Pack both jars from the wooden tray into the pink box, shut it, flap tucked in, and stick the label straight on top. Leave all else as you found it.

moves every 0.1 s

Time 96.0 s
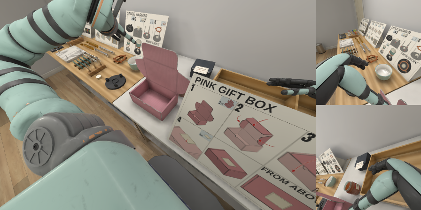C553 R583561307410518539543538582081t513490603i518589604m503590605e621530199 L463545368539578549579499438081t513510603i518411604m503411605e396530311 E543548

R500499499 L500498498
E491499
E468496
E436492
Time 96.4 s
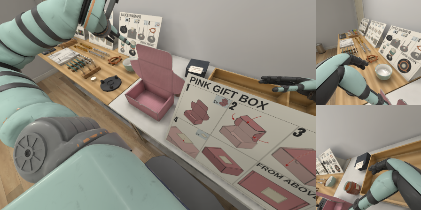C553 R577561313407518532537538585081t513490603i518589604m503590605e624531208 L453545365535578552583499444081t513510603i518411604m503411605e390530302 E539548

E403489
R500498498 E377486
E362484
E361483
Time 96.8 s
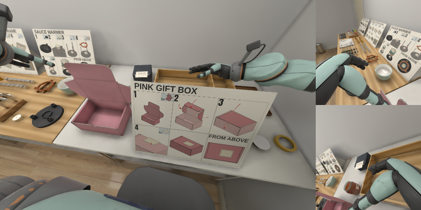C551 R526562338403518481489538592081t513490603i518589604m503590605e619531271 L392545321505578563600499494081t513510603i518411604m503411605e369531236 E509544

E373485
E398488
E432492
hold
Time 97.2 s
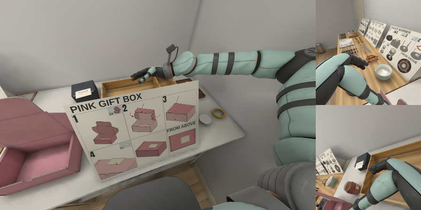C548 R479563338420518443453538579081t513490603i518589604m503590605e591532314 L364546267478578559594499535081t513510603i518411604m503411605e378532180 E484542

hold
hold
hold
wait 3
R501496499 L501496499
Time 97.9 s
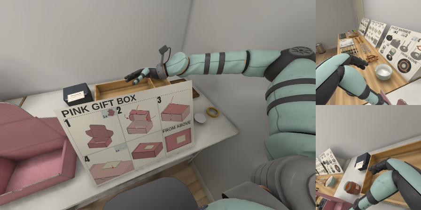C548 R476563337421518441450538578081t513490603i518589604m503590605e589532317 L363546263477578558593499538081t513510603i518411604m503411605e380532176 E483541

R501490498e501501499 L501490498e499495501
R501483498e502500498 L501484498e499488500
R501477498501500500500e502496497 L502478497501500500500e499483501
R502474498e501493497 L502473497e498481502
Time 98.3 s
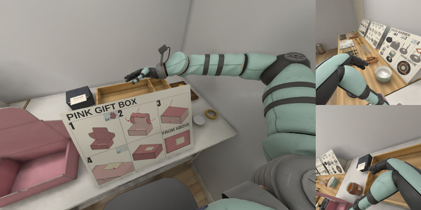C547 R475561339421519441450538578081t513490603i518589604m503590605e589536318 L362545265477577559593499538081t513510603i518411604m503411605e379533178 E483541

R502474498e500491497 L501474499e499477502
R501479499e499491498 L501479500e500477501
R500482500e498492498 L501481500e500480501
R500483500e499491498 L501482500e500481500
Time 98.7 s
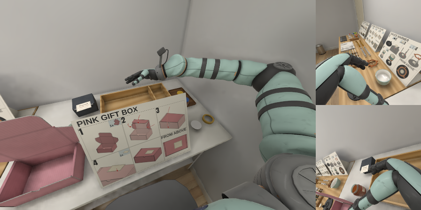C545 R473561343422519441450538578081t513490603i518589604m503590605e587541321 L361545269477577559592499538081t513510603i518411604m503411605e377534183 E483541

R501483500e499491498 L501483499e500481500
R501482499e499491498 L501481499e500480500
R501481499e499490498 L501480499e500479501
R501480499e499490498 L501479499e500479501
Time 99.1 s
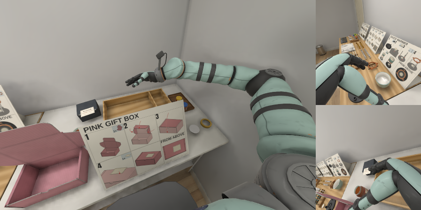C543 R472563346422519441450538578081t513490603i518589604m503590605e586546323 L360547272477577559592499538081t513510603i518411604m503411605e376534186 E483541

R501481499e499490498 L501480500e500479501
R501482500e498491498 L501482500e500480501
R501481500e498492498 L501481500e499480501
R501483499e498493498 L501483500e499480501
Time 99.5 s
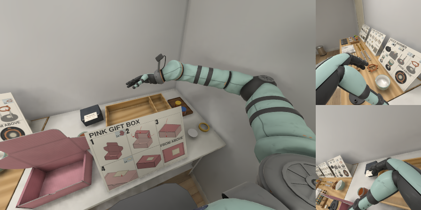C542 R471564349422519441450538578081t513490603i518589604m503590605e585551325 L359548275477577559592499538081t513510603i518411604m503411605e375535189 E483541

R501489499e498498498 L501489499499500500500e499484500
R501496500499500500500e498504499 Le500493501
hold
hold
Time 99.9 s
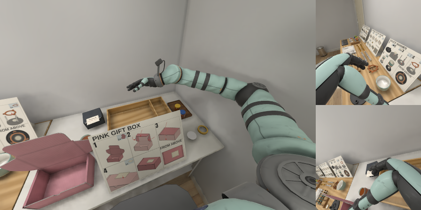C542 R471567351422518441450539578081t513490603i518589604m503590605e583556326 L358551276477578558592499538081t513510603i518411604m503411605e375536190 E483541

hold
hold
E503500
E518500
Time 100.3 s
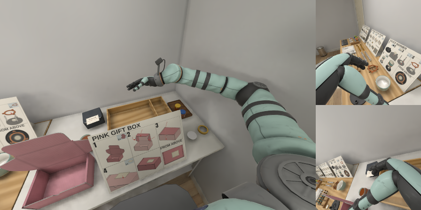C542 R471566350422518441450539578081t513490603i518589604m503590605e584556325 L359550276477578558593499538081t513510603i518411604m503411605e375536190 E483541

E538500
E548500
E539500
hold
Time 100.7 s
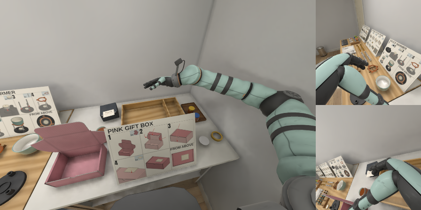C542 R492566354413518455464539585081t513490603i518589604m503590605e599556311 L368550299487578561598499522081t513510603i518411604m503411605e370536212 E492541

hold
hold
hold
hold
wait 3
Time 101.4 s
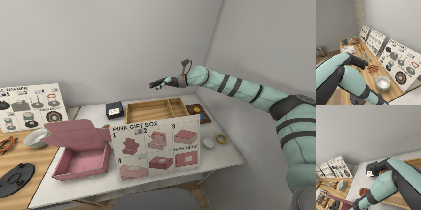C542 R496566354411518458467539586081t513490603i518589604m503590605e601556307 L371550304489578562598499519081t513510603i518411604m503411605e370536216 E494541

L502499499501501498500
L504501500501502496500
L505503500502502494500
L507504500502503491500
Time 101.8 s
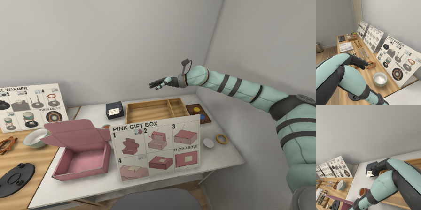C542 R496566354411518457467539586081t513490603i518589604m503590605e601556307 L372552304496577564598492516081t513510603i518411604m503411605e369537215 E494541

L510505501503504489500
L512505502504505486500
L515505503506506483500e499511493
L519504504507507480500e499512493
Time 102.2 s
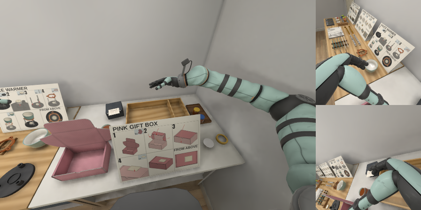C542 R496566354411518457467539586081t513490603i518589604m503590605e601556307 L379555306519570569595468507081t513510603i518411604m503411605e369542213 E494541

L523502503508507476500e499515494
L526498504510507472500e499518493
L529493504512508469500e499522492
L531487503513508465500e500523493
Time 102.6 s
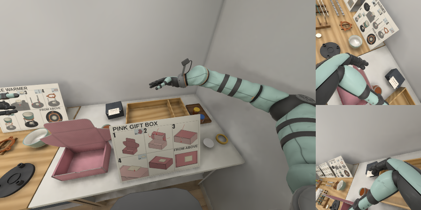C542 R496566354411518457467539586081t513490603i518589604m503590605e601556307 L392553309552542574572431488081t513510603i518411604m503410605e368550210 E494541

L531478502514507461500e500524494
L529469500515506457500e501527496
L525459498516506452500e502529497
L517451495516506448500e503531498
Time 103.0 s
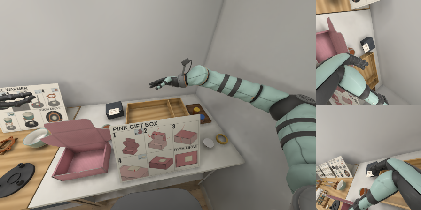C542 R496566354411518457467539586081t513490603i518589604m503590605e601556307 L404536309567482572512407465081t513510603i518411604m503410605e369560208 E494541

L506446490516505445500e505532499
L493443487514505441500e506534501
L477444484512506437500e507534504
L461450482511507434500e509536506
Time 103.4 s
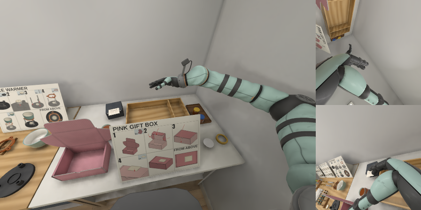C542 R496566354411518457467539586081t513490603i518589604m503590605e601556307 L396510303524422558435443450081t513510603i518411604m503410605e371574208 E494541

L448462483508509433500e511536508
L444477485505513433500e512535511
L450491488503519436500e513533513
L464500492502527441500e513530515
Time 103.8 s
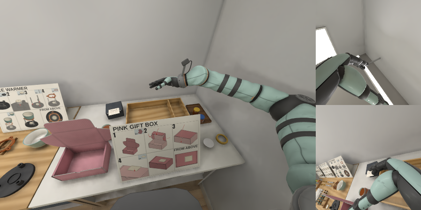C542 R496566354411518457467539586081t513490603i518589604m503590605e601556307 L371503298458429556409529469081t513510603i518411604m503410605e376588212 E494541

L480505495501534447500e513527516
L492508499501538451500e513525517
L498510503500539454500
L499519509497539455500
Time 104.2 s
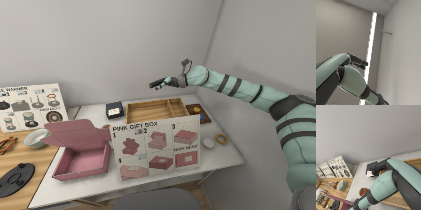C542 R496566354411518458467539586081t513490603i518589604m503590605e601556307 L367509299457463583451586513081t513510603i518411604m503410605e381599219 E494541

L492539520489536454500e517523509
L485568531476529454500e519522500
L485592531466523458500e521521492
L492600522463519465500e520518488
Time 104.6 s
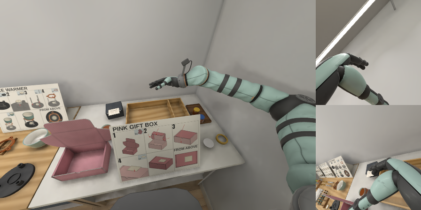C542 R496566354411518457467539586081t513490603i518589604m503590605e601556307 L362544313489519598518597483081t513510603i518411604m503410605e390609220 E494541

L502596510463516471500e517514487
L509587499465514476500e514511488
L514579490467514480500e512508488
L517570483470514483500e511506489
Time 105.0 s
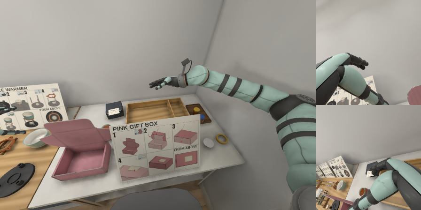C542 R496566354411518458467539586081t513490603i518589604m503590605e601556307 L367584311524561575539565435081t513510603i518411604m503410605e398615215 E494541

L518562478473513485500e510505490
L520554475475512487500e509504490
L520547472478512489500e508504491
L518539472481511491500e507503492
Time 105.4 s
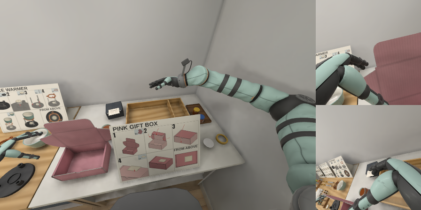C542 R496566354411518457467539586081t513490603i518589604m503590605e601556307 L377608299549575545535531411081t513510603i518411604m503410605e403617210 E494541

L516534473483510492500e506502493
L514527475485509494500e505501494
L512523477487508495500e505501495
L510518480490507496500e504501496
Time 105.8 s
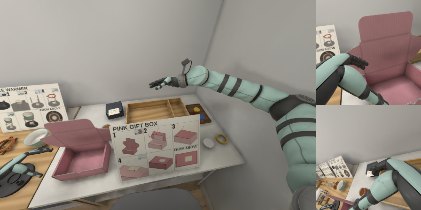C542 R496566354411518457467539586081t513490603i518589604m503590605e601556307 L383620288561576522525508404081t513510603i518411604m503410605e407619208 E494541

L509513483492506497500e503501497
L507510487494505498500e502501498
L504506491496503499500e501500498
L502502494498502499500e501500499
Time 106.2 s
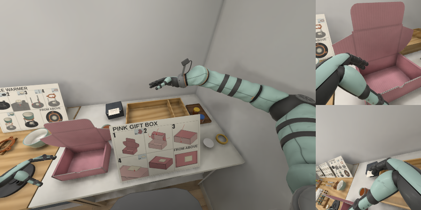C542 R496566354411518457467539586081t513490603i518589604m503590605e601556307 L386625283564576513519500402081t513510603i518411604m503410605e408619206 E494541

hold
L501499499
hold
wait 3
L501497498
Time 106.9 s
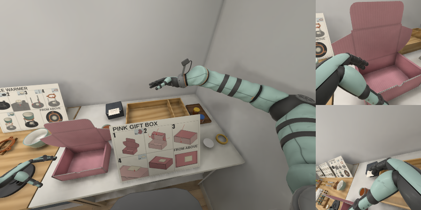C542 R496566354411518457467539586081t513490603i518589604m503590605e601556307 L386625283565575512518500402081t513510603i518411604m503410605e408619206 E494541

hold
hold
hold
L502502499t500495501i500505501m500505500
L504505500
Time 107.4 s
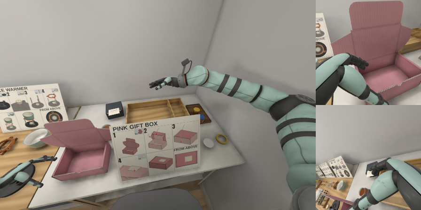C542 R496566354411518457467539586081t513490603i518589604m503590605e601556308 L387626283565575512518500402081t513508604i518414605m503413605e409619206 E494541

L505507500i500505501m500505500
L506508500t500494500i500505500m500505500
L506509500t500494500i500505500m500505500
L505509500t500495500i500504500m500505500
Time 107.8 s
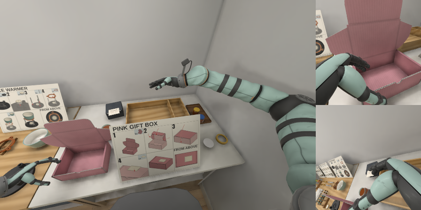C542 R496566354411518457467539586081t513490603i518589604m503590605e601556307 L389630283565575512519500402069t513501604i518421605m503419605e412621207 E494541

L505509499t500495500i500504500m500505500
L505508499t500494500i500504500m500505500
L505507500t500494500i500504500m500505500
L505506500t500495500i500504500m500505500e509505505
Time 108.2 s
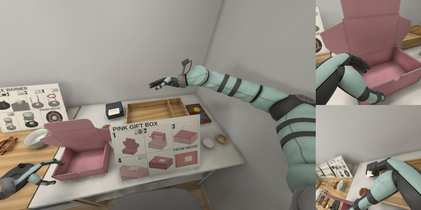C542 R496566354411518457467539586081t513490603i518589604m503590605e601556308 L391634284565575512518500402057t513495604i518425605m504425605e415623207 E494541

L504505500t500495500i500504500m500505500
L503504500t500495500i500504500m500505500
L503504499t500495500i500504500m500505500
L503504499t500496500i500505500m500505500
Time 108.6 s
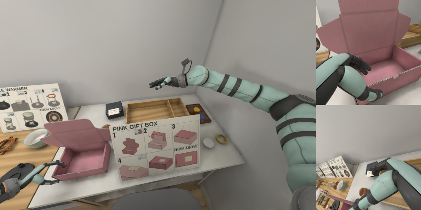C542 R496566354411518457467539586081t513490603i518589604m503590605e601556307 L392637284565575512518500402047t513490604i518430605m504431605e418624208 E494541

L503503500t500496500i500505500m500505500
L503503500t500496500i500505500m500505500
L503503500t500496500i500505500m500505500
L503503499t500496500i500505500m500505500
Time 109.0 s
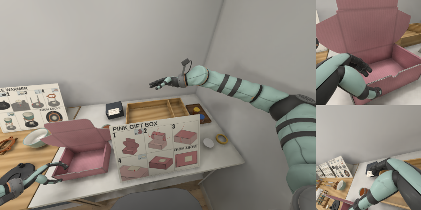C542 R496566354411518457467539586081t513490603i518589604m503590605e601556307 L393639284565575512518500402036t513485604i518436605m504437605e420625209 E494541

L503504499t500496500i500505500m500505500
L503504499t500496500i500506500m500505500
L503503500t500496500i500506500m500505500
L503503500t500496500i500506500m500505500
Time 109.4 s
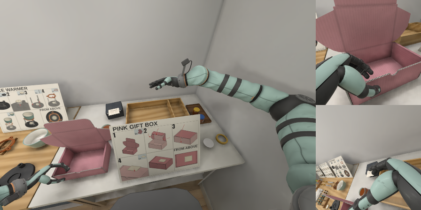C542 R496566354411518457467539586081t513490603i518589604m503590605e601556308 L394641284565575512519500402026t513481604i517443606m504443605e422625209 E494541

L503504500t500496500i500506500m500505500
L503504499t500496500i500506500m500505500e502500497
L504503499t500496500i500506500m500505500e500499495
L503502499t500496500i500506500m500505500e499499495
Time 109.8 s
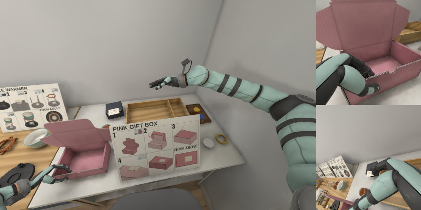C542 R496566354411518457467539586081t513490603i518589604m503590605e601556307 L396643284565575512518500402015t513477605i517450606m504449605e423626208 E494541

L502501499t500495500i500506500m500505500e499499497
Lt500495500i500506500m500505500
Lt500495500i500506500m500505500
Lt499495500m500505500
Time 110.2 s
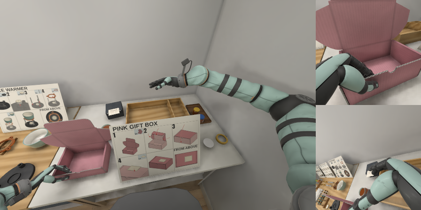C542 R496566354411518457467539586081t513490603i518589604m503590605e601556308 L396643284565575512518500402003t513471605i518456606m504455606e422625207 E494541

Lt499495500m500505500
Lt500495500
Lt501495498i500505498m500501499
L500499499t501490496i499509497m500502498
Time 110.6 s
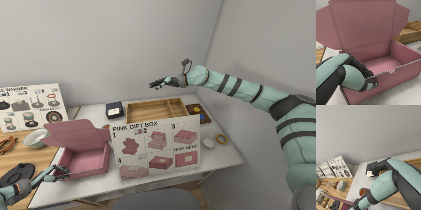C542 R496566354411518457467539586081t513490603i518589604m503590605e601556307 L396643284565575512518500402000t513470605i518458605m504457606e422625207 E494541

Lt502486494i499511496m500504497
Li499509496m500503498
Lt501485494i499510496m500503498
hold
L499498498
L493497495500501500500
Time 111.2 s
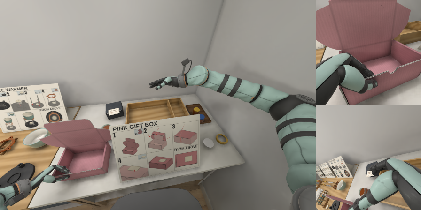C542 R496566354411518457467539586081t513490603i518589604m503590605e601556307 L396643284565575512519500402000t513469604i518459605m503458604e422625207 E494541

L485497492500502500500
L479497489500503500500
L476498488500504501500
L475499488500505501500e480492502
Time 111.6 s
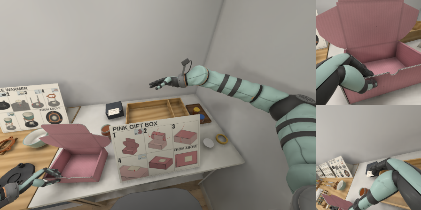C542 R496566354411518457467539586081t513490603i518589604m503590605e601556307 L387643280565575509514500401000t513469604i518459605m503457605e414622206 E494541

L476498489500505500500
L476498490500506500500
L476499490500507500500
L476499490500507501500
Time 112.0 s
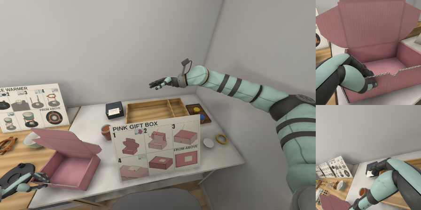C542 R496566354411518458467539586081t513490603i518589604m503590605e601556307 L376643275566575503505500400000t512469604i518459605m503457605e404617207 E494541

L476498491500507501500
L479499492500507500500t503485495m500504498
L484500494500506500500
L492499496500503501500
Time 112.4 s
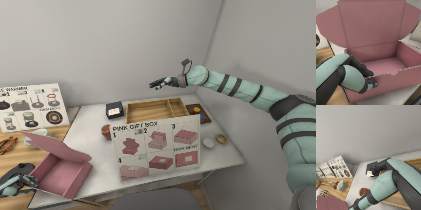C542 R496566354411518458467539586081t513490603i518589604m503590605e601556308 L367643272566575496494500400000t513469604i518459605m503457605e395611210 E494541

hold
L501498499
L501498499
L501498500
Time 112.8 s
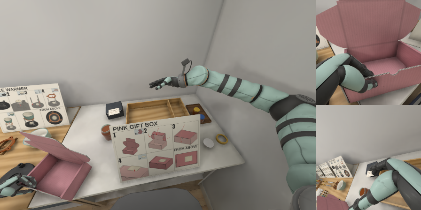C542 R496566354411518457467539586081t513490603i518589604m503590605e601556308 L366643272565575496494500400000t513469604i518459605m503457605e394611210 E494541

L499498503500499500500e502503506
L497499506500497500500
L497499507500497500500
L498498507500497500500
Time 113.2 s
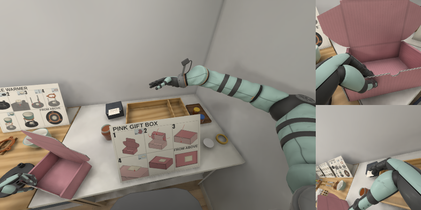C542 R496566354411518457467539586081t513490603i518589604m503590605e601556308 L365643274566575498497500400000t513469604i518460605m503457605e394612213 E494541

hold
L500498500
hold
hold
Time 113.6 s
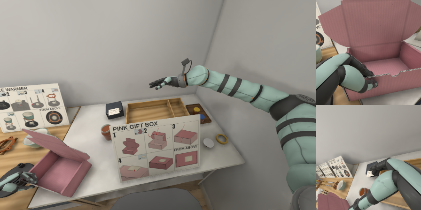C542 R496566354411518457467539586081t513490603i518589604m503590605e601556307 L365643275566575499498500400000t512469604i518460605m503457605e394612213 E494541

hold
R501498499499501502500
R501494500496503504500
R501489502491505508500
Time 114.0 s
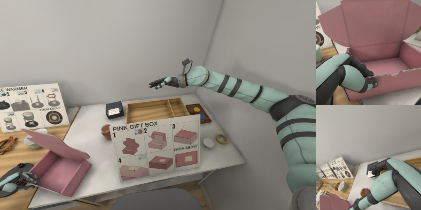C542 R496565354410515459467540586081t513490603i518589604m503590605e602556307 L365643275566575499498500400000t512469604i518460605m503457605e394612213 E494541

R502485505486508513500
R504481508480510517500
R507477511475512521500
R511475514470513525500
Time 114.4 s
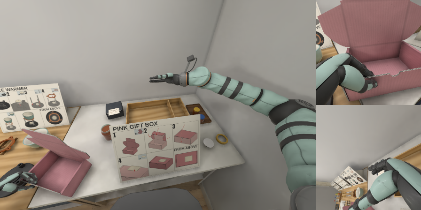C542 R497557359405482473468557576081t513490603i518589604m503590605e603560306 L365643275566575499498500400000t512469604i518460605m503457605e394612213 E494541

R516473518465514530500
R523474522460514534500
R531478525456514538500
R539483528453513542500
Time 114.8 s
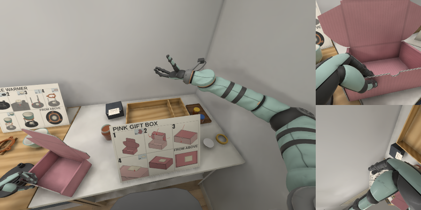C542 R507544370426435519447573543081t513490603i518589604m503590605e606566303 L365643275566575499498500400000t512469604i518460605m503457605e394612213 E494541

R547491530451512546500
R553500529450511550500
R557509526450511554500e507521486
R558519522451511558500e508519485
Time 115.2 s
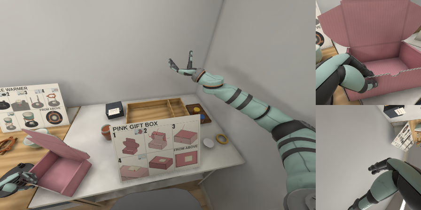C542 R531545386485442580407536509081t513490603i518589604m503590605e609574297 L364643275566575499498500400000t512469604i518460605m503457605e394612214 E494541

R558527516453511561500e507519484
R556534509456511562500e507519482 Lt504484494m501505498
R553538502459512562500e507518481
R549541495462514562500e507518481
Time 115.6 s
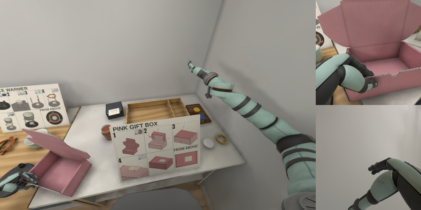C542 R557562392522516596414457527081t513490603i518589604m503590605e613582290 L364644275566575499498500400000t513469604i518460605m503457605e394612214 E494541

R543541489466517561500e507516481
R538539485469519558500e506514482
R534536482472520555500e506512482
R530533480476521550500e505511482
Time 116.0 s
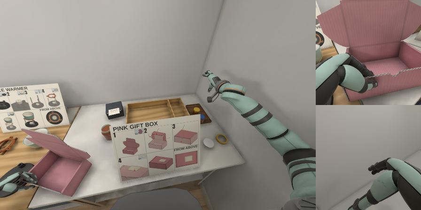C542 R573581386503573569482433572081t513490603i518589604m503590605e617588281 L365643275566575499498500400000t513469604i518460605m503457605e395612214 E494541

R503499499500500500500
hold
hold
hold
hold
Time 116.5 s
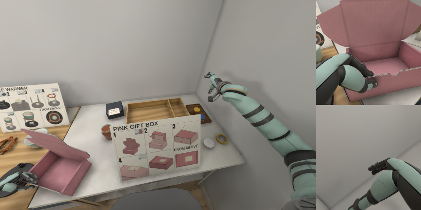C542 R573582386503573568482433572081t513490603i518589604m503590605e617588281 L365643275566575499498500400000t513469604i518460605m503457605e395612213 E494541

R501499498 Lt504485495
R499501498499502503500t500501500i500497501m500499500 Lt502493498i499504498m500502499
R497504498498504507500t500509503i500494502m500497501 Lt500501500i500499500m500499500
R494506499496505510500t500502501i500498501m500498500
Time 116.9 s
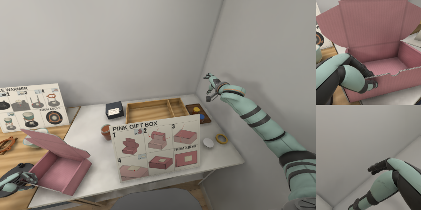C542 R571583386500575566490434575081t513494604i518585605m503588606e614590282 L364643275566575499498500400001t513471605i518460605m503457605e394612214 E494541

R492509498494507512500t500507502i500497501 L499497500t500501500i500498501m500498500
R495512496494508513500t500518502i500490502m500495500 L496491500t500501500i500497501m500497500
R500514494494508514500t500501500i500500499m500501500 L493485499t500502499i500495501m500496500
R507515492494508515500t500508501i500497501m500497500 L492480499t500508499i500485500m500490500
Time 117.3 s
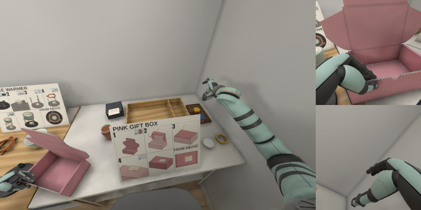C542 R570590384491580559512442581068t513502606i518580606m503586606e609597282 L362639275566575499498500400005t513473604i518457606m503453605e392610213 E494541

R512516492494509515500t500490498i500506499m500499500 L492478498t500513500i500484499m500486500
R513517491493509514500 L493476497t500515500i500480499m500484500
R513517491493508514500 L493474496t500510500
R512517492494508514500t500496499 L494469494t500504500e490487493
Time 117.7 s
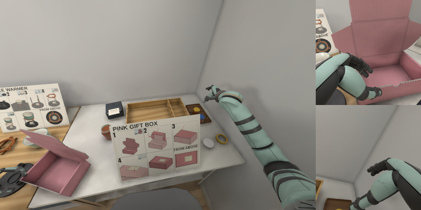C542 R575598380480583552534456583076t513495605i518584606m503584606e607602278 L359629274566575499498500400038t512487604i518437605m503437605e387604211 E494541

R513518492494509514500 L494463490t500499500
R512518492493509514500 L495461489t500499500
R513518491493508514500e499507491 L496463489
R513517491494508515500e500506490 L497470491
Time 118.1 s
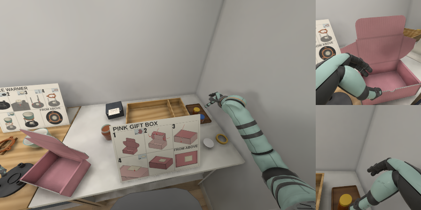C542 R580607377468583547552474581078t513494604i518584606m503584606e605606274 L356613270565576499499500400038t513486604i518435605m503436605e382596205 E494541

R513519492494509515500 L499479493
R512526493493508514500 L500489496
R511534495493507513500
R508538498495506510500
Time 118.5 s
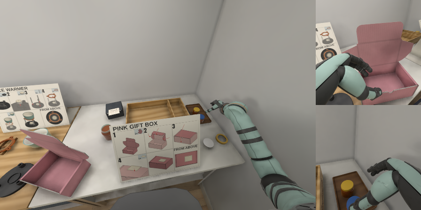C542 R584620374456579543565495576078t513494604i518584606m503584606e604610269 L356609269566575499498500400038t513486604i518435605m503436605e381593203 E494541

R505541501497505507500
R503541503
R501539503499501501500
R500531503
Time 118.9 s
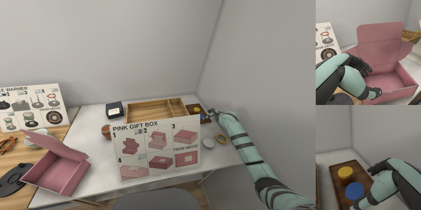C542 R585638376454578542568500574078t513494604i518584606m503584606e599615267 L356609269566575499498500400038t513486604i518435605m503436605e381593203 E494541

R500522503
R500511501
hold
hold
hold
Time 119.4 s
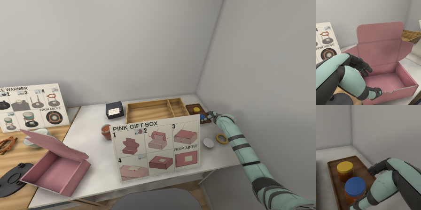C542 R585642376454578542568500573078t513494604i518584606m503584606e597616267 L356609269566575499498500400038t513486604i518435605m503436605e381593203 E494541

hold
hold
R502497500
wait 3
R498504502t500506500i500498499m500496499
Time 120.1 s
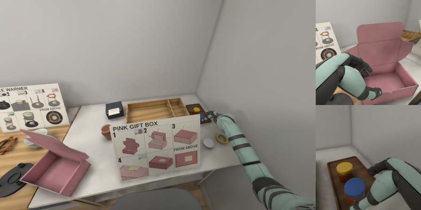C542 R585642376454578542568500573078t513494604i518584606m503584606e598616267 L356609269566575499498500400038t513486604i518435605m503436605e381593203 E494541

R495509505i500498499
R493512506500499500500i500499499m500495500
R492513507t500505500i500502499m500494501 L501498500
R493512506t500505500i500503498m500494500
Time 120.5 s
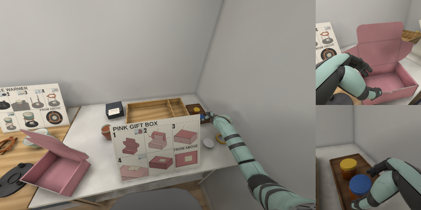C542 R582647379454578542567500574066t513500604i517579607m504579605e595616269 L356609269566575499498500400038t513486604i518435605m503436605e381593203 E494541

R495509504t500505500i500504498m500495500
R498504502t500505500i500508498m500495500
Rt500505500m500495500
Rt500505500m500495500
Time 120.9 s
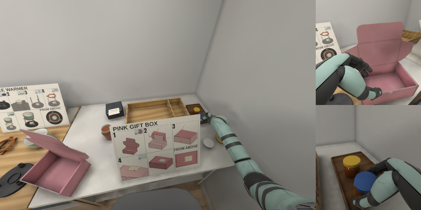C542 R580650380454578542567500574059t513506604i517584606m504572605e593617271 L356609269566575499498500400038t513486604i518435605m503436605e381593203 E494541

Rt500504500m500495500
R501499500t500504500m500495500
Rt500504500m500495500
Rt500507500i500496502m500498500
Rt501520497i500486503m500495499
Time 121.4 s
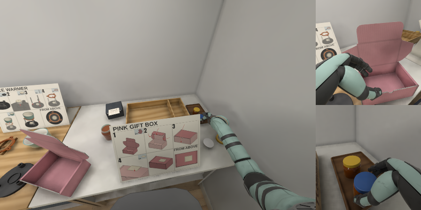C542 R580650381454578542567500574055t513510605i517586605m504568606e593617271 L356609269566575499498500400038t513486604i518435605m503436605e381593203 E494541

R501499499t502533492i499478503m500490497
Rt502533490i499479502m500487496
Ri500483499m501480495
Rt501529490m501478495
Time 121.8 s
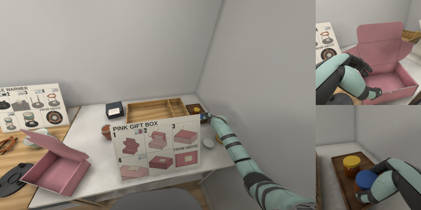C542 R580650381454578542567500574042t514517604i517572608m503572605e593617271 L356609269566575499498500400038t513486604i518435605m503436605e381593204 E494541

hold
Ri499488499
hold
hold
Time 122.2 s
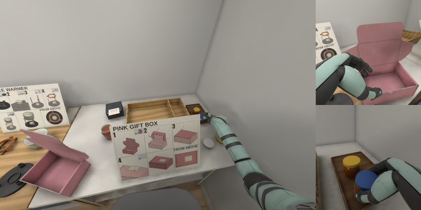C542 R580650380454578542567500574042t514516604i517571607m503571605e593617271 L356609269566575499498500400038t513486604i518435605m503436605e381593203 E494541

R501489500
R501478500
R501466500501499501500e510494502
R501457499e512492504
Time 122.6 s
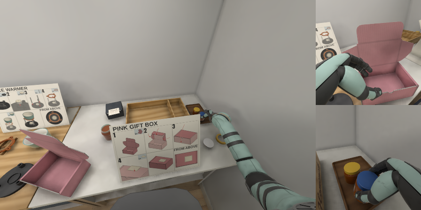C542 R580641381453578542567500574042t514516604i517570607m503571605e595615271 L356609269566575499498500400038t513486604i518435605m503436605e381593203 E494541

R500452498e510491506
R498450498500499501500t500530490
R492451496501498501500
R485453493
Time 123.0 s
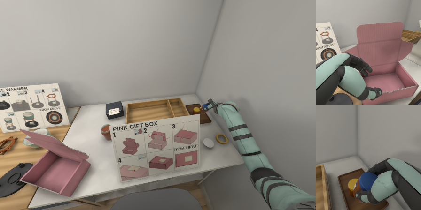C542 R578621380452577542566500575041t514517604i517569607m503571606e598612274 L356609269566575499498500400038t513486604i518435605m503436605e381593203 E494541

R477457489501499501500
R471461487501498501500
R468465486
R466466485500498501500t499529490i500491500m502478494
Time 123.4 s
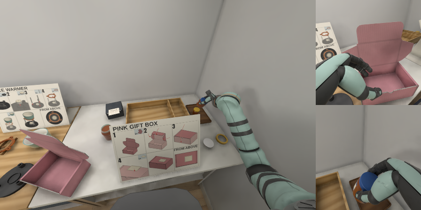C542 R566604374451576542564499577041t514517604i517569607m503571606e595611279 L356609269566575499498500400038t513486604i518435605m503436605e381593203 E494541

R466466485
R466465486501499501500
R466466486501498501500
R466466485e479493522
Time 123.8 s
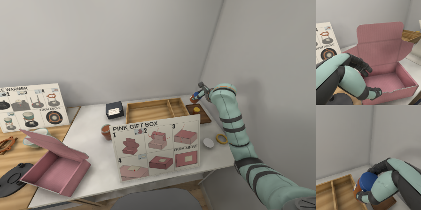C542 R551589368449575542563499578041t512516604i518568608m504571606e587610286 L356609269566575499498500400038t513486604i518435605m503436605e381593203 E494541

R468467485500498501500
R472470487
R479477490500499501500
R485484493t502530490
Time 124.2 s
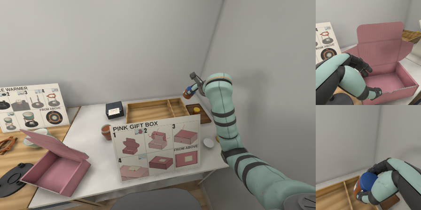C542 R539577362448575541562500579041t511516604i518568608m504572606e577606295 L356609269566575499498500400038t513486604i518435605m503436605e381593203 E494541

R493491496
hold
hold
hold
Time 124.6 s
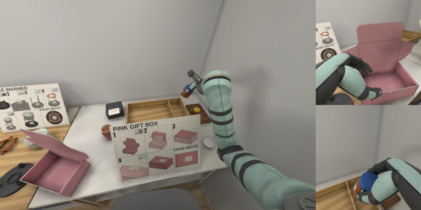C542 R537575362447575541561500579041t512516604i518568608m504572606e574605296 L356609269566575499498500400038t513486604i518435605m503436605e381593203 E494541

hold
hold
R501499498t503530490
hold
hold
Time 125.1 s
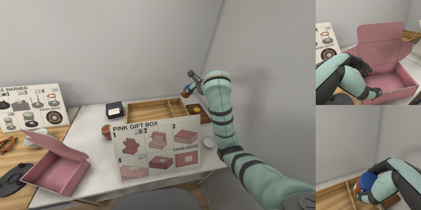C542 R537575361447575541561500579041t512516604i518568608m504571606e574606296 L356609269566575499498500400038t513486604i518435605m503436605e381593203 E494541

hold
B499501500
B497506498
B494512496
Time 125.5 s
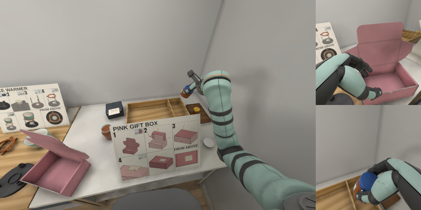C542 R536576361447575541561500579041t512516604i518568608m504571606e573606296 L356609268566575499498500400038t513486604i518435605m503436605e381593203 E494541

B490519494
B487525492
B484531490
B481536488
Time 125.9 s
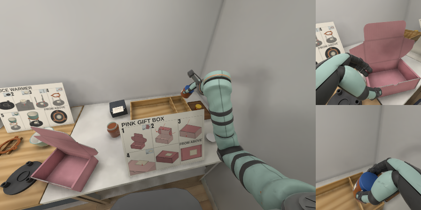C542 R537575361447574541561500579041t512516604i518568608m504571606e575606297 L356609268566575499498500400038t513486604i518435605m503436605e383593203 E494541

B478541486
B476546485
B474551484
B472554482
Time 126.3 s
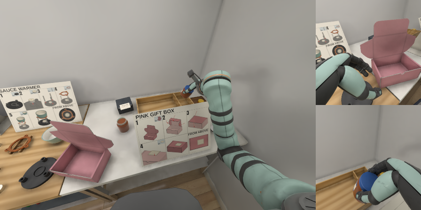C542 R536576361447574541561500579041t512516604i518568608m504571606e575606298 L356609269566575499498500400038t513486604i518435605m503436605e383593204 E494541

Rt503530490i498491499 B471557481
B470559481
B468562480
B468562479
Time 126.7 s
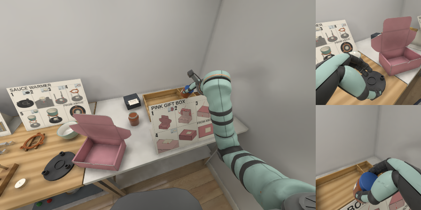C542 R537575361447575541561500579041t514516604i517568607m504571606e576606299 L356609269566575499498500400038t513486604i518435605m503436605e384593204 E494541

B468563479
B468563480
B468562480
B469560480
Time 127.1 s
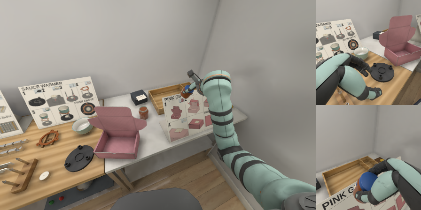C542 R537575361447575541561500579041t514516604i517568607m504571606e577606299 L356609269566575499498500400038t513486604i518435605m503436605e385593205 E494541

B470558481
B472555482
B474551483
B475548484
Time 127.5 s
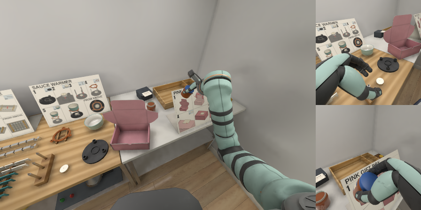C542 R537575362447575541561500579041t514516604i517568607m504571606e577606299 L356609269566575499498500400038t513486604i518435605m503436605e385593205 E494541

B477543486
B480538488
B483533489
B486527491
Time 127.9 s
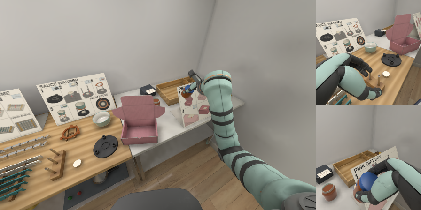C542 R537575362447575541561500579041t514516604i517568607m504571606e576606298 L357609269566575499498500400038t513486604i518435605m503436605e384593204 E494541

B489521493
R503500501 B492514495
B496508497
hold
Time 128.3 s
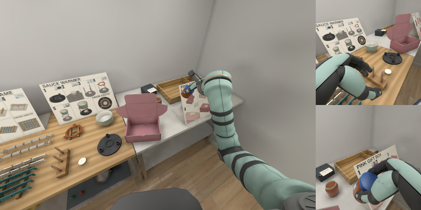C542 R537575362447575541561500579041t514516604i517568607m504571606e575606297 L357609269566575499498500400038t513486604i518435605m503436605e382593204 E494541

Rt501530490
hold
hold
hold
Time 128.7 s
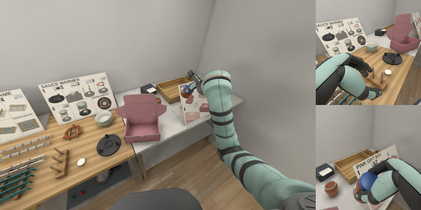C542 R537576361447575541561500579041t513516604i517568607m504571606e573606296 L356609269566575499498500400038t513486604i518435605m503436605e381593203 E494541

hold
hold
hold
hold
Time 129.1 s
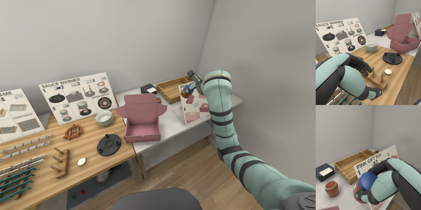C542 R537575361447575541561500579041t513516604i517568607m504571606e574606296 L356609269566575499498500400038t513486604i518435605m503436605e381593203 E494541

R493504498499499499500
R482511497499498498500
R472517496498498497500
R464522495497497496500t500530490i500491500
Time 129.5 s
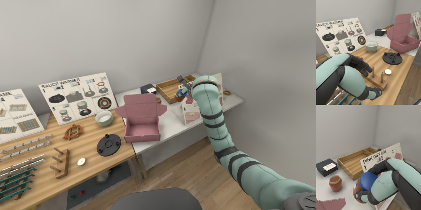C542 R527582360449578537559500581041t513516604i517568607m504571606e570607295 L356609269566575499498500400038t513486604i518435605m503436605e381593203 E494541

R460525495497496495500e487504498
R459526495497496495500e488502499
R460526495497496495500e485501500
R460526495497495495500e484500502
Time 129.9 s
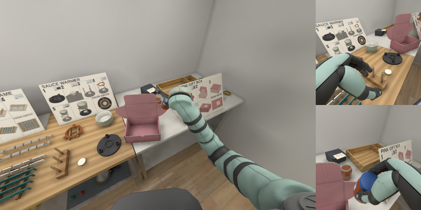C542 R508595358454583531554499584041t512516604i517568608m504571606e564609295 L356609269566575499498500400038t513486604i518435605m503436605e381593203 E494541

R459526495497495495500e490494508
R459526495497496496500e489490511
R459525495497496496500e488486513
R459526495497496495500e482487511
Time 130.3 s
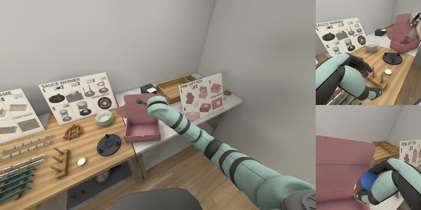C542 R490608356459588524549498587041t512516604i517568608m504571606e559605299 L356609269566575499498500400038t513486604i518435605m503436605e381593203 E494541

R459526495496496495500e475490507
R459525494496496496500e471491504
R459525495497496496500
R460527496497496496500
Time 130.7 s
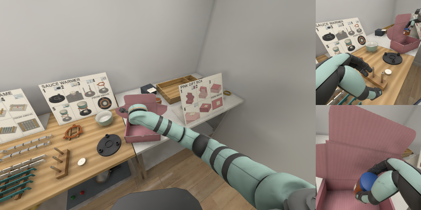C542 R471621353465592518544499590041t512516604i518568608m504571606e547601300 L356609269566575499498500400038t513486604i518435605m503436605e382593203 E494541

R467533498498496497500
R477538500499497498500
R489541501e488498498
R497539500e494500498
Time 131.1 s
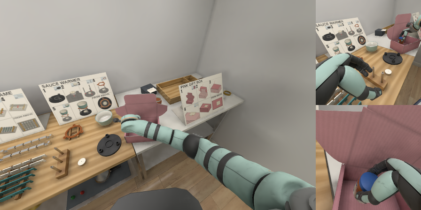C542 R462639354468594515541499591041t512516604i518568608m504571606e538598299 L357609269566575499498500400038t513486604i518435605m503436605e382593203 E494541

R501531500e496499500
R502523500e497496502
R502517499e497495503
R501510499e497496502
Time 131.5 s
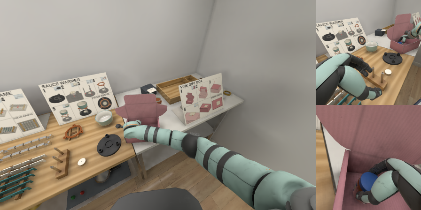C542 R462649354468593515541499591041t512516604i518568608m504571606e537597300 L356609269566575499498500400038t513486604i518435605m503436605e382593203 E494541

R501504499e497498501
hold
R502499499
hold
Rt501523494i499493500m500483496
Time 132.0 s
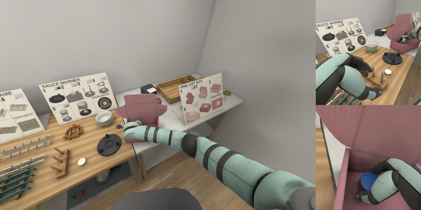C542 R462650354467593515541499591041t512516604i518568608m504571606e537597300 L356609269566575499498500400038t513486604i518435605m503436605e382593203 E494541

Rt500508499i500498500m500494499
Rt500499500i500501500m500501500
Rt500499500
Rt500499499i500502500m500502500
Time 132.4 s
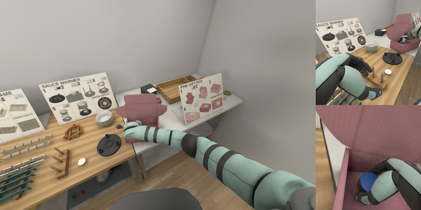C542 R462650354467593515541499591045t513513605i518570608m504573606e537597300 L356609269566575499498500400038t513486604i518435605m503436605e382593203 E494541

Rt500499499i500503500m500502500
Rt500494500i500507500m500506500
Rt500482500i500512499m500510500
Rt500481500i500512498m500510500
Rt500487500i500510498m500505500
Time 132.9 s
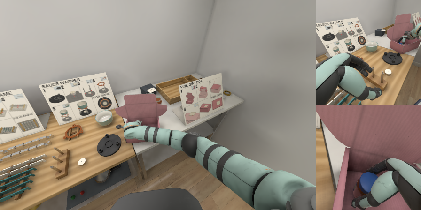C542 R462650354467593515541500591069t512499605i518581607m504582606e537597300 L356609269566575499498500400038t513486604i518435605m503436605e382593203 E494541

Ri500508498
hold
Rt500501500
Ri500502499
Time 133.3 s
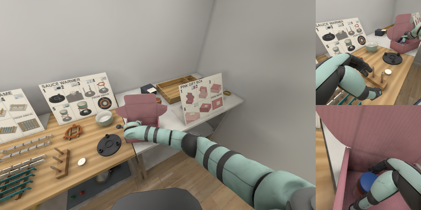C542 R462650354467593515541500591079t512495604i518588605m504584606e537597300 L356609269566575499498500400038t513486604i518435605m503436605e382593203 E494541

hold
Ri499500500
R501497499i500498501
R501488498i500497501
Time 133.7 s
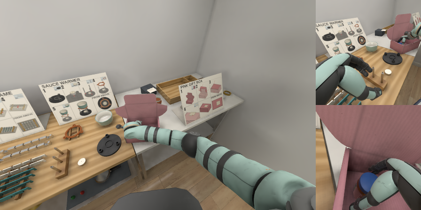C542 R462649354467593515541500591078t512495604i518588605m504584606e537597300 L356609269566575499498500400038t513486604i518435605m503436605e382593203 E494541

R501479498i500495501
R501472497
R501468495
R502463491e504496505
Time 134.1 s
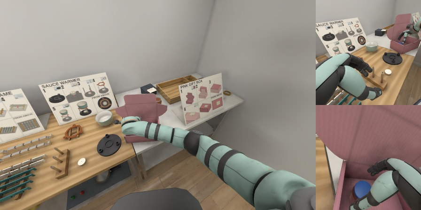C542 R462637352467593515541500591076t512495604i518583605m504584606e539596301 L356609269566575499498500400038t513486604i518435605m503436605e382593203 E494541

R504458489e504496505
R512455490500501501500e508500503
R521456492501502502500e514503502
R532463498502503504500e523506502
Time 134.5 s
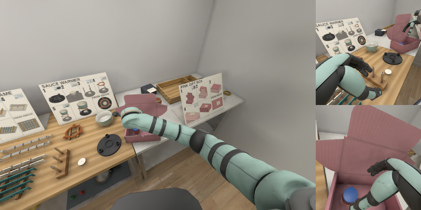C542 R469618349465592516542500591076t512495604i518584605m504584606e544596303 L356609269566575499498500400038t513486604i518435605m503436605e382593203 E494541

R541469504503504505500e530507501
R545472506503504505500e532507500
R546473507503504505500e532505499
R545473507504504505500e531503498
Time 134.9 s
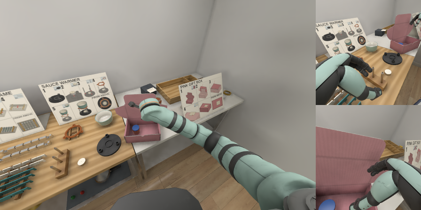C542 R487606352459588523547499588076t512495604i518584605m504584606e558599303 L356609269566575499498500400038t513486604i518435605m503436605e381593203 E494541

R545473506504504505500e530501498
R545473506503505505500e530500497
R545473506503505505500e529498497
R545473507503504505500
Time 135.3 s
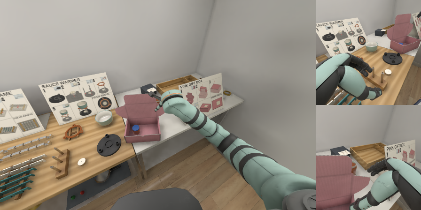C542 R507594356454583530553499585076t512495604i518584605m504584606e572599302 L356609269566575499498500400038t513486604i518435605m503436605e381593203 E494541

R545473507503504505500
R545473506503504505500
R544474506503504505500e529492495
R542475506503504504500
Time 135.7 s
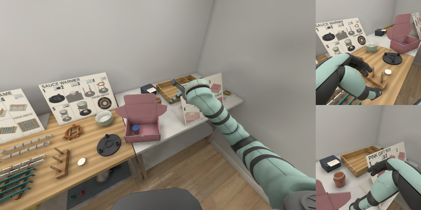C542 R526583359449578536558500582076t512495604i518584605m504584606e585597300 L356609269566575499498500400038t513486604i518435605m503436605e381593203 E494541

R539476505503504504500
R531481504503503504500
R521487502
R511493501501501501500
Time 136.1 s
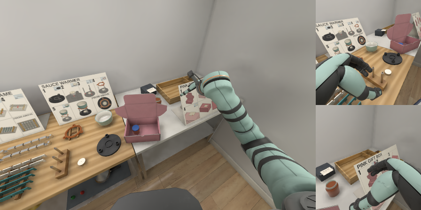C542 R537576362447574540560500580076t512495604i518584605m504584606e593594298 L356609269566575499498500400038t513486604i518435605m503436605e381593203 E494541

R504497500
hold
hold
B501498501
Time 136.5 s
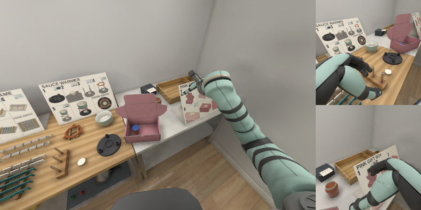C542 R537575362447574541561500579076t512495604i518584605m504584606e594594298 L356609269566575499498500400038t513486604i518435605m503436605e381593203 E494541

B503494502
B507488504
B511481507
B515474509
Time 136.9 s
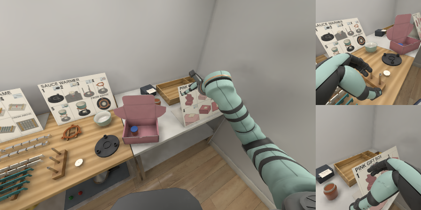C542 R538575362447574541561500579076t512495604i518584605m504584606e595594297 L357610269566575499498500400038t513486604i518435605m503436605e381593204 E494541

B519468511
B522463513
B524458516
B527453517
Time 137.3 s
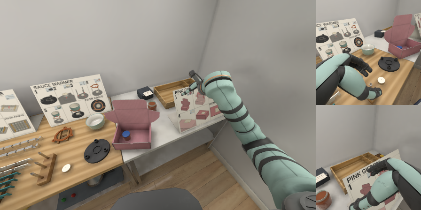C542 R538575362447574541561500579076t512495604i518584605m504584606e593594295 L356609269566575499498500400038t513486604i518435605m503436605e379593202 E494541

B530449518
B532446519
B533444520
B535441521
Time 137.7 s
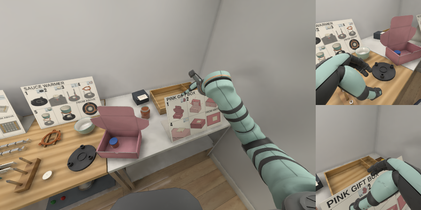C542 R537575362447574541561500579076t512495604i518584605m504584606e592594295 L356609269566575499498500400038t513486604i518435605m503436605e378593202 E494541

B536440522
B536440522
B535440522
B535440522
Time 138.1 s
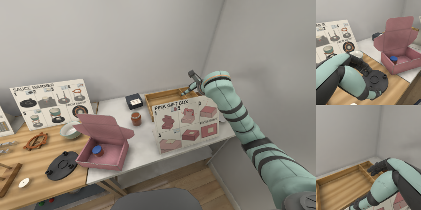C542 R537576362447574541561500579076t512495604i518584605m504584606e591594295 L356609269566575499498500400038t513486604i518435605m503436605e378593202 E494541

B534442521
B533445519
B531448518
B528452518
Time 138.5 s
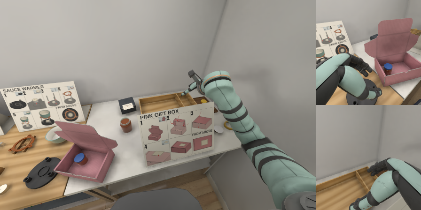C542 R537576362447574540561500579076t512495604i518584605m504584606e591594295 L356609269566575499498500400038t513486604i518435605m503436605e378593202 E494541

B525456516
B523460514
B520466512
B516472510
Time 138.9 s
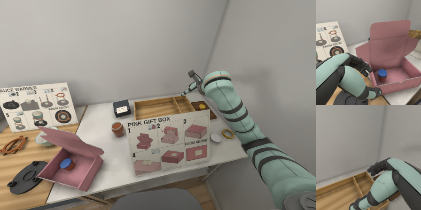C542 R537576361446574541561500579076t512495604i518584605m504584606e591594296 L356609268566575499498500400038t513486604i518435605m503436605e379593202 E494541

B513478508
B509484506
B505491503
hold
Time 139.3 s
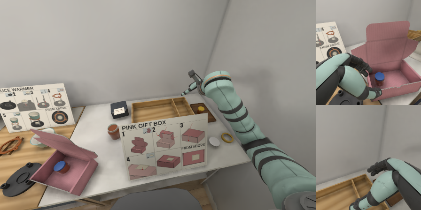C542 R537576361446574540561500579076t512495604i518584605m504584606e593594297 L356609268566575499498500400038t513486604i518435605m503436605e380593202 E494541

hold
hold
hold
hold
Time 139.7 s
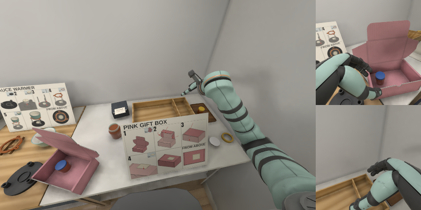C542 R537575362447574541561500579076t512495604i518584605m504584606e594594298 L356610269566575499498500400038t513486604i518435605m503436605e382593204 E494541

hold
hold
hold
hold
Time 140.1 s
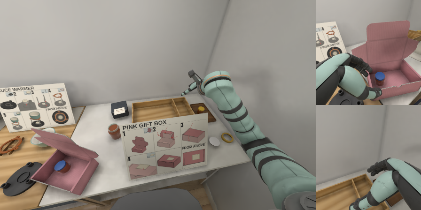C542 R537576362447574541561500579076t512495604i518584605m504584606e593594298 L356609269566575499498500400038t513486604i518435605m503436605e381593203 E494541

hold
R510504504t500499500i500501500m500501499
R521511509500501500500
R532517515500502500500m500501500
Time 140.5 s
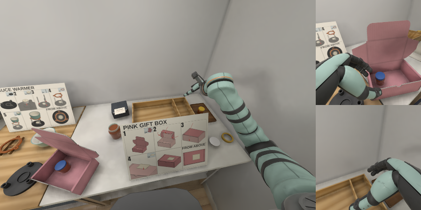C542 R543579365447574541561500579078t512494604i518585605m504584605e597595295 L356609269566575499498500400038t513486604i518435605m503436605e381593203 E494541

R540522519500503499500
R543524520499503499500
R543525520499503499500
R543525521
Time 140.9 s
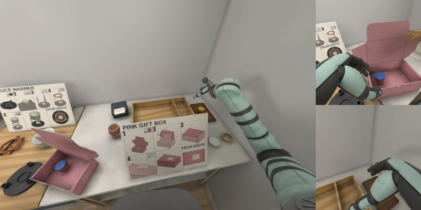C542 R561590375450576542564501577078t512494604i518585605m504585606e604597287 L356609269566575499498500400038t513486604i518435605m503436605e381593203 E494541

R543525522500503500500
R543524522500503499500
R542525521500503499500
R541528520500503499500
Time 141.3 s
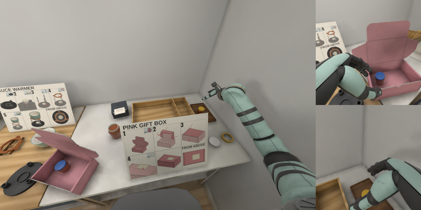C542 R579602385452576543567501574078t512494604i518585605m504585606e607597283 L356609269566575499498500400038t513486604i518435605m503436605e381593203 E494541

R538531520500503499500
R531535518500503499500
R523538515500503499500
R514540512500503500500
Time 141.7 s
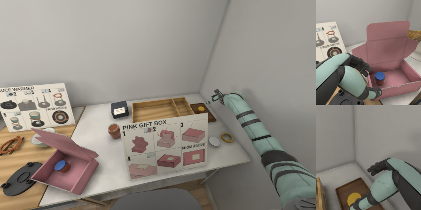C542 R592619393454577544570500572078t512494604i518585605m504585606e606598284 L356609269566575499498500400038t513486604i518435605m503436605e381593203 E494541

R506542509500503500500
R500543506
R497541505500502499500
R496533503499502499500
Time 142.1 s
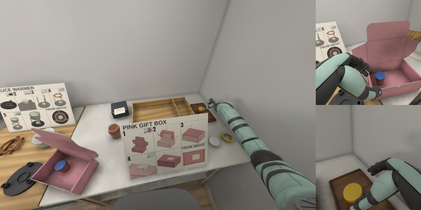C542 R592637396456578545572500570078t512494604i518585605m504585606e600603285 L356609269566575499498500400038t513486604i518435605m503436605e381593203 E494541

R497523502
R499511501500501500500
hold
hold
hold
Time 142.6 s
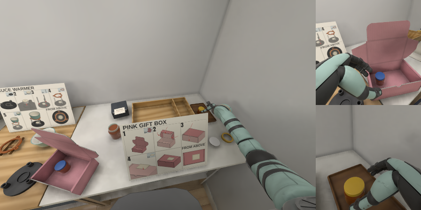C542 R591642397457578545573500569078t512494604i518585605m504585606e597604286 L356609269566575499498500400038t513486604i518435605m503436605e381593203 E494541

hold
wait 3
R497506503t500506500i500495500m500496500
R492513507
R491516509i500496500m500496500
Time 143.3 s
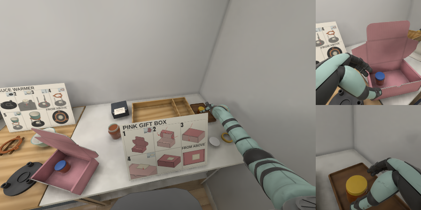C542 R589645398457578545573500569070t512499605i518580606m504582606e594604288 L356609269566575499498500400038t513486604i518435605m503436605e381593203 E494541

R492514508t500505500i500496500m500496500
R495507504t500505500i500496500m500495500
Rt500505500i500496500
R501498499t500505500i500496500m500495500
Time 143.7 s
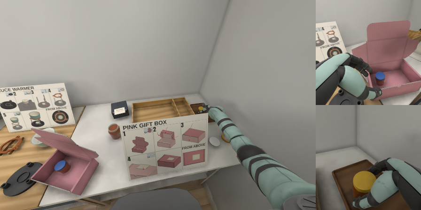C542 R587649400457578545573500569060t512504604i518576605m504577606e591603291 L356609269566575499498500400038t513486604i518435605m503436605e381593203 E494541

Rt500505500i500496500m500495500
Rt500505500i500496500m500495500
Rt500504500i500496500m500495500
Rt500504500i500496500m500495500
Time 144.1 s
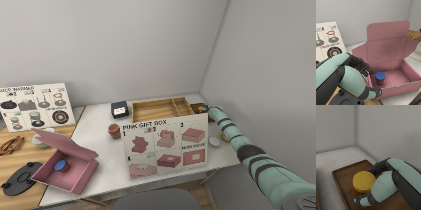C542 R587649401457578545573500569050t512509604i517571605m504571606e590603291 L356609269566575499498500400038t513486604i518435605m503436605e381593203 E494541

Rt500504500i500496500m500495500
Rt500499500i500495500m500495500
Rt501507500i500496500m500498500
R501499499t502521496i500489498m500494498
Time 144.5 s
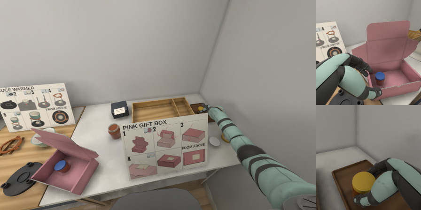C542 R587649401457578545573500569046t513510605i518568606m504568606e590603291 L356609269566575499498500400038t513486604i518435605m503436605e381593203 E494541

Rt503534491i500481496m500491497
Rt503536489i499479495m500489497
Rt503536489i499476495m500486497
hold
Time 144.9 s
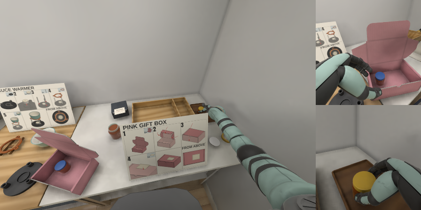C542 R587649401457578546573500569043t513512605i518567605m503567605e590603291 L356609269566575499498500400038t513486604i518435605m503436605e381593203 E494541

hold
Rt503536488
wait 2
R501488499
R501476499e510496497
R501463499
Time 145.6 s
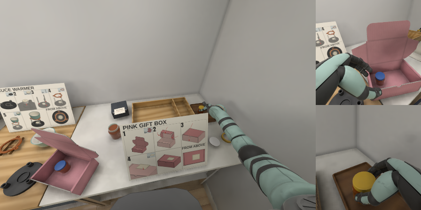C542 R587645401457578546573500569042t512513605i518568605m503568605e592603291 L356609269566575499498500400038t513486604i518435605m503436605e381593203 E494541

R501454499501498501500
R500449498501497501500
R497448496501497501500
R491450490501497501500
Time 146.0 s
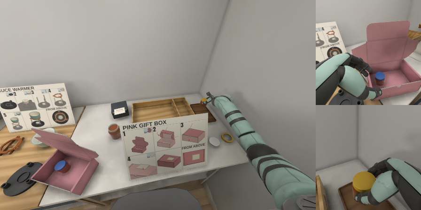C542 R586624400455577545571500571042t512513604i518568605m503568605e598599290 L356609269566575499498500400038t513486604i518435605m503436605e381593203 E494541

R484454484500497501500
R477459478500497501500e509499494
R472464474501497501500e507501493
R470467472501497501500
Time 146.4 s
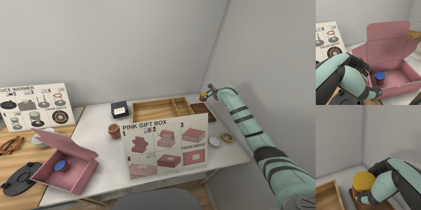C542 R577606391453576544568500574042t512513604i518568605m503568605e602599287 L356609269566575499498500400038t513486604i518435605m503436605e381593203 E494541

R470467471501497501500
R470468471500497501500
R470467472500497501500
R469467472500497502500
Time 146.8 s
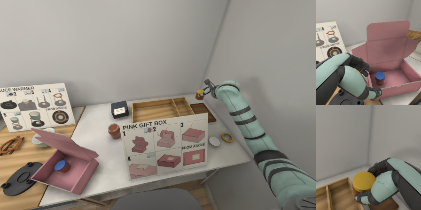C542 R563592378451576543565499576042t512513604i518568605m503568605e602600287 L356609269566575499498500400038t513486604i518435605m503436605e381593203 E494541

R470468472500497502500
R471469473500497501500
R473471475500497501500
R479476480
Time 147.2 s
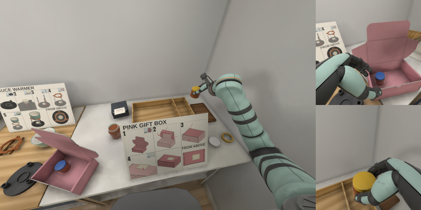C542 R551580367448575541562500579042t512513604i518568605m503568605e599598291 L356609269566575499498500400038t513486604i518435605m503436605e381593203 E494541

R487483486500498501500
R494491493
hold
R501499499500500500500
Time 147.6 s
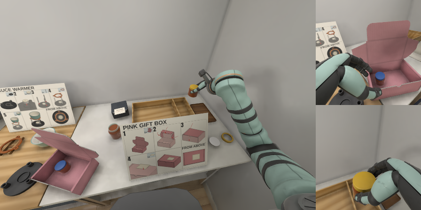C542 R547575363447574540561500580042t512513604i518568605m503568605e597596294 L356609269566575499498500400038t513486604i518435605m503436605e381593203 E494541

hold
hold
B498503499
B495509497
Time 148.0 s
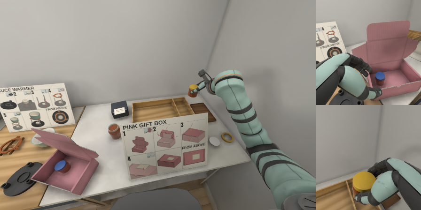C542 R547576363447574540561500579042t512513604i518568605m503568605e597596293 L356609269566575499498499400038t513486604i518435605m503436605e381593203 E494541

B491516494
B488523492
B484529490
B481535488
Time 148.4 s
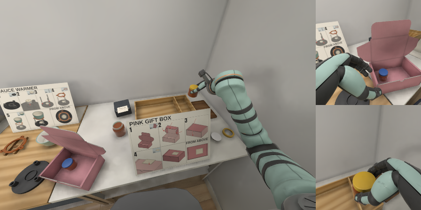C542 R546576363447574540561500579042t512513604i518568605m503568605e598596295 L356609268566575499498500400038t513486604i518435605m503436605e382593203 E494541

B478540486
B476545485
B473549483
B471552482
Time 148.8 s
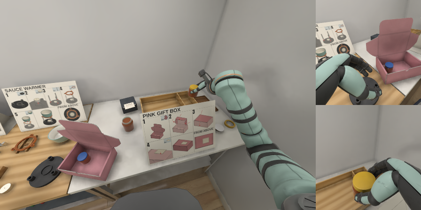C542 R547576363447574540561500579042t512513604i518568605m503568605e599596296 L356609269566575499498500400038t513486604i518435605m503436605e383593204 E494541

B470556480
B469559480
Rt502535488m501486496 B468561479
B467562479
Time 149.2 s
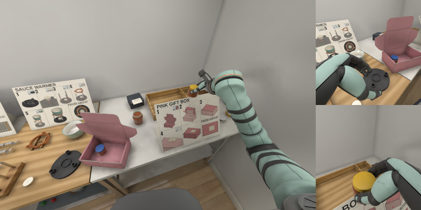C542 R547576363447574541561500579042t512513604i518568605m503568605e599596297 L356609269566575499498500400038t513486604i518435605m503436605e384593205 E494541

B466562479
B467561479
B468560479
B469558479
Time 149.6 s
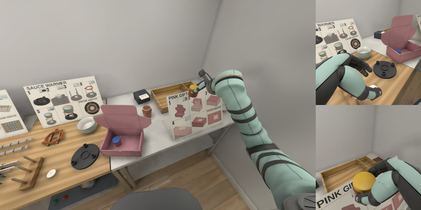C542 R547575363447574541561500579042t511513604i518567605m503568605e600596297 L356609269566575499498500400038t513486604i518435605m503436605e384593205 E494541

B470556480
B471553482
B473549483
B476544484
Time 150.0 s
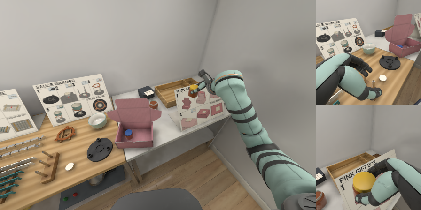C542 R547575363447575541561500579042t511513604i518567605m503568605e600596297 L356610269566575499498500400038t513486604i518435605m503436605e384593205 E494541

B479539486
B481535488
Rt505535488 B484529491
B488522493
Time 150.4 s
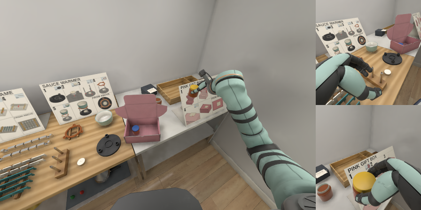C542 R547575363447575541561500579042t511513604i518567605m503568605e599596295 L357609269566575499498500400038t513486604i518435605m503436605e383593204 E494541

B492515494
B495509496
hold
hold
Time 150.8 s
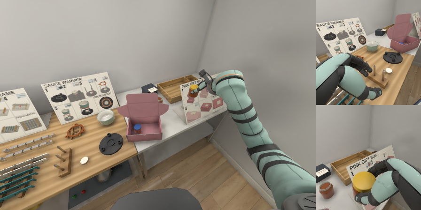C542 R548575363447574541561500579042t512513604i518567605m503568605e598596294 L357609269566575499498500400038t513486604i518435605m503436605e382593204 E494541

hold
hold
hold
hold
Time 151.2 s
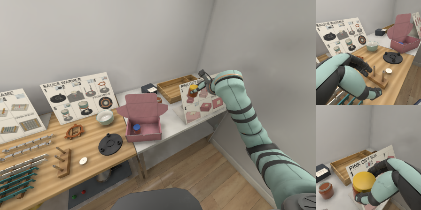C542 R547576363447575540561500579042t512513604i518567605m503568605e597596294 L356609269566575499498500400038t513486604i518435605m503436605e381593203 E494541

hold
hold
hold
R493505499500499500500 L509498508500499499500
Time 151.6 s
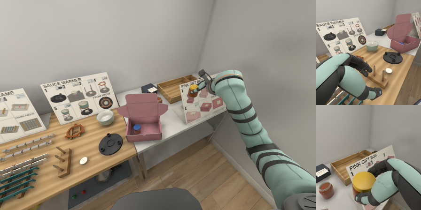C542 R546576363447575540561500580042t512513604i518568605m503568605e597596294 L356609269566575499499500400038t513486604i518435605m503436605e381593203 E494541

R482513498 L516499518500497499500
R471521497500498500500 L523499528501496498500
R463527496500498499500 L530500536501495497500
R460529496499497499500 L533500539501494496500e512522518
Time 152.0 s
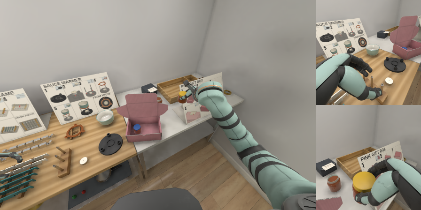C542 R532587362447575539558500581042t512513604i518567605m503568605e591601293 L367610283568573503505500400038t513486604i518435605m503436605e384599207 E494541

R459530496499497500500 L534499540501494496500e513522521
R459530495500497500500 L535499541501494496500e513520522
R459530495500497500500 L535499541501494496500e513519523
R459530495499497500500 L535499540502494497500e514518525
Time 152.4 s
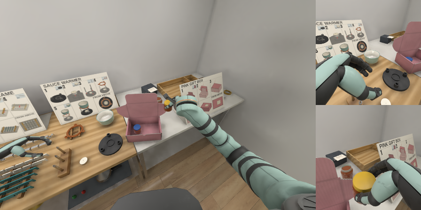C542 R513601360446576536555500584042t512513604i518568605m503568605e581607293 L382610302572569510514500401038t513486604i518435605m503436605e389607217 E494541

R459530495499497500500 L535499540502494497500e516517526
R458530496500497499500 L535500541501494496500e516515528
R458531496500497499500 L535500541501494496500e517514529
R459531496499497500500 L535500541501494496500e519513530
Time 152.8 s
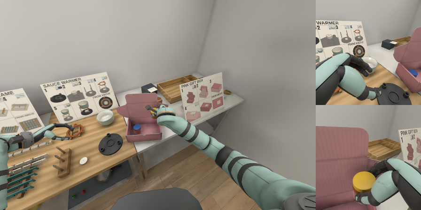C542 R494616358446577533551500586042t512513604i518568605m503568605e570609293 L396611321575564517522500402038t513486604i518435605m503436605e396614229 E494541

R462531496499497500500 L535499540501494497500e521511531
R471537499 L535500540501494497500e523510531
R482542502500499500500 L535500540501494496500e525508532
R492543503 L536500541501494496500
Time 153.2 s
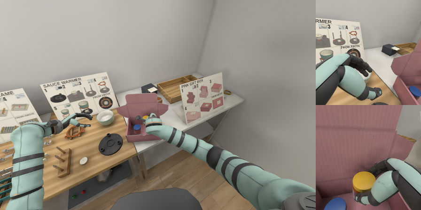C542 R482634358446578531549500587042t512513604i518568605m503568605e562610293 L411611340576560524530500405038t513486604i518435605m503436605e405618243 E494541

R500541502500499501500 L535502541501494497500
R503533500e501502498 L533507541501495498500
R503524499e500501499 L532511540501497499500
R503517499e499501499 L529514535
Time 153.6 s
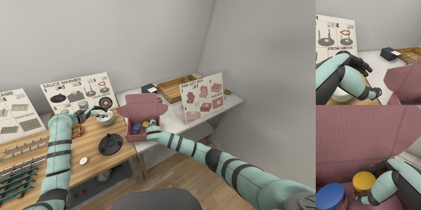C542 R481648358445578530548500588042t512513604i518568605m503568605e561612291 L425615358577557529535500406038t513486604i518435605m503436605e416619256 E494541

R502512499 L526515528
R502505499 L526510517
L526503506e511502503
R501500499 L524500500e503502498
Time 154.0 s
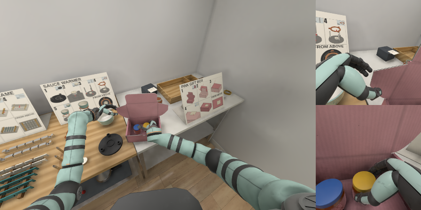C542 R482650358445577531548500588042t513512604i518568605m504567605e561612290 L436619365576557529536500407038t513486604i518435605m503436605e422619262 E494541

L520499499e502502498
L512499499
L504499499
hold
hold
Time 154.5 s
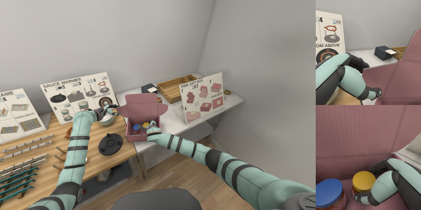C542 R482650358445577531548500588042t513512604i518568605m504567605e561612291 L440619365576557529536500407038t513486604i518435605m503436605e423619261 E494541

R501501499 L502499490500499500500
R501503499 L503498481500497500500
R501503499 L506497477500496500500e500509479
L510499477500497500500e496508477
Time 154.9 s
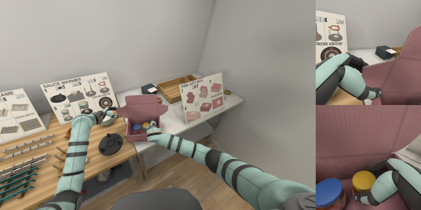C542 R482650359444577531548500588042t514512604i518568605m504567605e561612291 L441619359575558532540500408039t513486604i518435605m503434605e424622255 E494541

L515500479500497500500e502508479
L519499482500496500500e506508482
L523498486500496500500e505506486
L526498490500496500500i500503500m501503500e504504491
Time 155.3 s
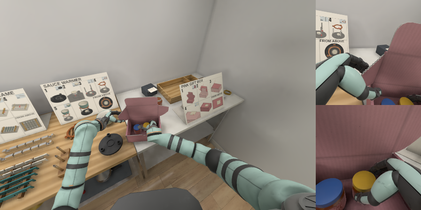C542 R482650359445577531548500588042t514512604i518568605m504567605e561612291 L448619351573558537545500411040t513486604i518432605m503435605e426625247 E494541

L527499495500496499500i500504500e506502496
L527499499500496499500i500505500m500501500e506501500
L524498503500497500500i500506500m500499500e503499505
L518498505e498498508
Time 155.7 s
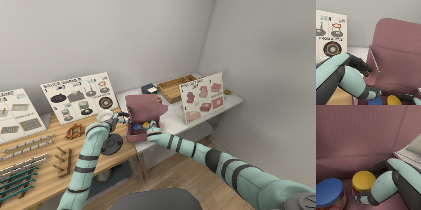C542 R482650359444577531548500588042t514512604i518568605m504567605e561612291 L458619351570557542551500414038t513486604i517435606m504436605e428626247 E494541

L501499504500500500500e491497504
L484499501i500502499e485497499
Ri498476494m501487497 L472499499500500500500e478495496
L466499499i500499500
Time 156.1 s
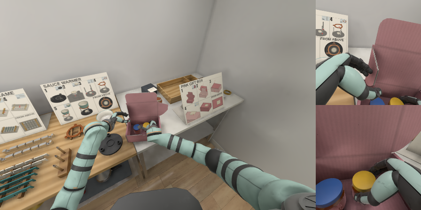C542 R481650359444577531548500588042t514512604i518568605m504567605e561612291 L453619352570557542552500414037t513486604i517439605m504435605e421625246 E494541

L471498500i501498500
L479498500i500497500
L489499499
hold
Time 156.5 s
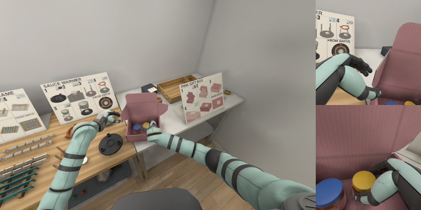C542 R482650359444577531548500588043t514512604i517568605m505567605e561612291 L444619352570557542551500414038t513486604i518436605m504435605e414623245 E494541

hold
Rt501536488
Rt500528493i499482496m500490498 L501498500i500500501
R500502499t500510499i500494500m500497500 L500495502501501502500
R500500499t500499500i500501500m500501500 L498492503502502505500
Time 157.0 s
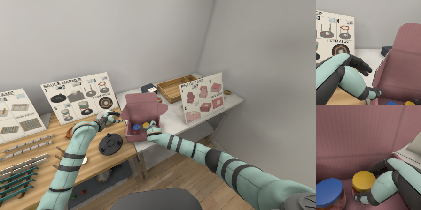C542 R482650359444577531548500588043t514512604i517568605m505568605e561612291 L443619352570558542551501414039t513486604i517435606m504435605e414622246 E494541

Rt500499500i500501500m500501500 L496488505503504507500
R500499499t500498500i499501500m500501500 L496485507503505508500
R500498499t500498500i500502500m500502500 L495483508504505510500
R500496499t500494499i500505500m500505500 L494482509505506511500
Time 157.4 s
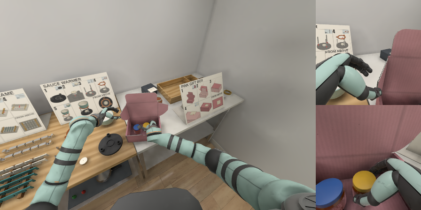C542 R482650358445578530548500588048t514509604i517570605m505570605e561612290 L441613355565565540544511411038t513486604i517436606m504435605e409618250 E494541

R501488498t500490500i500510500m500511500 L494481509505506511500
R501478497t499493500i500507500m499508500 L494481509504506512500
R501469497501499502500t499497500i501502500m499503500e505497504 L495481508504506512500
R501465496502498504500i501498500m499498500e509496504 L495481509505506511500
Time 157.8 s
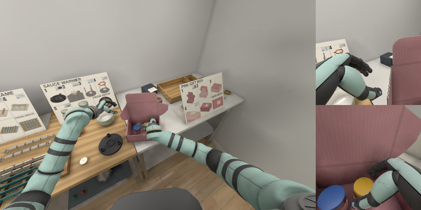C542 R481642358444577530548500588064t513501604i517578606m504579605e562612291 L438606359556573539532524408038t513486604i517436606m504435605e403612256 E494541

R500471495504497509500e513499501 L495482509505506511500
R499480494505496513500i500499500e516501497 L496481509505506512500
R499485494506495515500e518502495 L502481509504506512500
R498487494507495516500e517502494 L511481510504506511500
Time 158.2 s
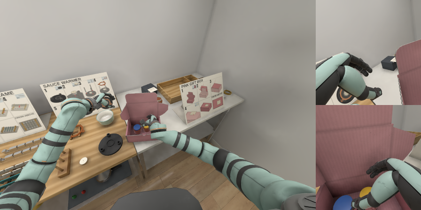C542 R480632356430564532542502591062t513502604i518577606m504577605e569612290 L436599364546580539518535408038t513486604i517436606m504435605e398605262 E494541

R498488494507495516500 L523484509504505508500
R499487495506495516500 L534488507502503505500
R498488494506494516500e508508487 L539492505501501503500
R498488494507495516500e504512482 L541494503
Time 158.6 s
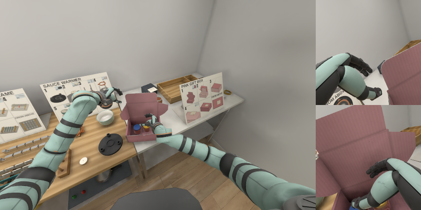C542 R478626353414542530534503594062t513502604i518577605m504577605e574614286 L448594368541582540510539408038t513486604i517436606m504435605e404603271 E494541

R498487494507495516500e501512482 L541496502
R497487495506495516500e497512481 L539496502
R497486497506495515500e492512481 L535496502
R497484500506496513500 L530497501
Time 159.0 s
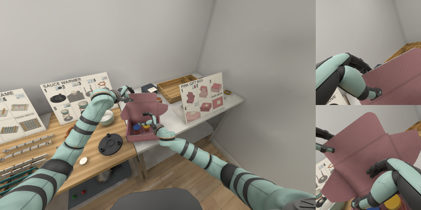C542 R476620352405518526526501596062t513502604i518577605m504577605e573619278 L465593370541582540510539409038t513486604i517436606m504435605e415604278 E494541

R498482505504497509500 L523497500
R499484508 L515497500
R499489505 L507498500
R500495501
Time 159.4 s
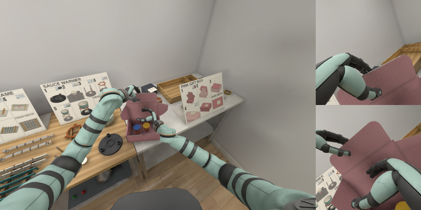C542 R476614354403509524524500597062t513502604i518577605m504577605e571619279 L472592370541582540510539408038t513486604i517436606m504435605e420604280 E494541

hold
hold
hold
L501499499
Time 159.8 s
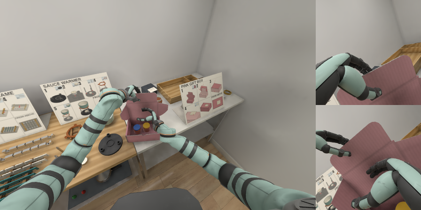C542 R476614354403509524524500597062t513502604i518577605m504577605e572619279 L472592370541582540510539409038t513486604i517436606m504435605e420604280 E494541

hold
R499499499
hold
hold
hold
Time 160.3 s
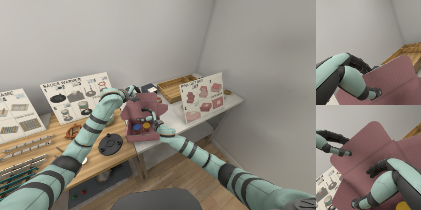C542 R475614354403509524524500597062t513502604i518577605m504577605e571619279 L473592370541582540510539409038t513486604i517436606m504435605e420604280 E494541

L501499490
L502500481501500500500
L502501476
L502502475501500500500
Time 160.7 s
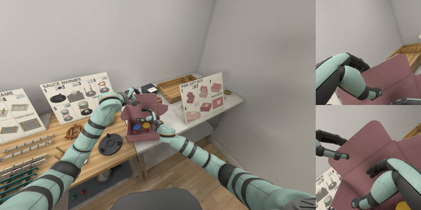C542 R475614354403509524524500597062t513502604i518577605m504577605e571619279 L473593364541582541510540409039t513486604i517435606m504435605e419608276 E494541

L502503475502501500500
L503504476502501500500
L503507477502500500500i500501499
L502510478503500500500
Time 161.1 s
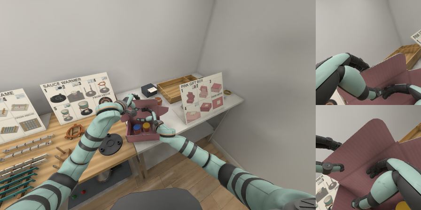C542 R476614354403509524524500597061t513502604i518577605m503575605e571619279 L474595354541580543510543410040t513486604i517434606m504434605e419613268 E494541

L502514480504500501500
Rm500503500 L502517482505500501500m499503499
R500498501m500504500 L502517486505500501500i500504500
R502498501 L501516491505500500500m499505500
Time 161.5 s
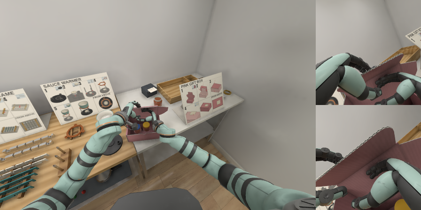C542 R475614354403509524524501597059t513502604i517574606m503574605e571619279 L475601347540577550510550414041t513486604i518434605m503432605e418619258 E494541

R511500501i501503500m501505500 L501515494504500500500
R523502501i501503499 L500514496504500501500i500502500m500506500
R536504501i501503499 L500514499504500501500i501500500m500507499
R546505501i500501500e537495490 L500513500504500500500i500499500
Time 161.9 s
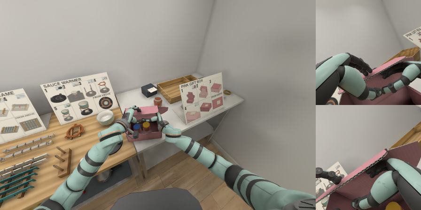C542 R485616355403509524524500597063t513502604i518577605m504578605e579619277 L475607345539574555509557418038t513486604i518437605m504435605e417622251 E494541

R550507501500500499500i500499500m500500499e542489491 L500513501504500500500
R550506501500499496500m500498500 L500514503504500501500
R542503503498498490500 L500515505505500501500m499503500
R533502505497497485500 L499517507506500501500
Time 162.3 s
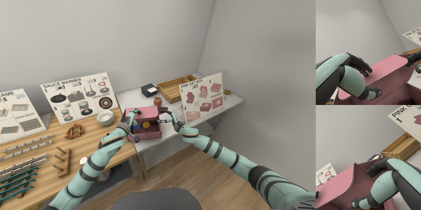C542 R506619356404517522523500597062t513502604i518576605m504577605e598610277 L475613346539569561509563423037t513486604i518436605m504437604e417623247 E494541

R528500505496497483500 L498518512506500501500m499501501
R527500505496497482500 L498518516506500500500
R526500506496497482500 L498514517505500500500m500500501
R524499508496497483500 L498510514503500501500
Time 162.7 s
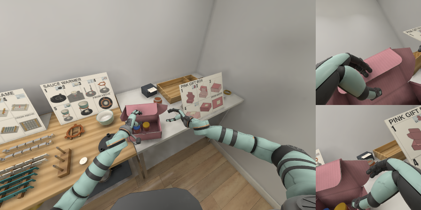C542 R518620359411543517518500598061t513502604i518576605m504577605e611589286 L474619352538564567508570429037t513486604i518436605m503437605e420624246 E494541

R516499518497497486500 L499506498m500499500
R508499529498498489500 L501504483500500499500
R501498529499499493500 L503505479496498496500m500499500e503505483
R496497521 L504506483491497493500e505504489
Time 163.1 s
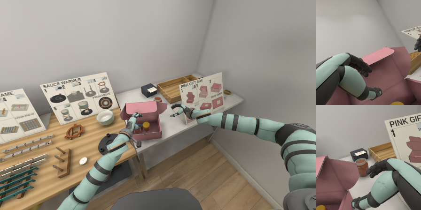C542 R523621369419557512515500599061t513502604i518576605m504577605e609574296 L475622348539564566510569428038t513486604i518436605m503437605e422626241 E494541

R496498510 L505506492488497491500m500499500
R498498502 L506505500486496490500
L507505504486496490500
L507505504486496489500e508499513
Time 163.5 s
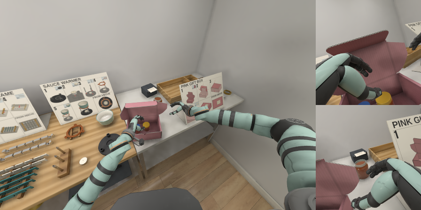C542 R522621372419557512515500599061t513502604i518576605m504577605e608573298 L478626347545570555523551417038t513486604i518436605m503436605e427627242 E494541

L505506504485495489500e503497515
L505505504485496490500e501496517
L505505504486496490500e501495516
L505506504486496490500e500495516
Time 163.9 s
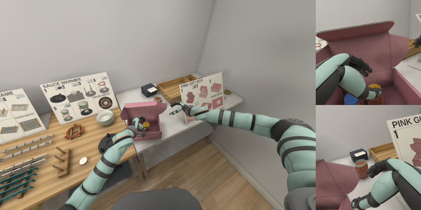C542 R522621372419557512515500599061t513502604i518576605m504577605e608574298 L481629349554572543536526410038t513486604i518436605m503436605e428625248 E494541

L505506503486496490500e499494517
L504506503487496491500e498494516
L503503502490497493500e498495513
L502501501493498495500e498496510
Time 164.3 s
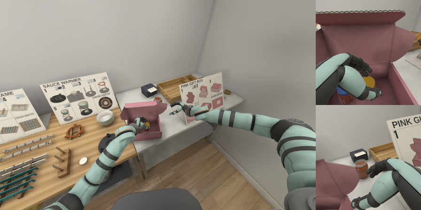C542 R522621372419557512515500599061t513502604i518576605m504577605e607574298 L484632350562571532543504410038t513486604i518436605m503436605e427623255 E494541

L501500500
hold
hold
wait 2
R499499499 L498499499
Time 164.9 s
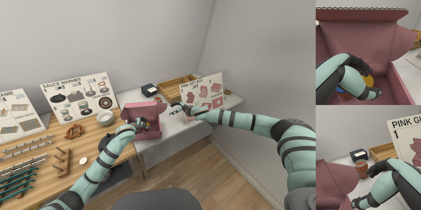C542 R522621372419557512515500599061t513502604i518576605m504577605e608573298 L484632350563571531544500410038t513486604i518436605m503436605e427623256 E494541

R498499499
L498499499
hold
hold
hold
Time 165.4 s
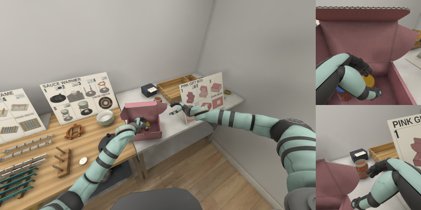C542 R522621372419557512515500599061t513502604i518576605m504577605e607574298 L484632350563571531544500410038t513486604i518436605m503436605e426623256 E494541

R494499502500499500500 L499508505500498500500
R488500505500497500500 L499517511500497500500
R482501504500497500500 L498519511500497500500
R478502500500498500500e485501511 L498517508
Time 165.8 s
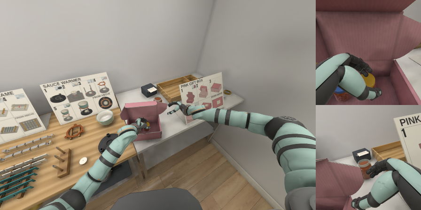C542 R517622373419557510512500599061t513502604i518576605m504577605e603574301 L483639354562571533547500412038t513486604i518436605m503436605e428623257 E494541

R481500498e488502508 L499514503500499500500
R486499496 L499511499
R492499496 L499506498
Lm499499501
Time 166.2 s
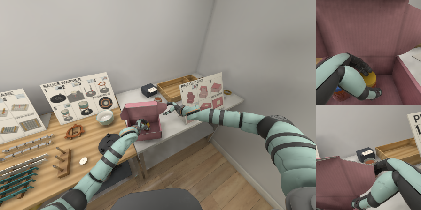C542 R511622373419557509511500599061t513502604i518576605m504577605e600575304 L483643356562571534547501412038t513486604i518436605m505436604e429623257 E494541

hold
hold
hold
Lm498499502
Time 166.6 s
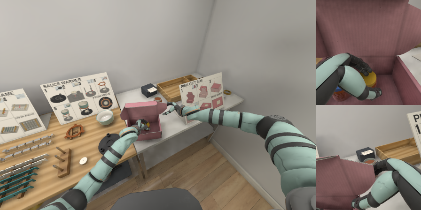C542 R511623373419557509511500599061t513502604i518576605m504577605e600575304 L483643356562571534547501412038t513486604i518436605m505436604e429623257 E494541

R500498494 L500504498
R501499485500502500500 L500505498m497498502
R500499478500503500500 L500506499m497498502
R496499475500504500500
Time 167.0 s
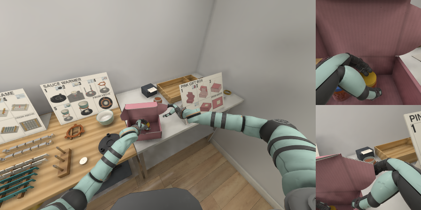C542 R511623368419557511514500599062t513502604i518576605m504578605e603578301 L483643356562571534547501412038t513486604i518436605m505436604e429623257 E494541

R491499475500504500500
R486499476500504500500m500497500 Lm496498503
R481498479500504500500
R477498483500504500500i500498501e488515501
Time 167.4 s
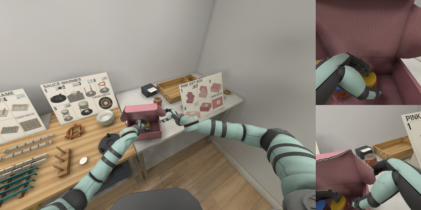C542 R507623358420558517521500598063t513502604i518579605m504577605e602585297 L483643356562571535548502412038t513486604i518436605m505436605e429623257 E494541

R474499487500504500500i500497501e482517503 L500507498498500499500m496497503
R472499491500504500500i500495501e478523500 Lm495497502
R473498495500503500500m500501500e476523500 L500507499m495497502
R476499500500502500500i501494501e478515503
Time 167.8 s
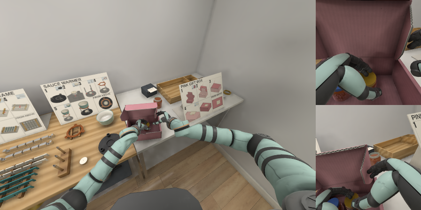C542 R496622354421558522527500596062t513502604i517578605m504576605e594594298 L483642356562570535548502412038t513486604i518436605m504436605e429623257 E494541

R487499503500501500500i501495501
R505499505
R521500506500500500500i501498500
R532500507e525488492
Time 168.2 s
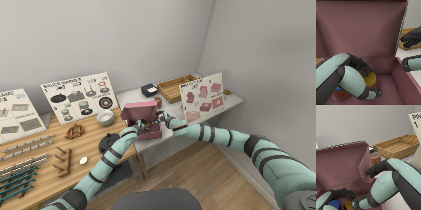C542 R498622356422558523528500596060t513502604i518573606m504576605e595594297 L483642356562570535547502412038t513486604i518436605m504436605e429623257 E494541

R532499507i500501499e524486493 Lm495497502
R524499506i500503499e518489494
R514499504e511493496
R505499502e505497498 Lm496497502
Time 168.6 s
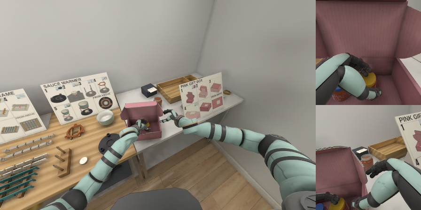C542 R509622358421557523528500596061t513502604i518575605m504576605e602590295 L483642356562570535547502412038t513486604i518436605m503435605e429623257 E494541

R500499501i500501500e501499500
hold
hold
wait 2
R499500502
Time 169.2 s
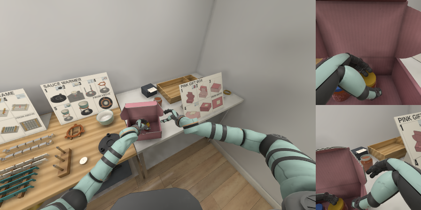C542 R509622358421557523528500596061t513502604i518576605m504576605e603589295 L483642356562570535547502412038t513486604i518436605m503435605e429623257 E494541

hold
hold
hold
R501498503501498500500t500496500i500505500m500504500 L497499493t500505500i500494500m496490502
R503496506501495499500 L494490486t500511500i500488500m495482501e493502492
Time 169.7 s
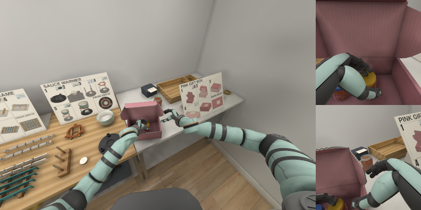C542 R509622359421557522527499596063t513501604i518577605m504577605e603589295 L483642355562571534547501412041t512487604i518435605m502433606e428623256 E494541

R506494509502493498500 L492478481t500515500i500485500m496477498e491502490
R509492510503491498500 L489469477i500489500m501487498e489502488
R511490510504488498500m500501500 L479470476501503500500m504499499
R512490511504487498500 L467476478502506500500m504505500
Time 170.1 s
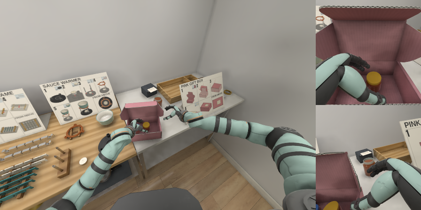C542 R513620363420559513513495599070t513498604i518581605m504580605e606580296 L477631345562571533546501411071t512501604i518420605m501414605e422624250 E494541

R512490513504487498500 L458483481502508500500m503505500
R512491514504487497500 L452488484502509500500
R511491515504488497500 L449490486503510500500
R510491514504488498500 L449491486503511501500
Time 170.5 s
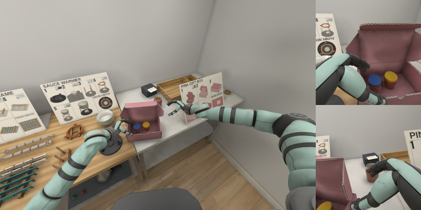C542 R519616369421561502493488599070t513498604i518581605m504581605e607567301 L458626338566570527534505406070t512502604i518420605m504419605e400616242 E494541

R507492512504487498500 L450490488503511501500
R504493510504487497500 L453489492503512501500
R499495510504488497500 L462489504503515501500
R495496509504488497500 L472489519504517501500
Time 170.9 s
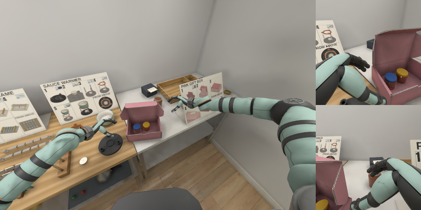C542 R521614375424564491474483595070t513498604i518581605m504581605e602558307 L438622336569570517515510402070t512502604i518420605m504419605e380596238 E494541

R492498509503487497500 L482490531505516501500
R491499509503487498500 L491490538505516501500
R491499508504488498500 L497489539505517501500
R491498507504488498500 L499489538505518501500
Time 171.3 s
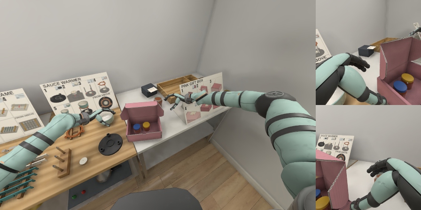C542 R517614378429568480455479587070t513498604i518581605m504581605e592556312 L432618351571570505490517402070t512502604i518420605m504419605e382591254 E494541

R491498507504487498500 L499489538505518501500
R489498506504488498500 L501489537505516501500
R484498504504491498500 L514492531505513501500
R479498501503494498500 L527494524503509501500
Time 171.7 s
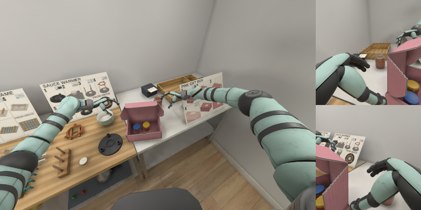C542 R511614381436571472440476576070t513498604i518581605m504581605e581558316 L434614366570571492466524409070t512502604i518420605m504419605e396588276 E494541

R481498498501497499500 L528496513501504501500
R487498496500499500500 L522498504
R493498496 L512498499501499501500
hold
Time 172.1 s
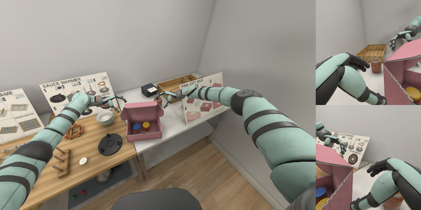C542 R505614380437572470437476574070t513498604i518581605m504581605e576559317 L443614370569572490462524411070t512502604i518420605m504419605e401588282 E494541

hold
hold
hold
hold
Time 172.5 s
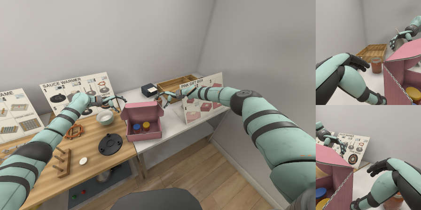C542 R505614380437572470437476574070t513498604i518581605m504581605e576559317 L443614371569572491462524411070t512502604i518420605m504419605e401588282 E494541

R501498497
R502497496 L502498498
hold
hold
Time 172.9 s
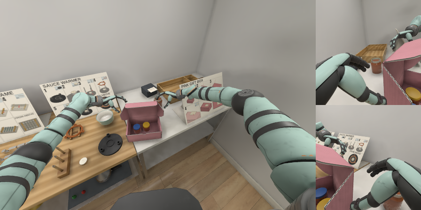C542 R505614380437572470437476574070t513498604i518581605m504581605e577559317 L443614370569572491462524411070t512502604i518420605m504419605e401588282 E494541

hold
R496499491501498499500 L507498493500502501500
R490498483501496499500 L514498487501504502500
R486497481502495498500 L519498486501506502500
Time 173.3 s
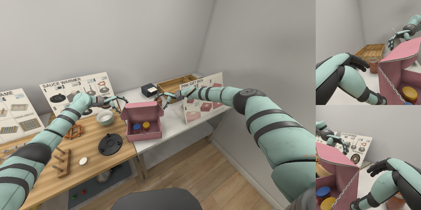C542 R503614376439573469435476572070t513498604i518581605m504581605e578557317 L446614368567573489459524412070t512502604i518420605m504419605e400589280 E494541

R484498483503494498500 L521498488501507502500
R482498486502493498500 L522498492502507503500
R480498488503493498500 L522499494503507503500
R487500488506494500500 L516500491506505501500
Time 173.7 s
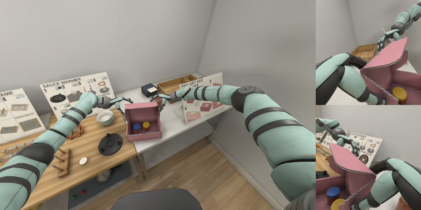C542 R495614371444576467427475564071t512498604i518581605m504581605e575555318 L456614365563576484449525418071t512503604i518420605m504419605e402589282 E494541

R495502485508496504500t501500501 L509501487509504498500t501500500
R500503482510497507500 L505503483512504496500
R503504481512497508500t501501501 L504504481514503496500t502499501
R504506482512496508500 L503506482514503496500
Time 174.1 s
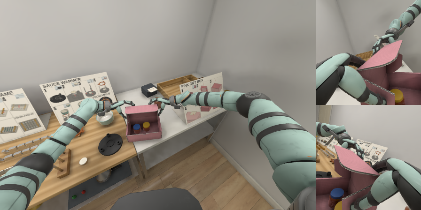C542 R494616364440576475427460555071t512497605i518581605m504581605e582561315 L458616359565576494446540426071t512503604i518419605m504419605e401597274 E494541

R503508483512495508500t502502500 L502508483513505496500
R503510484512495508500 L502510484513506495500
R503510485512495508500 L502511485513506495500
R502511485511494507500 L502511485513506496500i500502500
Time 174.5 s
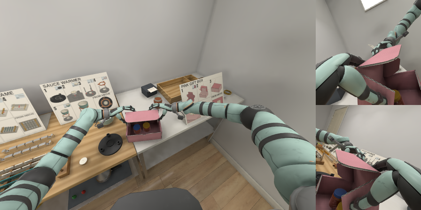C542 R496620358432572484429442540071t514498605i518582605m504581605e588572311 L459620352570572504444558441071t513502605i518418605m504419605e403606267 E494541

R502512486511493507500t500501500i500498501 L502512486513507497500t500495501i500506501m500503500
R502513487511492507500 L502513488512508497500t499494501
R502513489511492506500 L502513489511508497500i500506501
R501511492509494504500t499501500i499498500 L501510491509506498500
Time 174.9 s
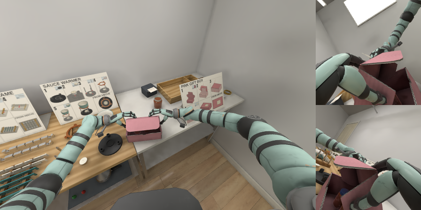C542 R496626353427567488432430521070t513498604i518581606m504581605e588582307 L460626348574567509441570459066t513500606i517420605m504422605e408611264 E494541

R500507494506496503500 L500507494507504499500
R500503495 L500503496t501497500
Ri500499500 L500500498501501500500
Li500505501
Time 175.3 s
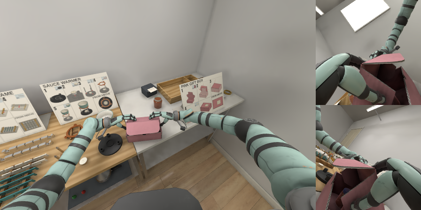C542 R496628352426566488433427515070t512498604i517581605m504581605e587584307 L460628346575566511441573466065t513499605i517421605m504422605e410612264 E494541

Lm500501500
Lt500499500i500504500
Lt500501500i500503500m500499500
R499498499i501499501 Li500502500m500499500
Lt500501500i500501500
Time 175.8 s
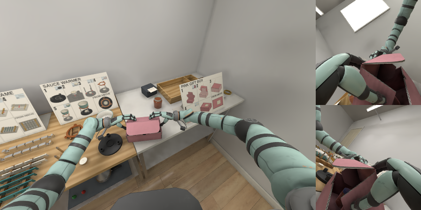C542 R496628352426566488433427515070t512498604i517581605m504581605e587584307 L460628346575566511441573466066t513500605i517421605m504422605e409612264 E494541

Ri501499500 Lt500501500
Rt501500501
Lm500499500
Li500501500
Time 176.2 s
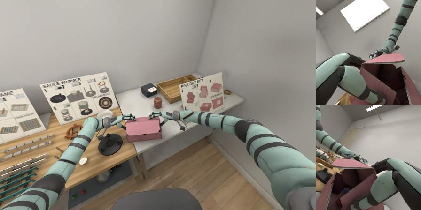C542 R496628352426566488433427515071t513497605i518580605m504581605e587584307 L460628346575566511441573466068t513502605i517421605m504421605e409612264 E494541

Rt500502500
R506497500t500505501i500496501m500498500 L501500500500498504500
R516493501t500506501i500495501 L501501503499494509500t501498500
R520489499499502500500m500498500 L501501505499491512500i500502501
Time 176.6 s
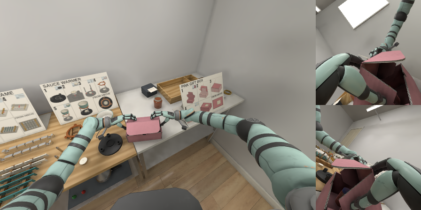C542 R500627352426566489433427515066t513500606i518577606m504580605e589583306 L460629347570571513437569463069t513502605i517420605m504421605e408612263 E494541

R518487496497506501500t500504500i500498500 L502501505499490513500t500498500m500501500
R513486493495511502500t500496499i500505499m500502500 L502502505499491514500t499500500
R506486490493515502500 L502502505499491513500e489492501
R501487489493516502500 L501502506499490513500m500499500
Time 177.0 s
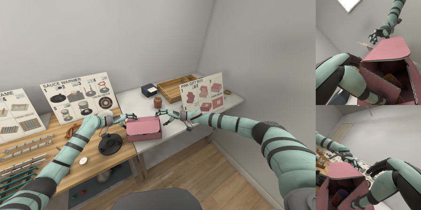C542 R505622350423564496438428531067t513500605i518579606m504580605e600582301 L460630350552583520431554452069t513502605i517419606m504421605e404610262 E494541

R499487488493516502500 L501502506499491513500t499498500m500499500
R499487488492517502500 L501502504499493508500t500496500i500504500m500501500
R499487489492517502500 L500502502499495502500t500494500i500505500
R492487488493516502500 L499503500499498499500t500495501
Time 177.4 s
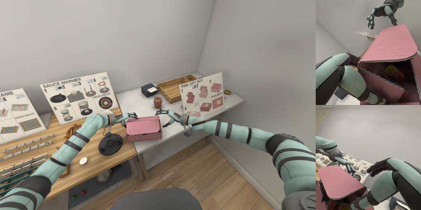C542 R504616346422563508450432554070t513498605i518581605m504581605e608587291 L460632353539589524431545443067t513500605i517420605m504422605e401608263 E494541

R482488487494514501500 L499503499t500497500
R470492489496510501500 L499503499500500499500t499500500i500504500
R459496492 Lt500501500i500503501
R459498494 Lt500502500m500499500
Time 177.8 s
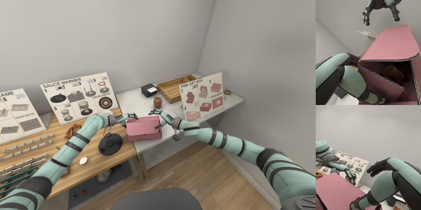C542 R492613342423562515460435565070t513498605i518581605m504581605e600601287 L459633353540588524432546443066t513499605i517420605m504422605e402608263 E494541

R469499496 Li500503501
R483502498
R494506501 Li500502500
R499509503 L501500499500500500500t498502500
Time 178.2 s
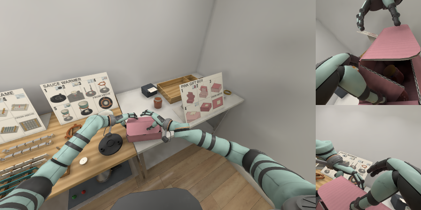C542 R483615341423562515460435565070t513498605i518581605m504581605e592606288 L459633353540588524432546443066t514499605i517420605m504421605e402608262 E494541

R501510504
R500510505
R499511507500501500500 Lt499502499
R499511508
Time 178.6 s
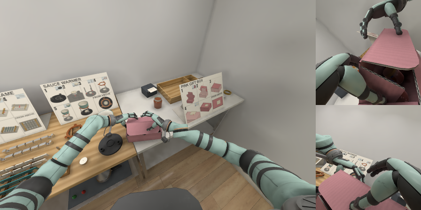C542 R483620344423562515461435565070t514498605i518581605m504581605e590607287 L459633353540588524432546443066t513499605i517420605m504421605e402608263 E494541

R499509509t499500499
R499507508t498500499 L500501499501501502500
R499506507 L501501499501502503500
R499507504 L502501498502503507500
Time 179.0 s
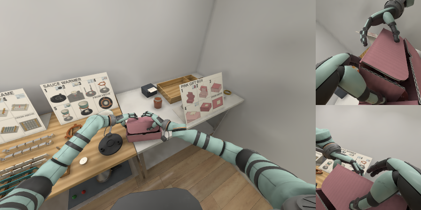C542 R482624347423562516461435565070t514498604i518581605m504581605e588607289 L460633353539589524431545444066t513499605i517420605m504421605e402608263 E494541

R500508501t497500500 L504502497504505511500
R501508498 L505501496505506514500
R501507498t496501500 L505501496506506516500
R501504496 L505501496506505516500
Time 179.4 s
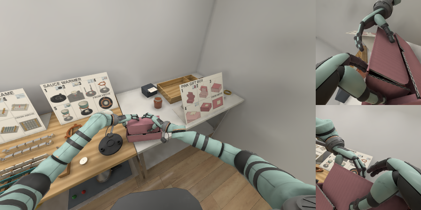C542 R483628347423562516461435565072t513496604i518581605m504581605e587608287 L461633352522593529419534452067t513501604i516421605m504421605e401606265 E494541

R501499493 L504500495506504515500
R502494491t498503501 L503500495505504513500i502499500m500498500
R502492490 L502501496503503510500t500501500
R501493492t500502501 L501501497502502507500
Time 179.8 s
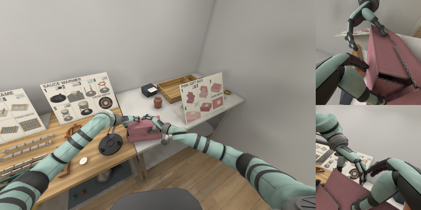C542 R483627344423562516461435565070t510498604i518581605m504581605e589610285 L461634351506594535412522457069t512502604i515420605m504420605e400604266 E494541

Rt502500500 L501500498i503499501
R501498499
hold
Li504501500
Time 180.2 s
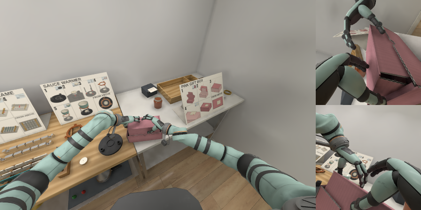C542 R483626343423562516461435565070t512498605i518581605m504581605e589610285 L461634351504593536411520458071t512502604i516418606m504420605e400604266 E494541

hold
Li504501500
hold
R501499499
hold
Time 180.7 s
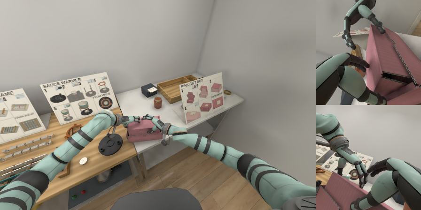C542 R483626343423562516461435565070t512498604i518581605m504581605e589610285 L461634351504593536411520458071t512502604i518418605m504420605e400604266 E494541

hold
R502498499t500501500i500499500 L501500498500501501500
R505494497t500505500i500495500m500494500 L504502496502501506500i502502500
R508488495m500490500 L506504494505502512500
R513483493t500505500i500495500m500495500 L505504494506503514500
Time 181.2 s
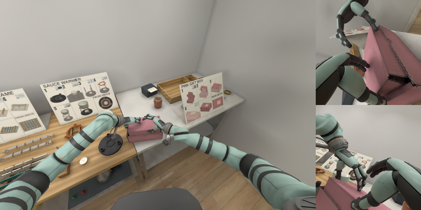C542 R485624342423562516461435565062t512502605i518577605m504576605e592609284 L462635350496592539410514460070t512502604i518419605m504420605e401604266 E494541

R517480492500501499500t500505500i500495500m500495500 L503503496507503515500
R518481495502504498500t500505500i500495500 L502503497507502515500i502501501
R517483499503507497500i500498500m500498500e511498492 L501504497506502514500
R513489504504509495500t501515499i500491500m500494499e505503492 L500505497504501512500
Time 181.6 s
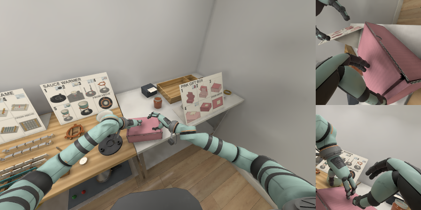C542 R493616341426564522463435566052t512507605i518572605m504572605e598606282 L462636350479585549407498463071t512503604i519418605m504420605e402606267 E494541

R510494507504510495500t500503500i500497500m500498500 L500503498503501510500
R509497508504511495500t500499500i499500500m499500500 L499502499502501507500i501503500
R508497508504511495500t500494500i500504500m500502500 L499501500
R508497508504511494500 L499492500499500501500
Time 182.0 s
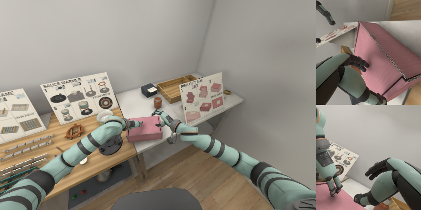C542 R497615346436568537468433567047t513510604i517570605m503570605e596611278 L462636350472580552407491464071t512503604i518418605m504420605e403606268 E494541

R509496508504511494500i500501500 L498481499498499500500i502504501
R509496507504511495500 L498475498497496496500i500501500
R508497507505511495500 L499476497496493491500i499499500
R508497507505511495500 L499483496494491488500i498498500
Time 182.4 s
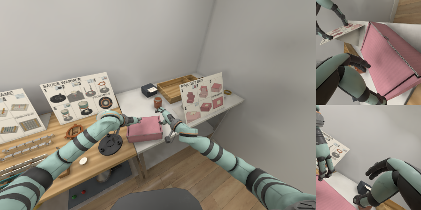C542 R502614350449570551474431568050t513508604i518571605m504570605e592616273 L461628349474584547409495459070t512503604i519421605m504420605e402603269 E494541

R509496507504511494500 L499491497493489487500e503505496
R509496507504511494500 L499495497494489487500
R508497508505510495500 L498495497494489487500
R508497508505510495500 L498495497493489487500
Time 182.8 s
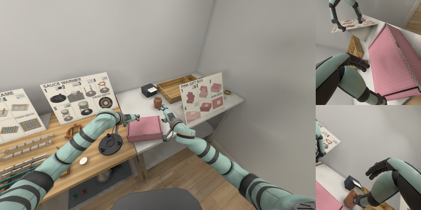C542 R506613354464569562479429567050t513508604i517571605m504570605e586619271 L461625348486593535418508444071t512503604i518419606m504420605e402606267 E494541

R508497507504511495500 L498495497494489487500
R507497506503510495500e488505499 L498496496494489487500
R506497505503508496500 L498496496494489487500
R505498504503506497500 L499495496494489487500
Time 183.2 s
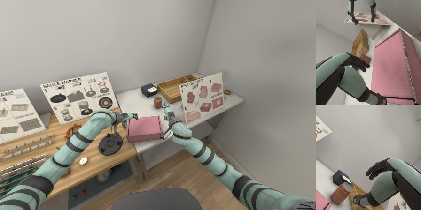C542 R510612358479568570483427566050t513508604i517571605m504570605e581622269 L461624346500597524431518430071t512503604i518419606m504420605e403608264 E494541

R503498502502504498500 L499495496493489487500
R502498500 L498496497493489487500
L498496497494489487500
L498496496494490486500
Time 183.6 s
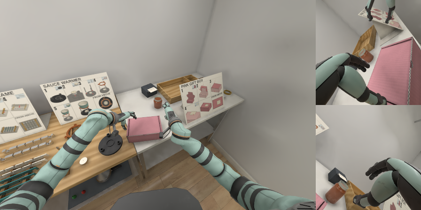C542 R511612359482567572484426565050t513508604i517571605m504570605e579622269 L460623345517597516448522417071t512503604i518419606m504420605e403610261 E494541

L498495496494490486500
R500499499 L498496496494489487500
L499496496494489487500
L499496495494489487500
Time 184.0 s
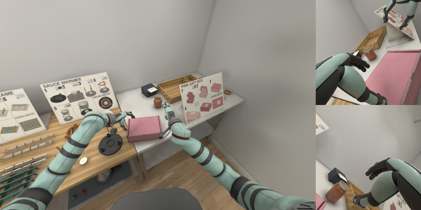C542 R511612359482567572484426565050t513508604i517571605m504570605e579622269 L460621343535593511468523408071t512503604i518419606m504420605e404613257 E494541

L499496495493489487500e507509490
L498497496493489487500
L498496496494489487500
L499496495494489487500
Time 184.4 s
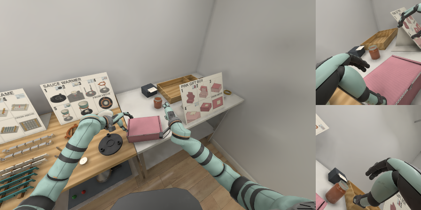C542 R511612359482567572484426565050t513508604i517571605m504570605e579622269 L460620342552585510488518402071t512503604i518419606m504420605e407616253 E494541

L498497495494489487500
L498497496494489487500
L499496496494490487500
L499496495494490488500
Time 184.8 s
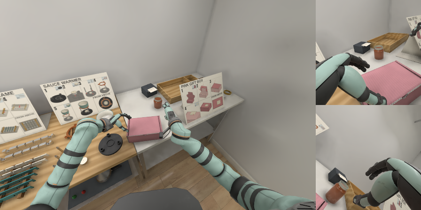C542 R511612359482567572484426565050t513508604i517571605m504570605e579622269 L459618340566574512507509401071t512503604i518419606m504420605e410619248 E494541

L499497495494490488500
L499498496496492491500
L500498497497495494500
hold
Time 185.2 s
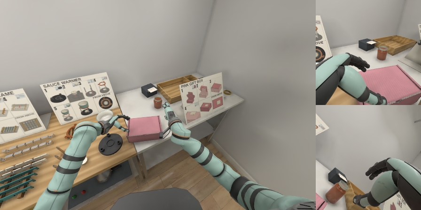C542 R511612359482567572484426565050t513508604i517571605m504570605e579622269 L459618339575565516520500402071t512503604i518419606m504420605e412622245 E494541

hold
L500499500500500500500
hold
B500500501
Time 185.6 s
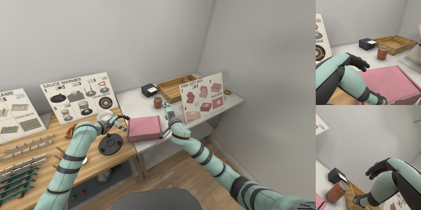C542 R511612359482567572484426565050t513508604i517571605m504570605e579622269 L459618339575564516521500402071t512503604i518419606m504420605e412622245 E494541

B504502508
B510505522
B517509538
B523513551
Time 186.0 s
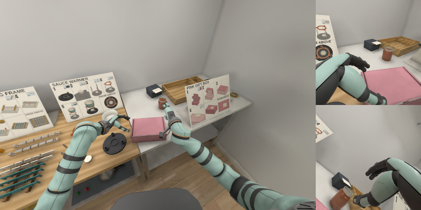C542 R510612359482567572485425565050t513508604i517571605m504570605e578622271 L458617340575565516521500402071t512503604i518419606m504420605e411622247 E494541

B527516560
B529517566
L498499499 B530518569
B529518567
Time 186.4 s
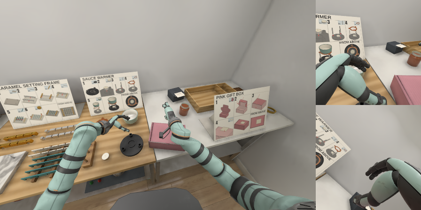C542 R511612359482567572484426565050t513508604i517571605m504570605e579622268 L459618339575564515520500402071t512503604i518419606m504420605e412622244 E494541

B527516561
B523513551
B517510539
B511506524
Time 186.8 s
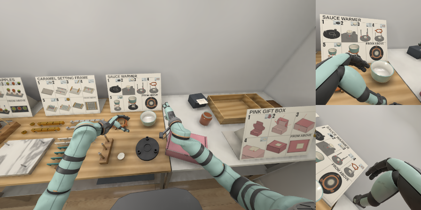C542 R511612358482567572484426565050t513508604i517571605m504570605e580622268 L459618338575564515520500402071t512503604i518419606m504420605e413622243 E494541

B504502509
hold
hold
hold
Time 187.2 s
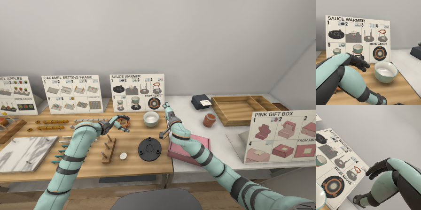C542 R511612358482567572484426565050t513508604i517571605m504570605e579622269 L459617339575564516520500402071t512503604i518419606m504420605e412622245 E494541

hold
hold
hold
hold
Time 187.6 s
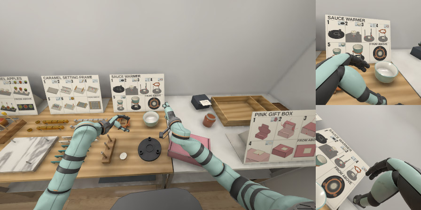C542 R511612359482567572484426565050t513508604i517571605m504570605e579622269 L459618339575564515520500402071t512503604i518419606m504420605e413622244 E494541

hold
hold
R510500503500501500500
R521502509499503500500
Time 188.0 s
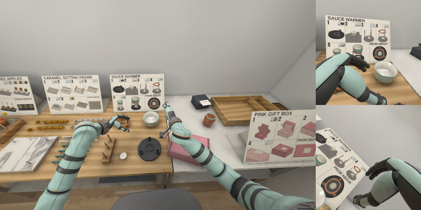C542 R512612360483567572485426565050t513508604i517571605m504570605e580622269 L459618339575564516520500402071t512503604i518419606m504420605e412622245 E494541

R532504514498505501500
R540505517497506501500e519493501
R545505519497507501500e522491502
R547506519498507501500
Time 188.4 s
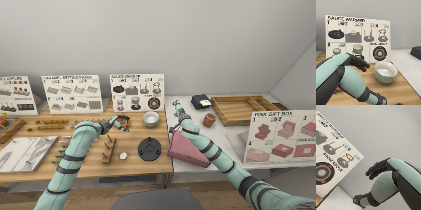C542 R529615367488570571492428569050t513508604i517571605m504570605e588619269 L459618339575564516520500402071t512503604i518419606m504420605e412622245 E494541

R547506519498507500500
R546506520497507500500
R546506520497507501500e516489505
R546505520497507501500e516488506
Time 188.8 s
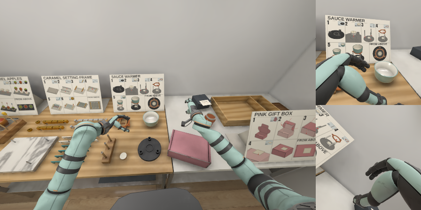C542 R550619377494573569499431573050t513508604i517571605m504570605e595615270 L459618339575564516520500402071t512503604i518419606m504420605e412622245 E494541

R546505520497507500500e514489507
R546506519497507500500e512489507
R546506519497507501500e510488508
R546505519498508501500e508487510
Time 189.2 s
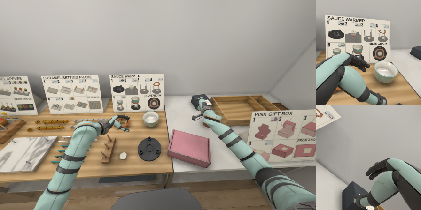C542 R570622386500576565508435576050t513508604i517571605m504570605e601609274 L459617339575564516520500402071t512503604i518419606m504420605e412622244 E494541

R546506519498508500500e507487511
R545506519497507500500e505487514
R544505519497506501500
R540504517498506501500
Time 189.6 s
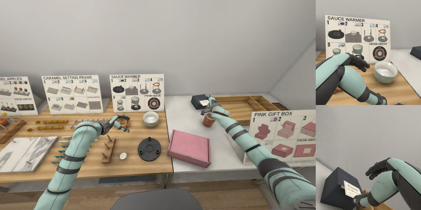C542 R591626396506578562517438577050t513508604i517571605m504570605e604604279 L459618339575564516520500402071t512503604i518419606m504420605e412622244 E494541

R531503513498505500500
R520501508498504500500
R510499503
R502498500
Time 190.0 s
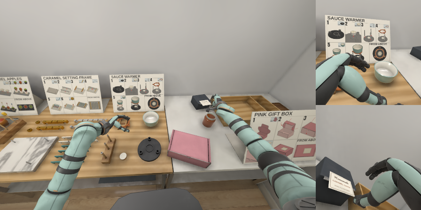C542 R601627400509580559521440577050t513508604i517571605m504570605e604600283 L459618339575564516520500402071t512503604i518419606m504420605e412622244 E494541

hold
hold
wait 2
R498498499
hold
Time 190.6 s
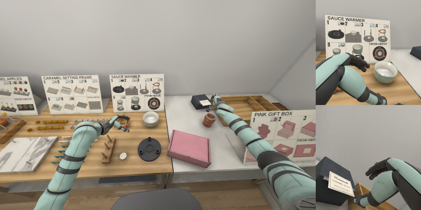C542 R601627400509580559521440577050t513508604i517571605m504570605e603601283 L459618339575564516520500402071t512503604i518419606m504420605e412622244 E494541

hold
hold
R500505502t500506500i500495500m500495500
R501513505
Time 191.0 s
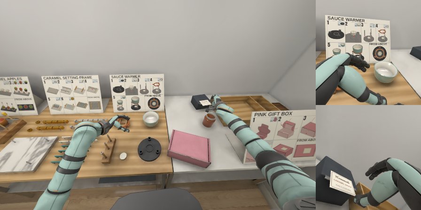C542 R601630401509580559521440577045t513510604i517569605m504568605e603601284 L459618339575564516520500402071t512503604i518419606m504420605e412622244 E494541

R501520509i500495500m500495500
R502522511t500504500i500495500m500495500
R502518511t500504500i500495500m500495500
R502511511t500504500i500495500m500495500
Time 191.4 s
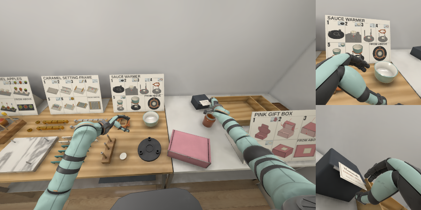C542 R602639406509580559521440577034t513516604i517563605m504562605e595602289 L459618339575564516521500402071t512503604i518419606m504420605e412622244 E494541

R503504510t500504500i500495500m500495500
R502501509t500504500i500495500m500495500
R501499505t500504500i500495500m500495500
Rt500504500i500495500m500495500
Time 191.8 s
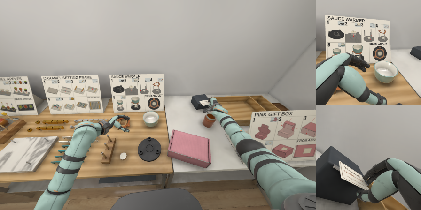C542 R602640410509580559521440577024t513520604i517557605m504556605e589599295 L459618339575564516520500402071t512503604i518419606m504420605e412622244 E494541

Rt500504500i500495500m500495500
Rt500504500i500494500m500495500
Rt499504500i500494500m500495500
Rt499504500i500494500m500495500
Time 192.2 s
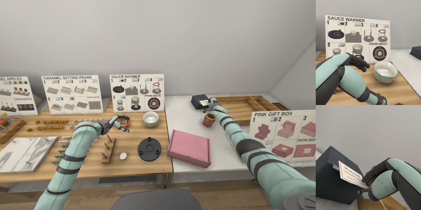C542 R603640410509580559521440577013t513524604i517550606m504550605e589599295 L459618339575564516520500402071t512503604i518419606m504420605e412622244 E494541

Rt500505500i500494500m500495500
Rt500505500i500494500m499500500
Rt500505500i500494500
Rt500505500i500498499m500501499
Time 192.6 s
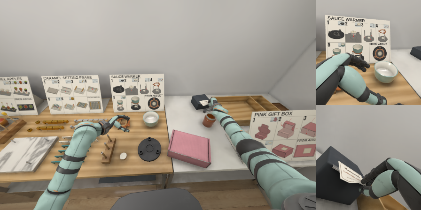C542 R603640410509580559521440577005t513530605i518545606m503550605e589599295 L459618339575564516520500402071t512503604i518419606m504420605e412622244 E494541

Rt500505500
Rt500505500
Rt500505500
Rt500503499i500493498m500499500
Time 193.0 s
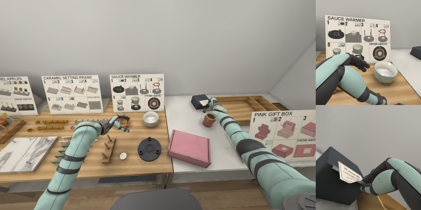C542 R603640410509580559521440577001t513534605i517544606m504550605e589599295 L459618339575564516520500402071t512503604i518419606m504420605e412622244 E494541

Rt501506497i500490496m500498499
Rt501507496i499490496m500497499
Rt501508497i499490496
Rt501508497i498489496
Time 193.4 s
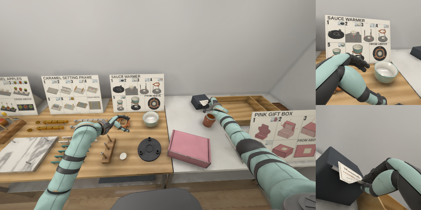C542 R603640410509580559521440577000t513535604i519543606m504549605e589599295 L459618339575564516520500402071t512503604i518419606m504420605e412622244 E494541

Rt501509497m500497499
Rt501508497
hold
hold
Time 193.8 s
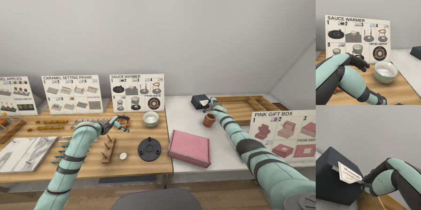C542 R603640410509580560521440577000t513535604i518543606m503549605e589599295 L459618339575564516520500402071t512503604i518419606m504420605e412622244 E494541

R500496498 Lt500493500i500504500m500506500
R499493499 Lt500488500i500510500m500511500
R499491500 Lt500487500i500511500m500512500
R499490500 Lt500488500i500510500m500512500
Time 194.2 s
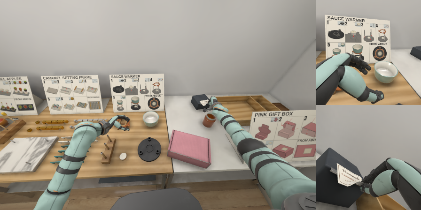C542 R602638410509580559521440577000t512533604i518540605m503548604e590599295 L459618338575564516520500402049t513491604i517429606m504430605e412622244 E494541

R498489501t502511496i499493497 Lt500488500i500510500m500512500
R497488502i499495498m500499500 Lt500489500i500511500m500512500
R496487502 Lt500490500i500512500m500512500
R496485502 Lt500491500i500513500m500511500
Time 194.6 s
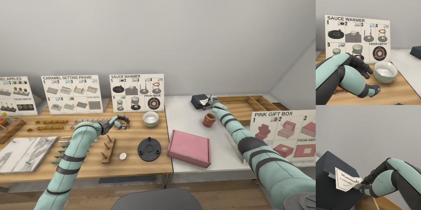C542 R601635412510580559521441578000t511530605i517538604m504548605e590597296 L459618338575564516520500402023t513479604i517442606m504445606e412622244 E494541

R497479501501500500500t504515495i500498499 Lt500491500i500507500m500505500
R498471500 Lt500497500i500507500m500504500
R499464497e520487498 Lt500497500
R497460493 Lt500498499i500504499m500502499
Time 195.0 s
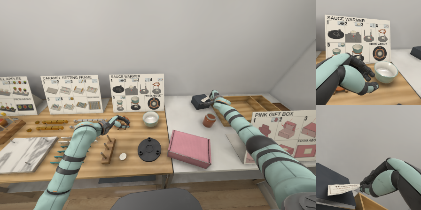C542 R601624412510580560521440577000t511532604i517538604m503548605e596594295 L459618338575564516520500402011t513473605i517450606m504450606e412622243 E494541

R490468491500498500500 Lt501493498i500506498m500503499
R481475489501497500500t504511496m500498499 Lt500499500i500501500m500501500
R470486483502496499500t504510497i500498499 Lt500500501i500498500m500499500
R459493477503494499500t504511496
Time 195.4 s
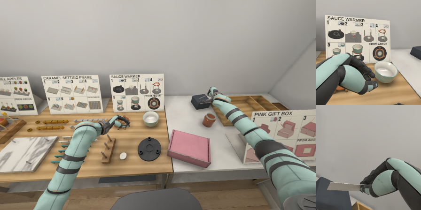C542 R590615406507578562517438577000t512532605i517538604m503548604e602594291 L459618339575564515520500402007t513471604i517451605m504451605e412622244 E494541

R454496472503493500500t504513496i500497499e502518481 Lm500499500
R452497470503493500500t504514495e500517483
R452497471503493499500
R452498472503492499500i499495498
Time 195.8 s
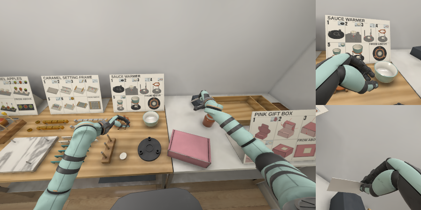C542 R570613394501575566508435575000t512533604i518540605m503548604e602602283 L459617339575564516520500402009t513471605i517450605m504450605e412622245 E494541

R452499472503492499500
R453499472503493500500
R453498472503493500500e488514490
R453497472503493499500e488512492
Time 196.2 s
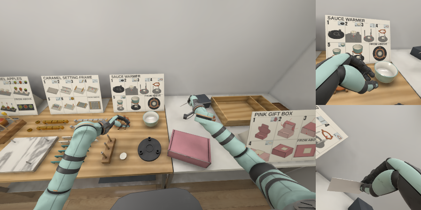C542 R549613382495572569499431573000t512533604i517540605m503548604e597610277 L459618339575564516520500402009t513471605i517450605m504450605e412622244 E494541

R454497472503493499500e485513493
R453498472503493500500e483514493
R453498472503493500500e482513494
R454497473503493499500t505511496i500496498
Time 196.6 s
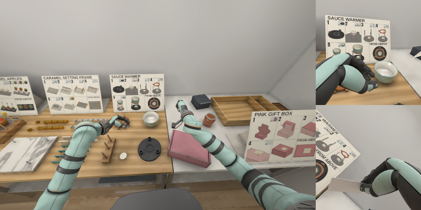C542 R528613369489569571492428569000t512533604i517540605m503548604e590616274 L459618339575564516520500402009t513471605i517450605m504450605e412622245 E494541

R455497474503493499500t504510497
R458498475502493500500i500497499
R468498480502495500500t504510497
R479498486502496500500e492503500
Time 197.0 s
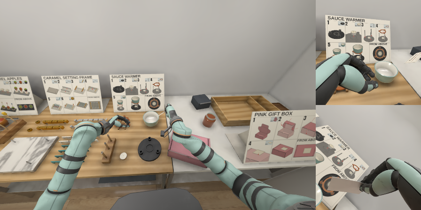C542 R512612360483567572485426565000t513533605i518540605m503548604e582621271 L459618339575564516520500402009t513471605i517450605m504450605e412622245 E494541

R489499492
hold
hold
hold
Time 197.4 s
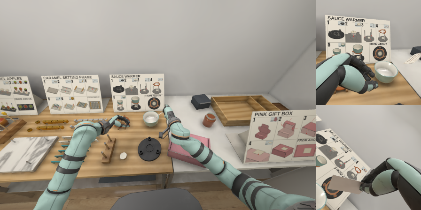C542 R510612359482567572485425565000t513533605i518541605m503548604e581621271 L459618339575564516520500402009t513471605i517450605m504450605e412622245 E494541

hold
hold
R501498499
R502499499
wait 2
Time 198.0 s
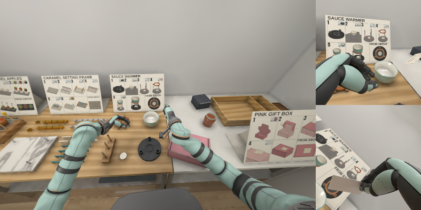C542 R511612359482567572485425565000t513533605i518541605m503548604e581621271 L459618339575564516520500402009t513471605i517450605m504450605e412622245 E494541

hold
R500498499 B498499496
B492494485
B484488469
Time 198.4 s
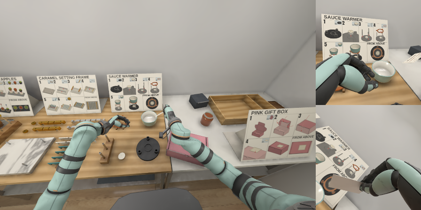C542 R511612358482567572484426565000t513533605i518541605m503548604e582621271 L460618338575564515520499402009t513471605i517450605m504450605e413622243 E494541

R504497496500500500500 B476483454
B470479443
R505497496i499495498 B466476436
B465475433
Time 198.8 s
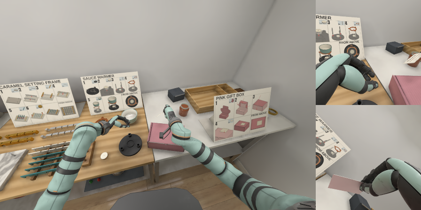C542 R511612358482567572485426565000t513534605i518541605m503548604e578621275 L459617338575565516520500402009t513471605i517450605m504450605e410622243 E494541

B466476435
B469478441
B474482451
B481486464
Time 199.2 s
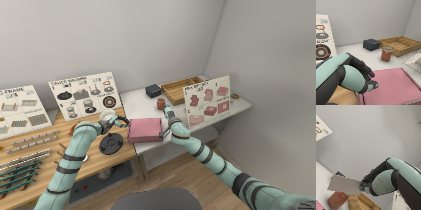C542 R510612359482567572485426565000t513534605i518541605m503548604e578621275 L458617339575565516520500402009t513471605i517450605m504450605e410622245 E494541

B490492479
hold
hold
hold
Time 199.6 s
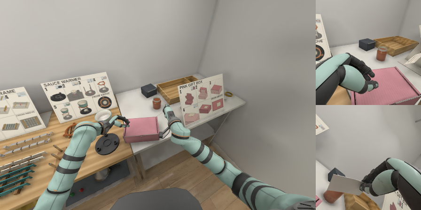C542 R510612359482567572484426565000t513534605i518541605m503548604e581621272 L459618339575564516521500402009t513471605i517450605m504450605e412622244 E494541

hold
hold
hold
hold
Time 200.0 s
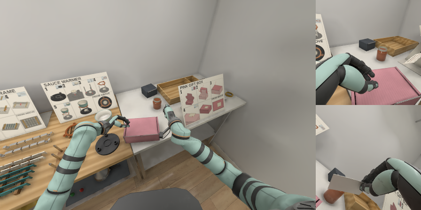C542 R510612359482567572484426565000t513534605i518541605m503548604e581621272 L459617339575564516520500402009t513471605i517450605m504450605e412622245 E494541

hold
hold
hold
R491501494502500502500
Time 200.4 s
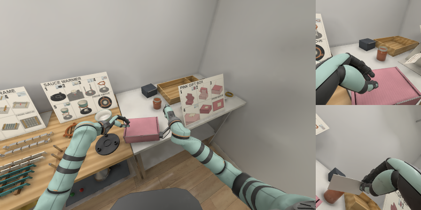C542 R510612359482567572485425565000t513534605i518541605m503548604e581621271 L459618339575564516520500402009t513471605i517450605m504450605e412622244 E494541

R480504489504500505500
R469507484505501508500
R461511482506501510500e466512483
R458516483508501510500e471506492
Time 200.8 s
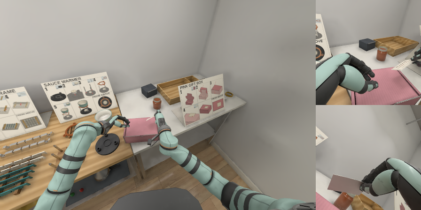C542 R495617352475558578495419559000t513534605i518541605m503548604e570626265 L459618339575564516521500402009t513471605i517450605m504450605e412622245 E494541

R461521486508501510500e475503496
R476526495506500507500t503511496
R492530502505500503500i499493497m500498499
R500527500504500501500i499494498
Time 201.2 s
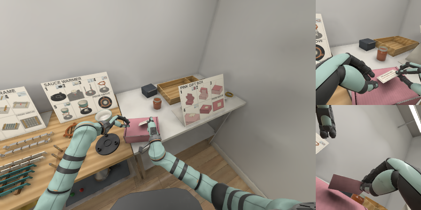C542 R486629351472548583503414551000t513534604i517541605m503547604e562626264 L459618339575564516520500402009t513471605i517450605m504450605e413622245 E494541

R502521495t503509496i500495498m500499499
R503516493501499501500
R502512493502499500500t503509497m500499500
R501506496501500500500
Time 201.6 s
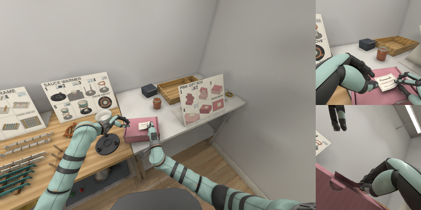C542 R487636349471546584503413549000t513534604i519541605m503548604e562627263 L459618339575564516520500402009t513471605i517450605m504450605e412622245 E494541

hold
hold
hold
hold
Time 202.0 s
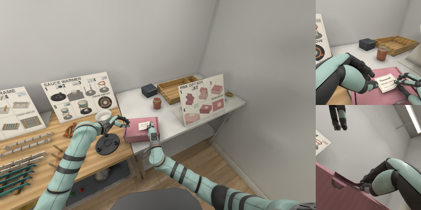C542 R487636349471546584503413549000t513534604i519541605m503548604e562627262 L459618339575564516520500402009t513471605i517450605m504450605e412622245 E494541

hold
hold
R501498500
hold
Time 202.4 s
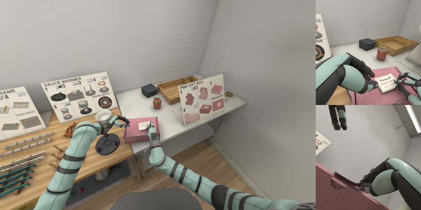C542 R487636349471546584503413549000t513534604i519541605m503548604e562627262 L459618339575564516520500402009t513471605i517450605m504450605e412622245 E494541

hold
hold
R501499498500502500500 L508503504
R501499498500504500500 L515508510
R501499499500505500500t502509497i498494498 L523513516
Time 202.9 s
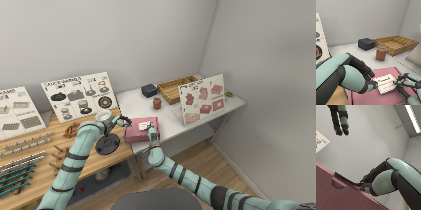C542 R487636349473546584504413549000t513534604i519541605m503548604e561627262 L462620341575564516520500402009t513471605i517450605m504450605e415622247 E494541

R501499499500506500500 L529518520
R500498498500505500500 L530520521
R500498498500504500500 L527520517
L520518510
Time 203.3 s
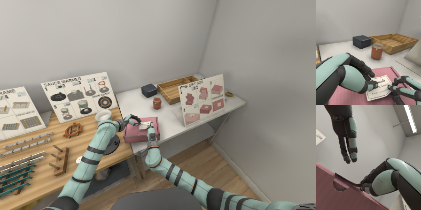C542 R487636348479546586508413549000t512534604i517541605m503547604e556627260 L474629350575564515520500402008t513471605i517450605m504450605e425623253 E494541

L512514504
L506507500e500500501
hold
hold
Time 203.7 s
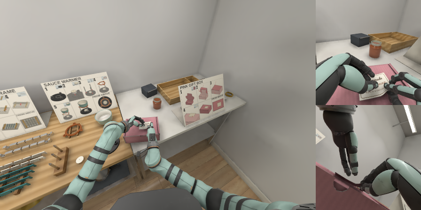C542 R487636348480546586508413549000t512534604i517541605m503547604e556627260 L477633352575564516520500402008t513471605i517450605m504450605e426623254 E494541

hold
R501498499501499500500 L501503499
R501498499501497500500 L501507499
L501508499
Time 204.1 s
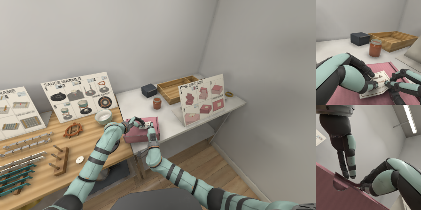C542 R487636348478546586507413548000t512534604i517541605m503547604e558627260 L477635352575564516520500402008t513471605i517450605m504450605e426624253 E494541

R500499499500499500500 L500508499
hold
L500503499
Lm499499501
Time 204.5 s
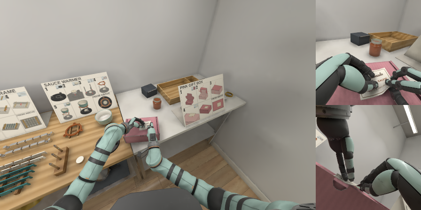C542 R487636348477546586507413548000t512534604i517541605m503547604e558627261 L477637352575564516520500402008t513471605i517450605m504451604e426624253 E494541

R500498500
Rt500499500i500503501m500503500 Lm499499502
Rt500498500i499503501 Lm499498502
Rm501503500
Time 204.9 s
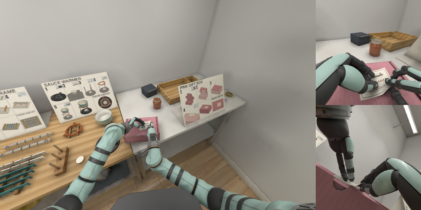C542 R487636349477546586507413548001t512533604i517543606m503550604e558627261 L477636352575564516520501402008t513471605i517450605m504452604e426624254 E494541

Ri499503501m500503500 Lm499498502
Rm500503499 Lm499497503
Rt501501500i500503500
Rt501502500m500503499 Lm498497503
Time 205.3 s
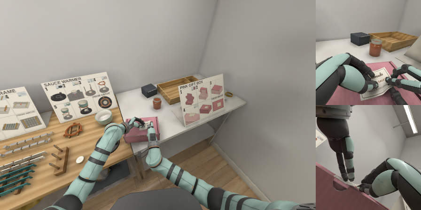C542 R487636349477546586507413548004t512532604i516545606m503553603e558627261 L477636352575564516520501402008t513471605i517450605m504452605e426624254 E494541

Rt501503500i501503501m500504500
Rt501503500i500503501 Lm498496502
Rt501503500i500503501m500504501
Rt500502500i500503501m500504501
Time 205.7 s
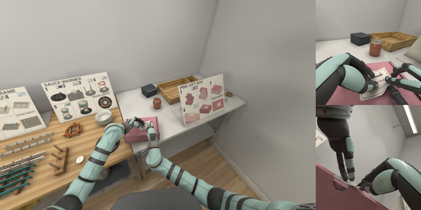C542 R486636349477546586507413548005t513535605i516547607m503557604e558627261 L477636352575564516520501402008t513471605i517450605m503452605e426624254 E494541

Rt499500500m500504501 Lm499495502
Rt498496500i500503500m500504500
Rm500504500
Rt498496500m500504500 Lm500495503
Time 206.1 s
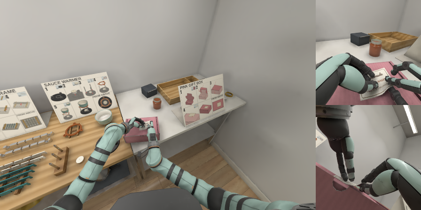C542 R486636349477546586507413548010t512532605i516547607m503562604e558627261 L477636352575564516520501402008t513471605i517450605m503451605e426624254 E494541

R500499500t499496500m500504500
Rt499499500i500503501m500504500
R500499501t500502499m500504500 Lm499494503
Rt501506498
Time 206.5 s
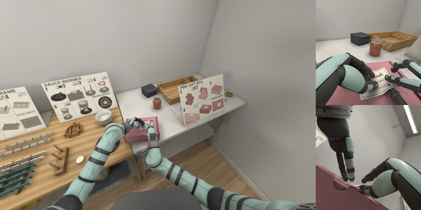C542 R486636349477546586507413548015t511531604i516549607m503567604e558627261 L477636352575564516520501402008t513471605i517450605m504451605e426624254 E494541

R500499500t501509498i500503501
Rt501508498
Rt501506498i500503500
Rt500504499
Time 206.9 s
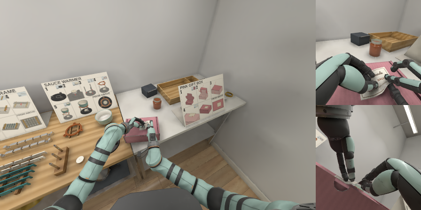C542 R486636349477546586507413548009t513538603i516551607m503568604e557627261 L477636352575564516520501402008t513471605i517450605m504451605e426624254 E494541

Rt499501500 Lm498493503
Rt498498501
R502499499t497494502i501503501
Rt497492502
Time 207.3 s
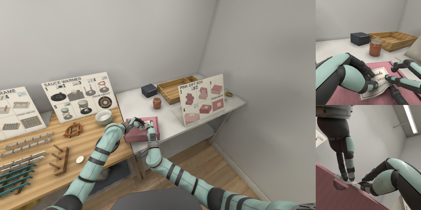C542 R487636349477546586507413548012t512534604i517551608m503568604e558627261 L477636352575564516520501402008t513471605i517450605m503451605e426624254 E494541

R502499498t497493501 Lm499493504
R502499498t498496500i500503500
R503499497t498497500
R503499496t498501499i500503500
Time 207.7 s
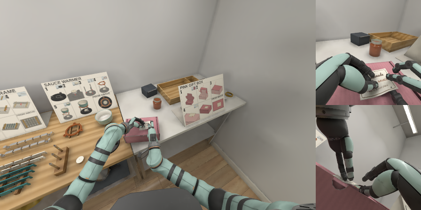C542 R487636348477546586507413548019t512529605i517554608m503568604e558628260 L477636352575564516520501402008t513471605i517450605m504452605e426624253 E494541

R504499496t498505498i500503500
R505499496t499509498i500503500 Lm499491503
R505498496t499510497i500503500
R505498495t498510497i500503500
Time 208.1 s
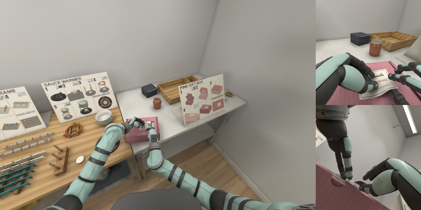C542 R488636347477546586507413548016t514534604i517558608m503568604e560628259 L477636352575564516520500402008t513471605i517450605m504452605e426624253 E494541

R505498495t498508497i500503500 Lm498490504
R506498494t497506498i500503500
R506498494t498500500i500503500 Lm498489504
R504499496t500495502i500503500
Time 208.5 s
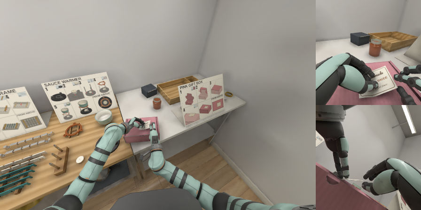C542 R490636345477546586507413548013t512539603i517561608m503568604e561628258 L477636352575564516520501402008t513471605i517450605m503451605e426624254 E494541

Rt500494502i500503500m500500501
Ri500503500
R500499501t500497501i500503500
hold
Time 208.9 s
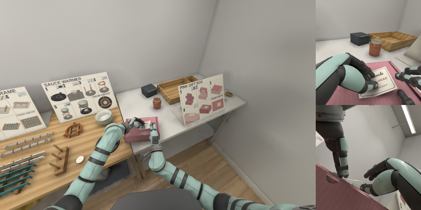C542 R490636344477546586507413548020t512534604i517565608m503568605e562628257 L477636352575564516520500402008t513471605i517450605m503451605e426624254 E494541

Ri500503500 Lm499490504
hold
Ri500503500 L500504500499499500500
Ri500503500 L500503500499497500500e500501498
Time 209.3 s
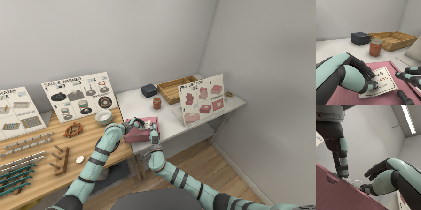C542 R490636344477546586507413548022t512533605i517568608m503568605e562628257 L477636352575564517522500402008t513471605i517450605m504450605e426624254 E494541

L500503500499495501500e500501497
Ri501503500 L500504500500494501500e502502496
L500504500500495500500e501501497
Ri500503500 L500503500499496500500m498490504e500500498
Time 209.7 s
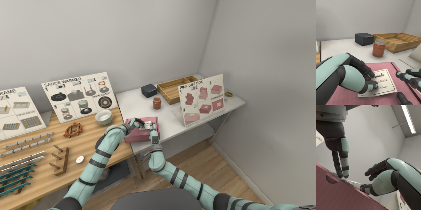C542 R490636344477546586507413548024t512533605i518571608m503568605e561628257 L477636352574564523529501404009t513471605i517450605m504450605e426624252 E494541

Le500500499
Ri500503500 L500504501
hold
Ri500503500
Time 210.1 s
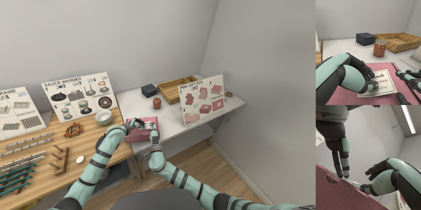C542 R490636344477546586507413548025t512533605i518574608m503568605e562628257 L477636352573564523530501405009t513471605i517450605m503450605e426624252 E494541

hold
R499499498i500503500
R498499496i500503500
R495498497
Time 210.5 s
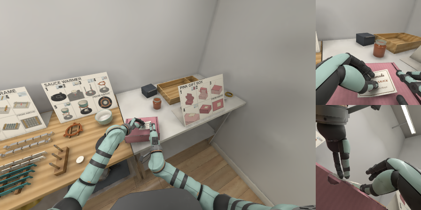C542 R490636343477546586507413548027t512533605i518577607m503568605e561629256 L477636352573564523530501405009t513471605i517450605m503450605e426624252 E494541

R493498500i500503500
R494499502i500503499 Lm499491504
R497500503i500503499
R499500504
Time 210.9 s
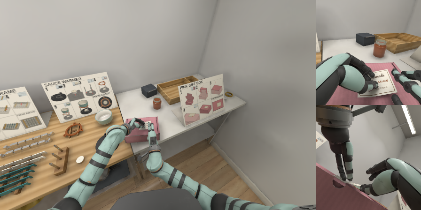C542 R488636344477546586507413548027t512533605i518578607m503568605e559628257 L477636352573564523530501405009t513471605i517450605m504450606e426624252 E494541

R500499504i501503500
hold
Lm498491503
R500500501i500503499
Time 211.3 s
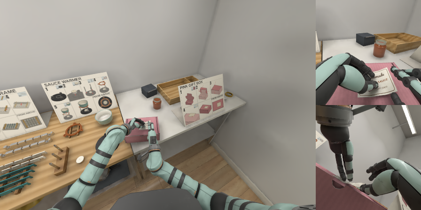C542 R487636344477546586507413548028t512533605i519581607m503568605e559628258 L477636352573564523530501405009t513471605i517450605m504450605e426624252 E494541

Ri500502500
Ri500501500
R501500499i500499500
R503500498i500501500
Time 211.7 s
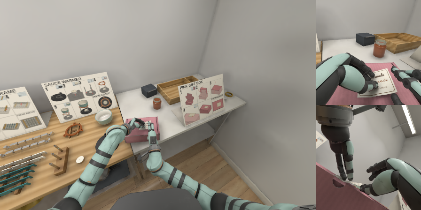C542 R488636344477546586507413548029t512533605i519581607m503568605e559628257 L477636352573564523530501405009t513471605i517450605m503450605e426624252 E494541

R503500499
R503500502i499500500
R502500504i500501500
R500500505
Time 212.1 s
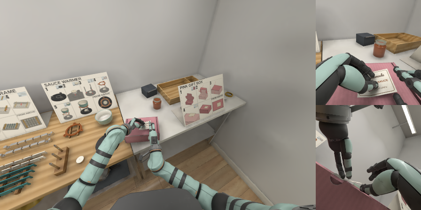C542 R489637345477546586507413548030t512533605i518583606m503568605e560628257 L477636352573564523530501405009t513471605i517450605m503450605e426624252 E494541

R499500506
R498499506i500501500
R498499506i500501500
R499499506 Lm499491504
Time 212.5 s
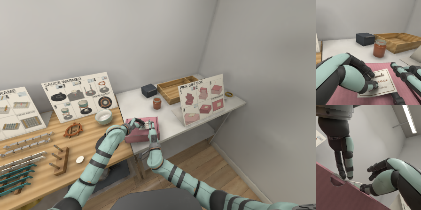C542 R488637347477546586507413548030t512533605i519585606m503568605e559628259 L477636352573564523530501405009t513471605i517450605m503450605e426624252 E494541

hold
Ri500501500
hold
hold
Rt501502499i500503499m500497500
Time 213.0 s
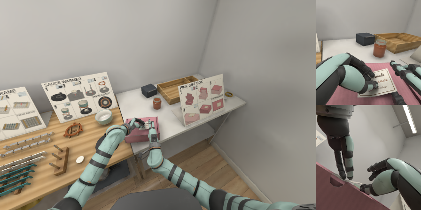C542 R488636348477546586507413548031t512533605i519585606m503568605e559628260 L477636352573564523530501405009t513471605i517450605m504450605e426624252 E494541

Ri500494501m499497501
Rt501502499i502494502
Rt501503499i503494502m500497501 Lm499492503
Ri502494501m500497501
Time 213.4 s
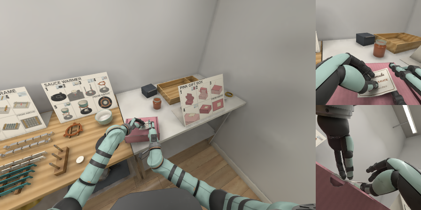C542 R488637348477546586507413548024t513536604i520581607m503565606e559628260 L477636352573564523530501405009t513471605i517450605m504450605e426624252 E494541

Rt501503499i500494501m500497501
Ri499494501m500497501
Ri499494500m500497500
Ri500494501m500496500 Lm498491504
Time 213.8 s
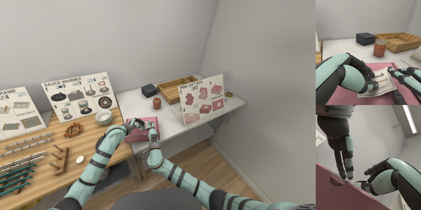C542 R488637348477546586507413548015t514538603i520571608m503561607e559628260 L477636352573564523530501405008t513471605i517450605m504450605e426624252 E494541

Ri500494501m500496500
Ri500494500m500496500
Ri499494500m500495499
Ri499494500m500495499
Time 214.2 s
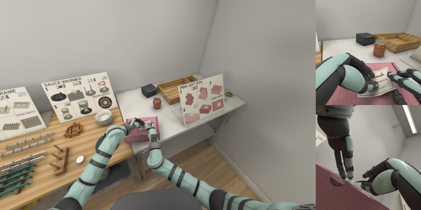C542 R488637348477546586507413548007t514539603i519561609m503556607e559628260 L477636352573564523530501405009t513471605i517450605m503450605e426624252 E494541

R499501500t500499500i499494499m501495499
R499502500i500494499m501496499
R499502500i500495499m500496499
R498502500i499494499m500496499
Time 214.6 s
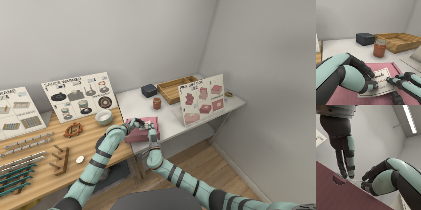C542 R488637347477546586507413548002t514538603i519554608m504550606e559628260 L477636352573564523530501405009t513471605i517450605m503450605e426624252 E494541

Ri499494498
R499499501i499495499
R499499501i500495499
Ri500494498 Lm499492503
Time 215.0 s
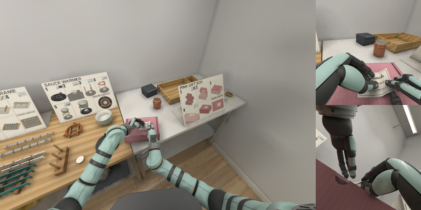C542 R487638347477546586507413548000t514537603i518550607m503547605e558628260 L477636352573564523530501405009t513471605i517450605m503450605e426624252 E494541

Ri500494498
Rt500501500m500501500
Rt500502501
Rt500503500m500502501
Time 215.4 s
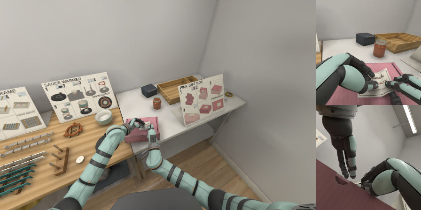C542 R487638347477546586507413548000t513537603i519548606m503548605e558628260 L477636352573564523530501405008t513471605i517450605m504450605e426624252 E494541

hold
Rt500503499
Rt500503498
Rt500501499
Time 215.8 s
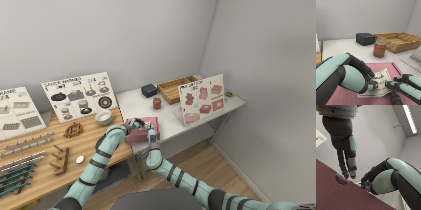C542 R487638347477546586507413548000t513538603i519548606m503548605e558628260 L477636352573564523530501405009t513471605i517450605m504450605e426624252 E494541

Rt500499499m500501500
Rt500499499 Lm498492504
Rm500501500
R501499501499499502500 L500502500
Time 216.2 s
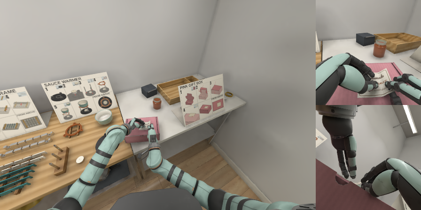C542 R487638347477546586507413548000t513537602i518547606m503547605e558628260 L477636352573564523530501405008t513471605i517450605m503451605e426624252 E494541

R502499501499498504500t501502501m500501501 L500501500
R502498501500497504500 L500501501
R502498502500497504500
R503498503500497505500t502504499m500502501 Lm499492502
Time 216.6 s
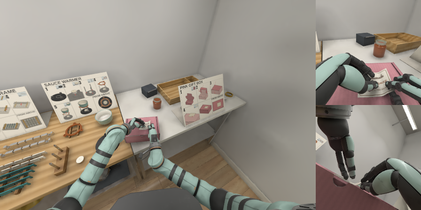C542 R487637348471545584510414550000t513537604i518547606m504548606e560628260 L477636352573564523530500405009t513471605i517450605m503449607e426624252 E494541

R503498501499497505500t502505498 Lm499493502
hold
R501498500 Lm499494502
hold
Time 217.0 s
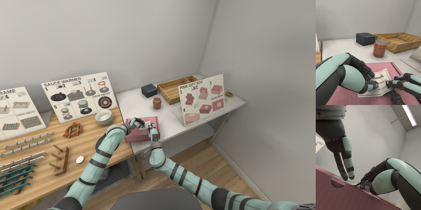C542 R488637348467545583512415551000t514537604i519547606m504547605e561627261 L477636352573564523530500405009t513471605i517450605m503449606e427624252 E494541

Lm500494501
R501498500 Lm500495501
R501497500
R500496499
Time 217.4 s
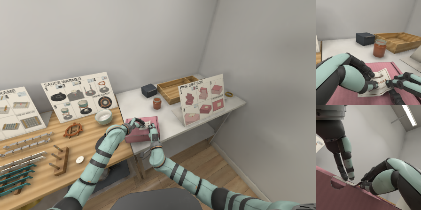C542 R488637348467545583512415551000t514537604i519547606m504547605e561627261 L477636352573564523530500405009t513471605i517450605m504449605e427624252 E494541

R500495499 Lm499496502
R500495499
R501494498e503499503
R500496498e503499503 Lm499497501
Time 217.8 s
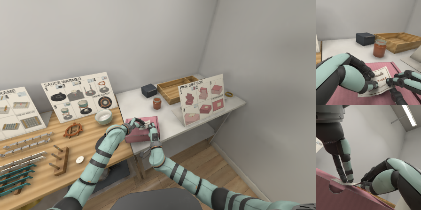C542 R487636348467545583512415551000t514538603i519547606m504548606e562627261 L477636352573564523530500405009t513471605i517450605m503448606e426624252 E494541

Rt500500499m500500499e501500501
Lm499498501
Rt500499499
Rt500500499
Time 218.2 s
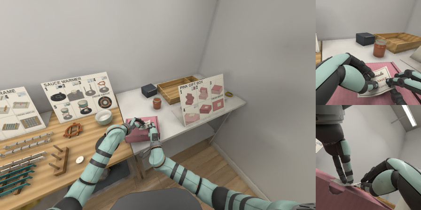C542 R487636348467545583512415551000t513536603i518546606m504547605e562627261 L477636352573564523530500405009t513471605i517450605m503449605e426624252 E494541

R500498499501499500500t501502499m499501500
R501498499500498500500t501504499m499502501 L500500498m499498501
R502498500500497500500 L500499499
R502498501500497500500 Lm500499501
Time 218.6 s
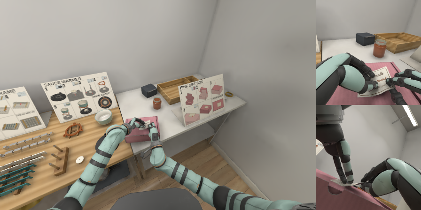C542 R488635348465545582511415551000t513537603i518546606m503548605e564627262 L477636352573564523530500405009t513471605i517450605m503449606e427624252 E494541

R502498501500496500500
R502499501500496501500 Lm500500501
R502499501500496501500
hold
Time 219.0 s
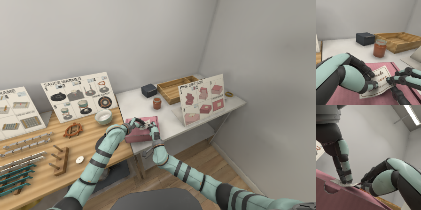C542 R488635349460544580509415552000t514537603i518546606m503548605e567626264 L477636352573564523530500405009t513471605i517450605m503449606e427624252 E494541

hold
hold
Lm500500499
hold
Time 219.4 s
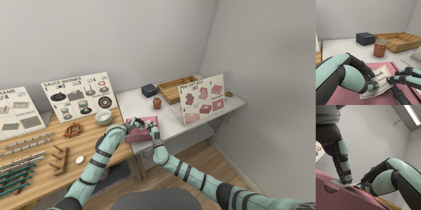C542 R488635349459544580508415552000t513537603i518546606m503548605e567626264 L477636352573564523530500405009t513471605i517450605m503450606e427624252 E494541

R501499498
hold
L500499498
hold
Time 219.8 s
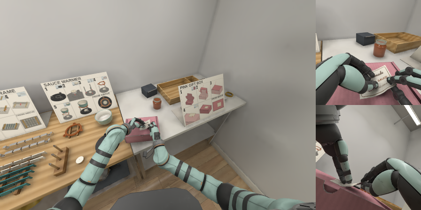C542 R488635348459544580508415552000t513537603i518546606m503548605e567626264 L477636352573564523530500405009t513471605i517450605m503450605e427624251 E494541

hold
L500500499
L500501499
L500502499m500500501
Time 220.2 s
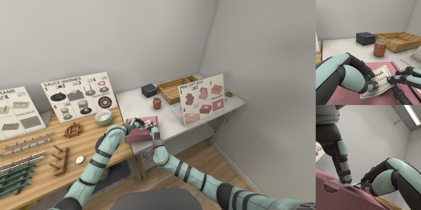C542 R488635348459544580508415552000t513537603i518546606m503548605e567626264 L477636352573564523530500405009t513471605i517450605m503450605e426624251 E494541

L500503499
hold
L500502499
L501498499
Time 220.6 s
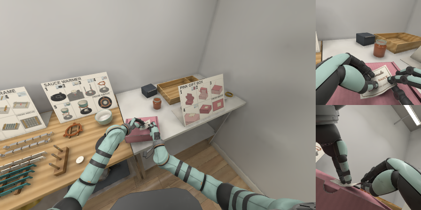C542 R488635349459544580508415552000t513537603i518546606m503549605e567626264 L477636352573564523530500405008t513471605i517450605m504451605e426624252 E494541

L500494498
L497493492500502500500
L495494486500505500500
L494497485500506500500
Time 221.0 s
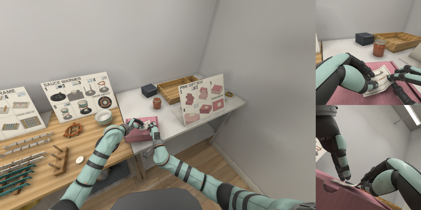C542 R488635348459544580508415552000t513537603i518546606m503549605e567626263 L476635349574565520527500404009t513471605i517450605m503450606e423624250 E494541

L495500486500505500500
L497503490m500500499
L499504496
L501504499
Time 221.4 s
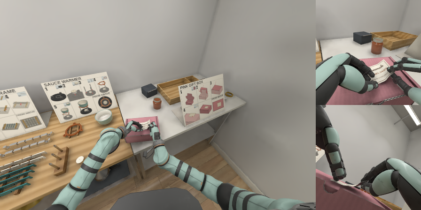C542 R488635348459544580508415552000t513537603i518546606m503549605e567626264 L474636345574565517523500403009t513471605i517450605m503450605e420624247 E494541

L501503499
R501500499 Lm500500501
R501502499
R502503499
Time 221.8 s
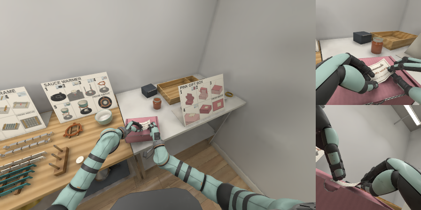C542 R488636349460544580508415552000t513537603i518546606m503549605e567626264 L474637345574564517522500403008t513471605i517450605m504451605e420624247 E494541

R502502499
Lm499499501
hold
hold
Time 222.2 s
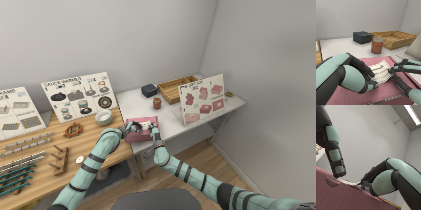C542 R489637349459544580508415552000t513537603i518546606m503549605e567626264 L474637345575564517522500403008t513471605i517450605m504451605e420624247 E494541

R500499498500501500500 Lm499498502
R500498497500503500500
R500498497500503500500
R500498497500503500500
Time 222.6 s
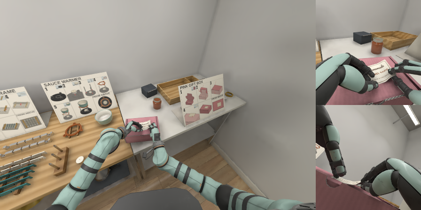C542 R489637348462545581510415551000t513537603i518546606m503549605e566627263 L474636345575564517522500403008t513471605i517450605m503451605e420624247 E494541

R500500498
R501501499m501499500
Rm501498500
Rm501497500 Lm499497502
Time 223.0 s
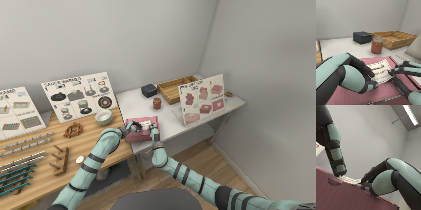C542 R489638348463545582511415551000t513537603i518547606m503548605e565627262 L474636345575564517522500403008t513471605i517450605m503451605e420624247 E494541

hold
hold
Rt500502500i500503500m500503500 Lm500497502
Ri499503500
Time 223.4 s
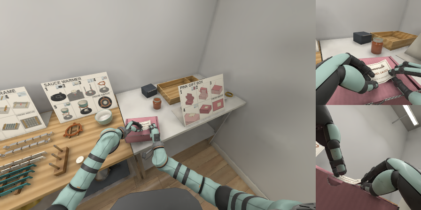C542 R489638348463545582511415551000t514537603i518547606m503547606e565627262 L474636345574564517522500403008t513471605i517450605m503451605e420624247 E494541

Rt500503500m501503500
Ri499503500m501503500 Lm499496501
Rt500501500i499503500m501503500
Rt500499500m500503500
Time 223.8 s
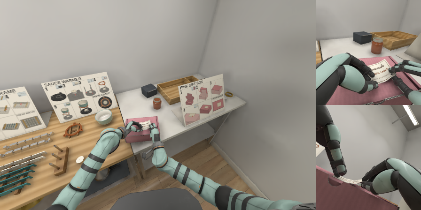C542 R489638348463545582511415551000t513540603i518552606m504551606e565627262 L474636345575564517522500403008t513471605i517450605m504450605e420624248 E494541

Rt500497500i500503500m499503500
Lm499497502
hold
Ri501504500m500503499
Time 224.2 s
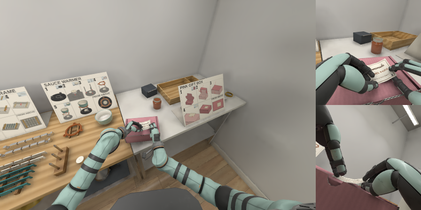C542 R489638348463545582511415551004t513537603i517554606m503554605e565627262 L474636345575564517522500403009t513471605i517450605m503450605e420624248 E494541

Rt501500500m500503499
Rt501501500i501504500m500504500
Rt501502500i501505501m500505501
Rt500502500i501505501m500505501 Lm500497503
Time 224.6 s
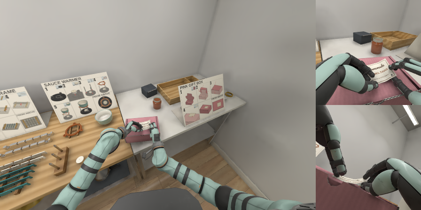C542 R489638348463545582511415551008t514538603i519559606m503558605e565627262 L474636345575564517522500403008t513471605i517450605m503450605e420624248 E494541

Rt500502500i501505501m500505501
R501499500i500504500m500505501
R502498500t499500500m500505501 Lm499496502
R503498500t499498500i500503500m500504500
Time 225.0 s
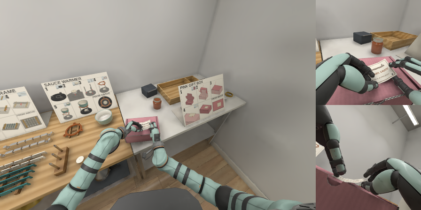C542 R489637348463545582511415551012t514539603i519564607m503564606e565627262 L474636345574564517522500403008t513471605i517450605m504451606e420624248 E494541

R503498500t498496501i500502500
R503498500t498496501
R503499500t498496501
R503499499t498497500
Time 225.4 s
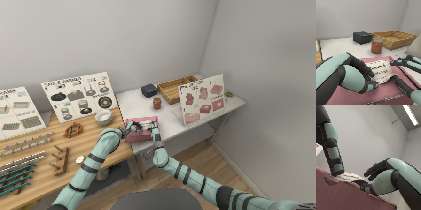C542 R490637348463545582511415551019t513534604i519566607m503566606e566627262 L474636345575564517522500403008t513471605i517450605m504451605e420624248 E494541

R504498499t497498500 Lm499495502
R505499499t497500500
R505499499t498503499
R505499500t498505498
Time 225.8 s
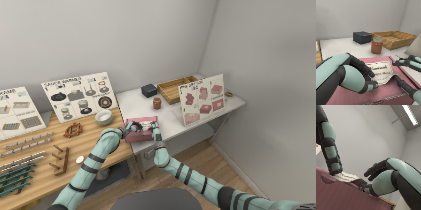C542 R492637348463545582511415551020t513533604i519566607m503566606e568627262 L475636345575564517522500403008t513471605i517450605m504451605e420624248 E494541

R506499500t498506498
R507499499t498508498 L500502500500500500500m499495501
R507499499t498509497
hold
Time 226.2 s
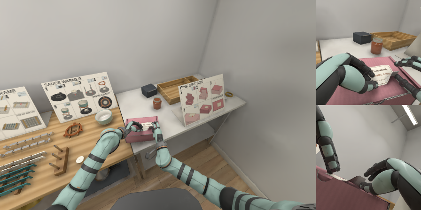C542 R493637348463545581510415551016t516537604i519566607m503566606e569627261 L475636345575564517522501402009t513471605i517450605m504450605e420624247 E494541

R503498499t496504498
Rt496501499 Lm499496502
Rt495498500
hold
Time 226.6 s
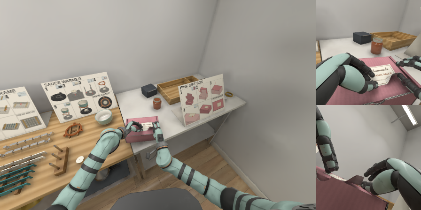C542 R494637347463545582511415551014t513539602i519566607m503566606e569627261 L474636345575564517522501403009t513471605i517450605m503450605e420624247 E494541

Rt500499500i500502499m500501499
Ri499503499
R501499496 Lm499496503
R503499491t501500500i499500499m500501500
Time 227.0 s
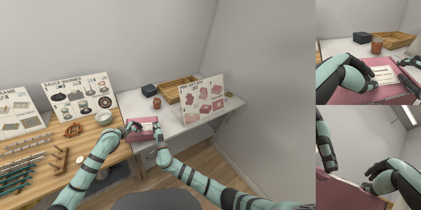C542 R494637347463545582511415551017t513538603i518569606m503567605e570627260 L474636345575564517522501403009t513471605i517450605m503450605e420624247 E494541

R503500488 Lm499496503
R501500487
R497500490
R494500494t500501500
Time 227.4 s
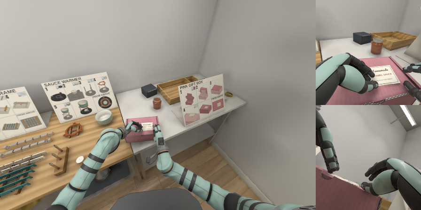C542 R494638342463545582511415551016t513538602i518567605m503567605e571628257 L474636345575564518522501403009t513471605i517450605m503450606e419624248 E494541

R494499497
R495499500t501500500
R496499501t500499500 Lm500497502
hold
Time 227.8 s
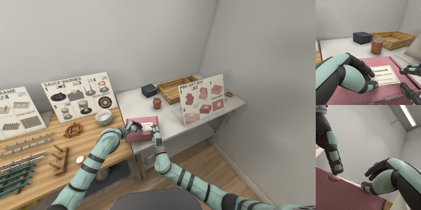C542 R492638341463544582511415551016t514539602i518567605m503567605e569628257 L474636345575564518522501403009t513471605i517450605m503450606e420624248 E494541

hold
R501499500 Lm499496501
Rt500501500
Rt500502499
R501500501
Rt500501500
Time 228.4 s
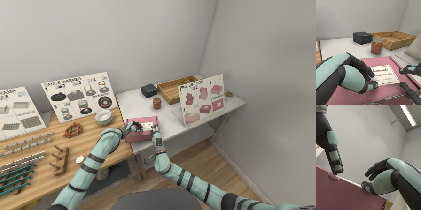C542 R492638342463545582511415551014t514540602i518567605m503567605e569628257 L474636345575564518522501403009t513471605i517450605m503450605e420624248 E494541

Rt500499500 Lm499497502
Rt499498501
Rt499497500
R500498500499500499500t498497501
R500497501494500499500t498497500 L500499500
R500497502489501499500 L500496500
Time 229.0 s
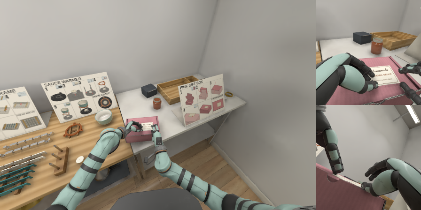C542 R492638342464550579510418557016t513538602i518567605m503567605e569628256 L474636345575564517522500403009t513471605i517450605m503449606e420624247 E494541

R500497502487500498500 L501494500m500498501
R500497501488500498500t500501500 L501494499
R500498501493500499500 L500496499m501502499
R500498501t501501500 L500497499
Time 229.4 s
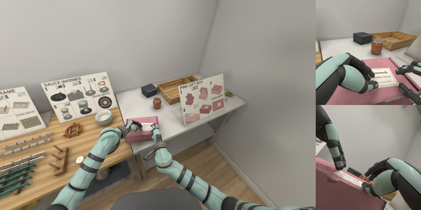C542 R492638342465562571508427568016t512539602i518567605m503567605e567629254 L474635345575564517522500403009t513471605i517450605m503448606e420624248 E494541

R500498502t501500501 Lm500502499
R500499502
R500499502
R500498501
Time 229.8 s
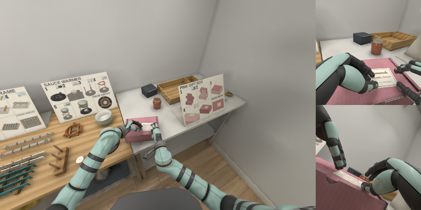C542 R492638344465562571508427568016t513538603i518567605m503567605e567628255 L474635345575564517522500403009t513471605i517450605m503450606e420624248 E494541

R500498501
hold
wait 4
R500498498
hold
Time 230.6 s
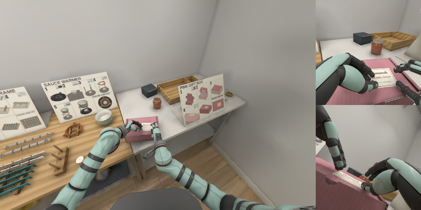C542 R492638344465562571508427568016t513538603i518567605m503567605e567628255 L474635345575564517522500403009t513471605i517450605m503450606e420624248 E494541

hold
R500498501
R499499504
hold
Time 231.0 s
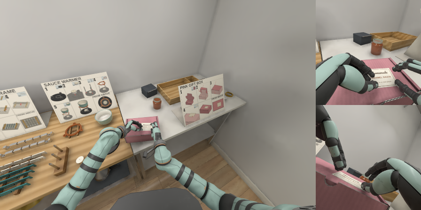C542 R491638345465561571508427568016t513538603i518567605m503567605e566628256 L474635345575564517522500403009t513471605i517450605m503450606e420624248 E494541

R500500502
R501500501
R501500501
R501500501
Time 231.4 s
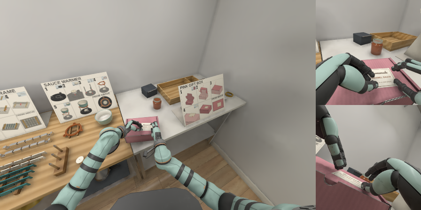C542 R491638346465562571508427568016t513538603i518567605m503567605e566628257 L474635345575564517522500403009t513471605i517450605m503450606e420624248 E494541

R501499501
hold
R500499500
hold
hold
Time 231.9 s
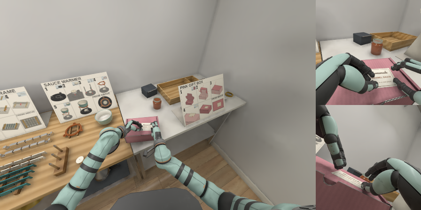C542 R491638347465562571508427568016t513539603i518567605m503567605e566628257 L474635345575564517522500403009t513471605i517450605m503450606e420624248 E494541

R505495499500500499500t500499500 L503500494
R509492498500500496500t499497500e509499502 L504500490
R510493497501501492500t500499500e510499503 L503499492
R510496496501501489500
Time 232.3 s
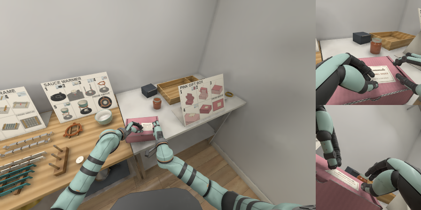C542 R495636346472564572502426567018t513537603i518567605m503567605e569628258 L475635342575564517522500403009t513471605i517450605m503450606e420624245 E494541

R510498496501501487500t501501500
R510498496501501487500 L500499500
R508499496501501489500 L500502500
R506502497501501491500 L501505499
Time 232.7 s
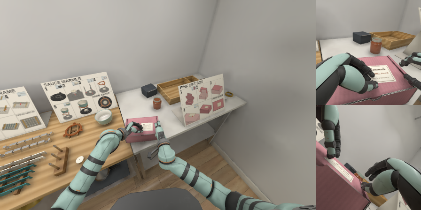C542 R499637345484567573489426566017t514538603i518567605m503567605e572627258 L475636343575564517522500403009t513471605i517450605m503450606e420624245 E494541

R504506498
R502509498 L502501499
R501506498 L511501499
R500503499 L521500500
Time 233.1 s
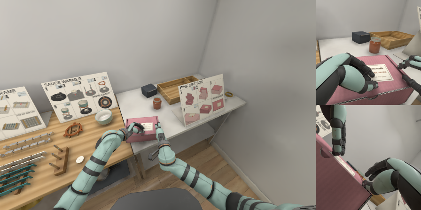C542 R500639345486567573488425566012t514543601i518567605m503567605e572627258 L479637343575564517522500403008t513471605i517450605m503451605e422625246 E494541

Rt499494502 L525500501
L525500501e512500507
Rt499493502 L525500500e506498510
L524500501m500498501e504497512
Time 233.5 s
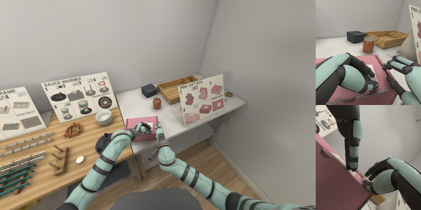C542 R500640345486567573488426566012t513543601i518567605m503567605e572627258 L489637343575564517522500403008t513471605i517450605m503452604e427625249 E494541

Rt499492503 L515499511e499494519
Rt499490503 L505499522e497490525
Rt499489504 L500499527m500497502
Rt499489504 L498499525m500496502
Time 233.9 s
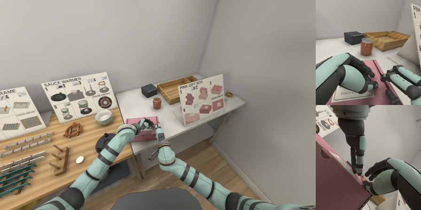C542 R500639345486567573488426566013t513542601i518567605m503567605e572628258 L491637353575564517522500402007t513471605i517450605m504453604e427622258 E494541

Rt499488504 L489499514
L480499504m500495502
L476500499m500495502
Rt498490503 L474500499
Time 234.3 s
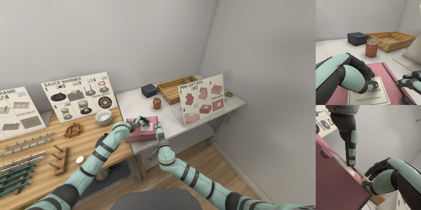C542 R500639345486567573488426566014t513541602i518567605m503567605e571628258 L483636355575564517522500403009t513471605i517450605m504450605e422620260 E494541

L474500500m499497502
L477500498
Rt499491503 L487501492
L496501485
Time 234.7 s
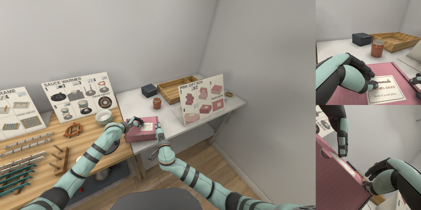C542 R500639345486567573488426566013t513541602i518567605m503567605e572628258 L476636353575564518522501403010t513471605i517450605m504447607e415618258 E494541

L500502481m499500500
Rt499492502 L504502481m499502499
Rt499493502 L514503488m499506498
Rt499494502 L524502495m499507498
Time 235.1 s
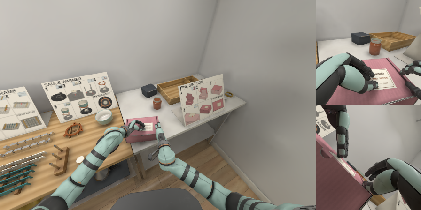C542 R500639345486567573488426566013t512542601i518567605m503567605e572628258 L479636347575564518523501403009t513471605i517450605m503448606e416621253 E494541

Rt500493502 L528501499m499505499
L527501501
L517501507
L505500512m500502500
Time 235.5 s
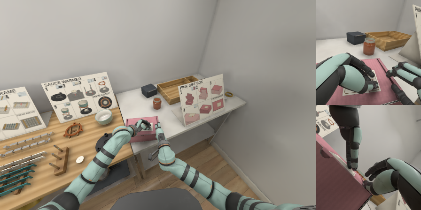C542 R500639345486567573488426566012t513543601i518567605m503567605e572627258 L487637350575564517522500403006t513471605i517450605m503455604e423622255 E494541

Rt500492503 L494500509m500498501
Rt500491503 L486500503m500496502
Rt499490503 L483500499
R500501500t499490503 L483499499m500495502
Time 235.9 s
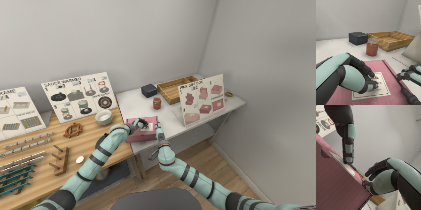C542 R500639345486567573488426566013t514542601i518567605m503567605e572628258 L482636351575564517522500403007t513471605i517450605m503453604e420621257 E494541

R500497500t499489504 L489495499m500495502
R500491500t499488504 L496490499m500495502
R501483500t499489503 L500482499m500499500
R501478499t499495501e503499505 L501477499
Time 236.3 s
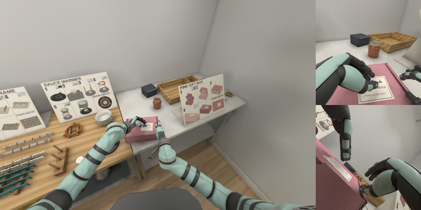C542 R500635345486567573488426566024t512531605i518567605m503567605e572627257 L480631351575564517522500403009t513471605i517450605m503449606e418620256 E494541

R501484498t500503499e502499505 L501483498m500502499
Rt500507498e500499501
Rt501507498 L500498499
hold
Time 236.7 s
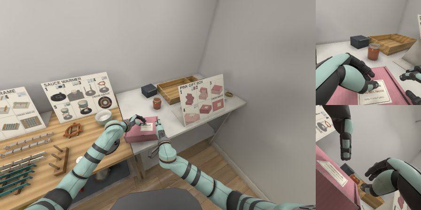C542 R500632345486567573488426566018t513537603i518567605m503567605e572627258 L480629351575564517522500403008t513471605i517450605m503450605e417619257 E494541

hold
R500498499t500502500
R502496495t500478502i500496500m500496500 L498496496t500505500i500495500m500494500
R505492489t500472502i500502500m500502500 L494492490t500511500i500489500m500489500
R508488483t500469501i500508500m500508500 L490488485t500516500i500484500m500485500
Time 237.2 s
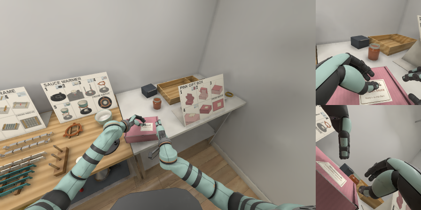C542 R501631342486567573488426566030t513523605i518566605m503566605e573627256 L479627349575564517522500403017t513475605i517446605m503446605e416619256 E494541

R510485479t500475500i500515500m500515500 L487485482t500518499i500482500m500484500
R512484477t500479499i500517500m500517500 L485484480t500519499i500482500m500482500
R512484477t500483498i500514499m500516500 L485484480t500519500i500482500m500481500
R511485478t500489498i500509498e512499487 L486484481t500518499i500482499m500481500
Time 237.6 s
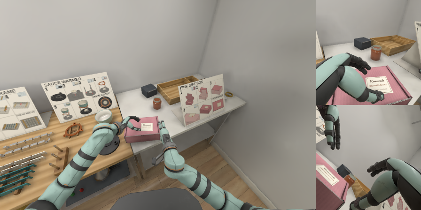C542 R506624333486567573488426566077t513495604i518585605m503584606e578628249 L472621341575564518523500403060t513497605i518424605m503425605e409619250 E494541

R511484478i500504499 L486484481t500514499m500486500
R512484478 L486484481
R511484478 L486484480
R510486479 L488485482
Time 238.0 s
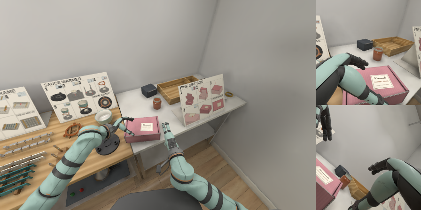C542 R511618324486567573488426566081t513490603i518590604m503589605e583627242 L466615332575564517523500403081t513510603i518411604m503411606e402617244 E494541

R509488483 L490488486
R506492489 L493492490
R503496496
hold
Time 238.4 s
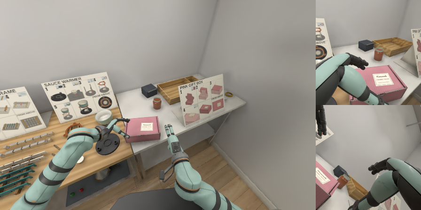C542 R513615319486567573488426566081t513490603i518589604m503590605e585626239 L463611328575564517522500403081t513511603i518411604m503411606e399615241 E494541

hold
hold
R500499499
hold
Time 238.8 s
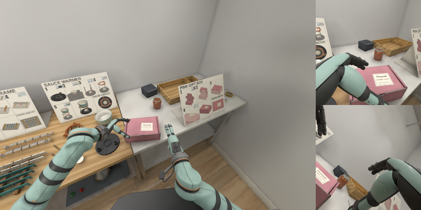C542 R513615319486567573488426566081t513490603i518589604m503590605e585626239 L463611328575564517522500403081t513511603i518411604m503411606e399615241 E494541

hold
hold
hold
hold
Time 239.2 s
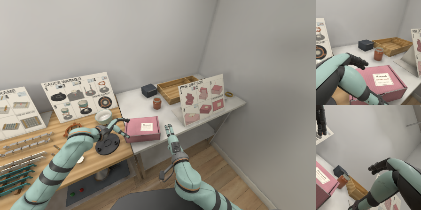C542 R513615319486567573488426566081t513490603i518589604m503590605e585626239 L463611328575564517522500403081t513511603i518411604m503411606e399615241 E494541

hold
hold
hold
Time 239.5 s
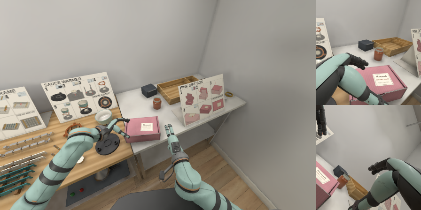C542 R513615319486567573488426566081t513490603i518589604m503590605e585626239 L463611328575564517522500403081t513511603i518411604m503411606e399615241 E494541

hold
hold
hold
hold
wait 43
done
